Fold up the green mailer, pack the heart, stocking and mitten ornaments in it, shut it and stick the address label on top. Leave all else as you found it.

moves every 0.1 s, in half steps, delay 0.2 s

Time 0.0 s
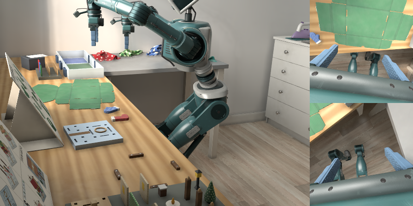C518 R461598798500600500494500600110e493555864 L429579707500600500495500600110e485537659

hold
B502503502
B506509508
B512518516
B516525522
B519528524
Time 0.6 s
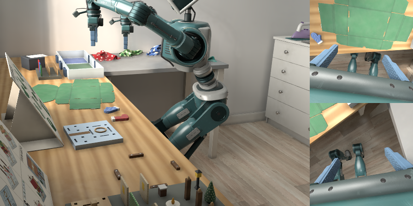C518 R458598792500600500492500600110e488555859 L428578700500600500492500600110e485537653

B518526523
B515522520
B510515513
B504506505
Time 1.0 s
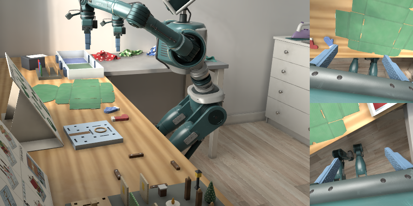C518 R448598773500600500485500599110e473555842 L424579679500600500485500599110e485537637

hold
hold
hold
hold
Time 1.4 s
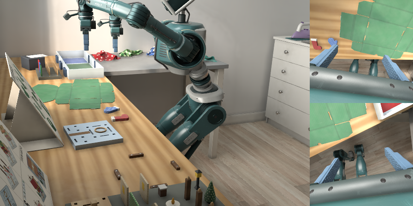C518 R447598771500600500484500599110e471555840 L424578677500600500485500599110e485537635

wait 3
R500500496498502498500
R500500488494504496500
R500500480490508496500
R500500472486510494500
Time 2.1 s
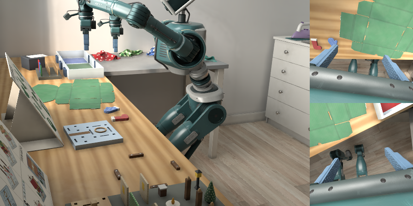C518 R447598770501600499485502599110e471555840 L424578677500600500485500599110e485537635

R500498462480514490500
R498496454476518486500e496500496
R498492448472522484500e496498494
R496486440468526482500e492504492
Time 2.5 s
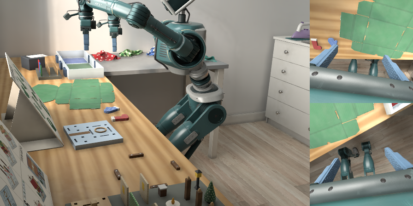C518 R447597763506599486495515599110e470555839 L424579677500600500485500599110e485537635

R489480432466530478500e490508494
R483474428462534474500e490508492
R477466424460538470500e490506492
R467456422458544466500e488510492
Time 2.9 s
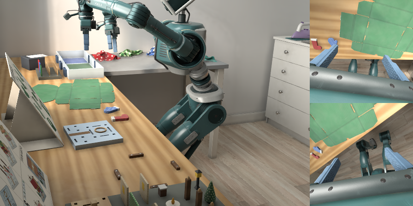C518 R445594749515591460519537591110e468556837 L424579677500600500485500599110e485538635

R455446422454548462500e488512492
R441438426452552458500e488514492
R426432435450556452500e488514490
R408428445448560448500e488514490
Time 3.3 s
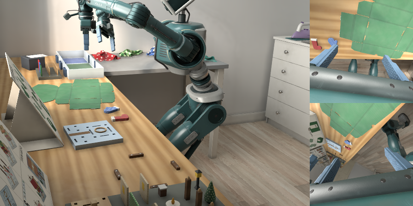C518 R437583732517567428558552563110e465558835 L424578677500600500485500599110e485537635

R388424459448564444500e486516488
R372428477446566440500e484518486
R356436497442566436500e486520488
R344446519442568440500e486518486
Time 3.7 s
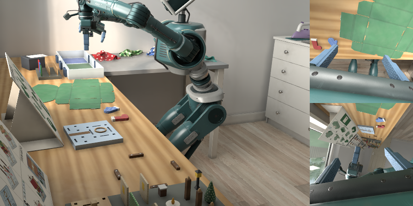C518 R415567721497531405593535509110e462562832 L424578677500600500485500599110e485537635

R344464533450566454500e486514484
R360482533464562474500e484502476
R392504507478556480500e480488464
R432530467486544472500e476472446
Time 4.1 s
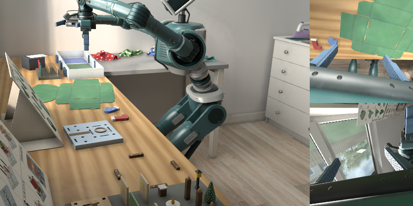C518 R382557726457501410590490457110e458564827 L424578677500600500485500599110e485537635

R470556434492534462500e475462434
R489578430500532456500e477460426
R502598442510534454500e483458426
R510608460516536454500e489456424
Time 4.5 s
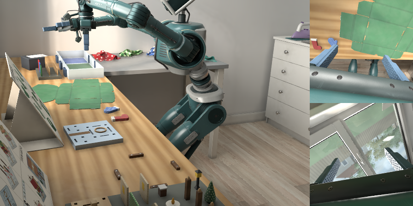C518 R369566718432507427567466434110e453557814 L424579677500600500485500599110e485537635

R518614480522540456500e495454422
R526618504530544460500e501456422
R532610528532546462500e505460424
R526588552520560460500e507468432
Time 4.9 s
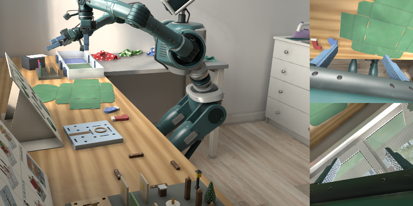C518 R372590710422540452531459415110e451548797 L424578677500600500485500599110e485537635

R503546566488580460500e502488452
R479508566454594466500
R470492560438596474500
R476492556438594478500
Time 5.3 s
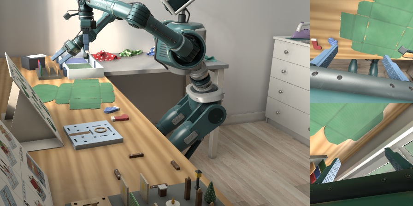C518 R375605722424565492473458413110e451545787 L424578677500600500485500599110e485537635

R484496554442592478500
R492502554446588478500e490530508
R500508552450586480500e490530512
R506510548456582480500e492526508
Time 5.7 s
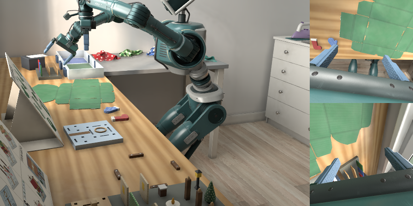C518 R370604734438578509422441478110e449551788 L424579677500600500485500599110e485537635

R512510542460578478500
R516514538464572478500
R516512534470568478500
R518512530474564478500
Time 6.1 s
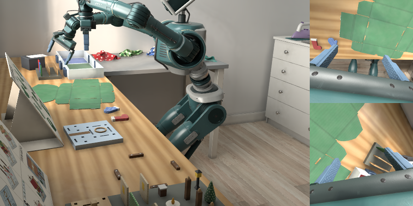C518 R372606744459590513422458546110e448556790 L424579677500600500485500599110e485538635

R520510524478558478500
R520510522482550480500
R518508518484544482500
R516506516486540482500
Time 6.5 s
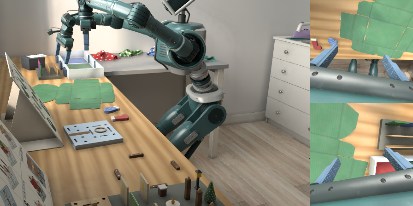C518 R376608751480598509448482584110e447559791 L424579677500600500485500599110e485538635

R516504514490534484500
R514504510492528486500
R510502508494524490500
R508502506496518492500
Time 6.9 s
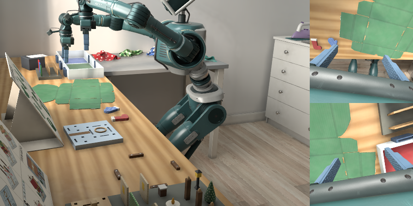C518 R380610754494600503473496596110e446561792 L424579677500600500485500599110e485538635

R506502504498510494500
R502502502498504498500
R500500500
R500500500500500500500
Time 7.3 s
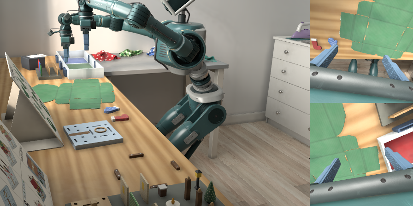C518 R382610755500600500484500599110e446562792 L424579677500600500485500599110e485538635

hold
hold
R500518500500500500460 L472540478500500500460
R500538500500500500460 L444580456500500500460
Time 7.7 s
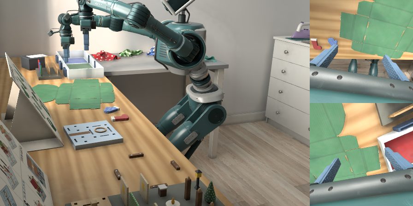C518 R382610755500600500484500599110e446562792 L424579677500600500485500599110e485538635

R498546500500500500460 L430598447500500498460
R500540500500500500460 L432592449500500500460e468548510
R500534502500500500460 L434592451500500502460e466548516
R500532502500500500460 L434594451498500502460
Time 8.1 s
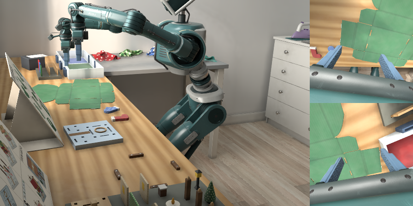C518 R382618755500600500484500599082e446566793 L412595668501600500484500599084e479548636

R500528500500500500460 L444598458498500502460
R500526500500500500460 L458598468500500502460
R500522500500500500460 L476586482500500502460
R500518500500500500460 L492568494500500500460
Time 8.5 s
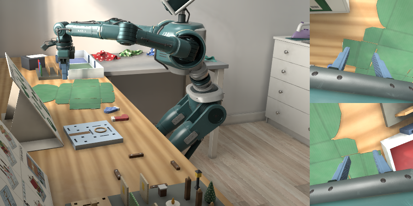C518 R382624755500600500484500599046e445569794 L400616658501600500484500599048e472561640

R500508500500500500467 L498536500500500500466
hold
R500500500
hold
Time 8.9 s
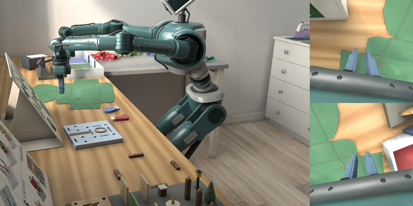C518 R382627755500600500484500599010e445571794 L397628657501600500484500599012e470567641

R500506500 L500504500
R498530500500498500500 L500528500500500502500e500504498
R498556500 L500554500
R496558500500498500500 L500556498
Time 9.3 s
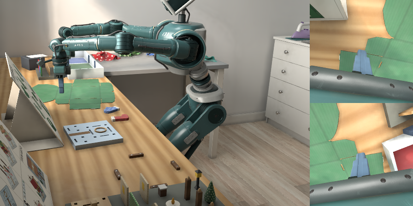C518 R381628755500600500484500599000e445572794 L397628657500600500484500599000e470567640

R498546498 L500544500
R500534498 L500532500
R500526500 L500526500
R498520500 L500520500498500500500
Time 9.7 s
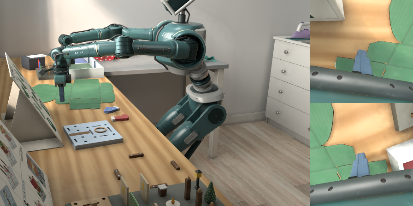C518 R381640755500600500483500599000e445578793 L397639657500600500484500599000e470572640

R500516500 L500514500
L500508500
R500510500
hold
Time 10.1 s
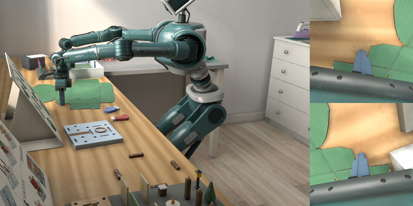C518 R381643755500600500483500599000e445579793 L397643657499600499484500599000e470574641

hold
R500506498 L500502502
R502502496 L500498504
R502502490 L498498508
R502502486 L498498510
R502502488 L498500510
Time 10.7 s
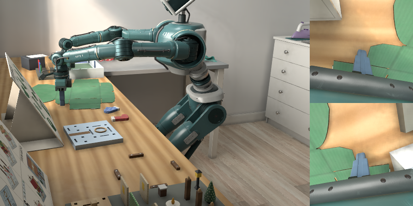C518 R381643755500600500483500599000e445579792 L397643657500600499484501599000e469573641

R502502492 L498500508
L498492504
L498484504
L498474506504500502500
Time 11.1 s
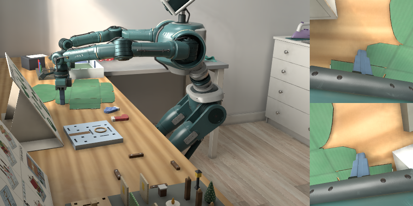C518 R381643753500600501483499599000e445579791 L397642659500600499484501599000e469573642

L498470510506500502500
L498466516514500502500
L496466522524502504500e510486484
L496468530532502506500
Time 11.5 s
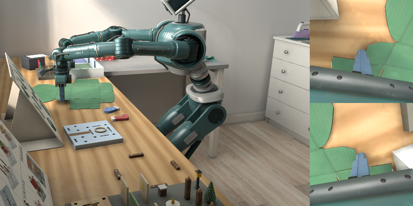C518 R381643753500600501483499599000e445579791 L397637660499600502484498599000e470571640

L494474536532500506500
L494482544532500504500
L492492552528500504500
L492504558518500502500
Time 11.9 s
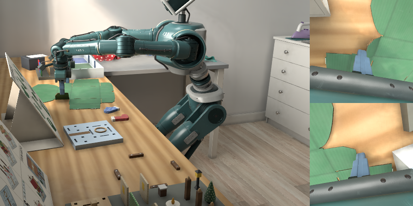C518 R381643753500600501483499599000e445579791 L396630665495597523485476596000e472570636

L492516558
L492532560
L490528554
L490528546
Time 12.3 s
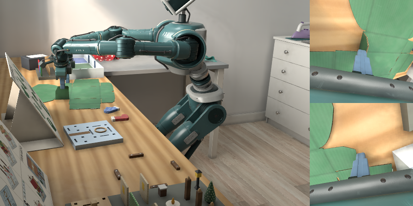C518 R381643753500600501483499599000e445579791 L395629677494594533485466593000e470573640

L492540540e484516532
L494550530e488520526
R500500496 L496550520
R502500494 L498532510
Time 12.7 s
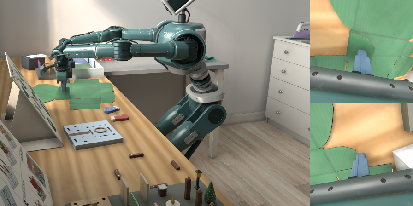C518 R381643753500600500483500599000e445579791 L393637687494594533485466593000e467577647

R502498490 L500516504
R502494490
R502484488
R502476486496498498500
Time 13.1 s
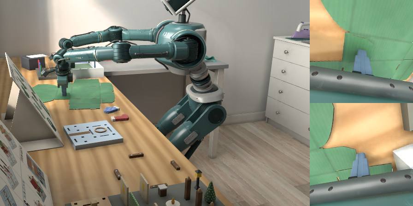C518 R381643753500600501483499599000e445579791 L392640688494594533485466593000e467578648

R502470484492498498500
R504468480484500496500
R504466472474500494500
R506470464468498494500
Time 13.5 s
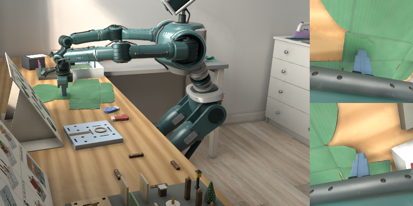C518 R381637752500600498483502599000e445577792 L392640688494594533485466593000e467578648

R508476458466498494500
R508486452468498494500
R510494448472498494500
R510496450484500496500e498502490
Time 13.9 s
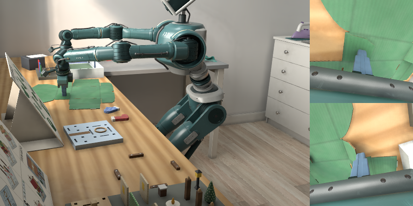C518 R383630745504597476483524596000e445577796 L392640688493594533485466593000e467578648

R508502448e498496474
R508510446
R508522450
R508532454
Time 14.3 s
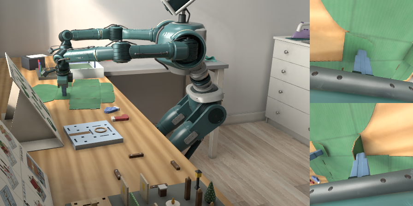C518 R385630734506594467483534593000e445578791 L392640688493594533485466593000e467578648

R506542460
R504548470
R502546480 L500506504
R502530490 L498462508496502498500
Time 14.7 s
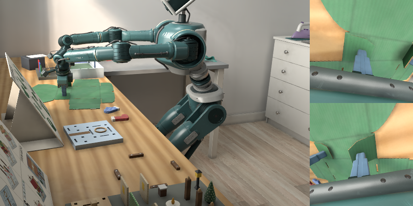C518 R386637724506594467483534593000e445582784 L392640688493594533485466593000e467578648

L504416510494502498500
R500512498 L534424502488500498500
L570468489484500498500e530444438
L592496479482500496500e541448428
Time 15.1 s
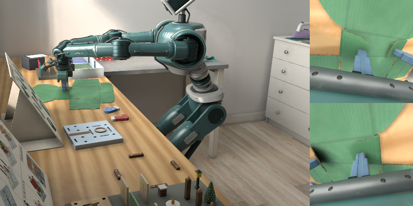C518 R387640723505594467484534593000e445584783 L394629690494595530485470594000e468570646

L606504463482500496500e551454422
R502492496 L614508447484500496500
R502442490504500500500 L618512437484500494500
R514410494508500502500e498444506 L610510437484500494500e536488458
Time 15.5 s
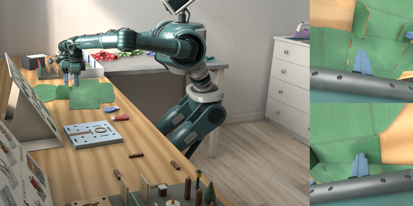C518 R387640723506594467484534593000e445583783 L415628684496599516485483597000e479560629

R542438514512500504500e498450548 L594506447488500496500e558482446
R564482538516500502500 L582506453490500498500
R576500553516500502500 L574508459490500498500
R587506573518500502500 L566506462490500496500
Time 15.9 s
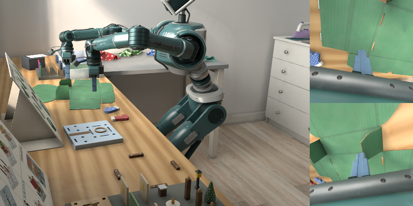C518 R393628724504596474483527595000e445574792 L436630671498600506484493599000e491557616

R589508589518500502500e525482602 L550504472492500496500
R587510599518500502500e533482600 L524502486
R583510599516500502500e539484594 L506502496
R581510597516500500500
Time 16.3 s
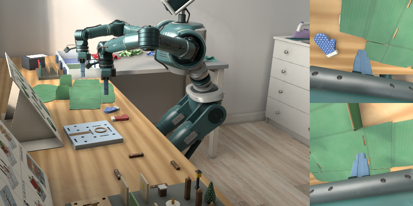C518 R412629740502599487483514598000e450570814 L449631664499600500485500599000e498557611

R573508587514500500500 L500500500
R559506570512500500500
R538504548508500500500
R518502522
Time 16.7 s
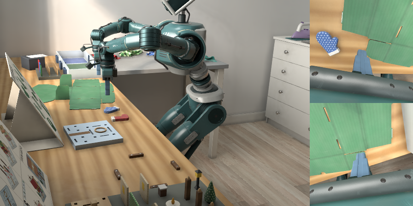C518 R428631759500600497483503598000e459569830 L449631664500600500484500599000e498557611

R504502506
hold
hold
R504520498502500500500 L502520500
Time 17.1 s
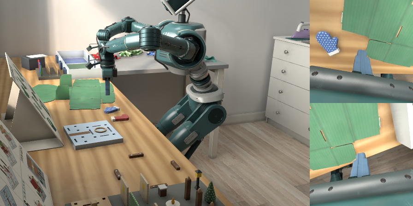C518 R432631764500600499483501599000e461569832 L449631664500600500484500599000e498557611

R506540496 L502538502
R506542496500502500500 L500542502e490512502
R504532496500502500500 L500532500e492504504
R504528498 L502528500
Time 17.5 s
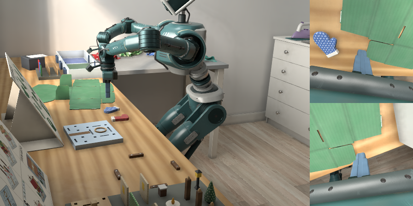C518 R433637763500600501483499599000e460572832 L449636664500600500484500599000e497559611

R500526500 L500524500
R500520500 L500520500
R500514500 L500516500
R500508500
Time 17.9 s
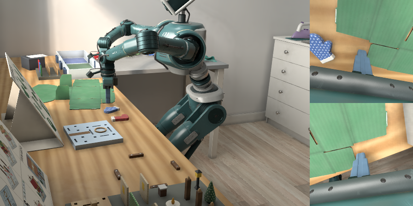C518 R433642763500600501484499599000e459574831 L449642664500600500484500599000e495561611

hold
R500508500
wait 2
R500504498 L500504502
R500500496 L500500504
R502500492 L498500508
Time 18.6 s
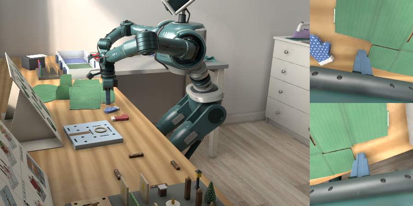C518 R433643763500600500484500599000e459574831 L449643664500600500485500599000e495561611

R502502488 L498500512
R502502490 L498500510502498500500
L498498508
R500502496 L498492504
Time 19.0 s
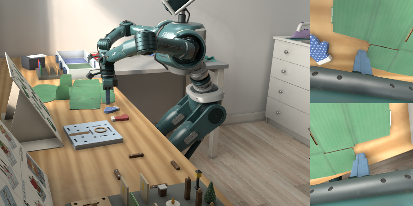C518 R434643761500600501484499599000e458574830 L449643666500600500484500599000e494561612

L498484504
L498474506
L498468510506502502500
L496466516516502504500
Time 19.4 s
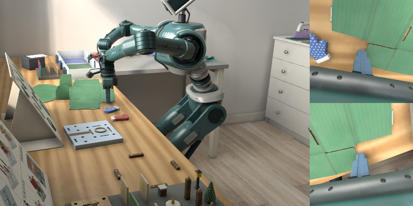C518 R434643761500600501484499599000e458574829 L449641666500600500483500599000e494560612

L496466522524500504500
L494468530530500506500
L494472536532500506500
L492482544532500506500
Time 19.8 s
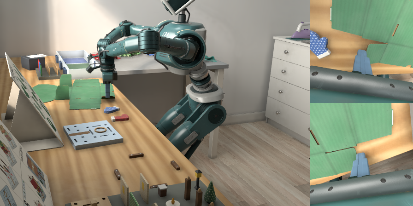C518 R434643761500600501484499599000e458574829 L448633669498599512484488598000e500560609

L492492550528500504500e502510496
L490498552518500502500e484498510
L490500552e470494520
L490510552
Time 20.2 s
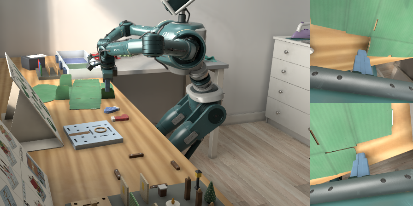C518 R434643761500600501484499599000e458574829 L447629679495594532485467593000e500562608

L490520552
L492530546
L494538540
R502500498 L496548530
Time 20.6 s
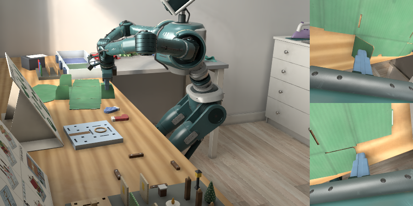C518 R434643761500600501484499599000e458575829 L445632690495594534485466593000e491562614

L496550520
R500500496 L498534510
R500498492
R500492492e498488496
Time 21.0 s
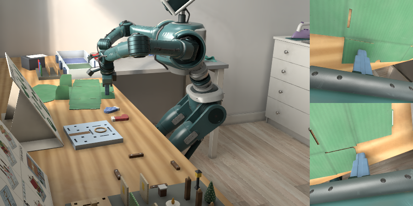C518 R434643761500600501484499599000e458574829 L444640696494594534485466593000e487566618

R500484492 Le494500506
R502476490496500500500
R502470486492500498500
R502466482484500496500
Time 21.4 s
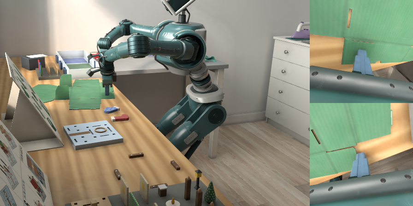C518 R434641760500600501484499599000e458572829 L444641696494594533485466593000e486564618

R504464474474498496500
R504468466468498496500
R506476460466500494500
R508486454468500494500
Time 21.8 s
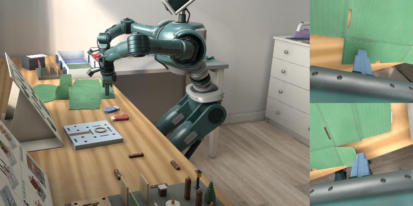C518 R434633757502599489484512598000e461571833 L444641696494594533485466593000e486565618

R508490452472500494500
R508496450484500496500
R508502448
R508510446498500500500
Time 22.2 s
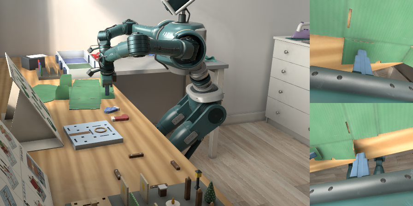C518 R436629748505595468485532593000e461574833 L444641696494594533485466593000e486565618

R508520448
R506532454e476506460
R506540460
R504546472
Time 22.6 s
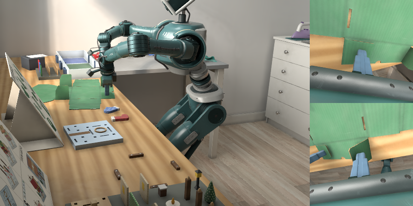C518 R438632736505594467485534593000e455575824 L444641696494594533485466593000e486564618

R502546480 L500506504
R500530490 L498462506498500500500
R500514496 L490416508494504500530
L452424490482522502500
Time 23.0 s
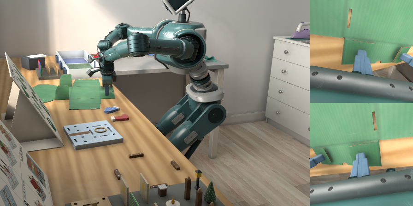C518 R439640731505594467485534593000e453579820 L444640696495594533485467593000e486563619

L412464475472544506540
L408494483472564506540e447500568
R502506498 L424508499474576506540e449502574
R502476494502500500500 L438514510478580506540
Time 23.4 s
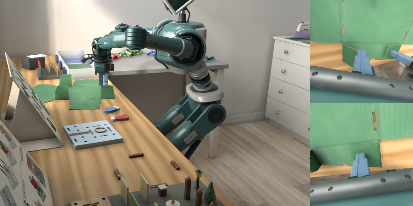C518 R439641730505594467485534593000e453579820 L432627694497598519508481598000e479559629

R504442492504500500500e496464490 L448514516480582504540
R516428498508500502500e498452494 L460516524484580504540
R532444508510498502500e500462494 L468520530488576506540
R546472518512498502500e504474504 L478524532494570504540
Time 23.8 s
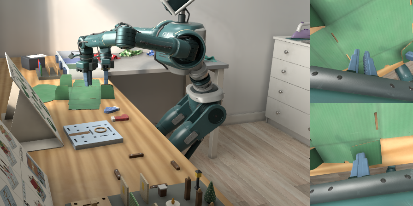C518 R439632729505595469485531594000e452573819 L419630697501600504563496577021e470561644

R554494528512500502500e508480512 L486522534498564502540
R544508536510500502500 L492522532500556500540
R528512540506500500500 L492524526500546500537
R514514540504500498500 L494534516500532502500
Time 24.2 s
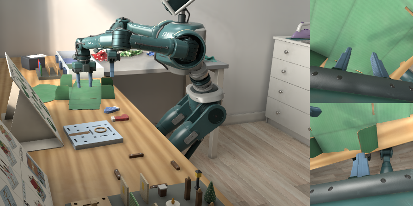C518 R450628734503597478484523596000e454568821 L415635704500600500593500536057e466566652

R502516536 L498542510500516502500
R496514528 L500538504500506500500e498512506
R498510522 L500530500
R498504512 L500524498
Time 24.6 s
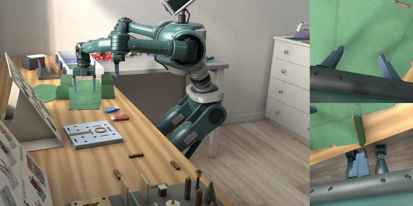C518 R452631742504598480484521597000e457570828 L414642707500600500599500516090e465570655

R498504504
hold
hold
hold
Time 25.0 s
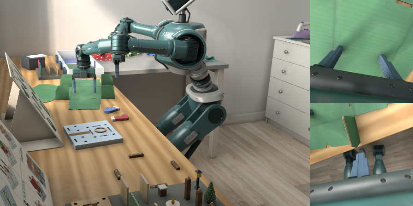C518 R452631744504598480484521597000e458570829 L414642707500600500599500516090e465570655

hold
R496500500
R494500500
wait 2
R498502500
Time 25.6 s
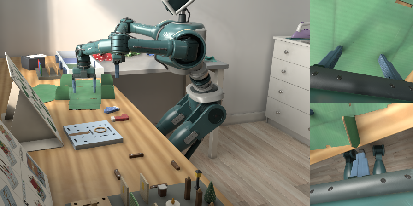C518 R452631744504598480484520597000e458570829 L414642707500600500599500516090e465570655

hold
R496512496500502500500
R494528490500504500500
R494534488
R496526494
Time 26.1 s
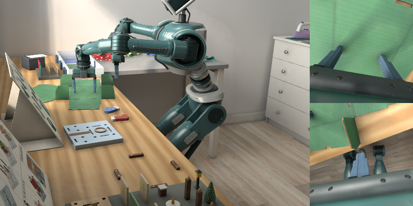C518 R451634743503598480486520597000e457572828 L414642707500600500599500516090e465570655

R492506498
R482482498
R476468496
R474466496
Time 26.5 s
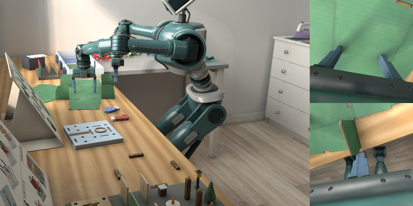C518 R450635742503598480486521597000e457573827 L414642707500600500599500516090e465570655

R468466494
R458466492
R448470492498502502500
R440476492494502502500e498488494
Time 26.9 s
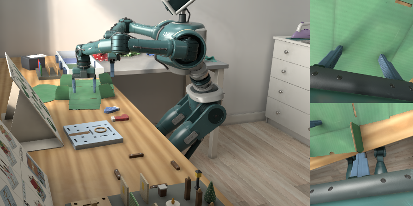C518 R444627741504598480486521597000e456570825 L414642707500600500599500516090e465571655

R436488490490500500500
R434498491490500500500
R438510492490500500500
R444522494492500500500
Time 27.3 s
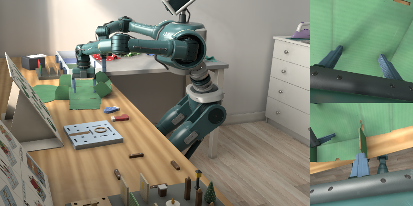C518 R432622740504596474486527595000e455569824 L414642707500600500599500516090e465571655

R454530496496500500500 L506498498500500500460
R468534496 L514450496500500500460
R484532498 L524404496500502502460
R496528502502500498500 L534390496500502500460e520434472
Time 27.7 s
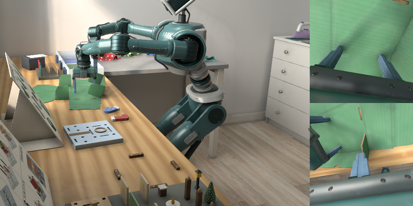C518 R422624738503595469486531594000e454572822 L415638707500600500599500516079e466568653

L554418494500500500468e524440466
L582458493500500500500e530458450
L582502491e524484454
L554538494
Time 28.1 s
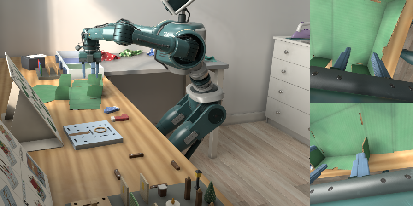C518 R420625738503595468486532594000e453572821 L428620706499600500599501515043e471556644

L526554498500500498486
L508552500
L502536500500500498471
L500516500
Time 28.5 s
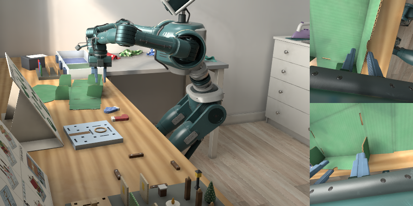C518 R420625738503595468486532594000e453572821 L435630705499600500599501514024e472560640

L498504500
hold
hold
hold
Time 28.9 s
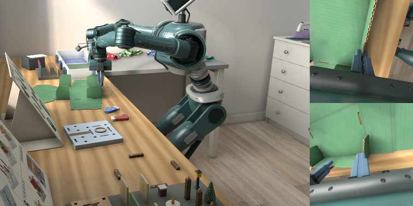C518 R421626738504595469486531594000e453572821 L435632705499600500599501515003e472561641

R504504502
R504486502
R492470498502486504540
R472466494506460510540
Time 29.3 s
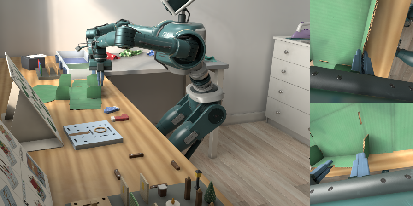C518 R421625738504595470486531594000e453572821 L435632705499600500599501515003e472561640

R456480492510438514540e480482450 L500504500
R450496492510428516540 L500508500
R446506492510424518540 L500510500
R444512490512422518540 L500514500
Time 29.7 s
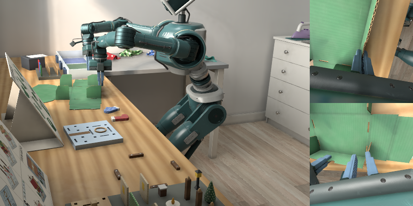C518 R413620737506597477447522582030e450569812 L435632705499600500599501515003e472561640

R444512490512422518540 L500516500
R442510490510422520540e488496444
R442510492510424520540
R444510490510428518540
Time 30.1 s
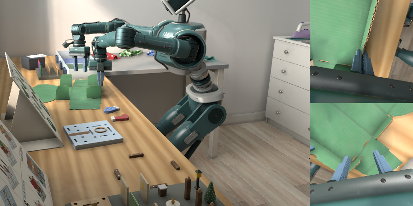C518 R401622735503599489408507539066e446570799 L435632705499600500599501515003e472561640

R452510492510438516535
R460508494508448514500
R474506496504466508500
R488502496502486504500
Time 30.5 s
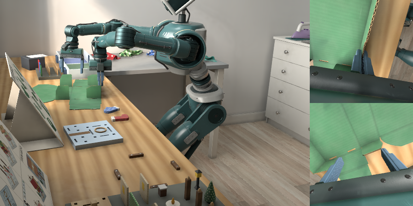C518 R391623734495600495400494493102e445570790 L435632705499600500599501515003e471561641

hold
hold
R498502502500500500500
hold
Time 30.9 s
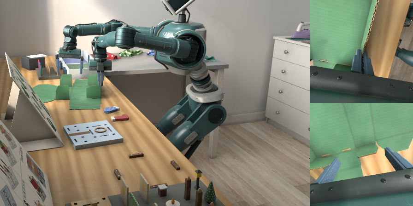C518 R389623733493600496401493486110e445570789 L435632705499600500599501515003e471561641

hold
hold
hold
R500504500
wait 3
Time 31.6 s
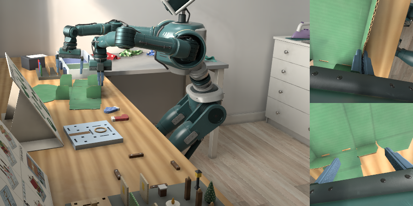C518 R389624733493600496401493486110e445571789 L435632705499600500599501515003e471561641

R496540502500498494500
R494576504500498490500
R496574504500498490500e500532482
R500546502502500492500
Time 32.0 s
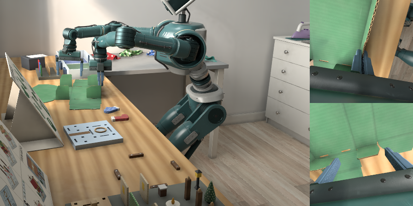C518 R389632734497600496401496485110e445575787 L435632705499600500599501515003e471561641

R508512502
R518486502500500498500
R522472504
R526468504
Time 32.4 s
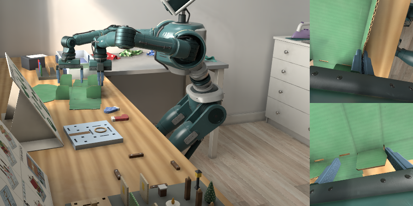C518 R390636734500600496401500485110e444576787 L435632705499600500599501514003e472561640

R534464504500500494500
R540464506502498490488
R542466506502498486500
R542472504502498484478
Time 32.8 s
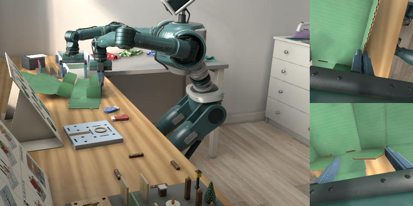C518 R396628736502600497401502485106e445573793 L436632705500600501599500513003e471561640

R540482506504500484500
R540494506504500484480
R536502506502498486500
R536510506502498488482e502502514
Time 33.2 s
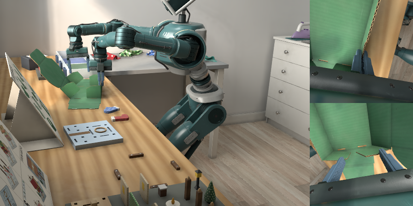C518 R404622737511599498402510485076e445570795 L436632705500600501599500513003e471561641

R534516506502500490500e500504512
R528518506500500492489e502506516
R516520508490500496500
R504518510482500502496
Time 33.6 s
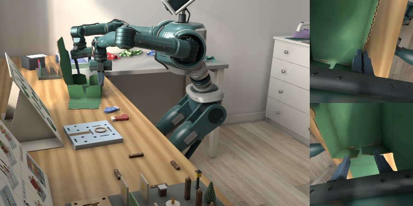C518 R411624738516599498402516484051e446571799 L436632705500600501599500513003e471561641

R498522508486502510500
R498522502494502516496
R496522498498502514500
R496520494498502510500
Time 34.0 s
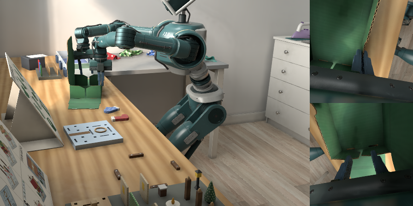C518 R412626738507599489401505484043e448573807 L436632705500600501599500513003e471561641

hold
R496518498
hold
hold
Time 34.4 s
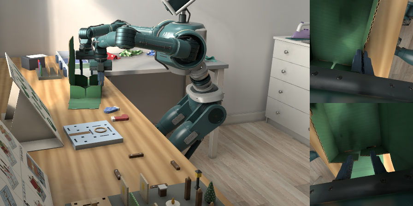C518 R412626738501599487401499485042e448573809 L436632705499600501599500513003e471561641

R496512500502500490500
R496506502504498484500
R496506504502486488500
R496510508500476494500
R496512508500476500500
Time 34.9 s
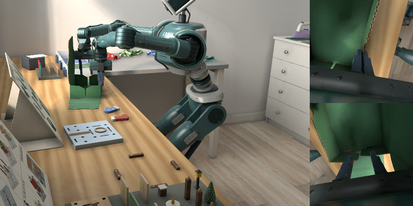C518 R411626738507599489402505483043e447573806 L436632705500600501599500513003e471561641

R498514504500482504500
R498520500498492510500
R498522500496500512500
R498522500498502506500e504498512
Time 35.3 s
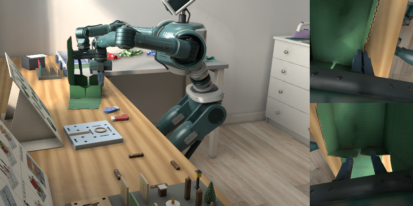C518 R411626739506599489405502469042e448574808 L436632705500600501599500513003e471561641

Re500498500
hold
hold
L496516498498496500521
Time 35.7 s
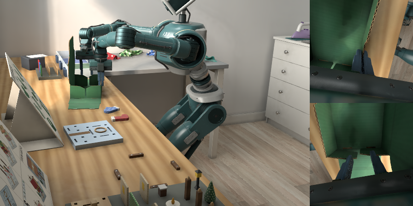C518 R411627739500599487405496469042e449573810 L436632705499600501599501513003e471561641

hold
hold
R496518502
hold
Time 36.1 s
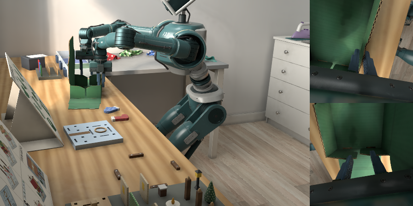C518 R411627739501599487405497469042e449573810 L435634705499600500599501514021e471562641

hold
L498478500
L498436500e510464498
L496420478500484500500e520456484
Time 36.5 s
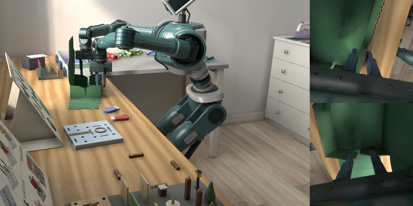C518 R411627739501599487405497469042e449573810 L436633705499600500599501514024e471561641

L490442440500458498500e532468460
L485470408502436498500e540482442
L483488394502424500500e546490436
L483498388500420500500
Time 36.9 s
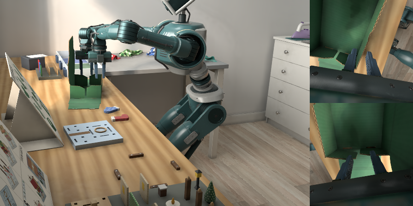C518 R411627739501599487405497469042e448572810 L434619696500600500594500535024e478554633

L481502386500418498500
L479512384500420498476
L479528384498428500500e536514458
L479540388498434500500e530516466
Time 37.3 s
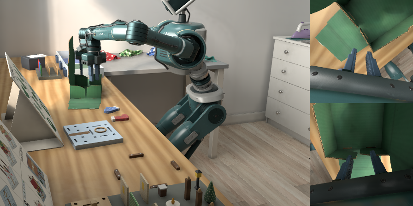C518 R411627739501599487405497469042e449573810 L431618672499600501556500583024e487555620

L477544394500440500500e522524472
L479544408500452500500e514524480
L483536428500462500500e510520486
L490524454498474500500e504510494
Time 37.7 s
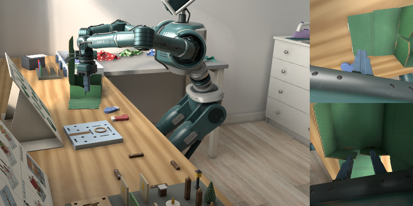C518 R411627739501599487405497469042e449572810 L426626648500600501511499599000e493559614

L494512480
L496504496
hold
hold
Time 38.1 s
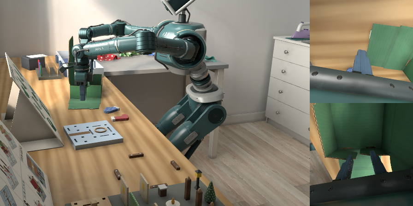C518 R411627739501599487405497469042e448573810 L424630639499600500496500600000e493561613

hold
hold
L496502502
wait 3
L496526500502502498500
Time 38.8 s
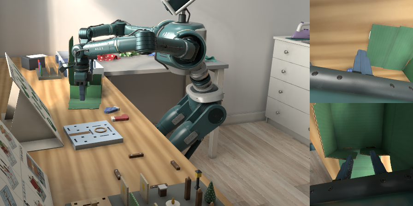C518 R411627739501599487405497469042e448573810 L424630640499600500496500600000e493561613

L494546502
L494546502500502498500
L494536500500504500500
L496530500
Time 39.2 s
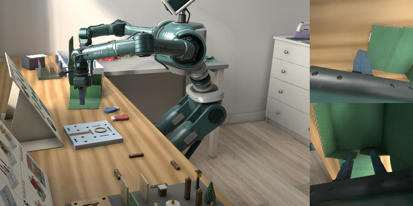C518 R411627739501599487405497469042e448573810 L424637640500600500497500600000e491564614

L498528500
L498522500
L498518500
hold
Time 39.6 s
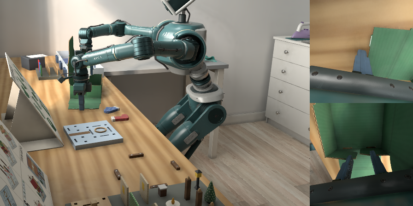C518 R411627739501599487405497469042e449573810 L423643640500600501499499600000e490567614

hold
L498506502500500498500
L498502504
L498502508
L496502512
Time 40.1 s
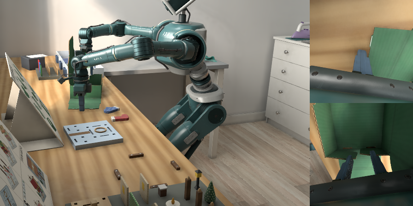C518 R411627739501599487405497469042e448573810 L423643640500600500499500600000e490567614

L496502512
L498502510500500502500
L498498504500500510500e512488492
L498494502500500518500
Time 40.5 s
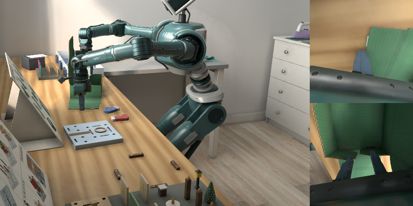C518 R411627739501599487405497469042e448573810 L423643642500600500499500600000e490567615

L496488502500500530500
L496482504500500538500
L496476508500500542500
L496474512500500544500
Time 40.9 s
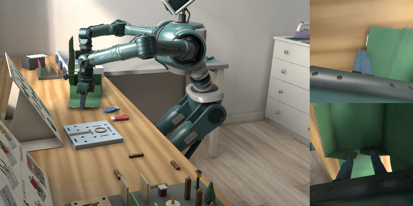C518 R411627739501599487405497469042e448573810 L423640642479598500498500600000e498565609

L496472516500494542500
L496470522500490536500
L496472526500486522500
L494474528500486506500
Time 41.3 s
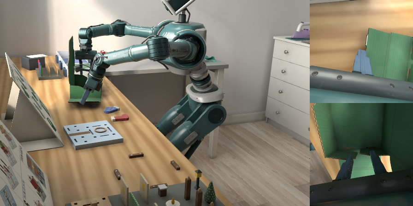C518 R411627739501599487405497469042e448572810 L422634644450587497494500600000e507565603

L492478534502492488500e466474522
L488484536504500476512e456470530
L484496532506502462500
L482508526506502448524
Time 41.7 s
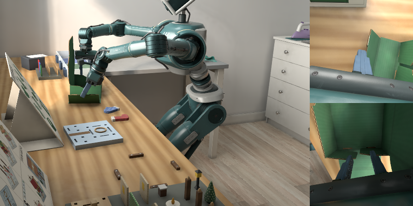C518 R411627739501599487405497470042e448572810 L422628651455589494487500599000e502561607

L482524526508502440500
L482526528508500442518
L488506526506500462500
L494484522502500486516
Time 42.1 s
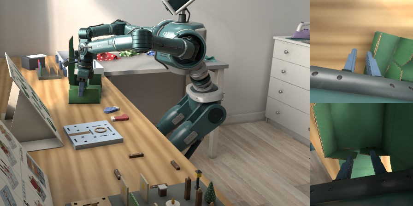C518 R411627739501599487405497470042e448572810 L418631656494600499488500599033e485561620

L496470526502500496500
L494470528504500498514e494482514
L492480536516500502500
L490492542530500504507
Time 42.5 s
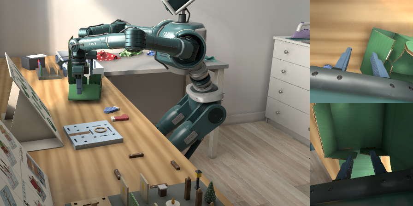C518 R411627739501599487405497470042e448572810 L417626661501600501488499599057e482559625

L490504544540500506500
L490512546542498506500
L492514550540498504500
L492514550532500504500
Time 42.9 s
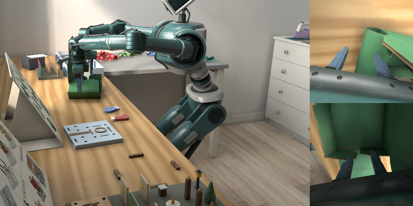C518 R411627739501599487405497470042e448572810 L416625671497596528489472595064e484564621

L492512546518500502500
L494510540506500500496e484502516
L494510538e482496520
L494512534e484502518
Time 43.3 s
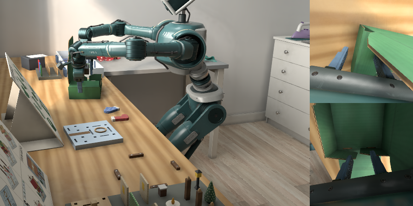C518 R411627739501599487405497469042e448572810 L415627681495590542489457590060e482569621

L496510520e492502510
hold
hold
hold
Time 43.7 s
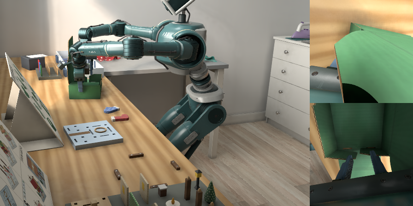C518 R411626739501599487405497469042e448573810 L414628686495590542489457590060e480569624

L498512502486500498500
L498520502472500498494
L498520502464496510500
L500518496460492524489
L500516494462494530500
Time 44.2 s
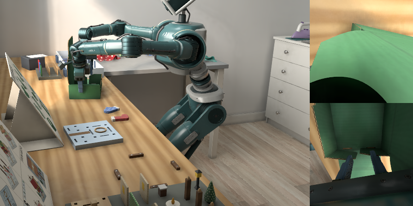C518 R411626739501599487405496470043e448572810 L414630686495595530489470595054e478565628

L500518492464496530490e496458522
L500520490470496530500e498464518
L502520490478498532488e502476508
L502518488486500532500e506488498
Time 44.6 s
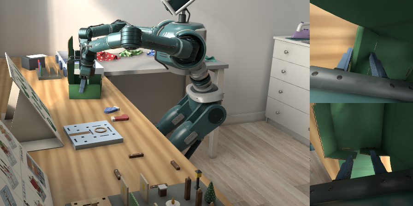C518 R411626739500599487405496469043e448572810 L414634685471596502488494599038e478556631

L502512488494500530487e510496488
L502504486496500528500
L502498484496498522486
L500498486496498512500
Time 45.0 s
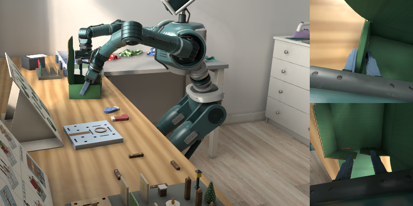C518 R411626739500599487405496469043e448572810 L415636683449586495489499599018e480555629

L496498494498500504495
L496496494500500500495
hold
hold
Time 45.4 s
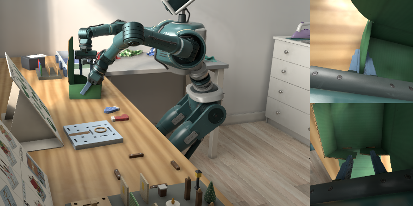C518 R411626739500599487405496469043e448572810 L415635681442581494488500599009e481555628

hold
L498508496500498500507
L498518496e498520494
L498526496e496530492
L500536496e496534490
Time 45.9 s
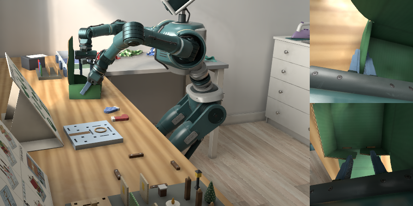C518 R411626739500599487405496469043e448573810 L415636681442581494488500599009e481556628

L498538496
L498540496500500498510
L498536496500500500500
hold
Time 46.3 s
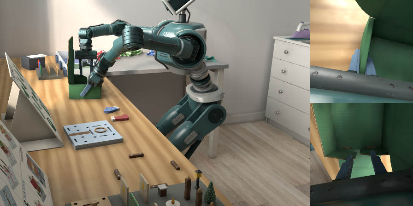C518 R411626739500599487405496469043e448572810 L415639681442581494488500599014e480560627

hold
hold
hold
hold
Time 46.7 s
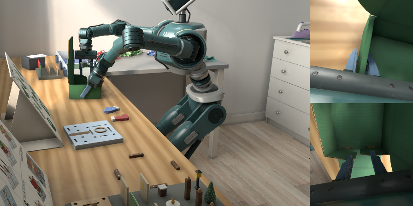C518 R411626739500599487405496469043e448573810 L415639681444582494489499599020e480560627

hold
R502516492 L496520494498498504496
R504512484 L496512494
R504500482 L494508496498500506496
R504486488 L494508496498500506496
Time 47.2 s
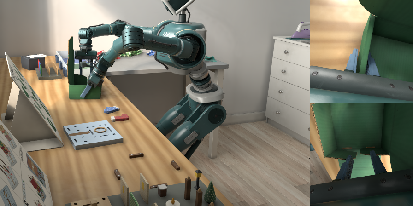C518 R411626737500599487405496470042e448572808 L416639681444583494488499599016e480560627

R502464498 L496504496498498506496
R498450508500504500496 L494502494500500504497
R502466518500526498500 L490502486500504504500
R508488526502550494496 L484502476498506504497
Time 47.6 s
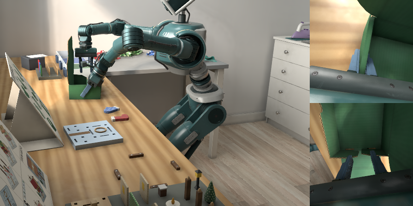C518 R411620737501599488404497471040e448570808 L415639681443582494488499599010e481560626

R510498530502562492500e510492528 L480502468498508502500
R512500528502562492496e512492530 L478504464500510502500
R512502528502562494500e512492528 L480504466500510502500
R512502528502562494496 L482504472500508502500e516522476
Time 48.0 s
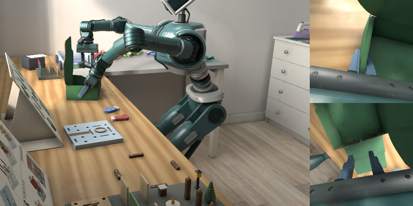C518 R414618743501599488401502512032e450568814 L412638675442582497494499600010e483560622

R510502530502562494500 L488508482500506502500
R508504532502562494496 L494512492
R500514538504562494500
R492524544506562494496
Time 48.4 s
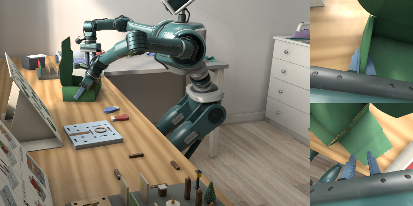C518 R416618749500599489417506556024e453567820 L410638672443582500498499600010e485562620

R486532550508560496500
R482536552508560496496e512504522
R482536550508558496500
R482532548508556498496
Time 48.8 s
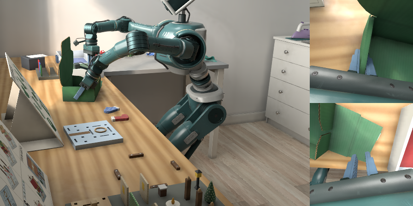C518 R414624760499600494452505588016e456568825 L410638672443582500499499600010e485562620

R486528540508546498500
R490520530506534498497
R494512516504518498500
R498506504502506500497
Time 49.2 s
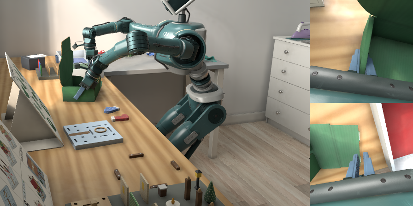C518 R411630769500600499485501599007e457570827 L410638672443582500499499600010e485562620

R500502498500500500500
hold
R498504500
R496522500
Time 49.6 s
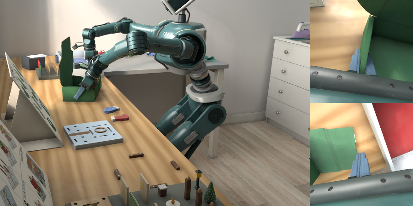C518 R411631770500600500488500599000e457570827 L410638672443582500499499600010e485562620

R492540502
R492542502
R494534500
R496530500
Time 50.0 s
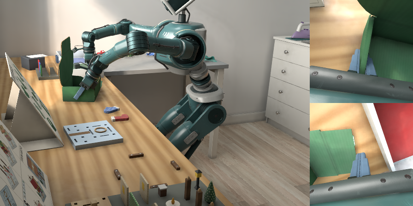C518 R410637770501600500488500599000e457573827 L410638672443582500499499600010e485562620

R498526500
R500522500e500504500
R500516498e502498502
R500510498
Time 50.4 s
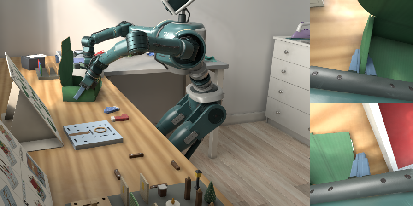C518 R410643770500600500488500599000e456575827 L410638672443582500499499600010e485562620

R500508498500498500500
hold
hold
R500504498
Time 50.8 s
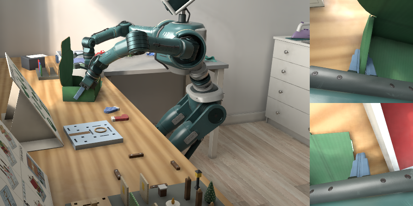C518 R410643770500600500487500599000e456575827 L410638672443582500499499600010e485562620

R500500494
R500500490
R500500488
R498500490
R498500492
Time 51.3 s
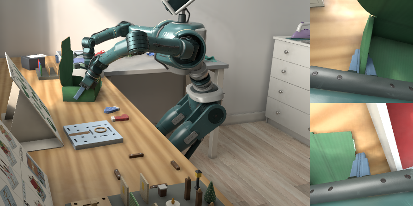C518 R410643769500600500487500599000e456575826 L410638672443582500499499600010e485562620

R500496494498500510500
R500492494496500520500
R498486494494500530500
R498480494494500538500
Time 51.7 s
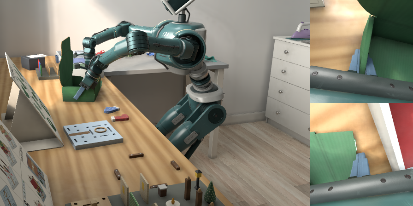C518 R410642768493600499487500599000e457575828 L410638671443582500499499600010e485562620

R498476492492500542500
R498472488492500544500
R500470482494504542500
R500468476494510536500e504490504
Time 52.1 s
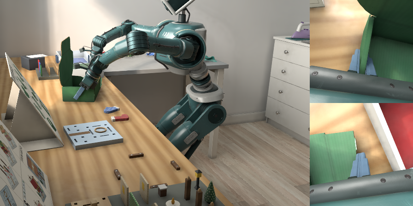C518 R409637767463593496488500599000e462574835 L410638671443582500499499600010e486562620

R502470474496514522500e490490486
R502472470498514506500e480486472
R500478464500506488500e476486468
R498484462500498474512e476484464
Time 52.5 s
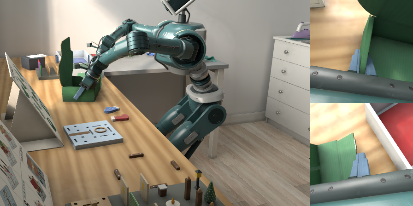C518 R410630763447585499498500600000e461572833 L410638671443582499499500600010e486562620

R494496466500498460500
R488506468500500450521
R486520468502500442500
R490526470502500442516
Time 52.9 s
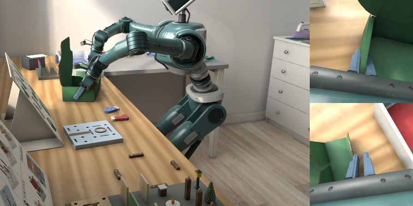C518 R408629756472596499498500600020e455569824 L410638671443582499498500600010e485562620

R494506474500500462500
R498482478500498486516
R500470474
R500470470496502500514
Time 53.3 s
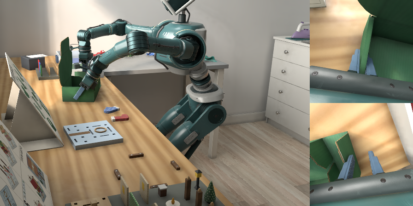C518 R407629751500600500497500600044e449571812 L410638671443582499497500600010e485562620

R500478464484502500500
R498490458470500500508
R498502454460500498500e508520526
R500512452456500498500
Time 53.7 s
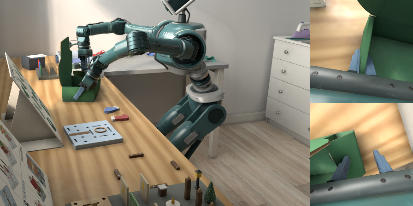C518 R407624743500599489497511599064e449571811 L410638671443582499498500600010e485562620

R500514450460500498500
R502514450466500498500
R502510452
R500508458494500500496
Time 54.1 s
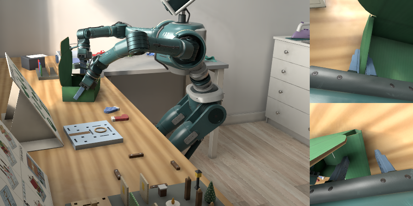C518 R407626733501592460498540591064e450578815 L410638671443582499498500600010e486562620

R500510460
R500512468
R500508480
hold
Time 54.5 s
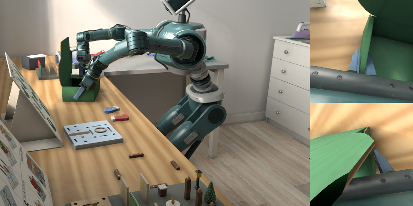C518 R407628724501590457498543590060e448580810 L410638671443582499498500600010e486562620

hold
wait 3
R500512498514500500500
R500520496528502502494
R498520498534504516500e490468460
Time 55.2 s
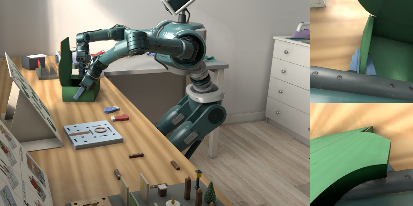C518 R407628724501591458498542591060e448579807 L410638671443582499498500600010e486562620

R498516502536506530490e494462468
R500516506534508536500e496466472
R500518506530506538490e498470474
R498520508524504538500
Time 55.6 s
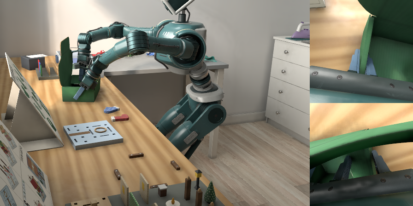C518 R407632724486597483497517598046e446572800 L410638671443582499498500600010e485562620

R498520508516502536490
R500518512508500534489
R502514512502500532490
R500506512498500528489
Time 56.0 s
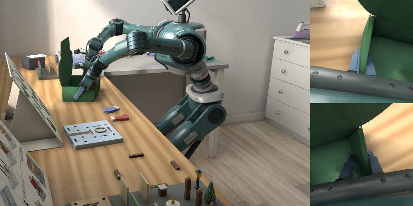C518 R407635726458591499498501600027e446569797 L410638671443582499498500600010e486562620

R500502516500500520490
R496502516504500512490
R494502514504502504490
R494502510504502500491
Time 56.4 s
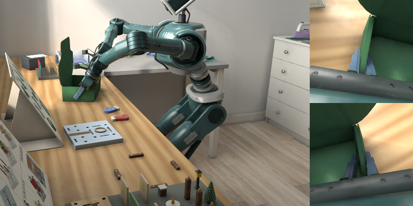C518 R408635727442581496497502600019e446569800 L410638672443582500499500600010e485562620

R494502508506500498492
R496502508506500498493
R496502504504500500495
R496502504502500500495
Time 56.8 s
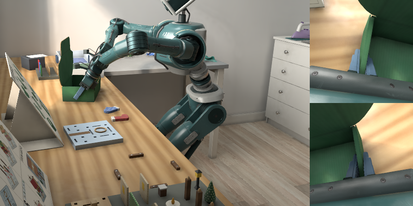C518 R408635728441581497497501600010e446569800 L410638672443582499498500600010e485562620

R496502504502500500495
R496504504502500500507
R496512504
R496522504
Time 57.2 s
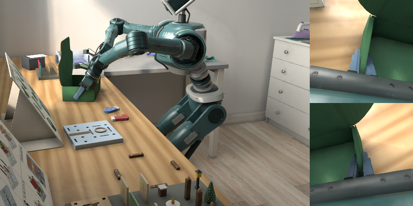C518 R408635728441581498498501600009e446568800 L410638672443582499498500600010e485562620

R498532504 L498518496
R498540504e498514498 L498522496
R498542502e498514496 L498526496
R498540502500498496510 L498530496500500502510
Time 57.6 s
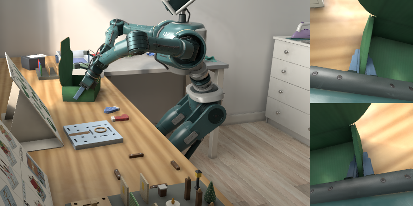C518 R408637728440580499498500600009e446570799 L410638672442582499498500600010e485563620

R498536502
L498530496
hold
R494530504502500504500
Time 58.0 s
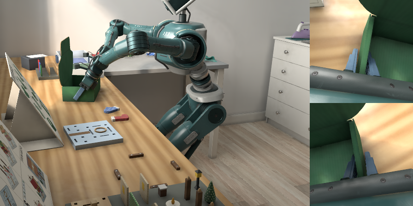C518 R408639728443582498498501600019e446570799 L410639672443582500499499600020e485563620

hold
hold
hold
R498476506502500498511 L502478494500500498511
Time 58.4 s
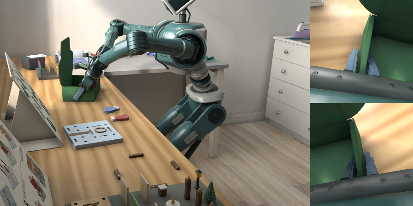C518 R408639728443582498497501600019e446571799 L410639672443582500499499600020e485563620

R506426508502500490500e510452518 L510426492500500490500
R520386510500500482500 L520384490500498482500
R538388522502498468500 L542390482500498468537
R548422554504494464500 L560430454504494466500e544462476
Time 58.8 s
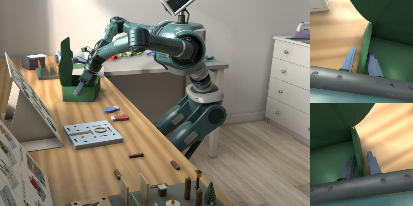C518 R410626730451587499498500600030e448563803 L413626670451587499498500600031e489556619

R557456586504490468500 L575470427504490470500
R561478604504488472500 L583494413504488476500
R561490612502486474500 L583506407504486480500
R561494614504486476500 L583510405504486480500e584522449
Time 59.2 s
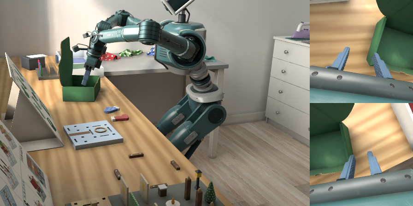C518 R422614746473596498491499600030e455558819 L428616656472596499491499600066e501552610

R561494614504486476500 L585510405504486480500e584524457
R559494610504486476500 L583510405502484480500
R555492602504488476500 L583510407502484480500
R545494586504490480500 L581510409504486480500
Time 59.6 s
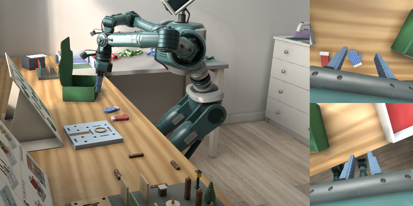C518 R435612770489599498480500598030e469562840 L446618635485599499480498598068e520558600

R534496564502492486500e548510540 L575508413504488482500
R520498536 L561508428502490484500
L548506446500492488500
L526504470500494492500
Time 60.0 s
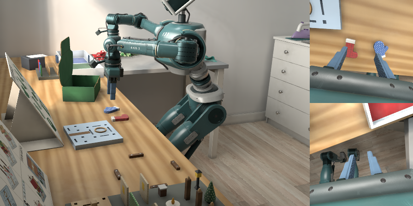C518 R443611784499600499475501597030e479565849 L461620617497600501471498596068e535567596

R500502500500500498500
R500502500
L500500500
hold
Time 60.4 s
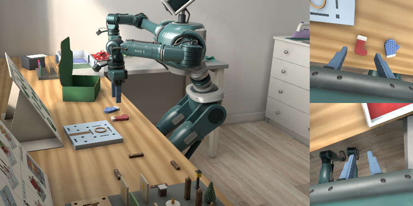C518 R443611784500600499475501597030e479565849 L465620613501600501468499595068e537569595

hold
R500500500 L502500500
R500498500
hold
R500500500
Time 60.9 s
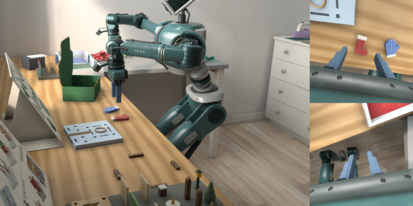C518 R443611784500600499475501597030e479565849 L465620613501600501468500595068e537569595

L500500500
hold
L502518500500500500494
L504550500498500502500
L506568500
L504566500500502502494
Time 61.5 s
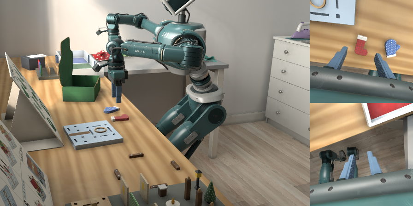C518 R443611784500600499475501597030e479565849 L465623613501600501468500595063e538570595

L502558500
L502548500
L502538500500500500494
L500528500
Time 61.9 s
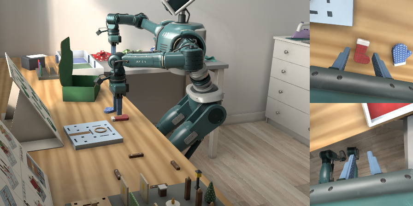C518 R443611784500600499475501597030e479565849 L466637613500600500469500595056e538573595

L500520500500500500494
hold
L500502500500500500494
hold
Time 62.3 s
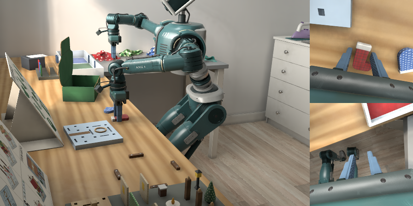C518 R443611784500600499475501597030e479565849 L466642613500600500469500595044e538573595

L500500500500500500494
hold
L500500500500500500494
hold
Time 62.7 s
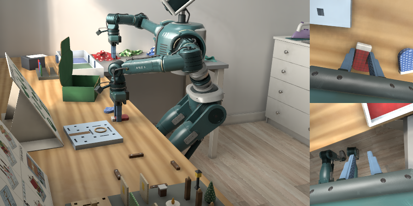C518 R443611784500600499475501597030e479565849 L466642613500600500469500595031e538573595

hold
hold
L500500500500500500494
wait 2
L500444500
L498388502
L494370510
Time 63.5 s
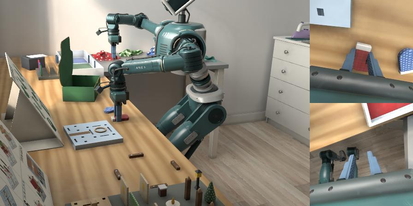C518 R443611784500600499475501597030e479565849 L466641613500600500469500595030e539573595

L486384522
L466426558500504498500
L447472596500510500500
L435496612500510500500
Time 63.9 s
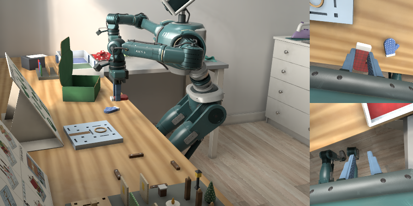C518 R443611784500600499475501597030e479565849 L464615617499600500469500595030e533567596

L435500614500510500500e398452535
L435500614500510502500e396458545
L435500616502510502500e396464555
L435500616502510500500e398472565
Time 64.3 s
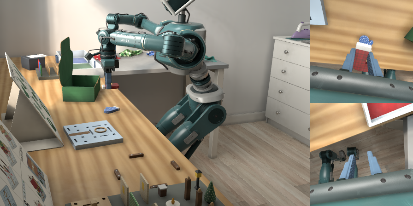C518 R443611784500600499475501597030e479565849 L450614641500600499477501597030e511557603

L433500615500510502500e403478573
L433500615500510502500e407486581
L435500614502510502500e415490587
L435500614502510502500e421498595
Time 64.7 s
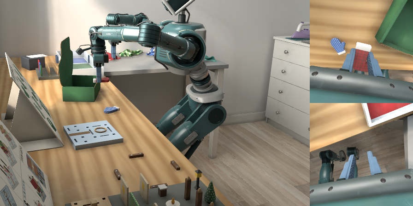C518 R443611784500600499475501597030e479565849 L436614667500600499485501599030e489552619

L433500613500510502500e427502603
L433500613500510502500e435508608
L435502612500510502500e443514616
L439506606502508502500e455520614
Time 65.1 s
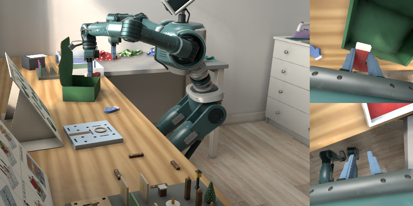C518 R443611784500600499475501597030e479565849 L422614692500600499492501600030e473552642

L445516594502508502500
L464546558
L484574524500502502500
L494580504
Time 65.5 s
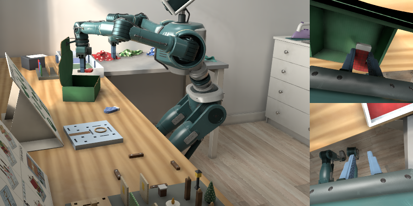C518 R443611784500600499475501597030e479565849 L411617714500600500498500600030e465559664

L496572498e492532504
L498562498
L500550500
L502540500
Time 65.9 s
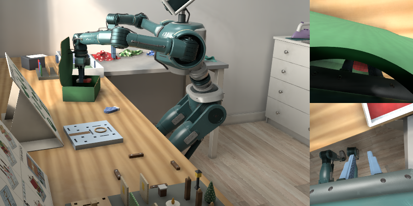C518 R443611784500600499475501597030e479565849 L409633715500600500499500600030e464567665

L500528498500500500511
L500514498
L500504500
hold
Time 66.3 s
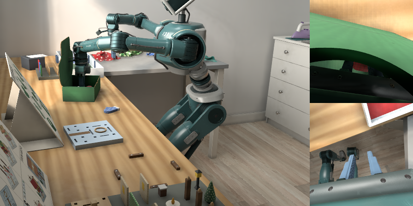C518 R443611784500600499475501597030e479565849 L409641715500600500499500600036e463570665

hold
hold
L500450500
L500400498500500500540e508446494
L506384488500496500540e514434484
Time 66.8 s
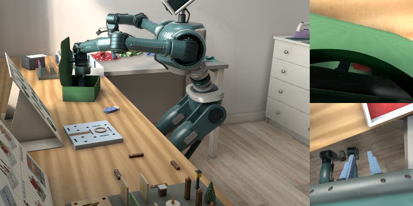C518 R443611784500600499475501597030e479565849 L409640715500600500499500600041e464568664

L518402470500490500540e518440466
L536440440500480500540
L553478412500472500500
L561500400500470498500
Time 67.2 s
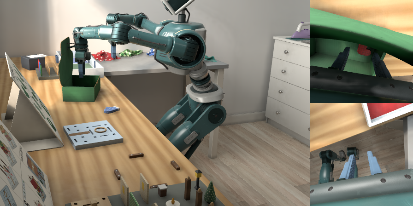C518 R443611784500600499475501597030e479565849 L412618710499600500493500600066e468556656

L561506398500468498500e551482398
L561508398500466498500e559484404
L561508400500466498500e565494408
L561506400500468498500e571500413
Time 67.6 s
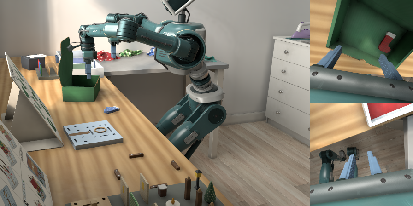C518 R443611784500600499475501597030e479565849 L425617688499600500470500595092e479552632

L561506398500468500500e577504417
L561506398500468500500e581510423
L561508400500468498500e585514431
L557506404498468498500
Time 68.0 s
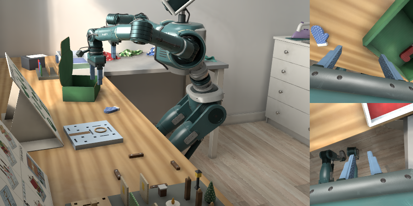C518 R443611784500600499475501597030e479565849 L438618666499600500448499585092e496552614

L553506410498470498500
L543504426500478498500
L534504444500484498500
L518502470498490500500
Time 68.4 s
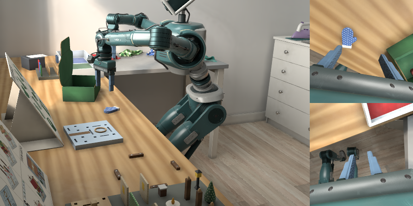C518 R443611784500600499475501597030e479565849 L450619646499600500430500571092e514558602

L506500490
hold
hold
L502534504500500498494
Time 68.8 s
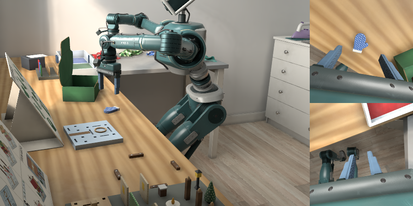C518 R443611784500600499475501597030e479565849 L454620640499600500426500567092e518559600

L504568508e488516500
L506574508502500500494e492512500
L504564506e492514500
L502552504500500500494
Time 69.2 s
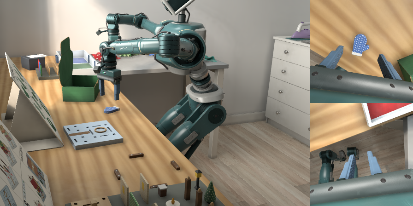C518 R443611784500600499475501597030e479565849 L454631641500600500425500567081e516561601

L502544502
L502534500500500500494
L502526500
L500514500500500500494
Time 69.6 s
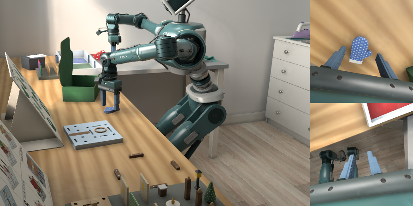C518 R443611784500600499475501597030e479565849 L455641642500600500425500567069e514564601

hold
L500500500500500500494
hold
L500500500500500500494
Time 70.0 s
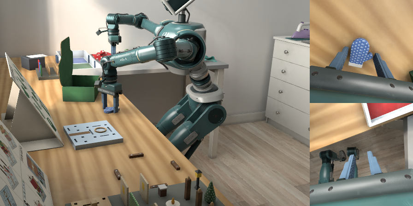C518 R443611784500600499475501597030e479565849 L455643642501600500425500567057e513565601

hold
L500500500500500500494
hold
L500500500500500500494
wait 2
L498446500
L496394502500502500500
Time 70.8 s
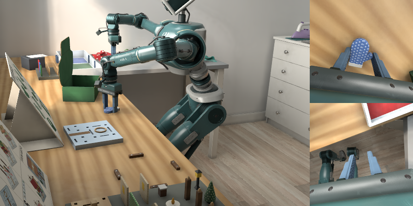C518 R443611784500600499475501597030e479565849 L455643642501600500425500567052e513565601

L492378514500510500500
L482390532500522500500
L466426558500542500500
L453462580500556500500
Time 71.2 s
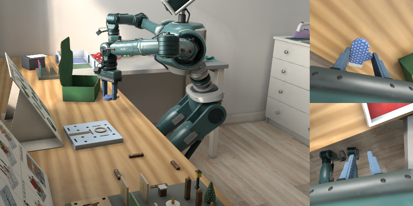C518 R443611784500600499475501597030e479565849 L453622644500600500429500571052e514559602

L447486588500562498500e414472555
L447496590500564500500e418478559
L449500590502564502500e424488561
L449502590502564502500
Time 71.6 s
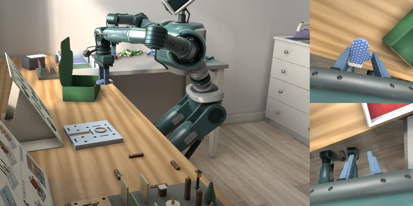C518 R443611784500600499475501597030e479565849 L443614661501600500465501593052e497552613

L447500590500564500500
L449500588500564500500
L449500588502564502500
L451504584502562502500e449506578
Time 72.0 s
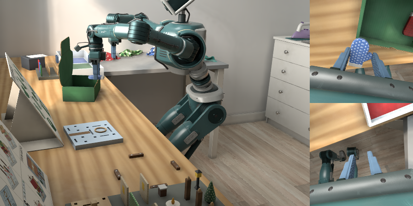C518 R443611784500600499475501597030e479565849 L432614681501600500513500599052e481553629

L455516578500556502500
L461530568500548502500
L474554542500530502500
L488572516500514502500
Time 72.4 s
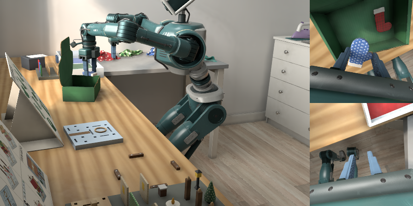C518 R443611784500600499475501597030e479565849 L422616699501600500555500584052e471556645

L498574502
L500566498e494528500
L500556498e496522500
L500546500e496520502
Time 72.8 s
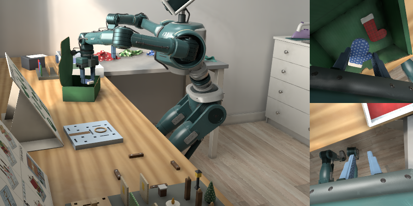C518 R443611784500600499475501597030e479565849 L420631703500600500563500578052e468564647

L502536500
L502526500500500500511
L500514500
hold
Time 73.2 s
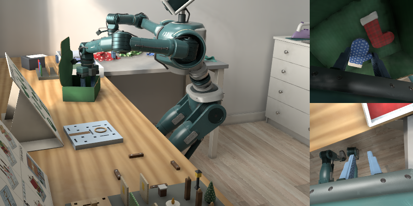C518 R443611784500600499475501597030e479565849 L420640703500600500563500578052e467568648

hold
hold
hold
L500444500
L500388496500498500527e512446492
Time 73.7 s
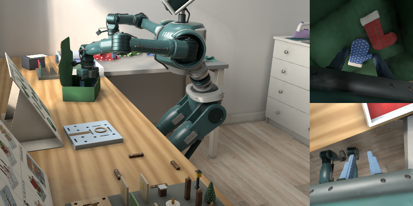C518 R443611784500600499475501597030e479565849 L420641703500600500563500578063e467569648

L504372478498490504500e522430480
L510388456494478510500e534432464
L515416426490460520500e548438442
L523444398488446526500e559450426
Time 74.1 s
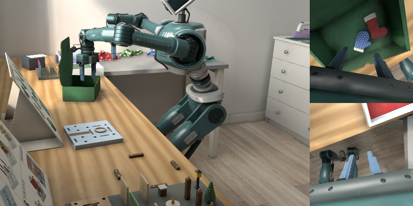C518 R443611784500600499475501597030e479565849 L421617698496600498556504583063e472555643

L527456386486442528500e567458423
L527458384486440528500e567464433
L527458384486440528500e568470441
L529456382484440528500e568476447
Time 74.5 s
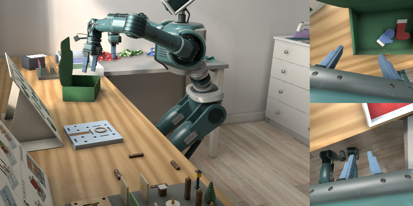C518 R443611784500600499475501597030e479565849 L426606675479596483514520597090e486545627

L531456382484440528500e566482454
L531456382484440530500e562488460
L533456382484440528500e558494464
L533454382484440528500e554500468
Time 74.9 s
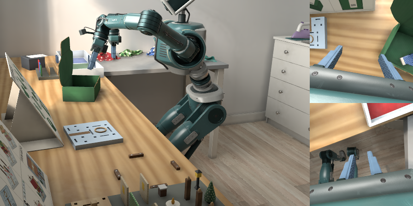C518 R443611784500600499475501597030e479565849 L433596649470587461465528589090e501541616

L533454384484440528500e550502472
L535454384484440528500e546506476
L535456386484440528500e542508478
L535458392486444526500e536508482
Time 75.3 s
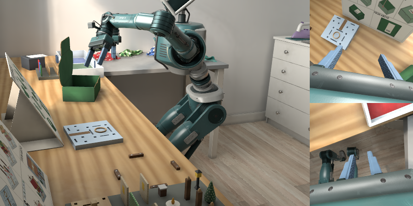C518 R443611784500600499475501597030e479565849 L440586623475576440424523561090e512542609

L529464410488454522500
L521474432490464516500
L512486464494480508500
L504494488496494502500
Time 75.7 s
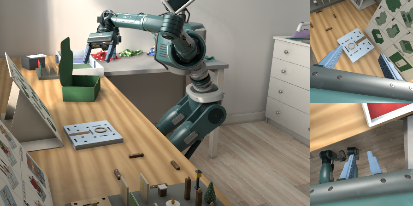C518 R443611784500600499475501597030e479565849 L446578604486567427405512529090e519544606

hold
hold
hold
hold
B499502499
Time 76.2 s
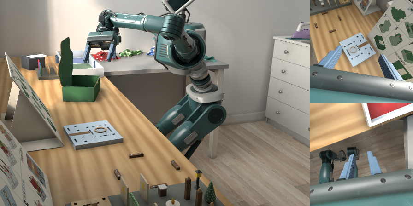C518 R443611784500600499475501597030e479565849 L447578602488566426404511526090e519544605

B498504499
B498506499
B497507499
B497508498
B496510498
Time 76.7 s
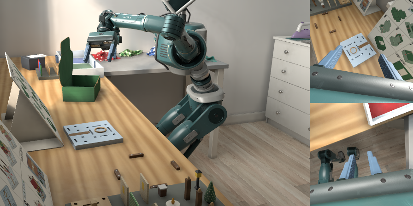C518 R444611783500600499475501597030e481565847 L448578601487566426404511526090e520544603

B496511498
B495513497
B495514497
B494516497
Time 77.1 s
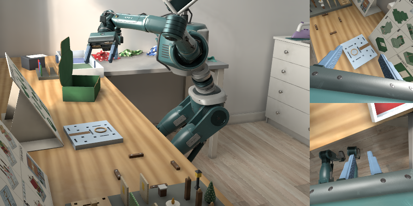C518 R447611779500600499476501597030e484565843 L449578597487566426404511527090e521544599

B493517497
B493519496
B493520496
B492521495
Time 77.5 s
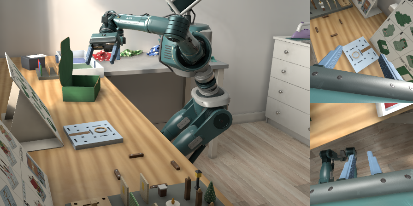C518 R451611773500600499477501597030e489565837 L452578591486566426405511528090e524544592

B491522495
B491524495
B491525495
L500502500 B490527495
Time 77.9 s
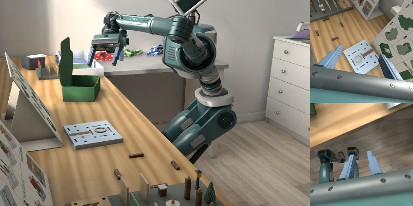C518 R457611766500600499478501598030e496565828 L455577584485566426405511529090e527544584

B489528494
B489529494
B489529494
B489531494
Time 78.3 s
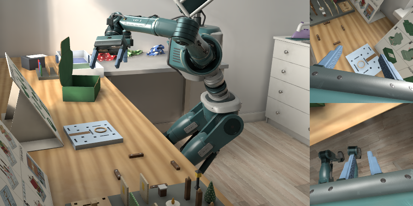C518 R464611756500600499480501598030e504565818 L459578574484566426406511531090e531544573

B488532493
B488533493
B487533493
B487534493
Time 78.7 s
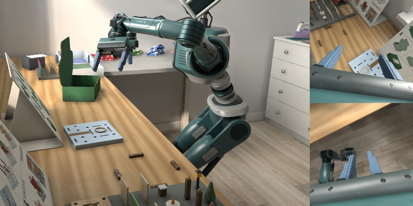C518 R472611745500600499482501598030e513565806 L463578563482566427406511533090e535544560

B487536493
B487536492
B486537492
B486537492
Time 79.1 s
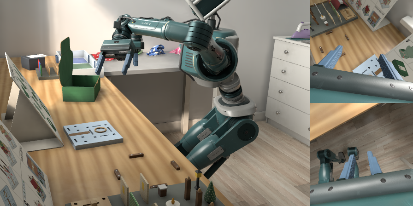C518 R480611732500600499484501599030e523565792 L467578551481566427407511535090e539544546

B486538492
B486539492
B485539492
B485540492
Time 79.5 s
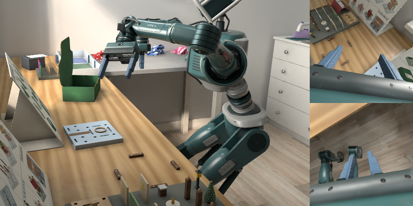C518 R489611719500600499486501599030e533565777 L471578538479566428408511537090e543544530

B485540492
B485540492
B485540492
B485541491
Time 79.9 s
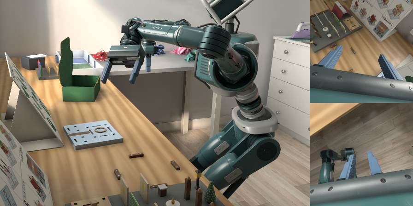C518 R498611704500600499489501599030e544565761 L476578523477566428409511539090e548544514

B485541491
B485541491
B485540492
B485541492
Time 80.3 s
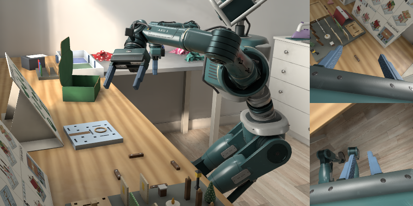C518 R506611688500600499492501600030e554565744 L479578508475566429410511542090e551544497

B484541492
B484541491
B485540491
B486540492
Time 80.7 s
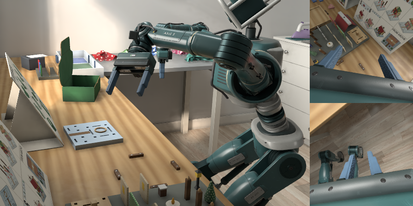C518 R515611672500600499494501600030e564565727 L483578493474566429411511544090e555544480

B485540492
B485540492
B485539492
B486539492
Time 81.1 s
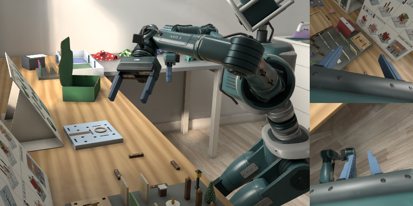C518 R522611657500600499497501600030e573565710 L486578478472566430412511546090e558544464

B486538492
B486537492
B486536492
B487536493
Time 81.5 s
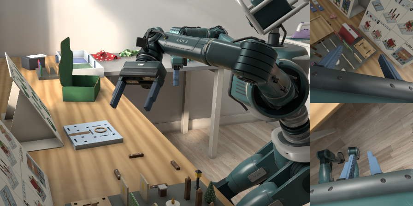C518 R529611641500600499499501600030e581565694 L489578464470566431413511548090e560544448

B487536493
B487535493
B487533493
B488532493
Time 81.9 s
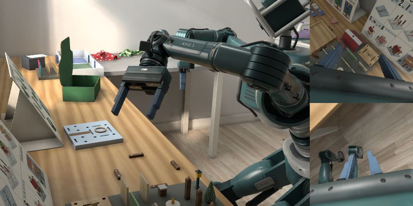C518 R535611627500600499501501600030e588565678 L491578450468566432414511550090e562544433

B488532493
B489531494
B489530494
B489528494
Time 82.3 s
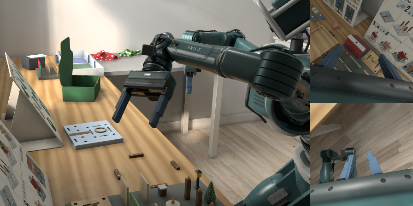C518 R541611614500600499504501600030e594565664 L493578438467566432416511552090e563544420

B489527494
B490526495
B491525495
B492524495
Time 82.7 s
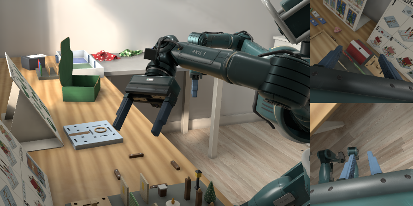C518 R545611603500600499505501600030e600565652 L494578428466566433416511554090e564544408

B492522495
B492521495
B492520496
B493519497
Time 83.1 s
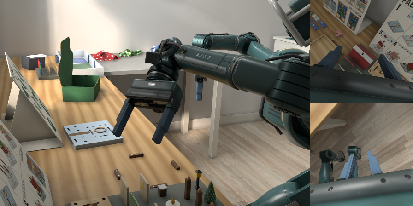C518 R549611593500600499507501600030e604565642 L495578419465566433417511555090e564544399

B494517497
B494515496
B494514497
B495513497
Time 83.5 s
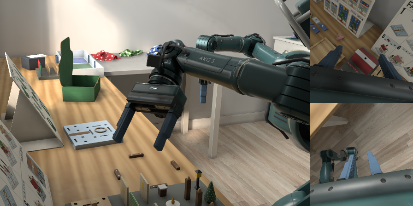C518 R551611586500600499508501600030e607565635 L496578412464566434418511556090e565544391

B496511498
B497510498
B497508498
B497507498
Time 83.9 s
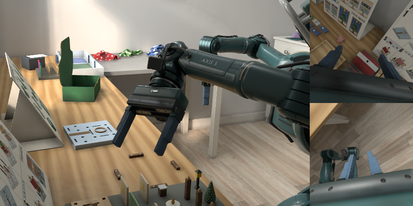C518 R553611581500600499509501600030e609565629 L496578408464566434418511557090e565544386

B498505499
B499503500
B499502500
hold
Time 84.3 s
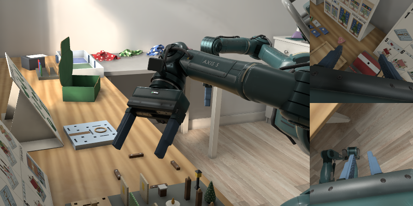C518 R554611578500600499509501600030e610565627 L496578405463566434419511557090e565544384

hold
hold
L502526468506520486500
L506552436514542472500
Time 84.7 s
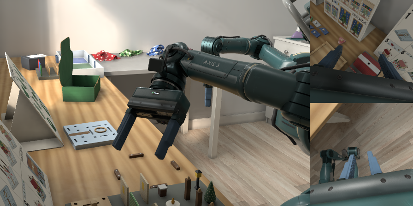C518 R554611578500600499509501600030e610565627 L496578405463566434419511557090e565544384

L507564422516550466500
L507564424516550466500
L509562426516550466500
L511560424514550466500
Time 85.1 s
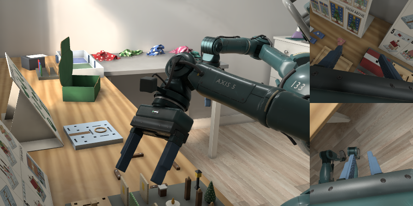C518 R554611578500600499509501600030e610565627 L497588392461579452442520579090e578560370

L511560424514548466500
L511560426514548466500
L513558424516550466500
L513556424516550466500
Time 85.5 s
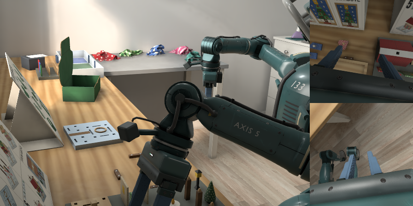C518 R554611578500600499509501600030e610565627 L499602375470592475480519596090e585571366

L513554426514548468500
L513550430512544470500e468492510
L512540444510536476500e462492514
L510532458506528480500
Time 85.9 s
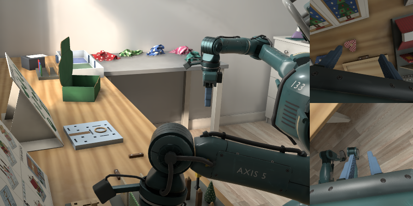C518 R554611578500600499509501600030e610565627 L502614359489599495520507598090e581571367

L504514476502516490500
L502506492
hold
hold
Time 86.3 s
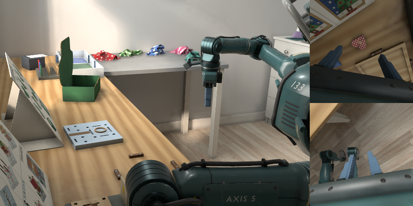C518 R554611578500600499509501600030e610565627 L504620351500600500537500593090e576569369

L506532494500506500494
L510564488500512500500
L510572488500510500494
L508562494500508500493
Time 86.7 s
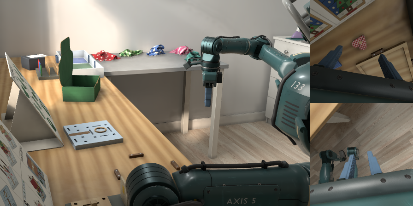C518 R554611578500600499509501600030e610565627 L505625350500600500540500592084e578571369

L506552496
L502544498500502500494
L500534498
L500524500500500502494
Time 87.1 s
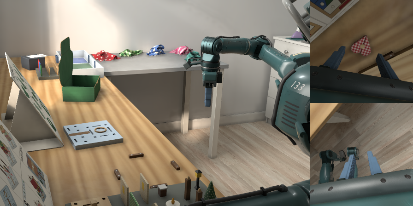C518 R554611578500600499509501600030e610565627 L506638349501600500544500590073e578574368

L500512500
L500504500500500500494
hold
L500500500500500500494
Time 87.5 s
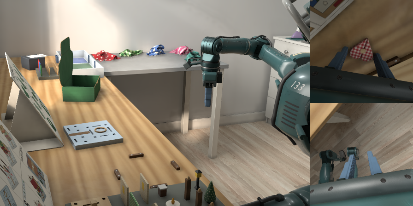C518 R554611578500600499509501600030e610565627 L506642349500600500545500589061e577574368

hold
L500500500500500500494
L500500500
L500500500500500500494
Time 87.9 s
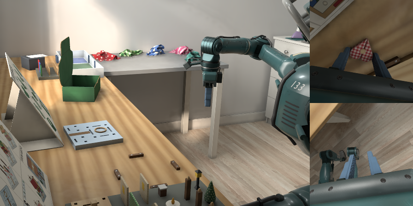C518 R554611578500600499509501600030e610565627 L506642349500600500545500589055e577574368

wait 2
L500444500
L500388502
L500366508
L502376520
L506402558500498498500
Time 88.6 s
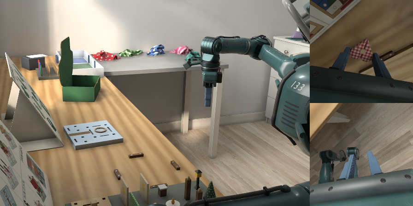C518 R554611578500600499509501600030e610565627 L506627349499600500545500589055e579572368

L511434598500494498500
L515464620500494498500
L517486628500494500500
L519494634502494500500e502496500
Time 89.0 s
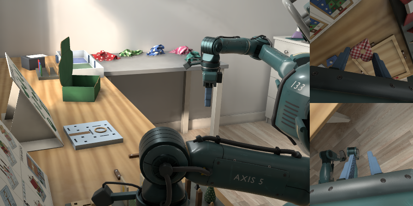C518 R554611578500600499509501600030e610565627 L508608364500600499542501591055e581571367

L519494636502492498500e488484506
L517494634502492498500e478480510
L517496634502494500500e472476514
L517494632502494500500
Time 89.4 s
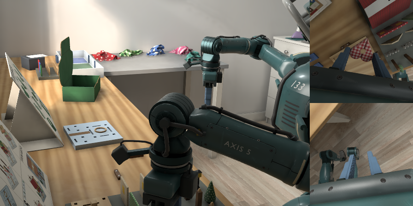C518 R554611578500600499509501600030e610565627 L512606393500600499537501593055e579569368

L517494624502494500500
L515496604502494498500
L513498578
L506498544502498500500
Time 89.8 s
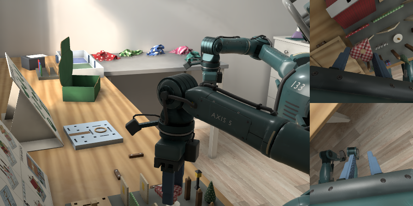C518 R554611578500600499509501600030e610565627 L515605419500600499533501594055e571563373

L502500514
hold
hold
hold
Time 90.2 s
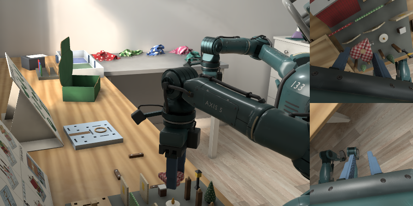C518 R554611578500600499509501600030e610565627 L517605427500600500532500595055e569561375

B500499500
B501498500
B502496501
B503494501
B503492502
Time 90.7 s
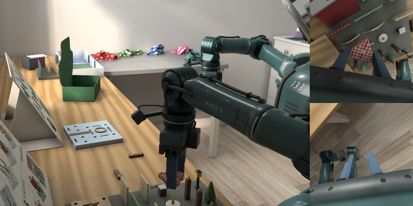C518 R554611578500600499509501600030e610565628 L516605428500600500532500595055e569561375

B504491502
B505489502
B506488502
B507486503
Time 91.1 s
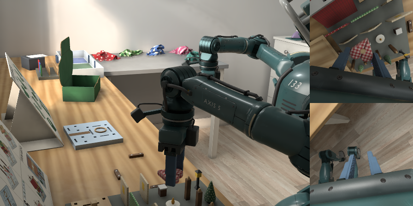C518 R552611582500600499508501600030e608565632 L516605432500600500531500595055e568561379

B507484503
B508483503
B508482503
B509480504
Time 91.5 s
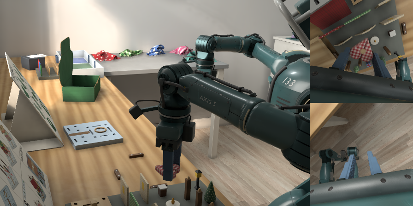C518 R550611589500600499508501600030e605565639 L514605438500600500530500595055e568561386

B510478504
B511477504
B511476504
B512474505
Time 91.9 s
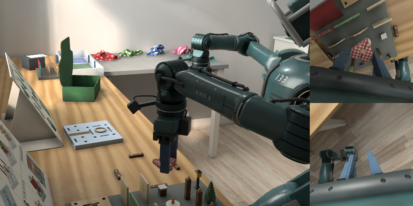C518 R546611598500600499506501600030e600565648 L513605447500600500529500596055e566561395

B513473505
B513472505
B513470506
B514469506
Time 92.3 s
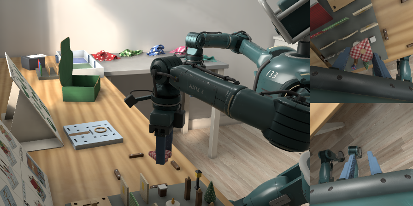C518 R541611609500600499505501600030e595565660 L510605457500600500528500596055e564561407

B515468506
B515468506
B516467506
B516465506
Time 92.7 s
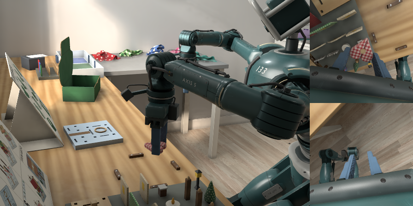C518 R535611622500600499503501600030e588565675 L507605470500600500526500597055e562561420

B516464507
B517464507
B517463507
B517463507
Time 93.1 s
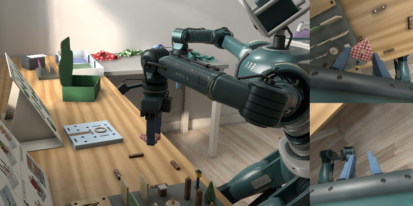C518 R528611637500600499501501600030e580565690 L503605484500600500524500597055e560561436

B518462507
B518461507
B518461507
B518461508
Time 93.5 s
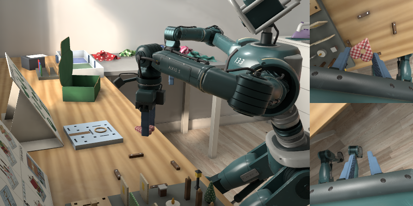C518 R521611653500600499499501600030e571565707 L499605499500600500522500598055e556561452

L500500500 B519460508
B519459508
B519460507
B519460507
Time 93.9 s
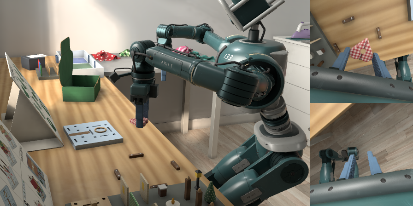C518 R512611669500600499496501600030e561565725 L494605515500600500519500598055e552561469

B519460507
B518460508
B518460508
B519459508
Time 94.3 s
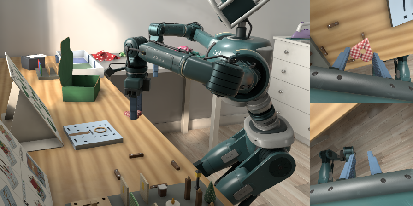C518 R503611685500600499494501600030e551565742 L488605531500600500517500598055e548561486

B519459507
B519460507
B518461507
B518462507
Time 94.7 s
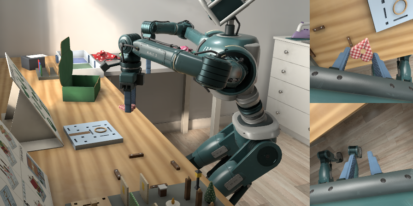C518 R494611701500600499492501600030e540565759 L483605547500600500515500599055e543561504

B518462507
B518462507
B517462507
B517463507
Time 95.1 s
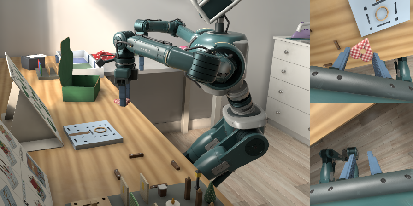C518 R484611716500600499490501599030e530565775 L477605561500600500513500599055e538561520

B516464507
B516465507
B516467506
B516467506
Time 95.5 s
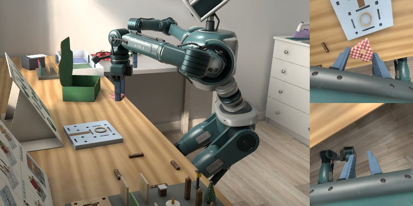C518 R476611730500600499488501599030e520565790 L471605575500600500511500599055e533561535

B515468506
B514469506
B513470506
B513471505
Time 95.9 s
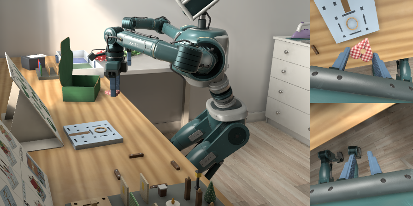C518 R467611742500600499486501599030e510565803 L466605587500600500509500600055e529561548

B513473505
B512474505
B512475505
B511477504
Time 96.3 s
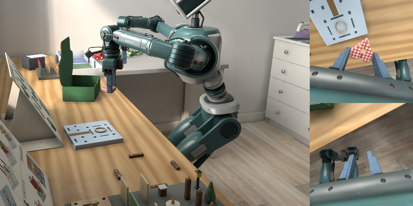C518 R460611753500600499484501599030e502565814 L461605598500600500507500600055e525561559

B510478504
B509479504
B509481504
B508482503
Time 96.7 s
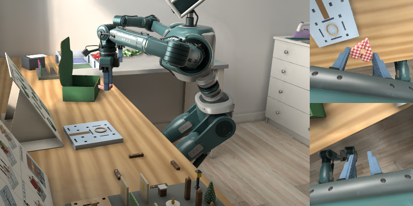C518 R454611761500600499483501599030e495565823 L457605606500600500506500600055e521561569

B508484503
B507485503
B506487503
B505489502
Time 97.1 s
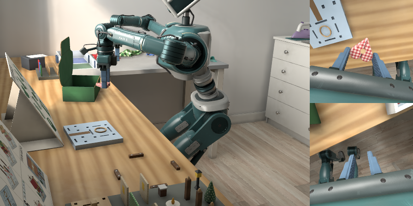C518 R449611767500600499482501598030e490565829 L454605612500600500505500600055e518561575

B504490501
B504492501
B503494501
B502495501
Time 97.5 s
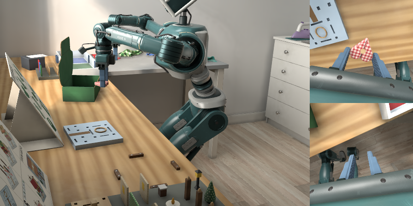C518 R447611771500600499482501598030e487565833 L452605616500600500505500600055e517561579

hold
B501499501
hold
hold
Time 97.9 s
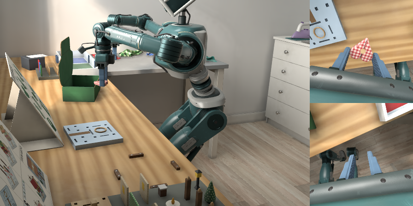C518 R446611772500600499481501598030e486565834 L451605617500600500504500600055e516561581

hold
L476504542
L451510584500498500500
L439514602
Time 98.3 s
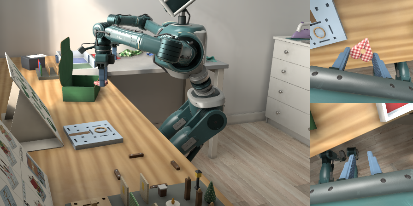C518 R446611771500600499481501598030e486565834 L450605620500600500504500600055e513560582

L441514600500496500500e412468553
L443512600e414472561
L441512600502498502500e419480567
L441514600502498502500e423488571
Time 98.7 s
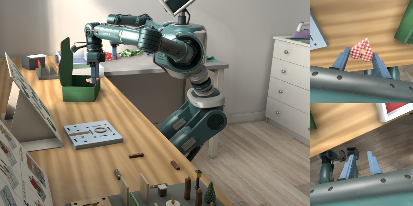C518 R446611772500600499481501598030e486565834 L437608642501600499502501600055e493553594

L441512598500496502500e425492579
L441512598e429498585
L441512600502498502500e435502588
L445512596502498502500
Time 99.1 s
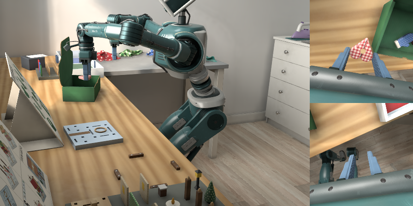C518 R446611772500600499481501598030e486565834 L424611664501600499500501600055e476552611

L449512588500498502500
L457510572500498502500
L466506554
L480502528
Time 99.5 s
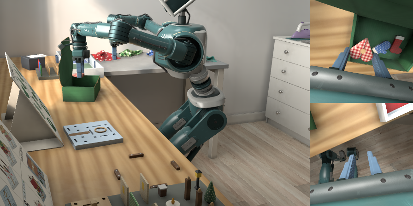C518 R446611772500600499481501598030e486565834 L413614684501600500499500600055e466554630

L494500508500498500500
hold
L500500500
L500506500
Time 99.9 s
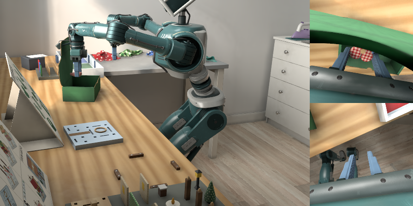C518 R446611772500600499481501598030e486565834 L411614687500600500498500600055e464555634

L498534500500502500500e498510500
L498564500e494522500
L498572502
L500566500
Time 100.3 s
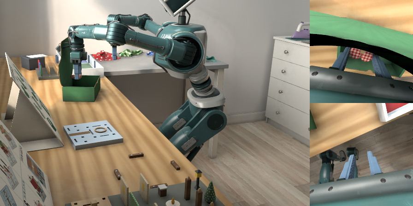C518 R446611772500600499481501598030e486565834 L411621687500600500498500600055e463558634

L500558500
L500552500
L500544500
L500536500
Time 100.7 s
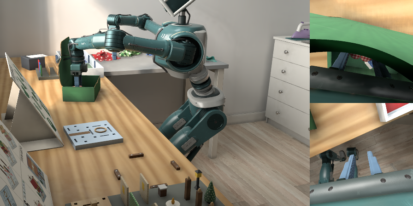C518 R446611772500600499481501598030e486565834 L411634687500600500498500600055e462564634

L500526500
L500520500500500500511
L500512500
hold
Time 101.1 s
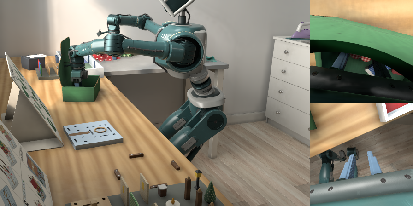C518 R446611772500600499481501598030e486565834 L411641687500600500498500600057e461568635

hold
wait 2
L500444500e506466498
L500388498500502502494e512438494
L504368486500508504500e522432480
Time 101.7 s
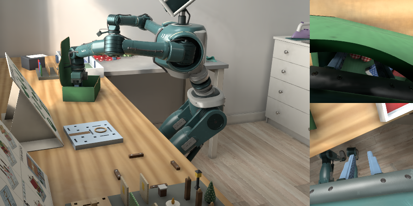C518 R446611772500600499481501598030e486565834 L411640687501600500498500600066e461566634

R494498496500496500500 L512382466502516502494e528442464
R462484476498472502500 L522400436502530506500
R430468457494446504500 L529418412502542510494
R416464449494434504500 L533428400504548510500
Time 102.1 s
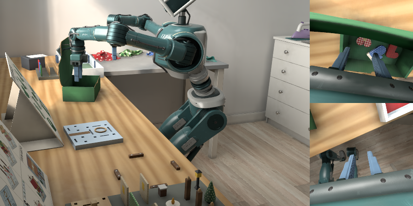C518 R444611771500600499477501597030e483564832 L412613682497600501508499600055e468552625

R412464449494432506500 L533428400504550510494e569484407
R414462449494434506500 L525432408504554510500
R414462447494434506500e446480434 L511440422502558510494
R412464447492432506500e449482430 L480462456502562506500
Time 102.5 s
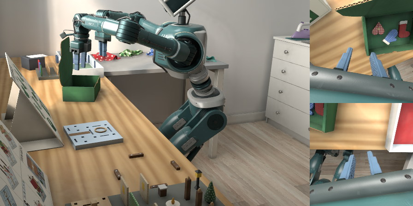C518 R426602760498600494434504575030e470560820 L419597661490599506543499590043e482549605

R414462449492432508500 L450482494500566502494
R414464453494434508500 L434494517498568500500
R420468455494440506500 L432498521498568500500
R436472460496450506500 L434498519500568500500
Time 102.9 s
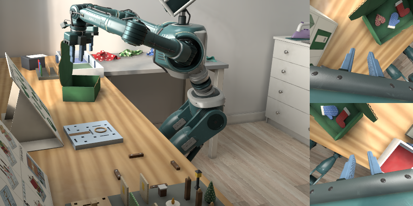C518 R407594749499599488406503533030e458557803 L413589654490599513580500560030e478551608

R452480470496462504500 L436496518500564500500
R474488484498478504500 L448496516498552500500
L460498512498540502500
R498498502 L478498506500522502500
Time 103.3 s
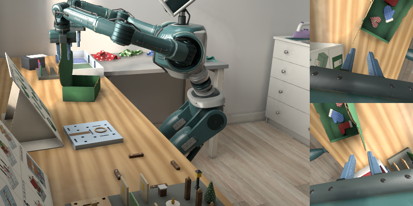C518 R394589741501599484400501499030e453556789 L399588658498599516599499515030e467554626

hold
hold
hold
R498518492500500496500 L498520502498500498500e500502502
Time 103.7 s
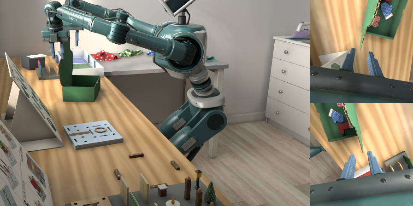C518 R394588741500599484400500498030e453556789 L395588659500599516600500501030e465554631

R496538486500498494497 L496540502498500496497
R498548486 L496548504
R500544492500500500495e498512506 L498544506500500500495
R502534494e500510508 L502534506
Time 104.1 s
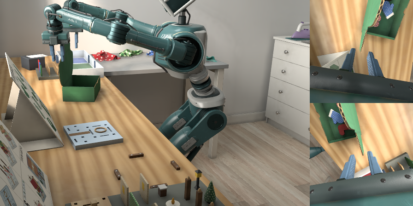C518 R393594739503599484400502497027e452559788 L395594659502599515600498501027e464556631

R502524496500500500495 L502524504500498500495
R502514498 L500512502
R500504500500500500495 L500504500500500500495
hold
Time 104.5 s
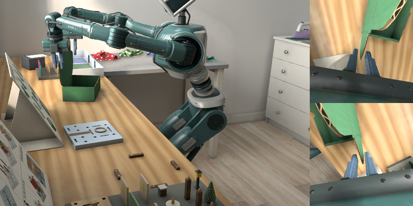C518 R393601738503599484400502497017e452561789 L395600661501599515600498502018e464559629

R500500500500500500497 L500500500500500500496
hold
R500500500500500500497 L500500500500500500497
hold
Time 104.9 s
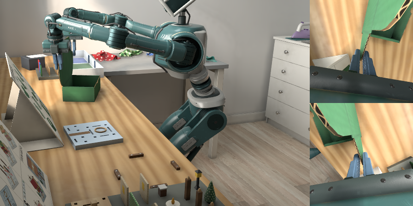C518 R393601738503599484400502497009e452561789 L395601661501599515600498502008e464559629

R500500500500500500497
hold
L500500500500500500497
R500500502500500500505
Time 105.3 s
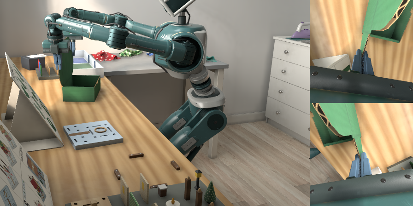C518 R393601738502599484400502497002e452561789 L395601661501599515600498502003e464559629

hold
L500500500500500500505
R500500500
hold
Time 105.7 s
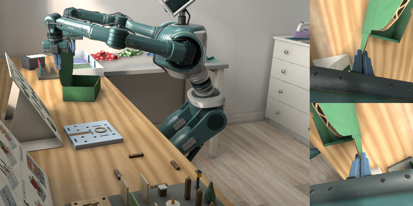C518 R393601738502599484400502497002e452561789 L395601661501599515600499501002e464559629

hold
hold
L500500498
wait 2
R506500500500512500500 L506500498500488500500
R512500500500526500500 L512500498500474500500
R516500500500536502500 L516500500500462502500
R518500500502544502500 L518500504500456502500e520488464
R522500496502550500500 L522500506500450502500e520484466
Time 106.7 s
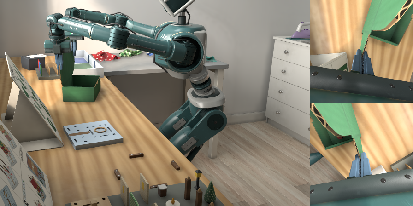C518 R395601738499599484401501514002e453561792 L397601661498599515598499518002e467558624

R524500494500554500500 L522500508500446502500e520486470
R524500490500556502500 L522500512500444502500e518488476
R522500488500558500500 L522500514502442502500e516486480
R520500486500558500500 L520500516502442500500
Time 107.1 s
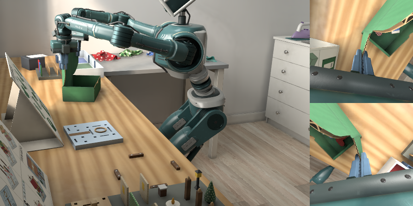C518 R400601736492599486414500551002e455559797 L402601662491599512584501555003e471555617

R520500484500558500500e504482498 L518500518502442500500
R518500482500558500500e502480492 L516500520500442502500
R516500480500558502500e500482486 L516502522500442504500
R516502478500556504500 L514502522502444506500
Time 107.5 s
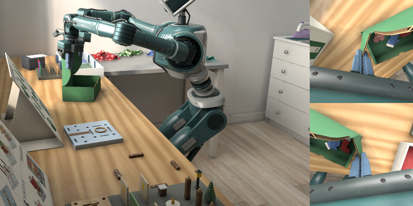C518 R405601733486599491444500583002e456556797 L406601666485599508553501585003e473552616

R516504478498556508500 L514504522502444508500
R518506478496554512500 L514506522504446512500
R518510480494550516500 L516510522504450518500e510480498
R520512482494542522500 L520512520506458524500e516478492
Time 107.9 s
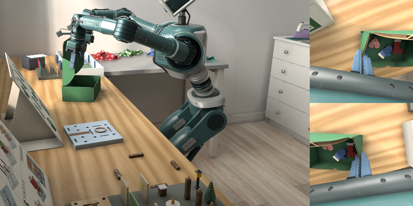C518 R408602728477597497482499598002e456553795 L409602671477597502513502599003e474549616

R524516486494534528500 L522516516506466530500
R526524492494522536500 L526524508504480538500
R528528498496510542500 L528530504502490542500
R528532500498504544500e504496510 L528534502500496544500
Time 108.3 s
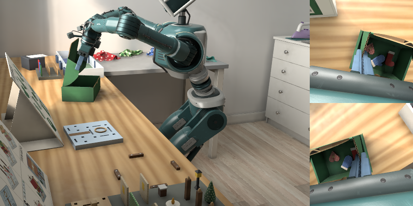C518 R413605725455590501507503600002e457551796 L414605674455589497489497599003e478546613

R524536502498502544500 L526536500498498544500
R522538502498500546500 L522538498498500544500
R518538502498500544500 L516538500500500542500
R514534500498500540500 L512534500500500538500e478538506
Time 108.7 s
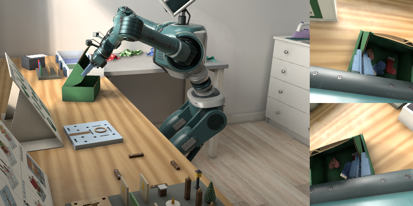C518 R419613725428569500507506600002e457553796 L420613675427569497490494599003e479549609

R510530500498498534500 L510528500498500532500e478532508
R506518500500498520500 L506516500498502518500
hold
L498498500500500500500
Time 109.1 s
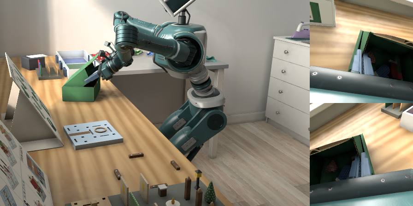C518 R421619725414550499504508600002e453559790 L422619674413550497492492599003e475556610

R498500500498500500500
hold
L500500500
hold
hold
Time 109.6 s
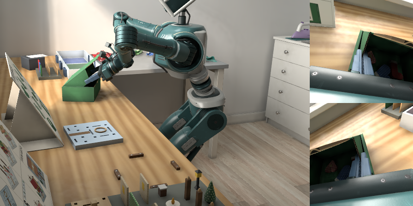C518 R421619725414550499504508600002e453559791 L422619674413550497492493599002e475556610

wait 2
R498500502504496500520
R498500504508494500500
R500500504
R506496502502496500496
R532474508502492494495e514476522
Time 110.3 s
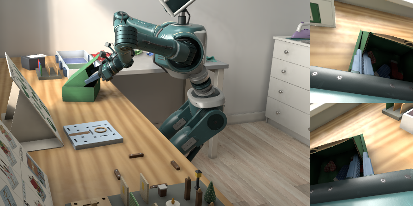C518 R421619725414550499501504600018e453558791 L422619674414550497492493599002e475556610

R552452518506486486495e532454548
R532448536512470472497e569450603
R500456552516456458495e603454637
R484458550514452456497e603470619
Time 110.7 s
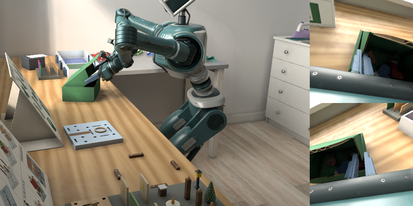C518 R428612728418557493492501600012e461550803 L422619674413550497492493599002e475556610

R482462540512454462500e577490577
R472474528516452466497
R454488512522446470500
R440500498526440472500
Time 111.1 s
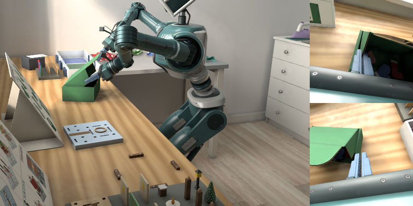C518 R425604738445580476458498591000e478546822 L422619674413550497492493599002e475556610

R432508493528438474497
R428512489528436476500
R428514487528436478500
R432520471528440484500
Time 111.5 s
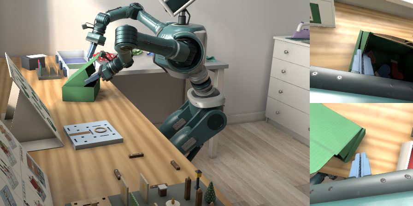C518 R411604738475593475422496563000e466548810 L422619674413550497492493599002e475556610

R440530444524450492500e441514378
R449540422522458502500
R457542414518468508500
R463542416516474510500
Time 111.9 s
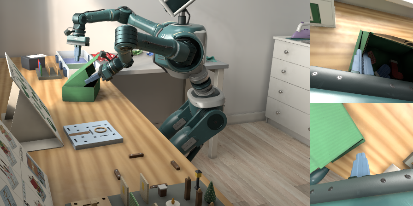C518 R397609729494599486403498525000e453552785 L422619674413550497492493599002e475556610

R467540422514476510500
R473540432512478510500
R482544448510484512500
R492548468506490516500e500510474
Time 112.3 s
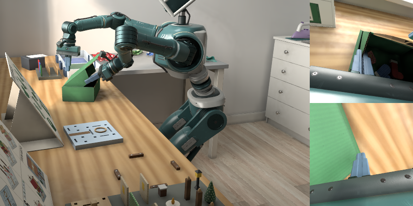C518 R390618711491600496400491504000e449560762 L422619674413550497492493599002e475556610

R502546486502496520500
R508534498500500522500
R504514502500500522500
R500500500500500522500
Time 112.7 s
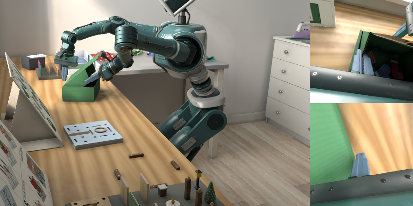C518 R389628705480598500402480497000e449561761 L422619674413550497492493599002e475556610

R500498500498500518500
R502502500498500512500
hold
hold
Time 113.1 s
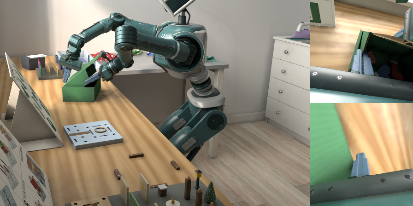C518 R389628705466594499406466498000e450557765 L422619675414550497493492599002e475556610

L498500496496502502520
L498502494492506504500
hold
R500504500 L504496498
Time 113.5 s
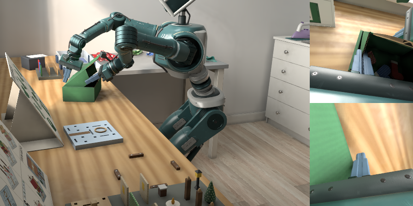C518 R389628706466594499406466498000e450557765 L422619674413549498494494600008e476556609

L530478490498500494500
L554460476496502488508
L554448456496504476500e582446443
L542442446496504468500
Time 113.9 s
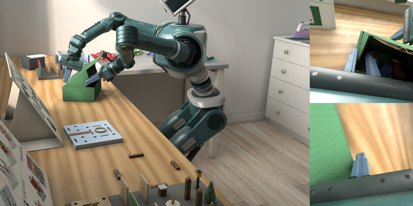C518 R389628705465594498406465498000e450557765 L426616672414551498496497600027e480553605

R504504500502500498500 L542430474498504472500
R508504500502500496500 L546422512500502478500
R510504500500500494500 L544420534498500482500e528436522
R510502502500500494500 L538424546498500484500e516436536
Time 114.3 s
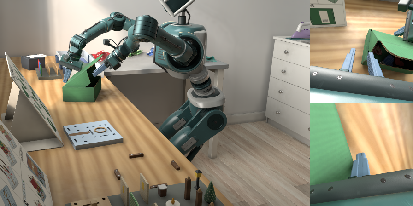C518 R390629705466594499406466498000e450558765 L437602665425566499499500600030e497541597

R506502502 L523446566500500490500e488440558
L505474586e459448582
L491492598500500502500e445458598
L485502600e445470602
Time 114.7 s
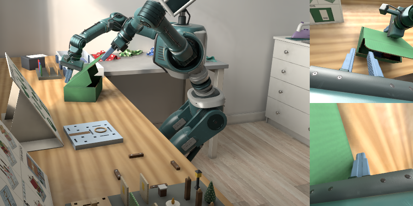C518 R392629705470595499405470498000e450558765 L443589677432573499499500600030e495528610

L483504590500500504500e455482594
L485504578e465490580
L488502562502502504500e476494562
L492502546
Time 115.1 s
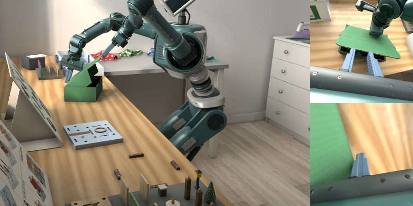C518 R392629706470595499405470498000e450558765 L440589698430572498498501600030e485523631

L496502524
hold
hold
R506500500 L498504498
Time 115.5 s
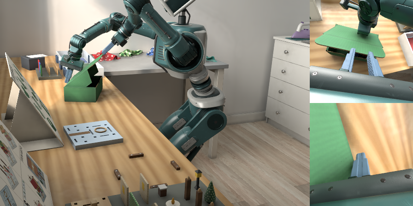C518 R392629706470595499405470498000e450558765 L439589706429571499499500600030e483523637

R510500502 L496510498500502500500
hold
R502500502502502500500 L498504500500502500500
L496506500
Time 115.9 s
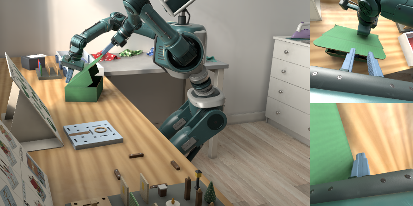C518 R393629706470595499405470498000e450557766 L439591706429571500500500600030e482524636

R500502498500500502500 L492508500
L496514500
L500522500
L504526498
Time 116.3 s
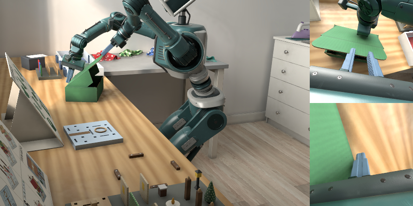C518 R393629706469595499405469499000e450557766 L438591706429571500500500600030e482524636

L506528498
L504532500
L500536500
L496536498
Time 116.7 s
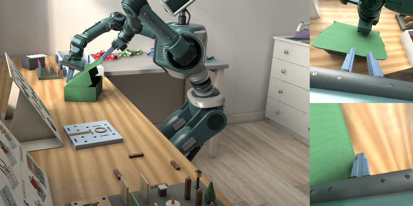C518 R393629706469595499405469499000e450557766 L440596706429571500500500600030e480526638

L492538498e488510512
L486538498
R508504498 L480536498
L478534498
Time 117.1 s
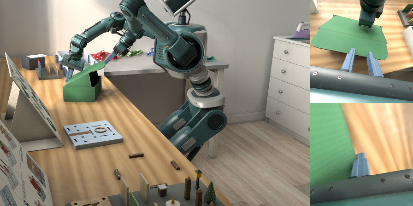C518 R392629706468595499405468499000e450557766 L442603706430571500500500600030e478527640

L480532498
L476528498
L476524498
R504504498500498504500 L482524500500500500500
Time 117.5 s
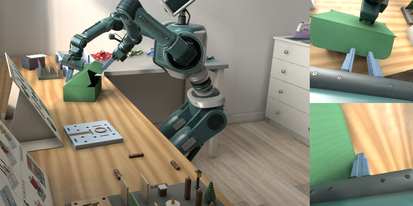C518 R392629706469595500405469499000e450557766 L439610706430571500500500600030e474532642

R504504498500498510500 L488524500500500498500
R502502498500498514500e506480502 L488526500500500492500
R502504498500498514500 L486526500500500484500
R502504498500498514500 L484522500500500480500e494512490
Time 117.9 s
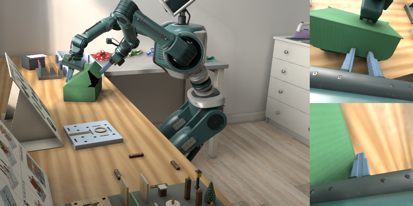C518 R392628706464593500407464499000e450555766 L436615706431572500500500600031e472535642

R504504498500500512500 L484520500500500478500e496510490
R502504498500500512500 L484516500500500478500
R502504498500498512500 L488514498502500478500
R502502498500498512500 L492514498502500478500
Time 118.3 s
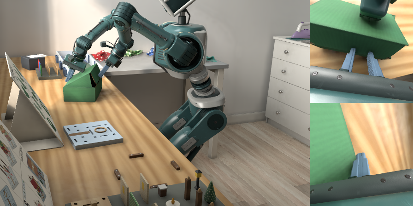C518 R392628706456590500410456499000e451552767 L434620706443582500500501600030e470538640

R502502498498498514500 L496514500500500478500
R502502498498498514500 L498514500500500478500
R502504498500498512500 L498510500500500480500
L498506500500500488500
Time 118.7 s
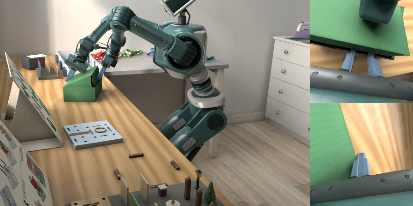C518 R392627706447585499415447499000e452550767 L433623706458591500500500600030e468542638

L496502500500500496500
hold
hold
L526482464500500502495e522476464
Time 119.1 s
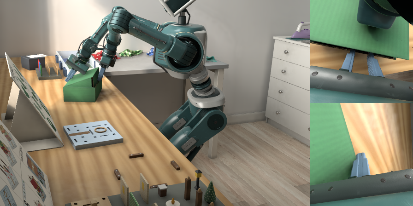C518 R392627706444583499417444499000e452550767 L434624706466594500500500600030e468544638

L551466428e543464424
L555460404500504500500e557472398
R502504500500500502500 L541464396500510500495e569488385
R500504500500500510500e498504502 L511466402500528502500e575508381
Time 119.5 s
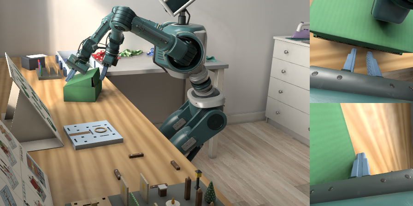C518 R392627706444583499417444499000e452550767 L440619696465594500501500600025e475539624

R498502500500500518500e496510506 L483466412500548504495e573528389
R496502502500500526500 L465470426500560504500e565540406
R496500502500500532500e496512502 L458474438500564506495e553544428
R496498500500500534500e492522504 L454474442498566506500
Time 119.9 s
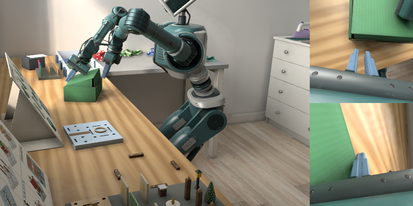C518 R392627706437578499422437499000e452550768 L441612675464593510527500596015e491543600

R498498500498500534500 L454474444498566506497
R498498500498500530500 L456476442498566506500
R498500500500500526500 L460478446500560506497
R500506500500500520500 L474486466500538504500
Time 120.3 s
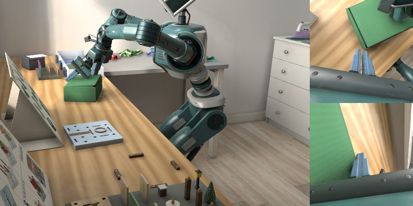C518 R391625706420561499439420500000e451553768 L431606663469591527569502572005e498552591

R500512500500500514500e494522500
Re492526502
L498502500
hold
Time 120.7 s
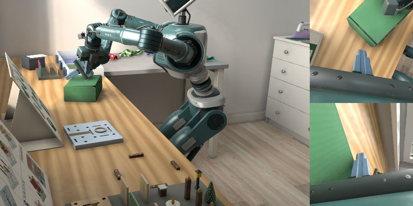C518 R391623706415553498447415500000e450555768 L427603657474591533584504555000e498555590

hold
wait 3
L496502500
hold
L498502500
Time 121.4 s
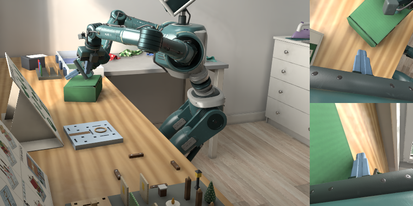C518 R391623706415553499447415500000e450555768 L427603657474591533584504555000e498555590

hold
hold
R498478518502500492530
R502440538502500480500
R522426564500500496500e531440572
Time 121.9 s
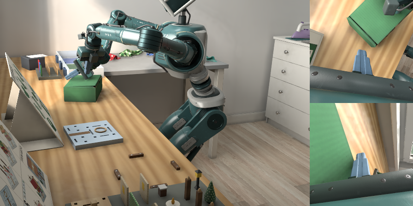C518 R392623707418557499443418499000e451553770 L427604657474591533584504555000e498555590

R551446586500500512500
R563462598500500518500
R565464600498500520500
R563464594498500520500e541506604
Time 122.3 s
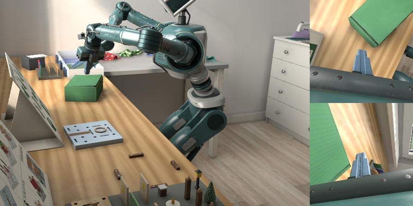C518 R401610724417555498445417498008e458543789 L427604657474591533584504555000e498555590

R561466588500502518500e541528608
R549472574500502516500e539536592
R536480558500502512500
R520490532
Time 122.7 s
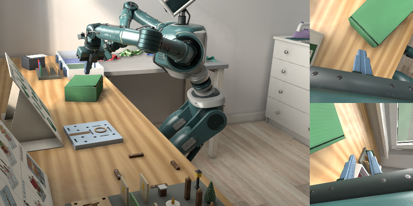C518 R414603742410544498456410499030e468547811 L427604657474591533584504555000e498555590

R506496510500500502500
hold
hold
hold
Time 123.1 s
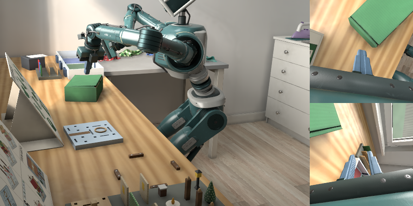C518 R416601746409541498459409499030e471548815 L427604657474591533584504555000e498555590

B500498503
B500494507
B500489512
L500500502 B500485516
B499481521
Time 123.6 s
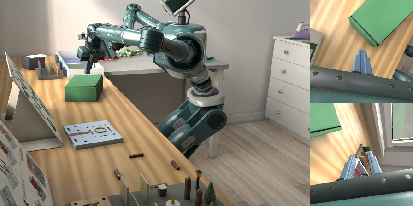C518 R416601746409541496459409499030e468548816 L427604657473591532582504556000e500555591

B499477526
B500473529
B500470532
B500468535
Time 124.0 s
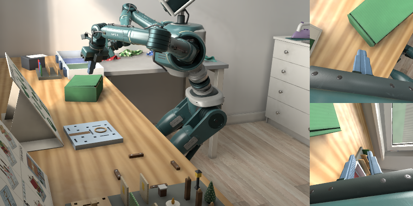C518 R413601746409541490459409495030e460548820 L431604658471591530578504562000e509555598

B500466538
B500465539
B500463541
B500463541
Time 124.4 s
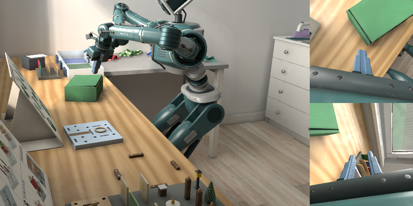C518 R408601746411541480460409491030e446548825 L436604661468591527570504571000e520555610

B500463541
B500463540
B500464540
B500466538
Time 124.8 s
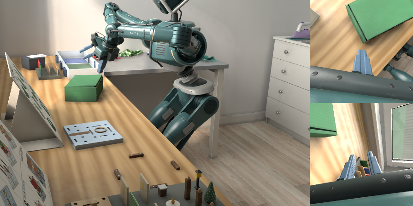C518 R403601745414541468461409486030e431548828 L442604664465591523561504579000e531555624

B500469535
B500471532
B500474529
B500477525
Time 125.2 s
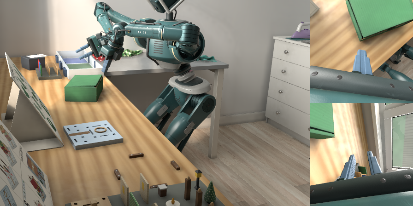C518 R398601744418541459463409482030e417548829 L446604667462591519552504585000e539555637

B500481521
B500485517
B500489512
B500494507
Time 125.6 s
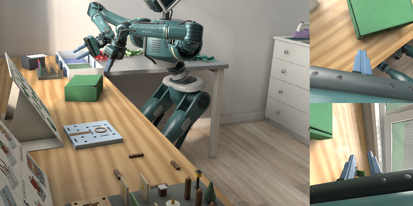C518 R395601743421541454464409479030e409548829 L448604670461591516546504589000e543555646

hold
hold
hold
hold
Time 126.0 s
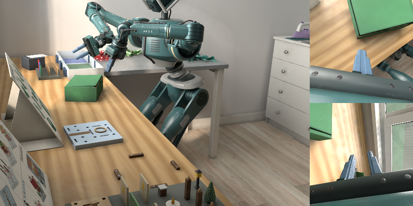C518 R395601742422541453465409479030e407548829 L449604670461591515545504589000e544555647

R462502540502498498500
R425506579504496494500
R411508595504494492500e545592666
R413508593506494492500e557612646
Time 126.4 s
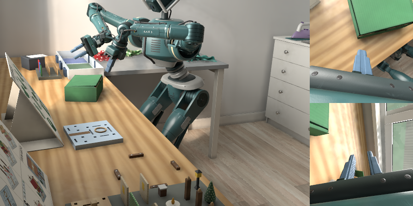C518 R387602750423543453463410477030e410553845 L449604670461591516545504589000e544555647

R413508597506496494500e567598615
R417506601506496494500
R427506607506496494500
R437508610506494494500
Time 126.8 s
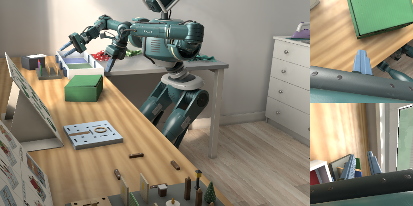C518 R368604771428550451459413472030e424574871 L448603670461591516545504589000e544555647

R445508616506494492500
R453508618508494492500
R457508618508494494500e550534526
R455508620506494494500e536530516
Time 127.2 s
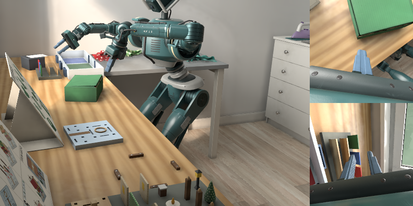C518 R356605797433556451455417467030e439584882 L449604670461591516545504589000e544555647

R455508618506494492500e524520510
R457508618508494492500e510508504
R457504618506494494500e502504500
R457508620506496492500e492498496
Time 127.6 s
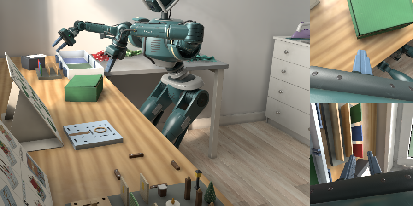C518 R346607823438561450453421461030e445589884 L449604670461591516545504589000e544555647

R455508618508496492500e482486492
R455508616508494494500e468478486
R457514606506494494500e460474480
R459524588506496494500
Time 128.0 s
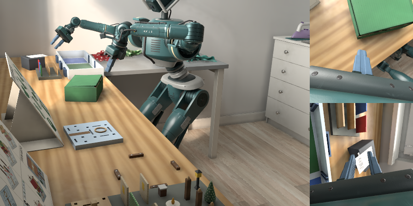C518 R337608849444567451450425456030e441586883 L449604670461591516545504589000e544555647

R466538550
R476544516
R486532502
hold
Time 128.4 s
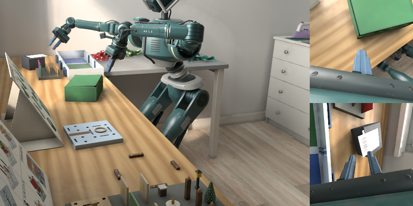C518 R330616861447569451449428453030e433581878 L449604670461591515545504589000e544555647

R500502500
hold
hold
hold
R488518488500500500497
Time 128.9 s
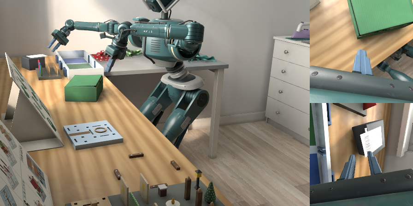C518 R329617861447569451449428453030e433580878 L449604670461591515545504589000e544555647

R474536474500500500497
R470538468
R472528470
R474518474
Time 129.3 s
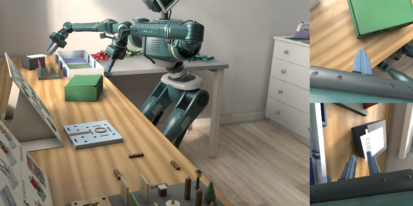C518 R325623857447569451449428453027e428578875 L448604670461591515545504589000e544555647

R476510476e474498474 Le500498500
R480504480
R486498484500500500492
R490474490
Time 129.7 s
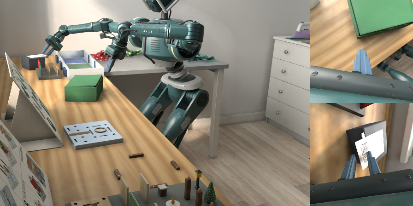C518 R320626852447570451449428453027e422576869 L449604670461591515545504589000e544555648

R494460494
R494468494500500500492
hold
R500498502500500500495
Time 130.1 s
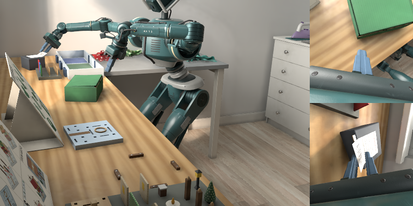C518 R318620850447570451449428453011e421575868 L448604670461591515545504589000e544555648

hold
R500500500500500500497
hold
hold
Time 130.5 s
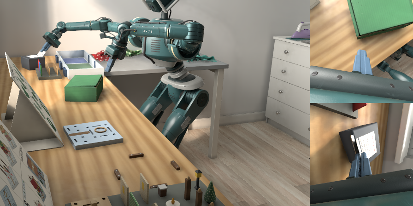C518 R318620851447570452448428453000e421575868 L449604670461591515545504589000e544555648

hold
hold
R500490500 L464500478500524500500
R502474500 L430500459500548500500
R516444500 L422504453500556500500
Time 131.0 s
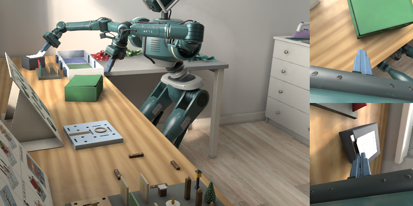C518 R318620850447570452449428453000e421575868 L448604669462591516547504588000e541555647

R532418494500502502500 L428502457500552500500
R546424468498506502500 L442500464500542500500
R552446440498510502500 L456500472500530502500
R555460424498512504500 L476500484500516502500e464498514
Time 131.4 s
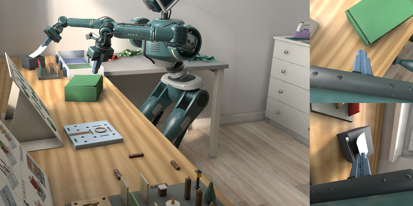C518 R323606849446569452449428454000e428576875 L431604660471591530577503563000e520560650

R557468418498512504500 L492500496498506500500e488492508
R557474416498510502500 Le500496502
R557474414498510502500
R557478412498512502500
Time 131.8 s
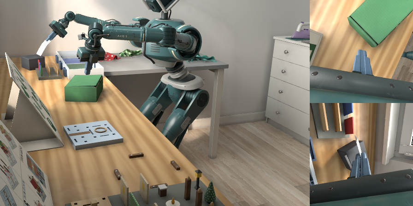C518 R335598832440567457447426459000e436582880 L427604657474591533584504554000e515560652

R559484414498512502500
R557490414498512502500
R557494412498512502500
R557498412498512504500
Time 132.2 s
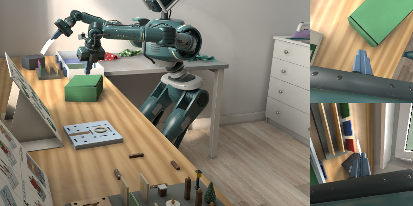C518 R348593813435565462445424465000e436581881 L427604657474591533584504554000e515560652

R559500414498512504500
R559500414498512502500
R557500412498512502500
R559500412498512502500e446454446
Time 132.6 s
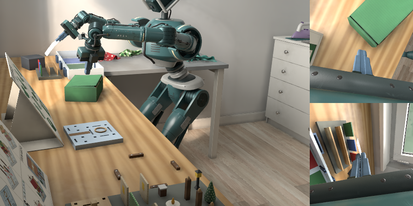C518 R360592794429563468444422471000e429576876 L427604657474591533584504554000e515560652

R559500412498510502500
R557498414498512504500
R559504414498512502500
R559502414498512502500
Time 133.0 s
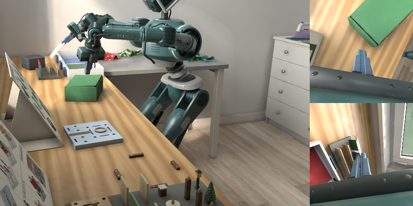C518 R373592775425561473444421477000e416565861 L427604657474591533584504554000e515560652

R559500414498512502500e457444376
R559502412498512504500e467448366
R559502412498512504500e479460360
R559508412498512502500e491472358
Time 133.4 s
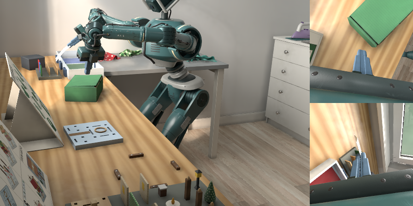C518 R386593756422559480444419483000e406554834 L427604657474591533584504554000e515559652

R559512414498512502500e505478358
R559518414498510504500e525468362
R559522414498510504500e547452366
R559522416498510502500e563454372
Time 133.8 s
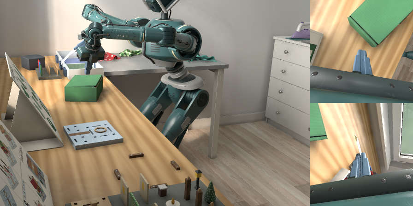C518 R399595737419557487444418489000e407548803 L427604657474591533584504554000e515560652

R559524416498510502500e571468379
R555524420498510502500e571488389
R551522424498510502500e561510404
R544518438498508502500e547522424
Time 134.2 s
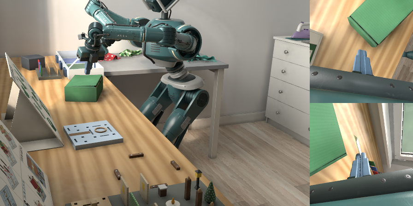C518 R411600718416555493446416495000e422541776 L427604657474591533584504554000e515560652

R534516454500506502500
R518508476 L500500500
R506502492
hold
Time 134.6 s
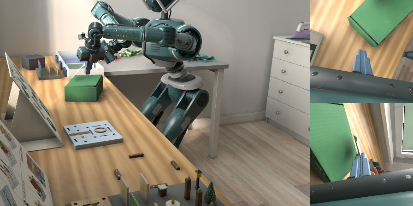C518 R420603705415553499447415499000e430545764 L427604657474591533584504554000e515560652

hold
hold
hold
hold
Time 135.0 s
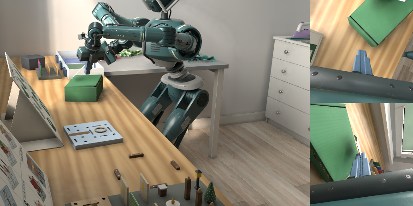C518 R420603705415553498447415499000e430545764 L427604657474591533584504554000e515560652

L502500500
hold
hold
hold
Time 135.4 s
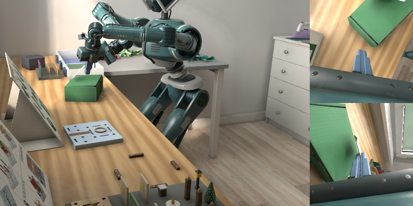C518 R420603705415553498447415499000e430545764 L427604657474591533584504554000e515560652

R502516502 L474504544500512506500
R506532504 L451508588498524510500
R514540504 L441510604496528512500e450504522
R522540502 L443508600496526512500e448498528
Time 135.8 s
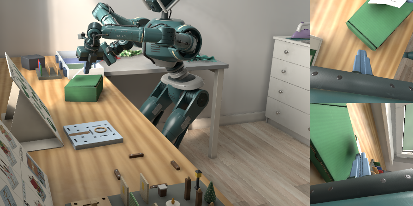C518 R420607706415553498447415499000e430546763 L422605666474590535588507547000e511561654

R524542500 L447508596498526512500e448502530
R518544500 L451508588498524510500e450506532
R514538500 L455506582498522510500e452508532
R512530500 L459506576498520510500e454510532
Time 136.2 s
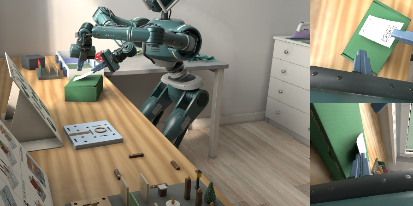C518 R425616706415553499447415499000e431552759 L410607687474589538595516528000e500561661

R508522500 L461508570498518508500e458508534
R504514500 L466510562498516508500e462506532
R502512500 L482524544500512506500e480512516
L496542524500506502500
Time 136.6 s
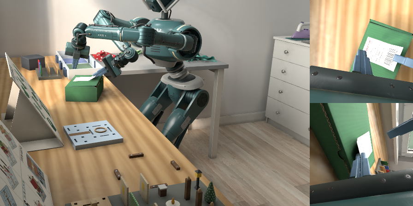C518 R426620706414552499448414499000e432554756 L402608703474588540596522514000e490563668

L504548510
L506546504500502502500
L504540498
L500532498
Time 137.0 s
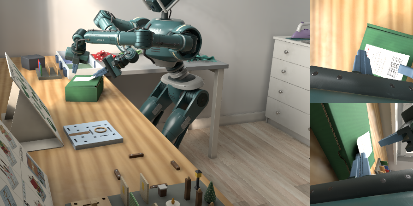C518 R426620706414551499449414499000e433555756 L402618707474588541597524511000e490567667

L500526498
L500520498
L500512500
R502510500500500494500
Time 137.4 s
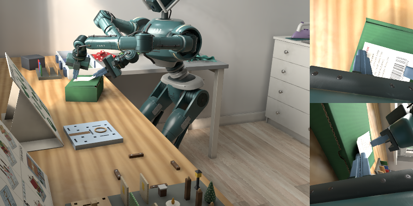C518 R426620706414551499449414499000e433555756 L402622707473587541596524511000e490570667

hold
hold
R500506500500500494510 L500508500
R500502500 L500504500
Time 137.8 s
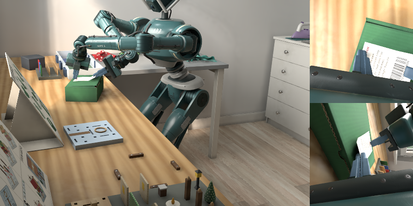C518 R426620706414551499449414499000e433555756 L402622707473587541596525511000e490570667

hold
R508504500
R538500502
R566496501500496498500
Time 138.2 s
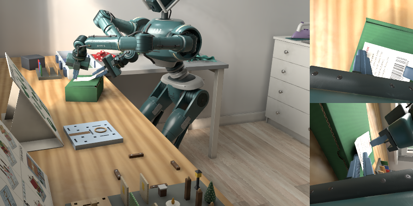C518 R426620706415552499448415499009e432554757 L402622707474587541596524511000e490570667

R556500502500484498500
R526508502500476500500
R510510502500472502500e494484510
R508512502500470502500e494486510
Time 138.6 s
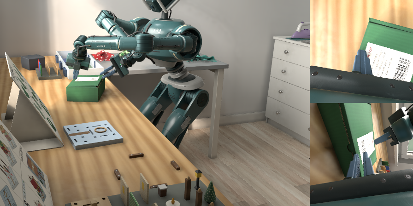C518 R436620706415552490449414494010e435554755 L402622707474587541596524511000e490570667

R506512502498472502500e490488512
R502512502498472502500
R502512502500470502500
R502512502500472502500
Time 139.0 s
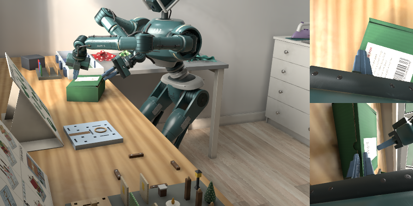C518 R437622707418550471453413484010e433551757 L402622707474587541596524511000e490570667

R502512502498474502500
R502510502500476502500
R502512502500478502500
R500512502500478502500
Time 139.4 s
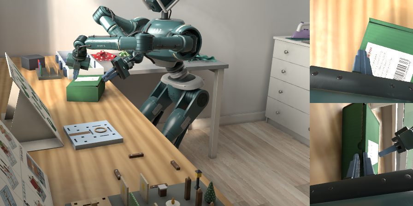C518 R438625707425548454458412475010e431549760 L402622707473587541596524511000e490570667

R496520502500478502500 L500504500
R492530502500482500500
R488536502e494510500
R486542502504498496500 L502504500
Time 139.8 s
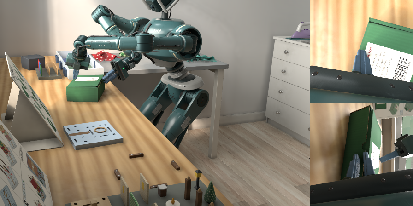C518 R439627707432545442466411471013e428549762 L402622707473587541596525511000e490570667

R488542500 L516506498e512488490
L530506498e522488480
R492540506 L538508498e532492474
L540510498
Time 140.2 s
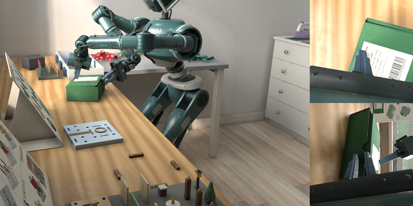C518 R438627707432541439469409473016e429549761 L405622707472587541596525511000e493569665

R492540506512502490504 L542510498
L544512500
L544514500
L546516500
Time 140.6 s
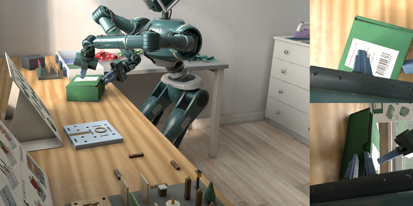C518 R438627707432540439470408473016e430550761 L413622707471587541596526511000e499567659

L546516498
L548518498
L548520500
L548520500e530492486
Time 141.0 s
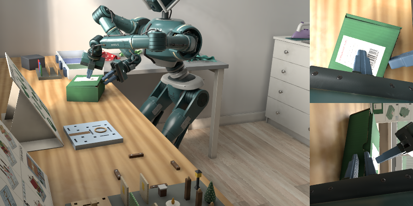C518 R438627707432540439470409473016e430550761 L421621707470586541595527512000e506566655

L536522500
hold
hold
hold
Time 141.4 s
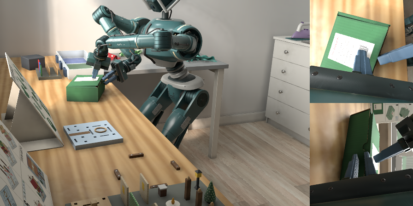C518 R438627707432540439470408473016e430550761 L426621707470586541595528512000e510565653

R512522506510504486510
R532500510514504484540
R530470528528500472540
R512430550538496462536
R504422562540492456500
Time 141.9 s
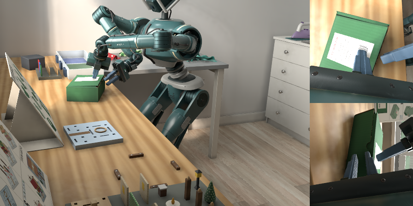C518 R443626709435549442464413467028e428545765 L427621707471586541596526511000e510565653

R506424560538492458500 L506520500500500494500
R508436548532494466500
R506452536526494474500
R504476520514496484500
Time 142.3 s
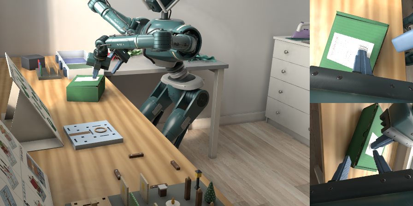C518 R445610722457579457444439444060e418533792 L427621707472587541596526512000e510565653

R500492506
hold
hold
hold
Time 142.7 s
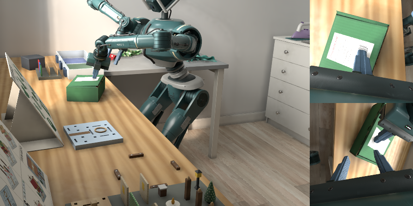C518 R445605725466586463440450438060e417533797 L427621707472587541596526512000e510565653

hold
hold
R498504498502500500500
hold
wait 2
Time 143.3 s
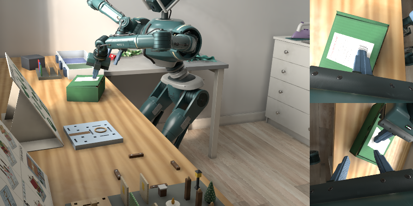C518 R445605725465587464440450437060e417533797 L427621707472587541596526512000e510565653

L508502498
L508488498
L502488500
L500496500
L496508500
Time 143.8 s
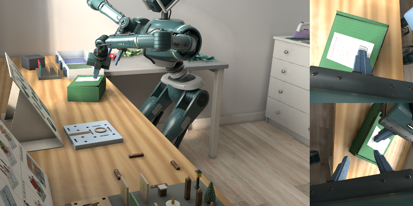C518 R445606725466587464440450437060e417533797 L428620707474587541596524511000e511564653

R500500500 L492518500
L492520500
L494522500
L494526500
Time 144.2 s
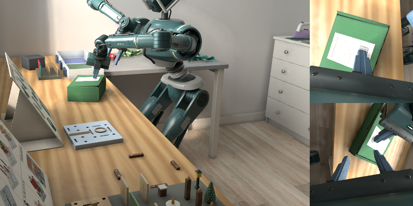C518 R445605725465587464440450437060e417533797 L427621707473587541596524511000e510565653

L496528500
L496530500
hold
hold
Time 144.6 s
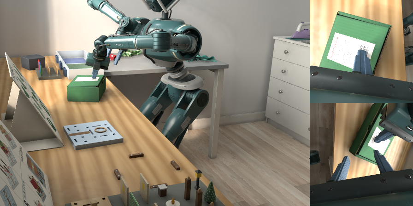C518 R445605725465587464440450437060e417533797 L426621707473587542596525512000e509566653

hold
R474522510488516506492e502496502 L500486486498502500540e506486500
R452542522478530512500 L498450466496502504540
R448546528474534514491 L493448432496504516540
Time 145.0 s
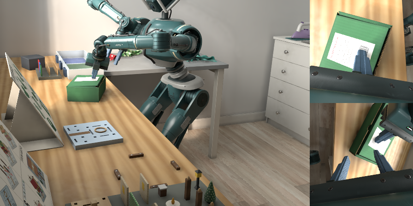C518 R445606725464586463440449439059e417533797 L426621706473587542596525511000e510565653

R450546528474534516500 L493476400496508524537
R452544524476532514500 L493498382496510526500e552526476
R456542524476530512500 L493502380496510526500
R460536524478528512500 L493500384496510528500
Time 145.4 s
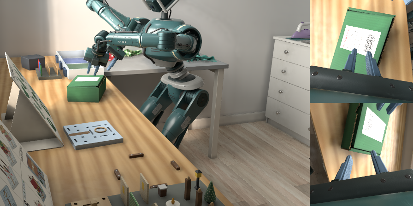C518 R433616731445574460434433467045e415538794 L425614689464584540593537506032e519567649

R464534522482524512500 L491508392496508528500
R468534518484522510500 L487534424496506534500
R474532512486518508500 L486560462496504540500e536554492
R482532500490512506500 L486568492496500538500
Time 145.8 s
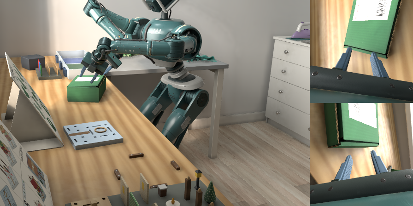C518 R425624736432562462436424491045e412546789 L423615665449576541583556499047e527576646

R490530492496508502500 L488560510498498530500
R496526490498504500500 L490548514500498524500
R498518490e506510482 L494536510500498518500
R500512494e504504488 L498520506
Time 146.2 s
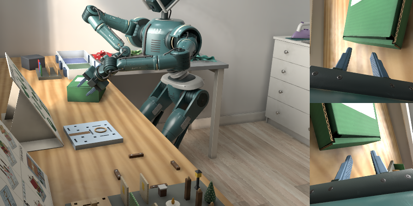C518 R421631736426557464438421501045e411553784 L420629664432561541566575498047e532587646

hold
hold
L500500502500500500500
hold
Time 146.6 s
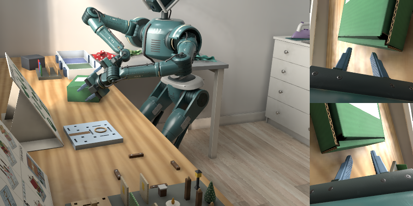C518 R421633735426557464438421502045e412553782 L419632665428557540561579498047e533589646

hold
hold
R502498502
hold
hold
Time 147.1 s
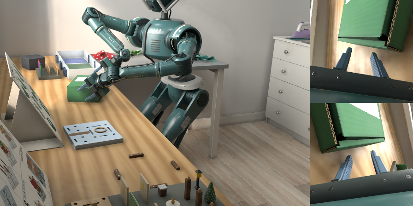C518 R421633735426557464438421502045e412553783 L419632665428557540561579498047e533589646

hold
R500500488 L502500504500498500500
R500500478 L504500510
R502502476 L504502514
R502502480 L502502516
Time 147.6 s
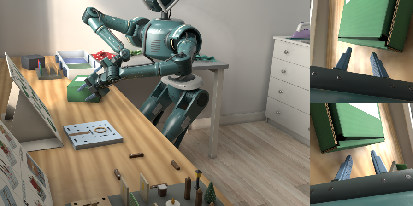C518 R421632734426557464438421502045e412553782 L420632666428557540561579498047e534589646

L502500510
R500498494 L500500506500500500500
R500498496
hold
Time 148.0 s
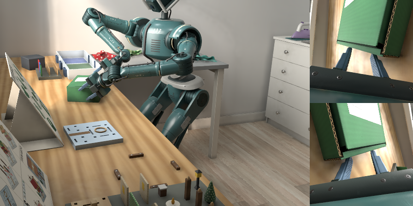C518 R421633731426557465438421501045e413554780 L420632667428557539561579498047e534589646

L500500508
R500500494 L500500510
R500498490 L500500514502502498500
R500492490500498494500 L500496514502502492500
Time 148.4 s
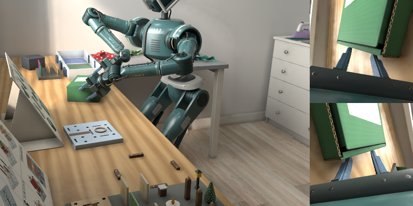C518 R421633731426557465438421501045e413554780 L420632667427557538561579498047e534588646

R500486490498498484500 L502490514502502484500
R502478492498498474500 L502480516502502474500
R504472492496498466500 L502476514502504464500e456454504
R504472492496500462500 L502476514502504462500e450452506
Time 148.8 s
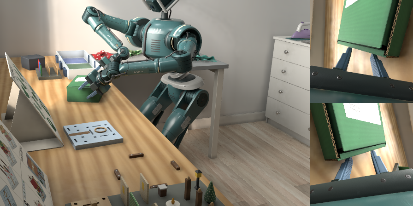C518 R422630731433566466430429500045e411551787 L421629667434565537570572499047e532584645

R502476492496500462500 L502478512502502460500
R502476492496498462500 L504480512502500460500
R502478492496500462500e489496566 L502480512504500460500
R502478492494500462500e494498558 L502482512504502460500
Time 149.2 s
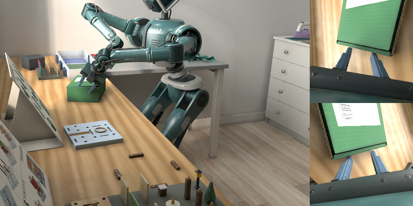C518 R423625731454582465413451501045e407548803 L421624667455581537587549498047e521574648

R504480492494500462500e492510554 L502484512504502460500
R502484494496500462500e490518548 L504488510502500462500
R502488494498500462500 L502488508502500462500
R502492498498502464500 L502492502500500464500
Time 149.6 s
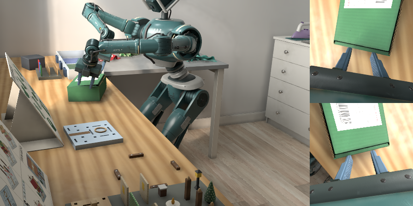C518 R423621730478591464403477501045e406549814 L422621669480591537597522497047e508569654

R502494500498502466500 L502494500500500468500
R502496500498500474500 L502494500500500476500
R502496498498500484500 L502496502500500484500
R502498500500500492500 L502500500500500492500
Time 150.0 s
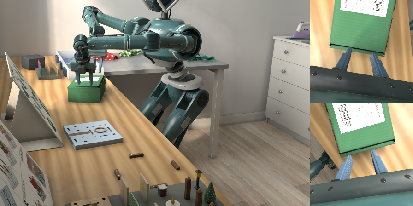C518 R424620729501593463400501502045e404554820 L422619669502593537600499497047e495568662

hold
L500500500
hold
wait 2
R512496514500496520496 L520496476500496518496
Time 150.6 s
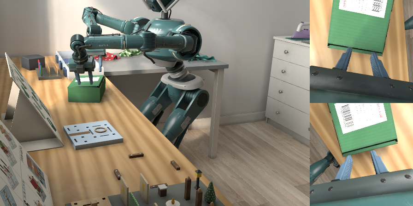C518 R424620729504593463400505502045e404555821 L423619669505593537600495497047e493568664

R526492530500494540500 L540492454500494536500e615488423
R528500526500494550500 L542498456500494548500
R512520514500498556500 L520518482500496554500
R502534502500500556500 L504534498500500558500
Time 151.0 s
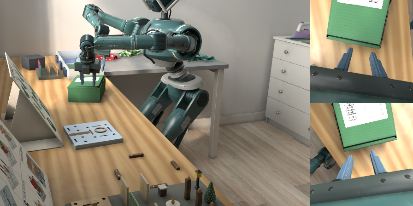C518 R428619734482591462402481499041e406549819 L429619662483591537598518501043e512567652

R500536496498500554500e517486394 L502536500500500556500
R498534496498500550500 L500534502500500550500
R498532498498500544500 L498532502498500544500
R498530498498500536500 L496532502498500538500
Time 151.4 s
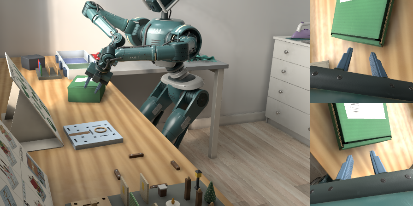C518 R428627734448576462418443499041e409546797 L429626662448577537583556501043e533577645

R498526498498500532500 L496528502500500534500e536536500
R498522498500500526500 L498522502500500528500e528526500
R500516498500500520500 L500516502500500520500e522526502
R500510492500500512500 L500512508500500512500e514520502
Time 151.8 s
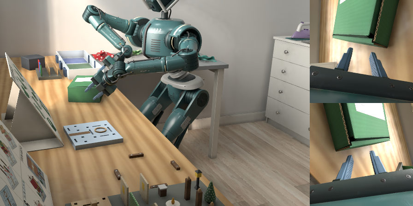C518 R428632733431561462434425499041e414552780 L429632662430561536566575500043e541585645

R500504482 L498504518500500506500e502500500
R502502478 L500502524e500498500
R502500478 L500498524e502498500
R502500482 L500500516e498496500
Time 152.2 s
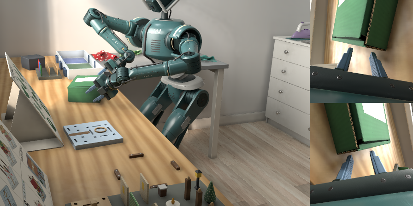C518 R428634730427557462438421499041e416554775 L428633666426557537561579500043e543587645

R500496486498498498500 L500498516502502496500e494490498
R502490488498498492500 L500494518502502490500e488484498
R502482488498498484500 L500488518502504482500
R502474488496498476500 L502480518504504476500
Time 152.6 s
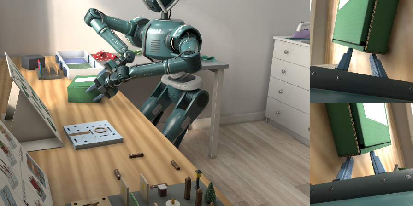C518 R428634729429560464436423498041e416554776 L429633666427559534563577501043e542584644

R502472490496498470500 L502478518504504470500
R502472490496498470500 L502476518504504468500
R502474488496496474500 L500478516504504472500
R500480488496498480500 L500486516504502480500
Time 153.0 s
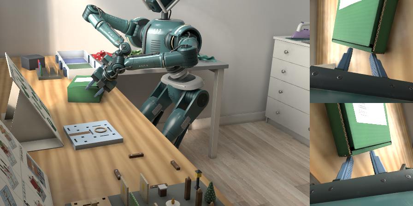C518 R429629729442573464422437498041e411549788 L429627666440572535577564501043e537578645

R500488488 L500494516
L500498516506502496500
hold
L498502516
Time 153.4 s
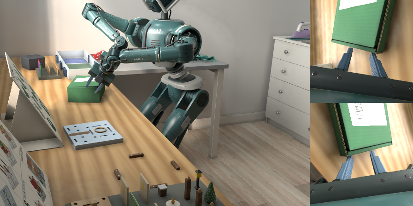C518 R429626729448578464417444498041e410548794 L430625666447577535582557501043e534575645

R500496500e500494506 L500502506
R500496520494498500500e496492522 L504502484
R484494532494508492492 L510494468506492492495
R454484522488528474500 L518478470510474476500
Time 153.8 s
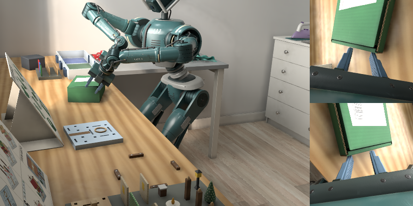C518 R429626731449577462417444498041e409547796 L430625665448577537583556501043e533576645

R432474507482542460500 L522464482514462466495
R426472501480548454496 L524460486516460462500e490452506
R428474497482550456500 L524462486516462464495
R430478491484550456500 L522466490514466468500
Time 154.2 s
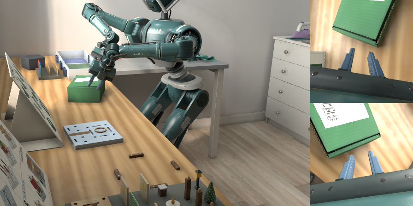C518 R416621734460585465409468528029e405550815 L434619660457584533590536526033e533569646

R438486478486550458500e496512514 L518472492512470472495
R446496464490554462500 L516476492510476476500
R456506452494556464500 L514480494508480480495
R460512446498556462500 L510484496506484484500
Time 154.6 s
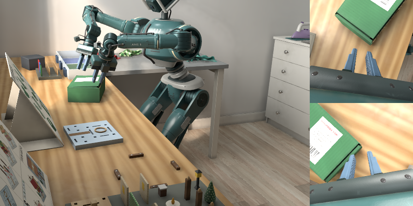C518 R402618729475592469423500564029e404553818 L439612658469589532586513549023e531563647

R462514444498556462500 L506488498504490490495
R464514444498556464500 L502496498502496496500
R464514442498556466500e506520436 L500500498500500498496
R464516440498556466500 L500500500500500500500
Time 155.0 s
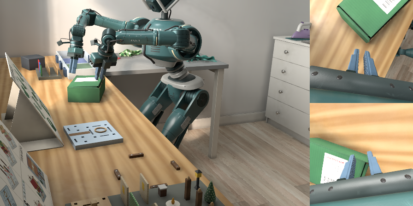C518 R394621717491596475460519589029e403559805 L440610657473591532582504556013e530561647

R470528438498548470500 L500500500500500502497
R482548440498530482500 L500500500
R494558448498514492500
R500552460
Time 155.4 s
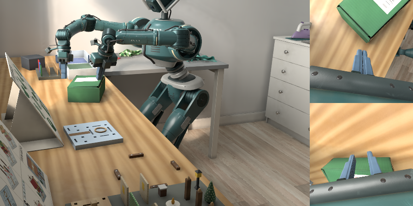C518 R387628704504597475497525597029e406566789 L440610657473591532583505556000e530561647

R500536474
R500516488
hold
hold
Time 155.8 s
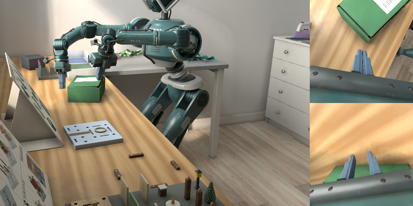C518 R387636698504597475499525597029e408572782 L440610657473591532583505556000e530561647

hold
R562500502e496476514
R626500503
R614498505
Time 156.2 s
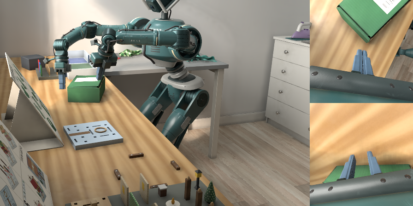C518 R392636698504597474499526597029e407570783 L440610657473591532583504556000e530561647

R548500504
R508502500
hold
R502500500
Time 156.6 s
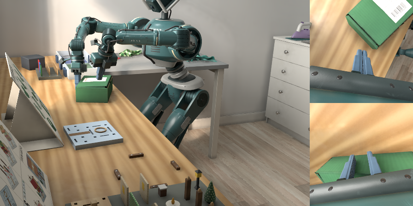C518 R407636698503597474499526597029e407567785 L440610657473591532583504556000e530561647

hold
R494492506498500502530 L502500510500500498500
R474460526498494506500 L506504546494494494500
R460432550498482510500 L509506582490490490500
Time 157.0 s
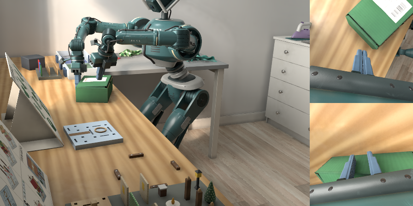C518 R407635699503597474498526597033e407566786 L440610658473591532582504556000e530561647

R477432568496466520500 L511504594488490488500e490468510
R501446574496452528500 L511506588490490488500e482464514
R511452576496446532500e495462586 L511506578490490490500
R515456574496446532500e501464588 L509510566492492492500
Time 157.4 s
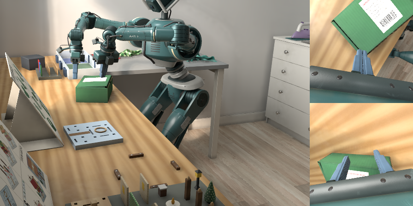C518 R402621712496596471472527592059e404558802 L442611676479595523578503562000e528555649

R523462570498446532500 L504520548494496494500
R530470566502446532500 L502532532498498496500
R540478558506446532500 L500534514500498498500
R548484552508446532500 L500530504
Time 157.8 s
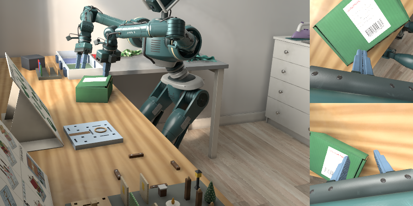C518 R407613728485593465432516572059e405552820 L444616688482597517576502565000e523552652

R548488546508450528500 L496526500
R542490540506456524500 L496526500
R532492532506466520500 L496524500
R524494522504476514500e508488514 L496522500
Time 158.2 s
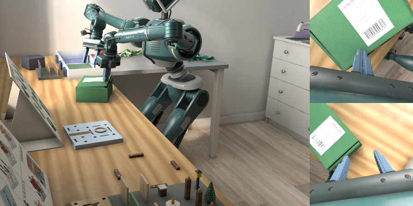C518 R418610738478590463409495541059e406550828 L443622688483597517575502566000e521555651

R512498510502488506500 L494528500
R502502502502496502500 L494534500
L496534500
hold
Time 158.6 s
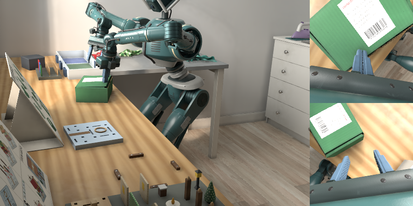C518 R421609741476589462406488531059e407549830 L442622688482597517575503566001e521555651

L500534500
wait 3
R496502496
R494502496
hold
hold
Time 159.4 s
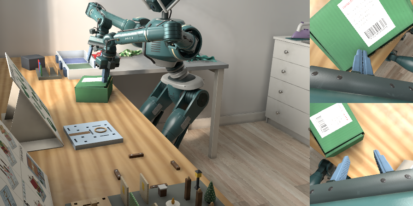C518 R421609741476589462406487531059e407549830 L442622688482597517575503566001e521555651

L502528502500502500500
L510492506496506502500e510486502
L520458514492514506500e526470502
L524456520482530518500
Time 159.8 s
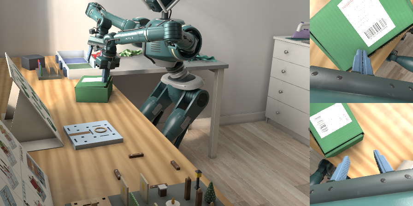C518 R421609741476590462406488531059e407549830 L443621688482597516576504565000e521554651

R494498496500498498492 L530484522472542526500
R454506472510492492500 L530506522470546530500
R412510453520484486492 L530508522470546528500
R398512445524478482492 L528508522472544526500
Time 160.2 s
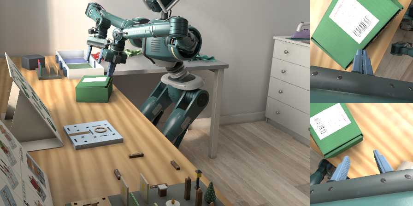C518 R416609738479591464405489528051e407550829 L449617693468595506588528539000e529551650

R398512443524478482500 L524510520476538524500e528502496
R416516437524480484492 L514522514482528518500
R439522430522482486500 L502536508488518510500
R457526426522484488492e515526372 L498542506494510506500
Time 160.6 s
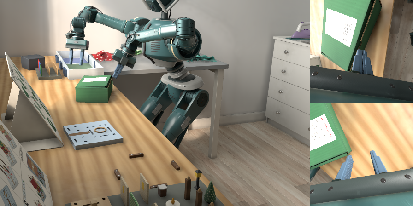C518 R395612726497598480401499511035e404555811 L454619697452588500588548506000e535552649

R477530426520488490500e527528370 L496538502498504502500
R493534426518490492492e539536370 L494532500
R504544440514492494500e541536396 L486524500
R510554460510494496492 L480516500
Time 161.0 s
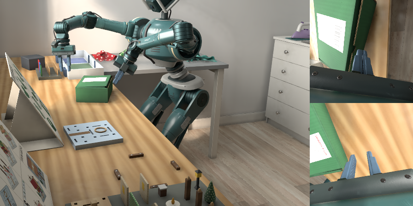C518 R389618710508600495400508501020e409562783 L453627698450587500587550501000e532556648

R510554480 L474506500
R508546492502500500495 L466502498
R504526498 L460500500
R502510500500500500497 L456500500
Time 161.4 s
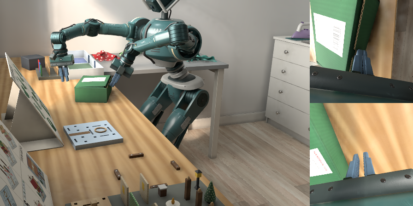C518 R390629704511599500401511499003e414569773 L447630698450587500587550501000e526557649

L458500498
L464498498500500500526
L486480500
L510456500e520472502
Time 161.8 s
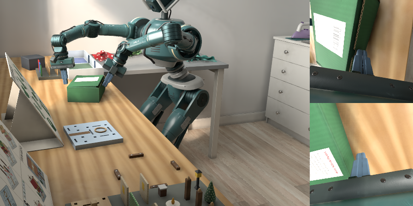C518 R391630704511599500401511499000e413569773 L439629698450587500587550501005e520557651

L496458500
L466478502
L464494504
L484498502
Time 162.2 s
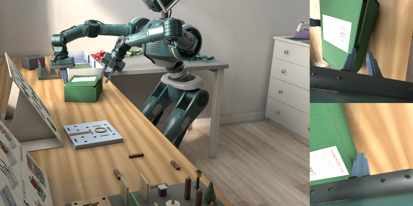C518 R391630704510599500401510499000e413569773 L436622698450587500587550501026e519552653

hold
hold
hold
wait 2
R502500502
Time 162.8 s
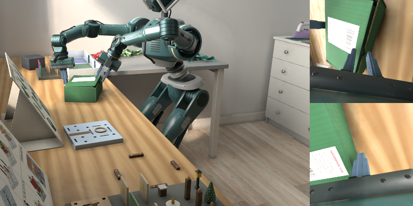C518 R391630704511599500401511499000e413569773 L434622698450587500587550501026e518552653

hold
hold
hold
R502500500 L490504498
L480506498500502500500
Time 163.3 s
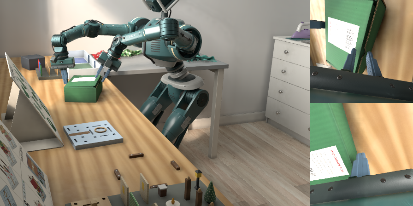C518 R391630704510599500401510499000e413569773 L434622698450587500587550501026e518552653

R502500500 L478506500
L484502500
L490500500
L492498500
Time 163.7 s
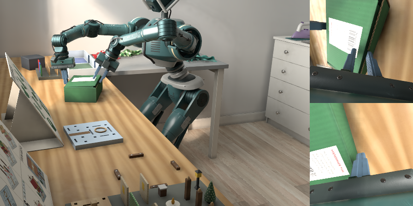C518 R391630704511599500401511499000e413569773 L430623698450587500587550500026e515553654

L494494500
L498488498
L500480498
L498474500
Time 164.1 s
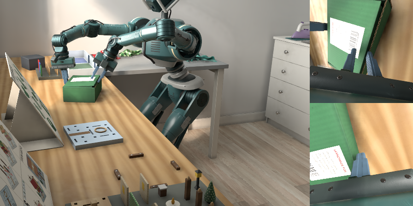C518 R391630704510599500401511499000e413569773 L429622698450587500587550500026e514553655

L494468500
L492462500e502478508
L488458500
L484454500
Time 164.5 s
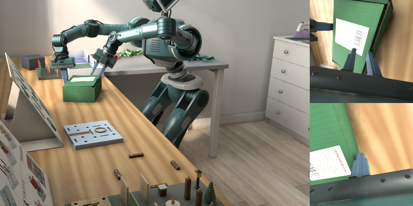C518 R391630704511599500401511499000e413569773 L428616698450587500587550500026e515550655

L480454500
L476456500
L476462500
L476466498
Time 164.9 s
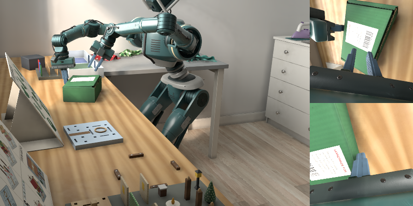C518 R391630704510599500401510499000e413569773 L424606698450587500587550500026e514546658

L480474500
L484482500
hold
L498498500
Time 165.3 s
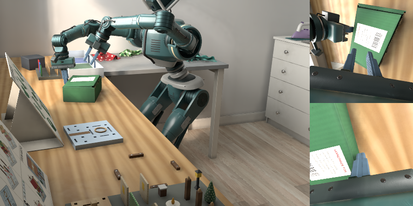C518 R391630704511599500401511499000e413569773 L420599698450587500587550500026e511545660

L500500502
hold
L504506500
L528532500e520502490
L554562498
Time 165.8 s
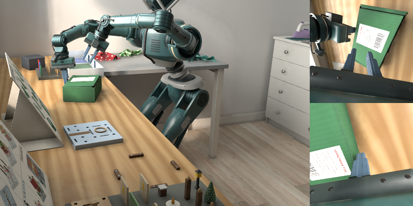C518 R391630704511599500401511499000e413569773 L419599698450587500587550500026e511545659

L560570498
R500500500 L550564500500500500500
L530558500
L512554500
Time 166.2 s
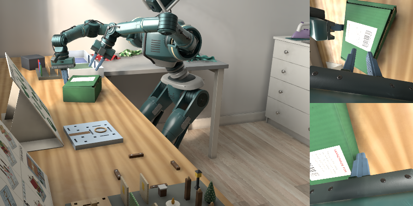C518 R391630704511599500401511499000e413569773 L430611698450587500587550500026e518549655

L500546500e488516498
L492532500e484506504
L486516500
L480506500
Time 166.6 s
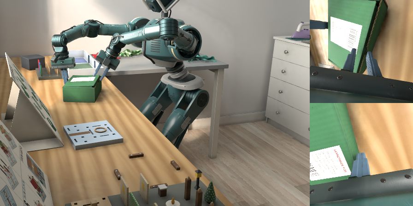C518 R391630704511599500401511499000e413569773 L432622698450587500587550500026e516552654

L482502500
L484502500
hold
L496500500
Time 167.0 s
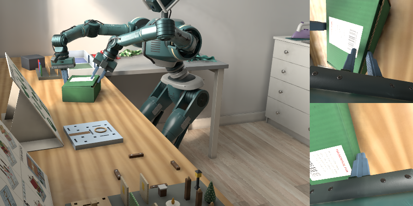C518 R391630704510599500401510499000e413569773 L428623698450587500587550500026e513553655

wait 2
L498496498
L498492496500502502500
L494492498
L490496500
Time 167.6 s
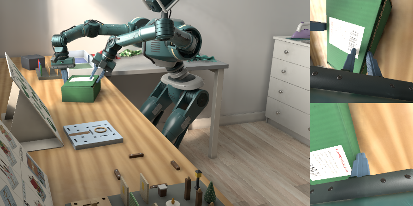C518 R391630704510599500401510499000e413569773 L427623697450587500587550500027e513553655

L490496500
L494494500
L494490500
L494486502
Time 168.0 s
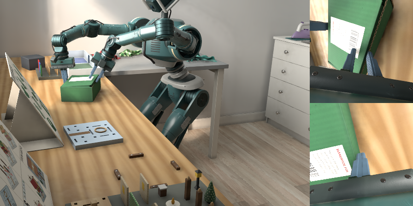C518 R391630705510600500400510500000e413569773 L427622697450587501587550499027e513553655

L494484502
L494484500
L496488500
L496494500
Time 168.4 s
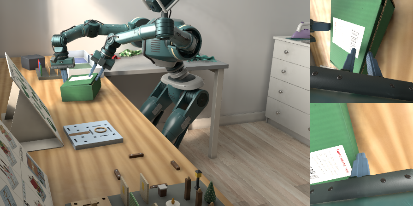C518 R391630705510600500400510500000e413569773 L426619697450587501587550499027e513552656

hold
hold
L498506500
L498514500
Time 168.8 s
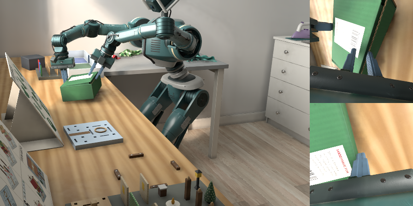C518 R391630705510599500401510500000e413569773 L426618697450587501587550499027e513551656

L498516500
L498514500
L500510500
R502496504498500500500 L504506502
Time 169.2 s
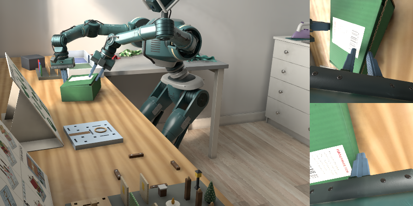C518 R391630705510600500400510500000e413569773 L427621697450587501587550499027e513553655

R490476532490500504500 L516502502
R477452566480502506500 L524500504500500498524
R481442586474504508500e453450648 L514496518500500486500
R497448588472502510500 L498496534500500476500
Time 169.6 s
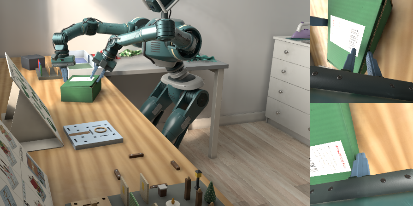C518 R389625712507600493400507500000e407564787 L430622697450587501587550499027e515553654

R527462574472502508500 L492496540500500472500e444478538
R554476554472502506500 L492496536500500474500
R568492529478502502500 L494496528500500480500
R570504509486500500500 L496498524500500484500
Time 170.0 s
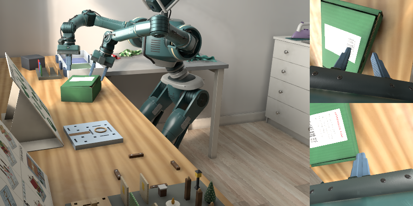C518 R394617727499596472400500501000e403558817 L429621705468595500595532499051e505549661

R560508500490500500500 L496500514500500490500
R544506500492500500500 L498500506500500496500
R526504500 L500500500
hold
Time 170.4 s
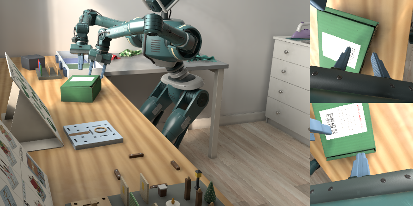C518 R407618728499593463400499501000e403559823 L428621709476597500597524499051e500549665

hold
hold
R508516502500502498500e500498500 L496506500500504500500
R514530504500504498500 L492510498500508500500
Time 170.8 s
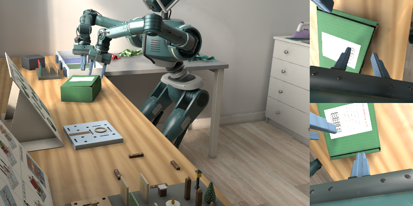C518 R408618728499593463400499501000e403559823 L428621709475597500597525499051e500549665

R510532504 L490508500500506500500
R504526502 L490502500
R500520502 L490500500
R500514500 L490500500
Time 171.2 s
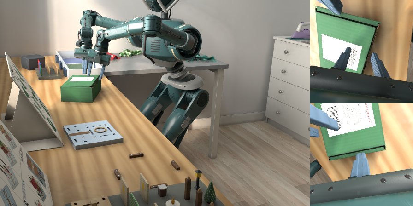C518 R410624729499593463400500503000e403560823 L426622708476597501597524495051e499551665

R500508500 L490500502
L488502500
L490502500
L490500500
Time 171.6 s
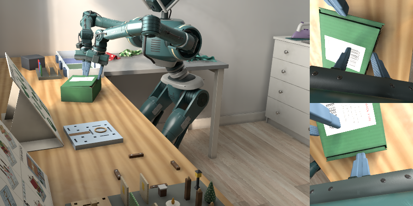C518 R410625729499592462400500503000e402561823 L424622709476597501597524495051e497551666

L492498500500500500500
L494494502
L494488502500500500500
L494482502500500498500
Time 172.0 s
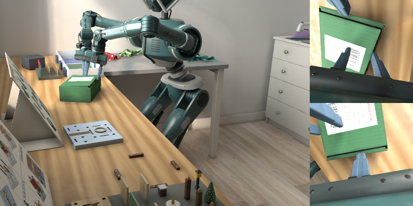C518 R410625729499592462400500503000e402561823 L423622708477597501597523495051e496552666

L496480502
L496484500500500498500
L498492500
L500498500
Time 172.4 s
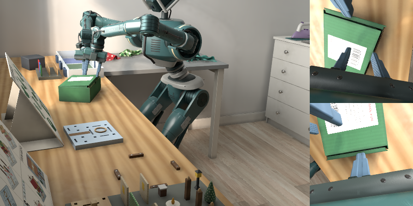C518 R410625729499592462400500503000e402561823 L422618709478598501597522495051e496550667

hold
hold
hold
R500498498502504498500 L506504500500504502500
R500488498502508498540 L512508500500508504500
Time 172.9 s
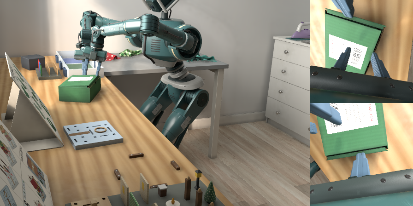C518 R410625729499592462400500503000e402561823 L422618709478598501597522495051e496550667

R500488496500506500540 L510506500
R500494498500502500540 L504502500502502502500
R500500500500500500540
R500500500500500500540
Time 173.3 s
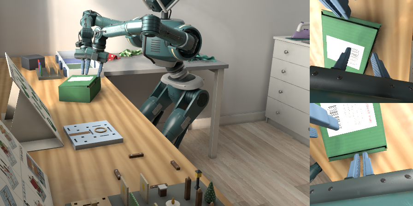C518 R410623729498593462400501507017e403560822 L424619709476597502597524491051e498551666

R500500500500500500540
R500500500500500500540
R500500500500500500540
R500500500500500500537
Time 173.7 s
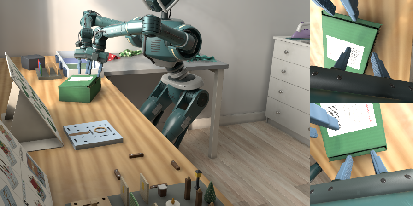C518 R410623728498593462400500507053e403560822 L424619709476597503597524491051e498551665

hold
hold
hold
hold
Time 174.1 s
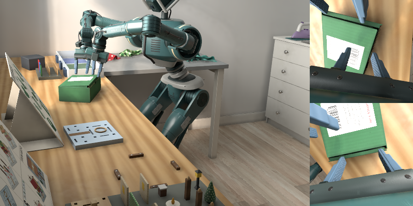C518 R410623728498593462400500507089e403560822 L424619709476597503597524491051e498551665

hold
L500502500
L500508500
L500514500e496498504
L500516500e496498504
L500512502e498502502
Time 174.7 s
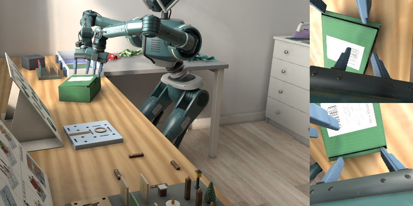C518 R410623728498593462400500507090e403560822 L424620709476597503597524491051e498551666

L500508500e498504500
Le498502500
R500502500 L498498500
R500506500 L498500500
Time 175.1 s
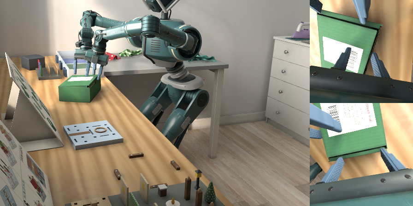C518 R410623728498593462400500507090e402560822 L424622709476597502597524491051e497551666

R500508500 L498500500
R500512500 L498500500
R502514500 L496500500
R502514502 L494500500
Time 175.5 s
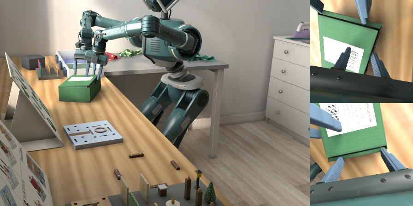C518 R410625728498593462400500507090e402561822 L424622709476597503597524491051e497551666

hold
L494502500
hold
L492502500
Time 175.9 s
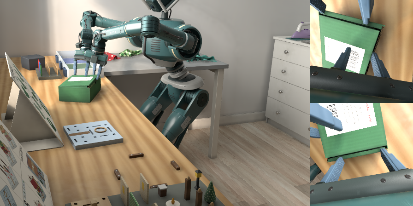C518 R410625728497592461400500507090e402561822 L423622709476597503597524492051e496552666

R502514500
hold
hold
hold
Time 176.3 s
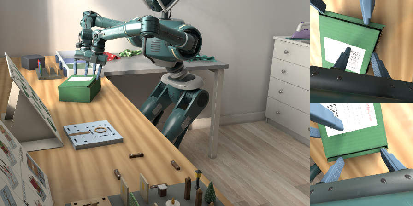C518 R410625728497592461400500507090e402561822 L423622709477597502597523492052e496552667

L494498500
L494496500
L494494502500500500500
L494492502
L494490502500500500500
L494488500500500500500
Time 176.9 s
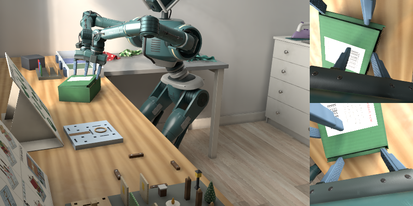C518 R410625728497592461400500507090e402561822 L422622709478597502597522491051e496552667

L494486500500500500500
L494484500500500498500
L492484500
L492486500500500498500
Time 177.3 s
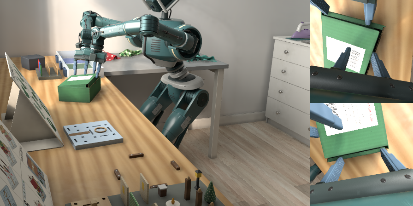C518 R410625728497592461400500508090e402561822 L422619709479598502597521492051e495551668

hold
L496496500
hold
hold
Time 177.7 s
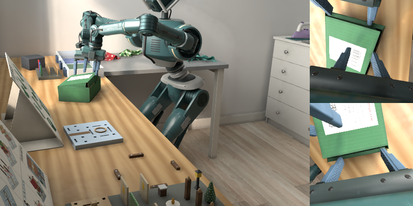C518 R410625728497592461400500507090e402561822 L421617709480598502598520492051e495550669

L506504500500500502500
L512506498500500504500
L510514498
L502520498
L494516500
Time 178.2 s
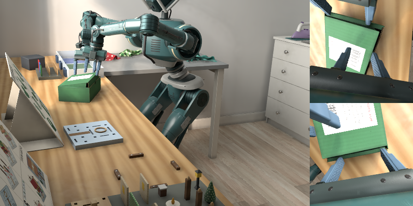C518 R410625728497592461400500507090e402561822 L423618709478598502597522492051e496550667

L490508500
L488502502
L486502502
L486500500
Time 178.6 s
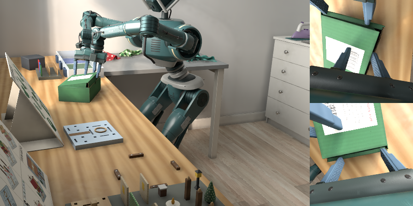C518 R410625728497592461400500507090e402561822 L422620709479598502597521491052e495552668

R502514502
L492496502
L490492504
L490486504502500500500
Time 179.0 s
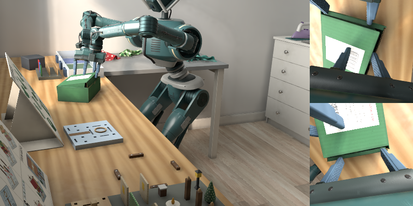C518 R410625728496592461400499508091e402561822 L421620709480598501598520491052e494552668

L488482502
L486480502500500500500
L486478504e496486512
L484476504
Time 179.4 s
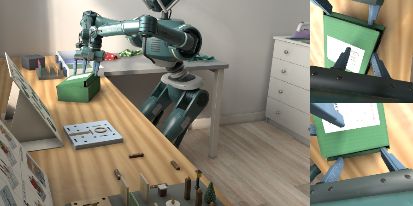C518 R410625728496592461400499508091e402561822 L420617709481598502598519491052e494551669

L482474504502498500500
L480474504
L480476504502500500500
L480478504502500500500
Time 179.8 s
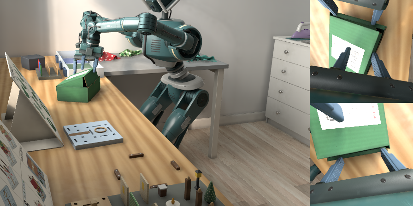C518 R410625728496592461400499508091e402561822 L418612709483599501598517492052e492549672

L478478506500500500500
L478478506
L478480504502498500500
L480484504
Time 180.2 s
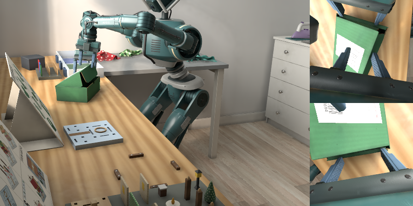C518 R410625729496592462400499508091e402561822 L416606709485599501598515491052e490548675

L482488504
L484494504500500502500
L486498504
hold
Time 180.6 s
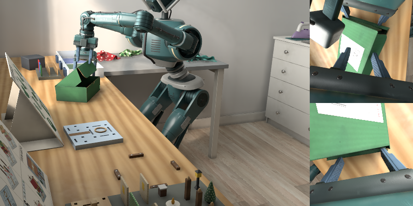C518 R410625729496592462400499508091e402561822 L413602709486599501599514491052e488547677

hold
hold
L500502504
L506498504e510490494
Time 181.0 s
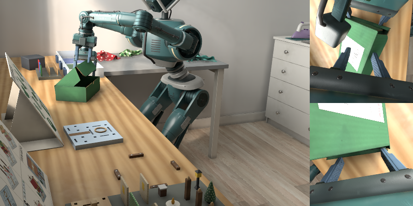C518 R410625729496592462400499508091e402561822 L412601709487599500599513491052e488547678

L510492502e514486492
L516486496502500506500e524486482
L528470476504500524500e564480448
L544460454504498544500e609478417
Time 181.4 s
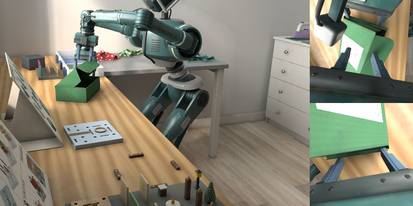C518 R410625729496592461400498508091e402561822 L415599709485599501598516491051e491545676

L556470442504498556500
L562488438504500562500
L564496440506502562500
L564498444506502562500
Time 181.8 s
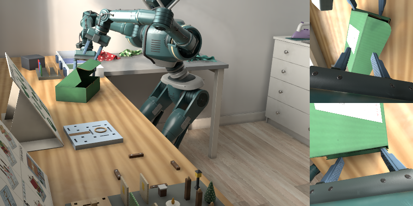C518 R410625729496592462400498508091e402561822 L426593697447585503585553493051e519544656

L550510454506500560500
L536522464506500558500
L522526474504500552500e584602485
L514526480502500544500
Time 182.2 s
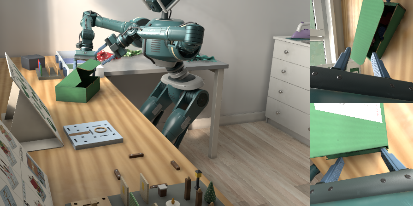C518 R410625729495592462400498508091e402561822 L437595687415552507552586496051e549562646

L510526484500500538500
L510522486500500534500
L508518490502500528500
L504510494
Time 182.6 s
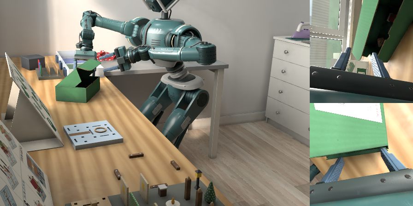C518 R410625729495592462400498508091e402561822 L440600683403524508524597498051e560580646

L500504496500500504500
hold
hold
hold
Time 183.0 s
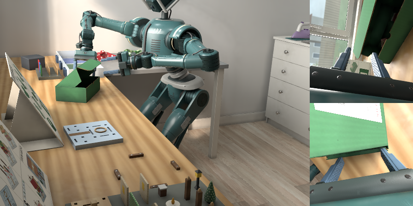C518 R410625729495592462400498508091e402561822 L441602683402518508518598499051e563584647

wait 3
L468500492500506510494
L438500488502510518492
L436504492502508514500
L448502498500504508500
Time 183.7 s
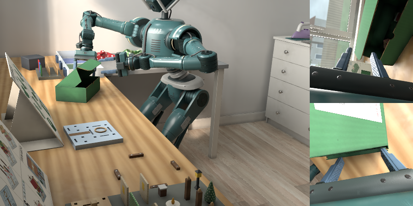C518 R410625728495592462400498508091e402561822 L434601681401511512511599499043e557588646

L458502502
L468502504500500500484
L484500502
L494498498500500500478
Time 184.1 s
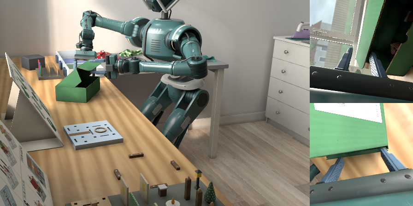C518 R410625728495592462400498508091e402561822 L425602682401507514507600499034e548592646

L498496498
L500494500500500500482
L500494500
L500496500
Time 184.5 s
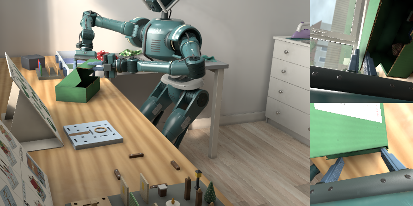C518 R410625728495592462400498508091e402561822 L424601682401507514507600499005e548591645

L498500502
hold
hold
L494494502500500486504
L492488502498500472500e478410490
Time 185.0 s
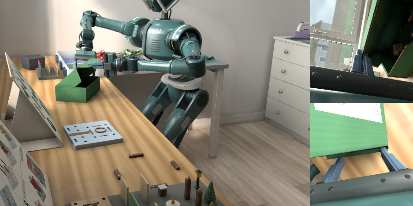C518 R410625728495592462400498508091e402561822 L424600682401507514507600499002e548591645

Re498508498 L492486502496500466500e476396496
Re500500496 L492488502496502464500e474394504
L490488502496502462500e468388514
L490486502496500462500e464386524
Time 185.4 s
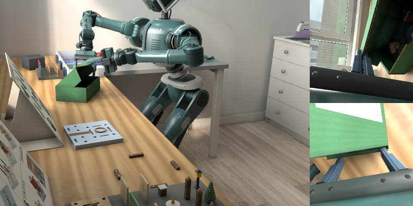C518 R410625728495592462400498508091e402560822 L423597682405527513526596496003e543570645

L490486500494500462500e462390534
L486486500494498462500e458412534
L486486500494498460500e456450526
L486486500494498460500e452478518
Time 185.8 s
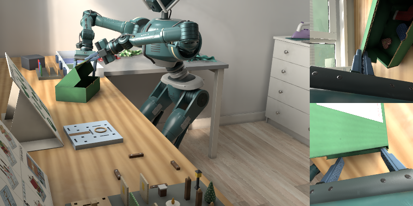C518 R410625728496592462400498507091e403560822 L421594682416552512552585492003e535547651

L482486498494498452500e432480525
L476484498492498442500e406470543
L476486502492500440500e396468559
L478490502492500444500
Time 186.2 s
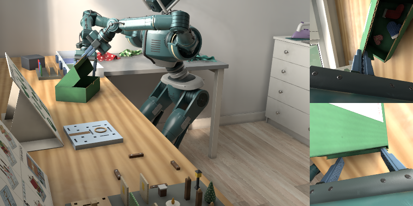C518 R410625728496592462400498507090e403560822 L418590682438578509577562489003e520542657

L484494502492498456500
L490498502494498472500
L500504498498498506500
L510510494504498540500
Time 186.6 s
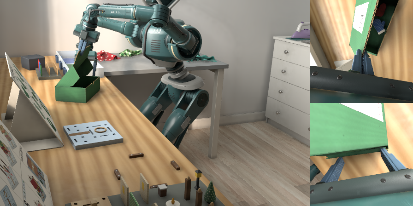C518 R410625728496592462400498507090e403560822 L414587683471596505595529486003e503539669

L516514494508498560500
L516516496508500564500e610522439
L514516498508500560500
L512516498508500552520
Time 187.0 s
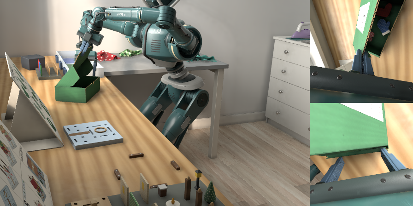C518 R410625728496592461400498507091e403560822 L417589683444582507581557488002e522542656

L508512502506500534500
L504506502504500514500
hold
hold
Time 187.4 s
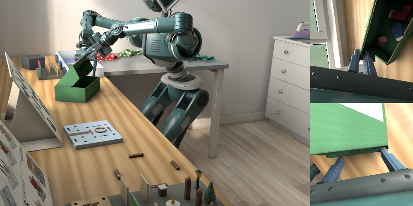C518 R410625728496592461400499507090e403560822 L419591683420559511559581492020e533547651

hold
L500500500500500500494
L522488498504498498500
L556470494508494496494
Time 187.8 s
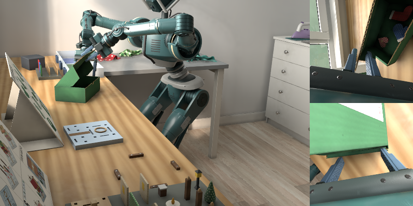C518 R410625728496592461400499507090e403560822 L419591683420559511558581492022e533547651

L562486498522480490500
L548526510542462484496e526496502
L534552516554452478500e506496502
L530556518556450478497
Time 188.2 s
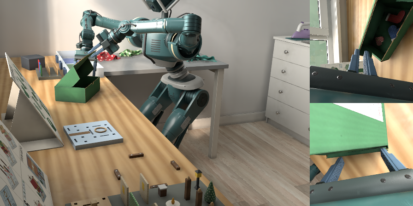C518 R410625728496592461400498507090e403560822 L430589682422562510562578509007e543547651

L522558520554448478500
L508560524552446478500
L488560530552446478500
L474560536550444478500e426498511
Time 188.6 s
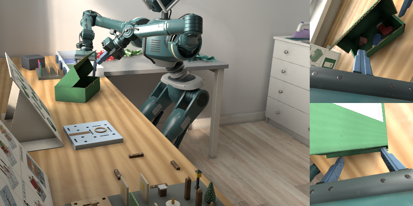C518 R410625728496592461400498507090e403560822 L435601686429570508560553561000e539548650

L468556536544446480500
L470552532538450482500
L474542526534458486500
L480532520526468490500
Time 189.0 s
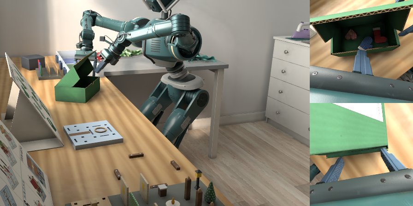C518 R410625728496592461400499507090e403560822 L430614694438578507533517593000e523549653

L488518512516482494500
L494508506
hold
L500500500500500500500
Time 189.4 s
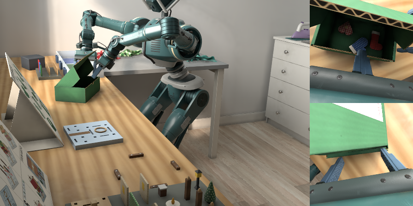C518 R410625728496592461400498507090e403560822 L427619698442581508514500599000e518552654

hold
hold
L486514500
L472532502500500498500e468508510
L466542504498502498500
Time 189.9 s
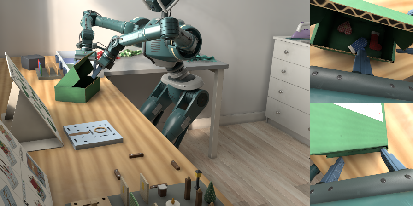C518 R410625728496592461400498507090e403560822 L426619698442581509514500599000e517552654

L466540504498502498500
L468534502
L472532502500500498500
L476528502
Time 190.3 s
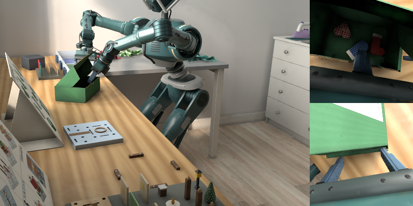C518 R410625728496592461400498507090e403560822 L419628699443582508515500599000e508556657

L478526502
L484522500500502500500
L488520500
L492518500
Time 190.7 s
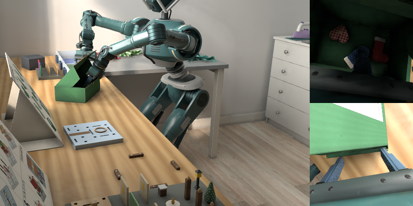C518 R410625728496592461400498507090e403560822 L414634700444582509515500599000e503560658

L494514502
L496508500
L498504500
hold
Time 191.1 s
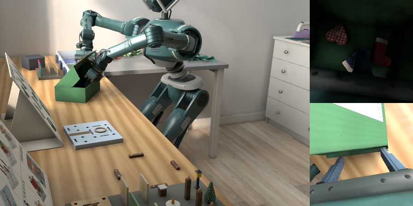C518 R410625728496592461400498507090e403560822 L412637700444582509516500599000e502562659

hold
L500504500
hold
L498504498
L494504498
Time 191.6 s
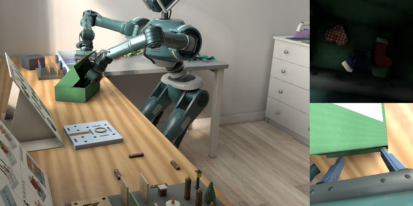C518 R410625728496592461400498507090e403560822 L412637700444582509516500599000e502562659

L490504498
L486504498e488500508
L482504496e486498510
L480504496
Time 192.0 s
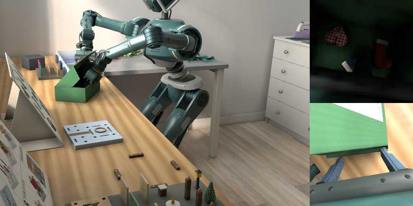C518 R410625728496592461400498507091e403560822 L411637700444582509516500599000e501562660

L480504496500500502500
L482504496
hold
hold
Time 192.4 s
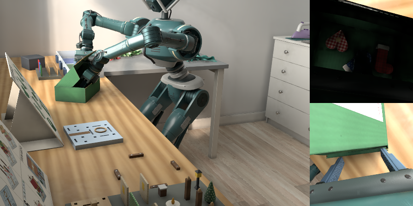C518 R410625728496592461400498507091e402560822 L407637699443582509516500599000e499562661

hold
L496506500
L492506498500500502500
L490506498500500504500
L492504500
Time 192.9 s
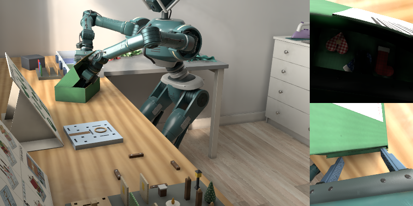C518 R410625728496592461400498507090e402560822 L406637699443581509516500599000e498563661

L496498502502500502500
L498492506502502502500
L504490516500512502500
L510490526500524500500
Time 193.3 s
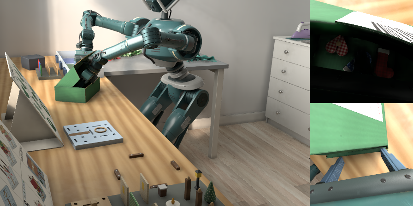C518 R410625728496592461400498507090e403560822 L406637699441580510516500599000e498563661

L512494528500526498500
L512496528500524498500
L512500528500524496500
L512502526500522496500
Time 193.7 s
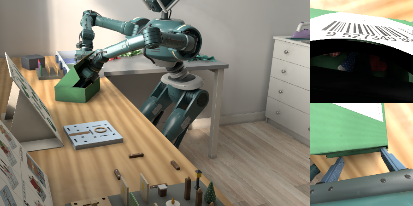C518 R410625728496592461400499507090e403560822 L408635705444581520534500594000e500563660

L510502524500518498500
L510502520500516500500e498498502
L508504516500512500500e498498502
L504508514498510498500e496506502
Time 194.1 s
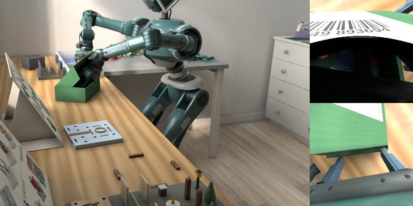C518 R410625728496592461400498507090e403560822 L411635711449582527547500588000e500564660

L502512510
L500512506500502498500
L500510502
L500508498
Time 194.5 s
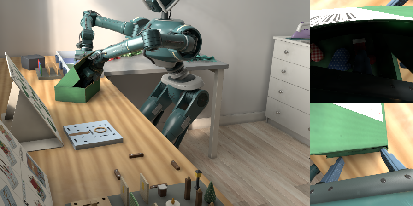C518 R410625728496592461400498507090e403560822 L412637713451582529551500586000e498565660

L500506496
L500506494
L498506490
L498506486
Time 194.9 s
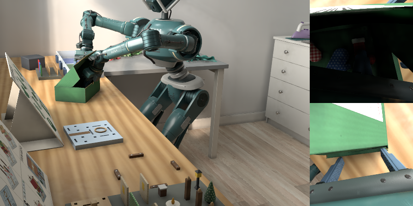C518 R410625728496592461400499507090e403560822 L412637713451582529552500586000e499566660

L498506486
L498506486
hold
hold
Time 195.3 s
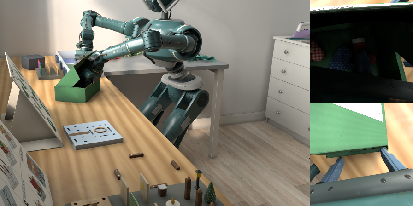C518 R410625728496592461400499507090e403560822 L412637711451582530552500586000e499567659

hold
L500498496
L506486494
L524456484500490500500
L544430472500480502500e554442480
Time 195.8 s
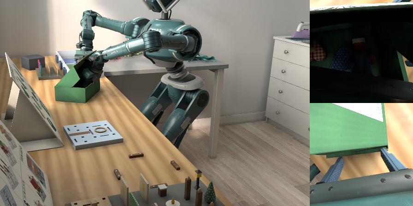C518 R410625728496592461400499507090e403560822 L412637710452583529551500586000e500566659

L556424470500476504500e568434479
L558426472502474504530e574442481
L560428472504474506500e580452483
L562428474504474508500
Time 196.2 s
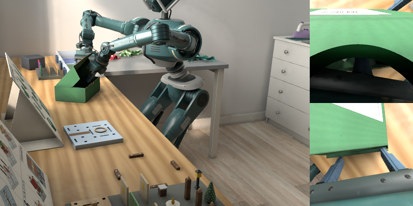C518 R410625728496592461400499507090e403560822 L422622705446581522538501592000e514553654

L562428480502478508500
L558430484502482508500
L550438488502488508500
L538452492502492506500
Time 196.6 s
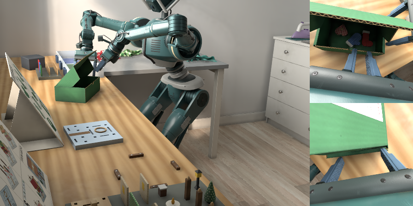C518 R410625728496592461400499507090e403560822 L435606699438577513521501598030e533547651

L520474496
L504494498500498500500
hold
hold
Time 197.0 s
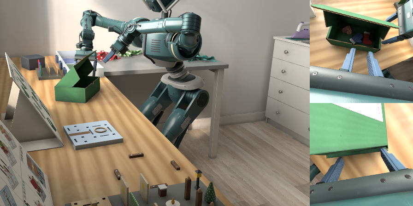C518 R410625728496592461400499507090e403560822 L442598698434574510516500599030e540546651

R502498502
R496480504504500496492
R468452512512504496500 L500500500
R442434522520508496492
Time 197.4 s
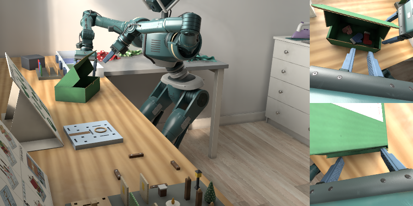C518 R410625729497593462400500507090e403560822 L442598698434575510516500599030e540546651

R428434517524508496492
R428448499526508496492
R440482464524506496492e505484412
R456516434520502498492e507502386 L498496500
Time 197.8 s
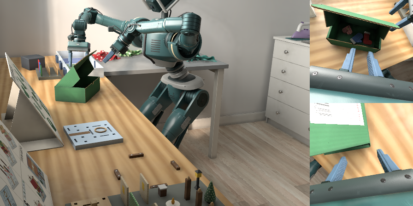C518 R397611732498597476401501512071e404554817 L442598698434575510516500599030e540546651

R465532424518500498492e513516380 L488478500500500502500e496486506
R469532426516500498492 L480462502502500504500e492480510
R474530434514500500492 L476458504
R480534442512500502492 L476460504500500504500
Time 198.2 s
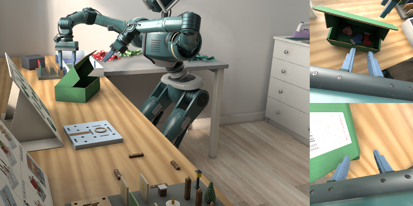C518 R388614719501600492401503514055e407557792 L440595698433574510516500599030e539544652

R492544462508500504492 L474468504500500504500
R502552480504500508492 L472474504
R508550490502500510492 L474484504500502502500
R510546496500500510492 L476490504500500504500
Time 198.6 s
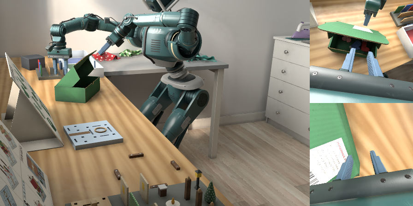C518 R384622708501600500401501514039e411563778 L435587699432572511516500599030e536541654

R514548496502500512492 L476496502
R512546498504500516492 L478500500
R508542498504500516492 L486502498502500500500
R506542498504500514492e504498496
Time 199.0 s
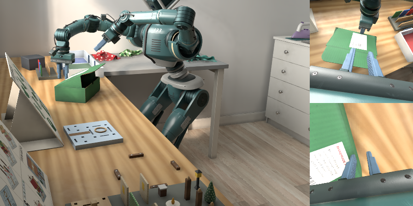C518 R387625707493600500401493514022e411562778 L430584700430571511516501599030e532540655

R502542498504500508493
R498542500502500504495
R496542500502500502496
R496540500502500500497
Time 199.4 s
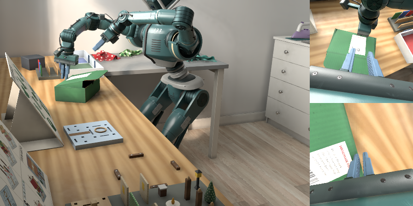C518 R389625707486599501402486514005e412560778 L430584700430571511516500599030e532540655

hold
hold
hold
L494504496
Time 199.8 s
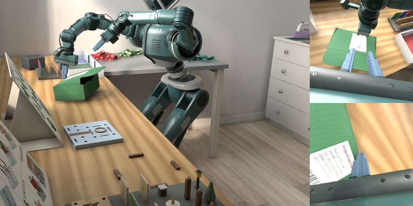C518 R388625707485599501402485514000e412560778 L430584700430571511516500599030e532540655

L494504494
hold
hold
hold
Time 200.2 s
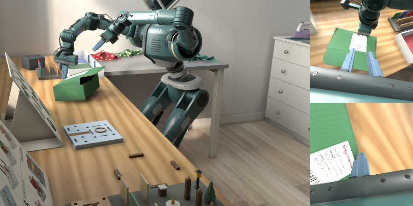C518 R388625707485599501402485514000e412560778 L429584700430571511516500599030e531541655

R502530500
R502520500
R502516498 L496502498
R504512498 L500504496496504502510
R506512498 L522516480476522514500
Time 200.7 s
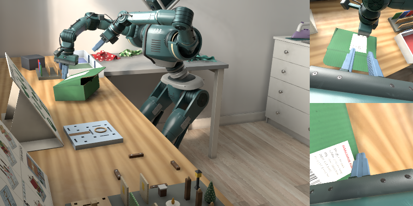C518 R388624707485599502402485514000e412560778 L429584700430571511516500599030e531541655

R506510498 L546532462452540524500e574534473
R504508498 L556538454442548530500e592548473
R502504500 L552538456440550532500e596560477
R500498500 L542544458440546534500
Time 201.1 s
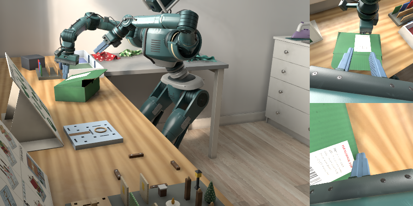C518 R390624707486599502402485514000e412559778 L436589694424564510533526590040e545548650

R498490502498500500500 L530548464438540536500
R498470516490500490500 L514546472444530536500e546582490
R498454532484498478500 L502544476450522536500
R502456540480498478500 L496542478454518534500
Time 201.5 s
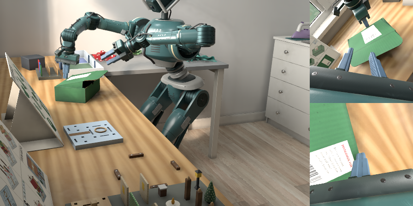C518 R390622707487599501402487514000e411558781 L444598685412546511544571554040e560564647

R516474544482500488500 L496538482460516532500
R526488546484500498500e483482584 L496534484462514530500
R532492548482500500500 L498532484464512526500
R536494554482500500500 L498530488470512524500
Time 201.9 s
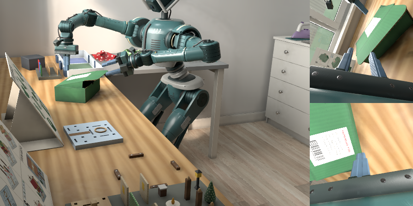C518 R392614716498599487401500514000e405555799 L443607681404526512528593522040e564579647

R540496556480500502500 L498526490474510520500
R544506540480500502500 L500518494482506512500
R546518524482500502500
R538524506486500500500e500506526
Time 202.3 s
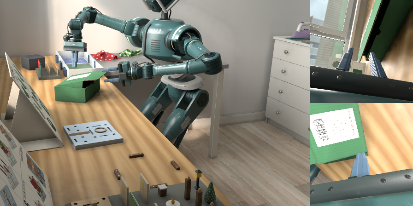C518 R400613728496596472401500514000e404555819 L442613678402513515513599500040e567589648

R528524496490500500500
R516514494 L500502500
hold
hold
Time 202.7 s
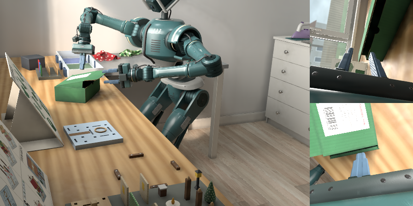C518 R408618729495593463401500514000e404556822 L442613678402512516512599498040e567590648

hold
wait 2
L502498502
L504498502
hold
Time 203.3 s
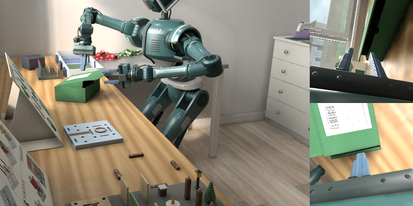C518 R408618728495593463401501514000e404556822 L443613679402512516512599498040e567590648

hold
R500504500 L496502502500500500494
R504514500 L480504504
R508526498 L464508506
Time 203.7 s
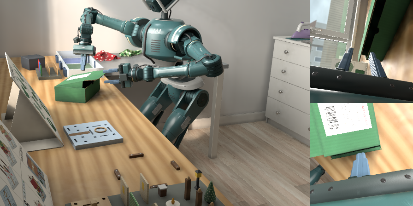C518 R408618728495593463401501514000e404556822 L443613679402512516512599498040e567590648

R506528498 L462508506500500500494
R502522500 L466506506
R500516500 L474504504500500500494
R500514500 L480502504
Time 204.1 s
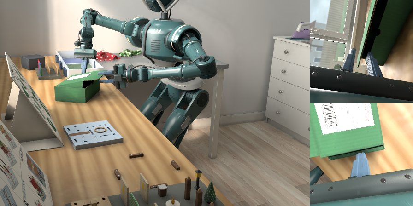C518 R409623728495593463401500514000e403558821 L435614680402512516512599498028e558592647

R500512500 L490502502500500500494
R500508500
L500500498500500500494
R500508500
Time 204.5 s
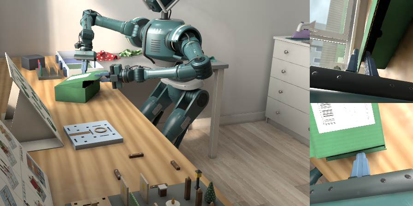C518 R409625728495593462401500514000e403559821 L432615681402512516512599498016e555592646

hold
L500500500500500500497
R500508502502500500500
L498502500500500500497
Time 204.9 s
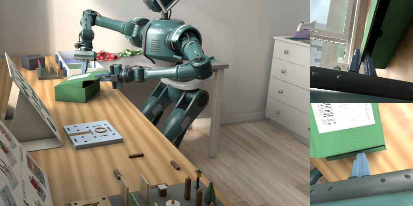C518 R409625728495592462401500514000e403559821 L432615681402512516512599498004e555592646

hold
hold
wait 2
L498502500500500500504
hold
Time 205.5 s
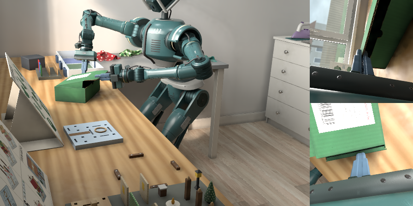C518 R409625728494592462401500514000e403559821 L432614681402512516512599498002e555592646

hold
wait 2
L498494500500500496500
L496488500500500494500
L492478500500500492500
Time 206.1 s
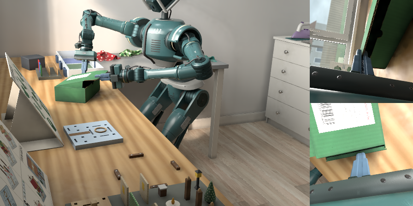C518 R409625728494592462401500514000e403559821 L432614681402512516512599498003e555591646

L488470502498500488500
L484462502498500486500
L482460502498500484500
L480460502498500482500
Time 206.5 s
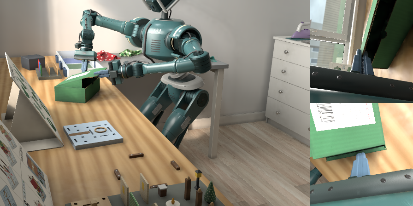C518 R409625728494592462401500514000e403559821 L431609681403520516519598497003e551579644

L478462502498500484500
L480466502498500486500
L482472502498500488500
L486480502498500492500
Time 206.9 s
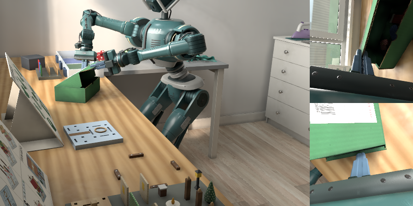C518 R409625728494592462401500514000e403559821 L427601682407532515532595495003e544559646

L492486500
R500508500 L496492500500500500500
hold
hold
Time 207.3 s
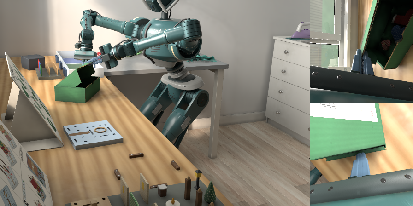C518 R409625728495592462401500514000e403559821 L424597682408538515537593494003e541551649

hold
R500492500
R494474502504500500500
R464452512514500500500 L500500500
R434442519524500498500e508470484 L500500500
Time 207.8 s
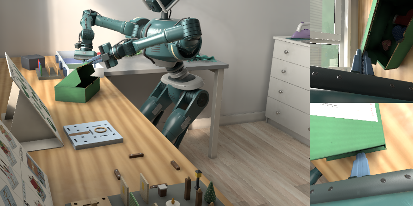C518 R409624728495593463401500514000e403558821 L424597682408537515537593494003e541551649

R426456495528500496500e508470446
R432478465530500498500e507484408
R446504440526502502500
R459520430522502504500
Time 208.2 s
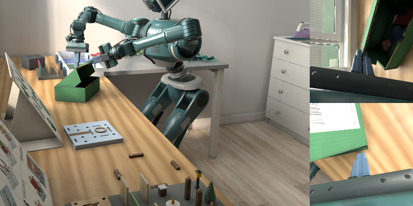C518 R396614728497598480401500514000e404553810 L424597682408537515537593494003e541551649

R465524430518500506500
R470526436516500506500
R480536450512502508500
R492546464508500510500
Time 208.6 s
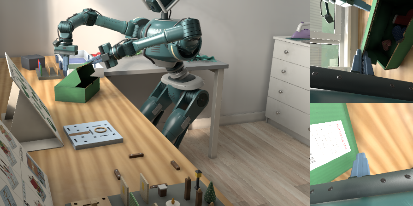C518 R386617714495600496401496514000e409558786 L424597682408537515537593494003e541551649

R500548480504500510500
R506544492502500512500e504506490
R510530498502500514500
R512516498502500516500
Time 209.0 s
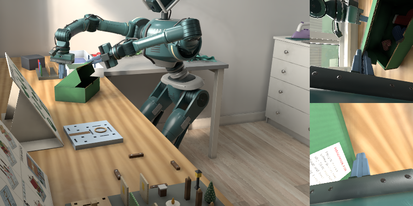C518 R385627707489599502402489514000e412562778 L424597682408537515537593494003e541551649

R512506498500500516500
R508500500500500512500
R506500500
hold
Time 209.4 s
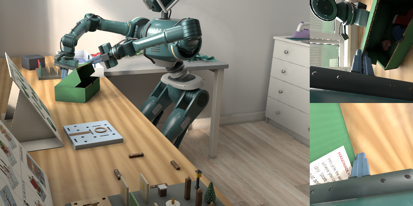C518 R387629707478597503404478514000e412560777 L424597682409537515537593494003e541551649

hold
L496500500500500500522
hold
hold
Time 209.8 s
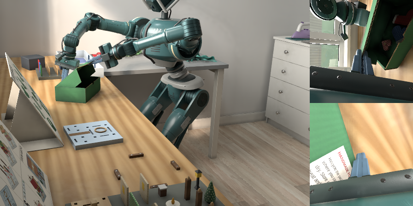C518 R387629707477597503404477514000e412560777 L424597682409538515537593494003e541551649

L500500500
R500500500500500502500
hold
hold
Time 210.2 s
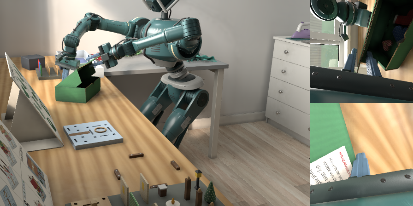C518 R388629707477597503404477514000e412560777 L424597682409538515537593494025e541551649

hold
L522492498502498500506
L560476494506494498500
R502500500502500502500 L566470499522484492500e564454522
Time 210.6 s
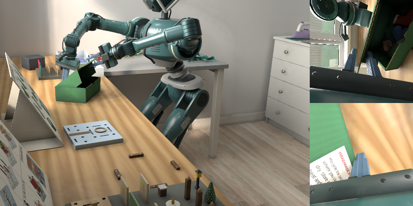C518 R387630707476597503404476514000e412560777 L426596682409538515537593495028e543551649

R504498500502500506500 L534480516544470482500e522458520
R502500500500500510500 L506492526560460476500e488484506
R502500500500500510500 L500498532564456472500e476508494
R502500500502500508500 L504498532564456472500e474510494
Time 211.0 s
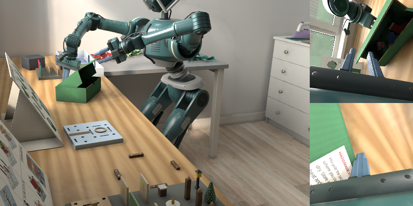C518 R388629707473596503405472514000e413559777 L434592684411545509545584530031e549544652

L504498534564456474500
L502496534562456476500
L500496532560458476500
L502496530556462476500
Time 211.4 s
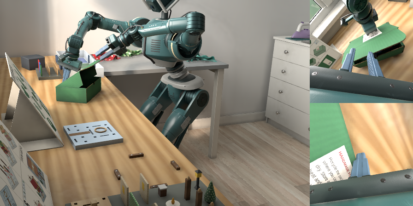C518 R388629707469595504406469514000e413558776 L435591691419559505540549577031e543544652

L502496528550466480500e480482510
L502496524542472484500e484486510
L500498518532480488500
L500498510520486492500
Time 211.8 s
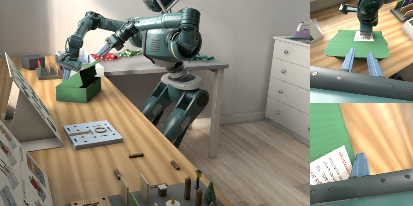C518 R388629707470595504406469514000e413558776 L436590698428569509522510597031e539541654

L500500504508494496500
hold
hold
L510518496498502500500
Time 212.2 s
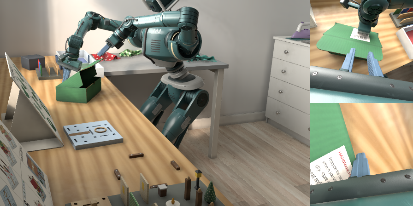C518 R388629707470595504406469514000e413558776 L436590699430571511516500599031e538540654

L520532494498504500500
L512530496
L496520500
L488514502
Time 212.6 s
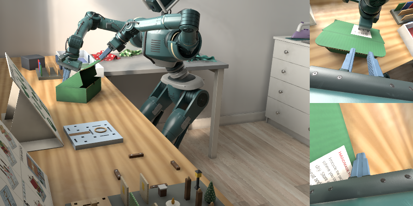C518 R388629707469595504406469514000e413558776 L438595698430571512517500598031e539543652

L488510502
L494512500
L500518500
R502500498500500502500 L502526500e496504498
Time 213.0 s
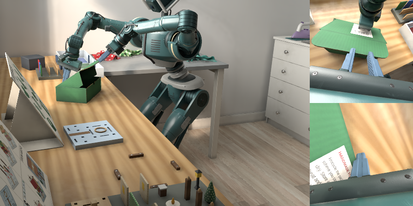C518 R388629707469595504406469514000e413558776 L436598698430571512517501598031e537544652

L500530500
R502500498500498502500 L498530500
R504502498 L494532500
L492532500
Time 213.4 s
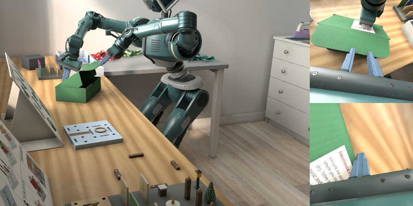C518 R388629707468595504406468514000e413558776 L437603698430571512517501599031e536545652

L488532502
L486530502
L482528504
L480526504
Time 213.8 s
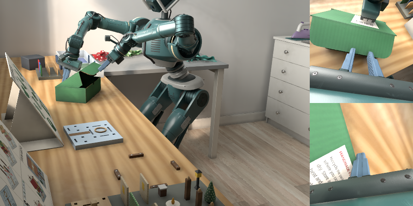C518 R388629707468595504406468514000e413558776 L435610698431571512517501599031e532549651

R502502498502500502500 L480524504
R502502500502500510500 L484518504500502498500
R500500500502498516500 L486514502500502496500e478494508
R502502500502498514500 L486512502498500492500
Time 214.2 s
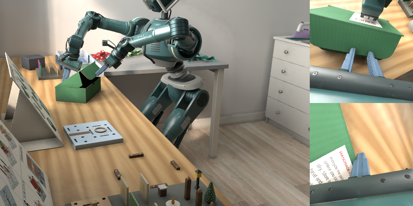C518 R388629707465594505407465514000e414557776 L432615699431572512517500599031e527551651

R502502498502498510500 L484514502498500486500
R502502498502498510500 L484516502498500480500
R502502498502500510500 L484514502496500478500
R502502500502500510500 L484514502496502480500
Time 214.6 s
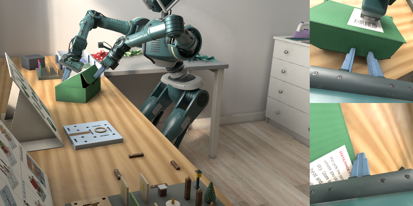C518 R387628707457590506411457514000e415556775 L430619700439579510517500599031e521548654

R500502500502498512500 L488514502496502478500
R502502498502498512500 L492514500496500478500
R502502498502500514500 L496514500496500478500
R502502498502500514500 L500514500496500478500
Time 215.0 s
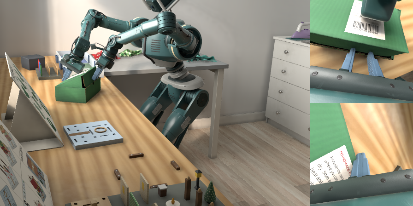C518 R387628707450586507415450513000e416555773 L428622700453588508517501599031e513546658

R502502498502498512500 L500510500498500480500
R502502498502498506500 L498506500498502488500
Le492494508
Re506494496
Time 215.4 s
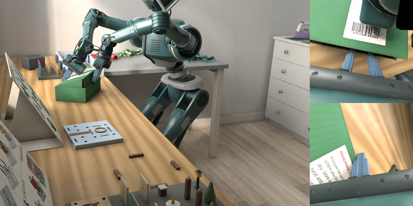C518 R387628707443582508419443512000e418554772 L429624700466594505517500598031e508546661

hold
hold
L530480474502500504515
L560462444502502506530
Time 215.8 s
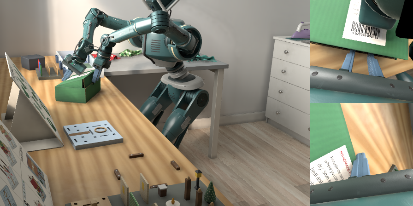C518 R387628707443582508419443512000e418553771 L429624700467594505518501598031e507546661

L553456418500516510500
R500504500500500502500 L523458408498530514500e590524461
R498502500502500508500 L501462408498538514500
R498500500504500516500e504508492 L489466420498540514500
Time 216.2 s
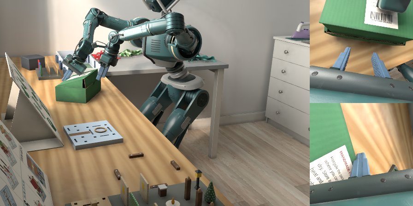C518 R387628707443582508419442512000e419553771 L438615684460591510529502596061e528548652

R498500500504500524500 L487474434498534512500
R498498502504500530500e512510480 L490480452498526508500
R498498502504500532500e510516480 L496490474498514504500
R498498500504500532500e508522480 L498496492
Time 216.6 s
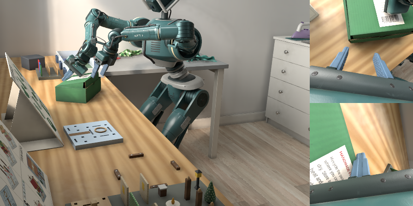C518 R387627707431572510429430511000e420554769 L436609669456588520551506586061e534555648

R498498500504500530500e506526482
R498498500504500526500e504526486
R498498500504500518500
R498504500502500512500
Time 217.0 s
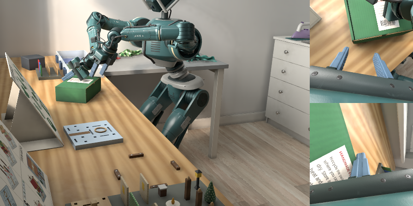C518 R386625707417555512445417508000e421559765 L436609668456588520553507585061e534555648

R498508500502500510500
R498510500502500506500
hold
hold
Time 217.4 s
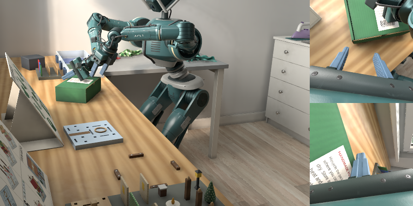C518 R386624707415552512449415508000e422559765 L436608668456588520553507585061e534555648

hold
hold
L498502498
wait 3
R500468510500500500540
R506430524500500494540
R524422550500500492540
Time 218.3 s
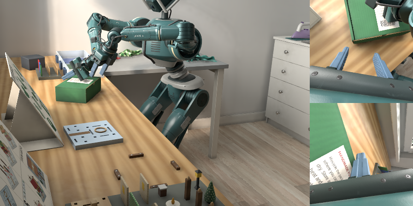C518 R387623708417554512447416508000e421558766 L435609668456588520553507585061e534555648

R547442572500500490540
R557454582498502490540e485446566 L498500500
R559458584498502490533e490450564
R557460580500502490500e492458562 L500500500
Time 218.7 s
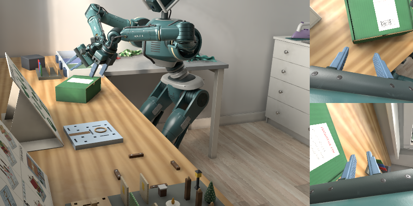C518 R396609722421560511440420509035e417545780 L435609668456588520553507585061e534555648

R555464576500502490500e492466560
R544470564500502492500e496472550
R534476548500502494500e506470538
R518488526500502496500e508478520
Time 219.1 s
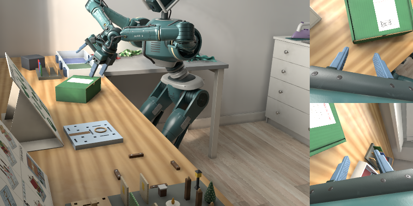C518 R407601737425566510435424509059e416537793 L435609668456588520553507585061e534555648

R506496508
R500500502
hold
hold
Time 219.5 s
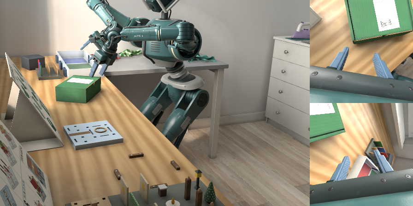C518 R410599741426567510434426510059e417534795 L435609668456588520553507585061e534555648

hold
hold
hold
hold
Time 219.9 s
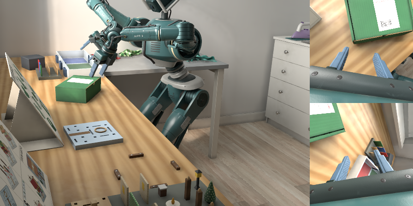C518 R410599741426567511434426510059e417534795 L435609668456588520553507585061e534555648

hold
hold
hold
hold
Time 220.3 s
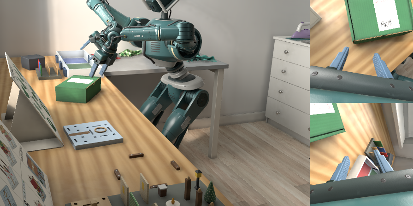C518 R410599741426567511434426510059e417534795 L435609668456588520553507585061e534555648

done
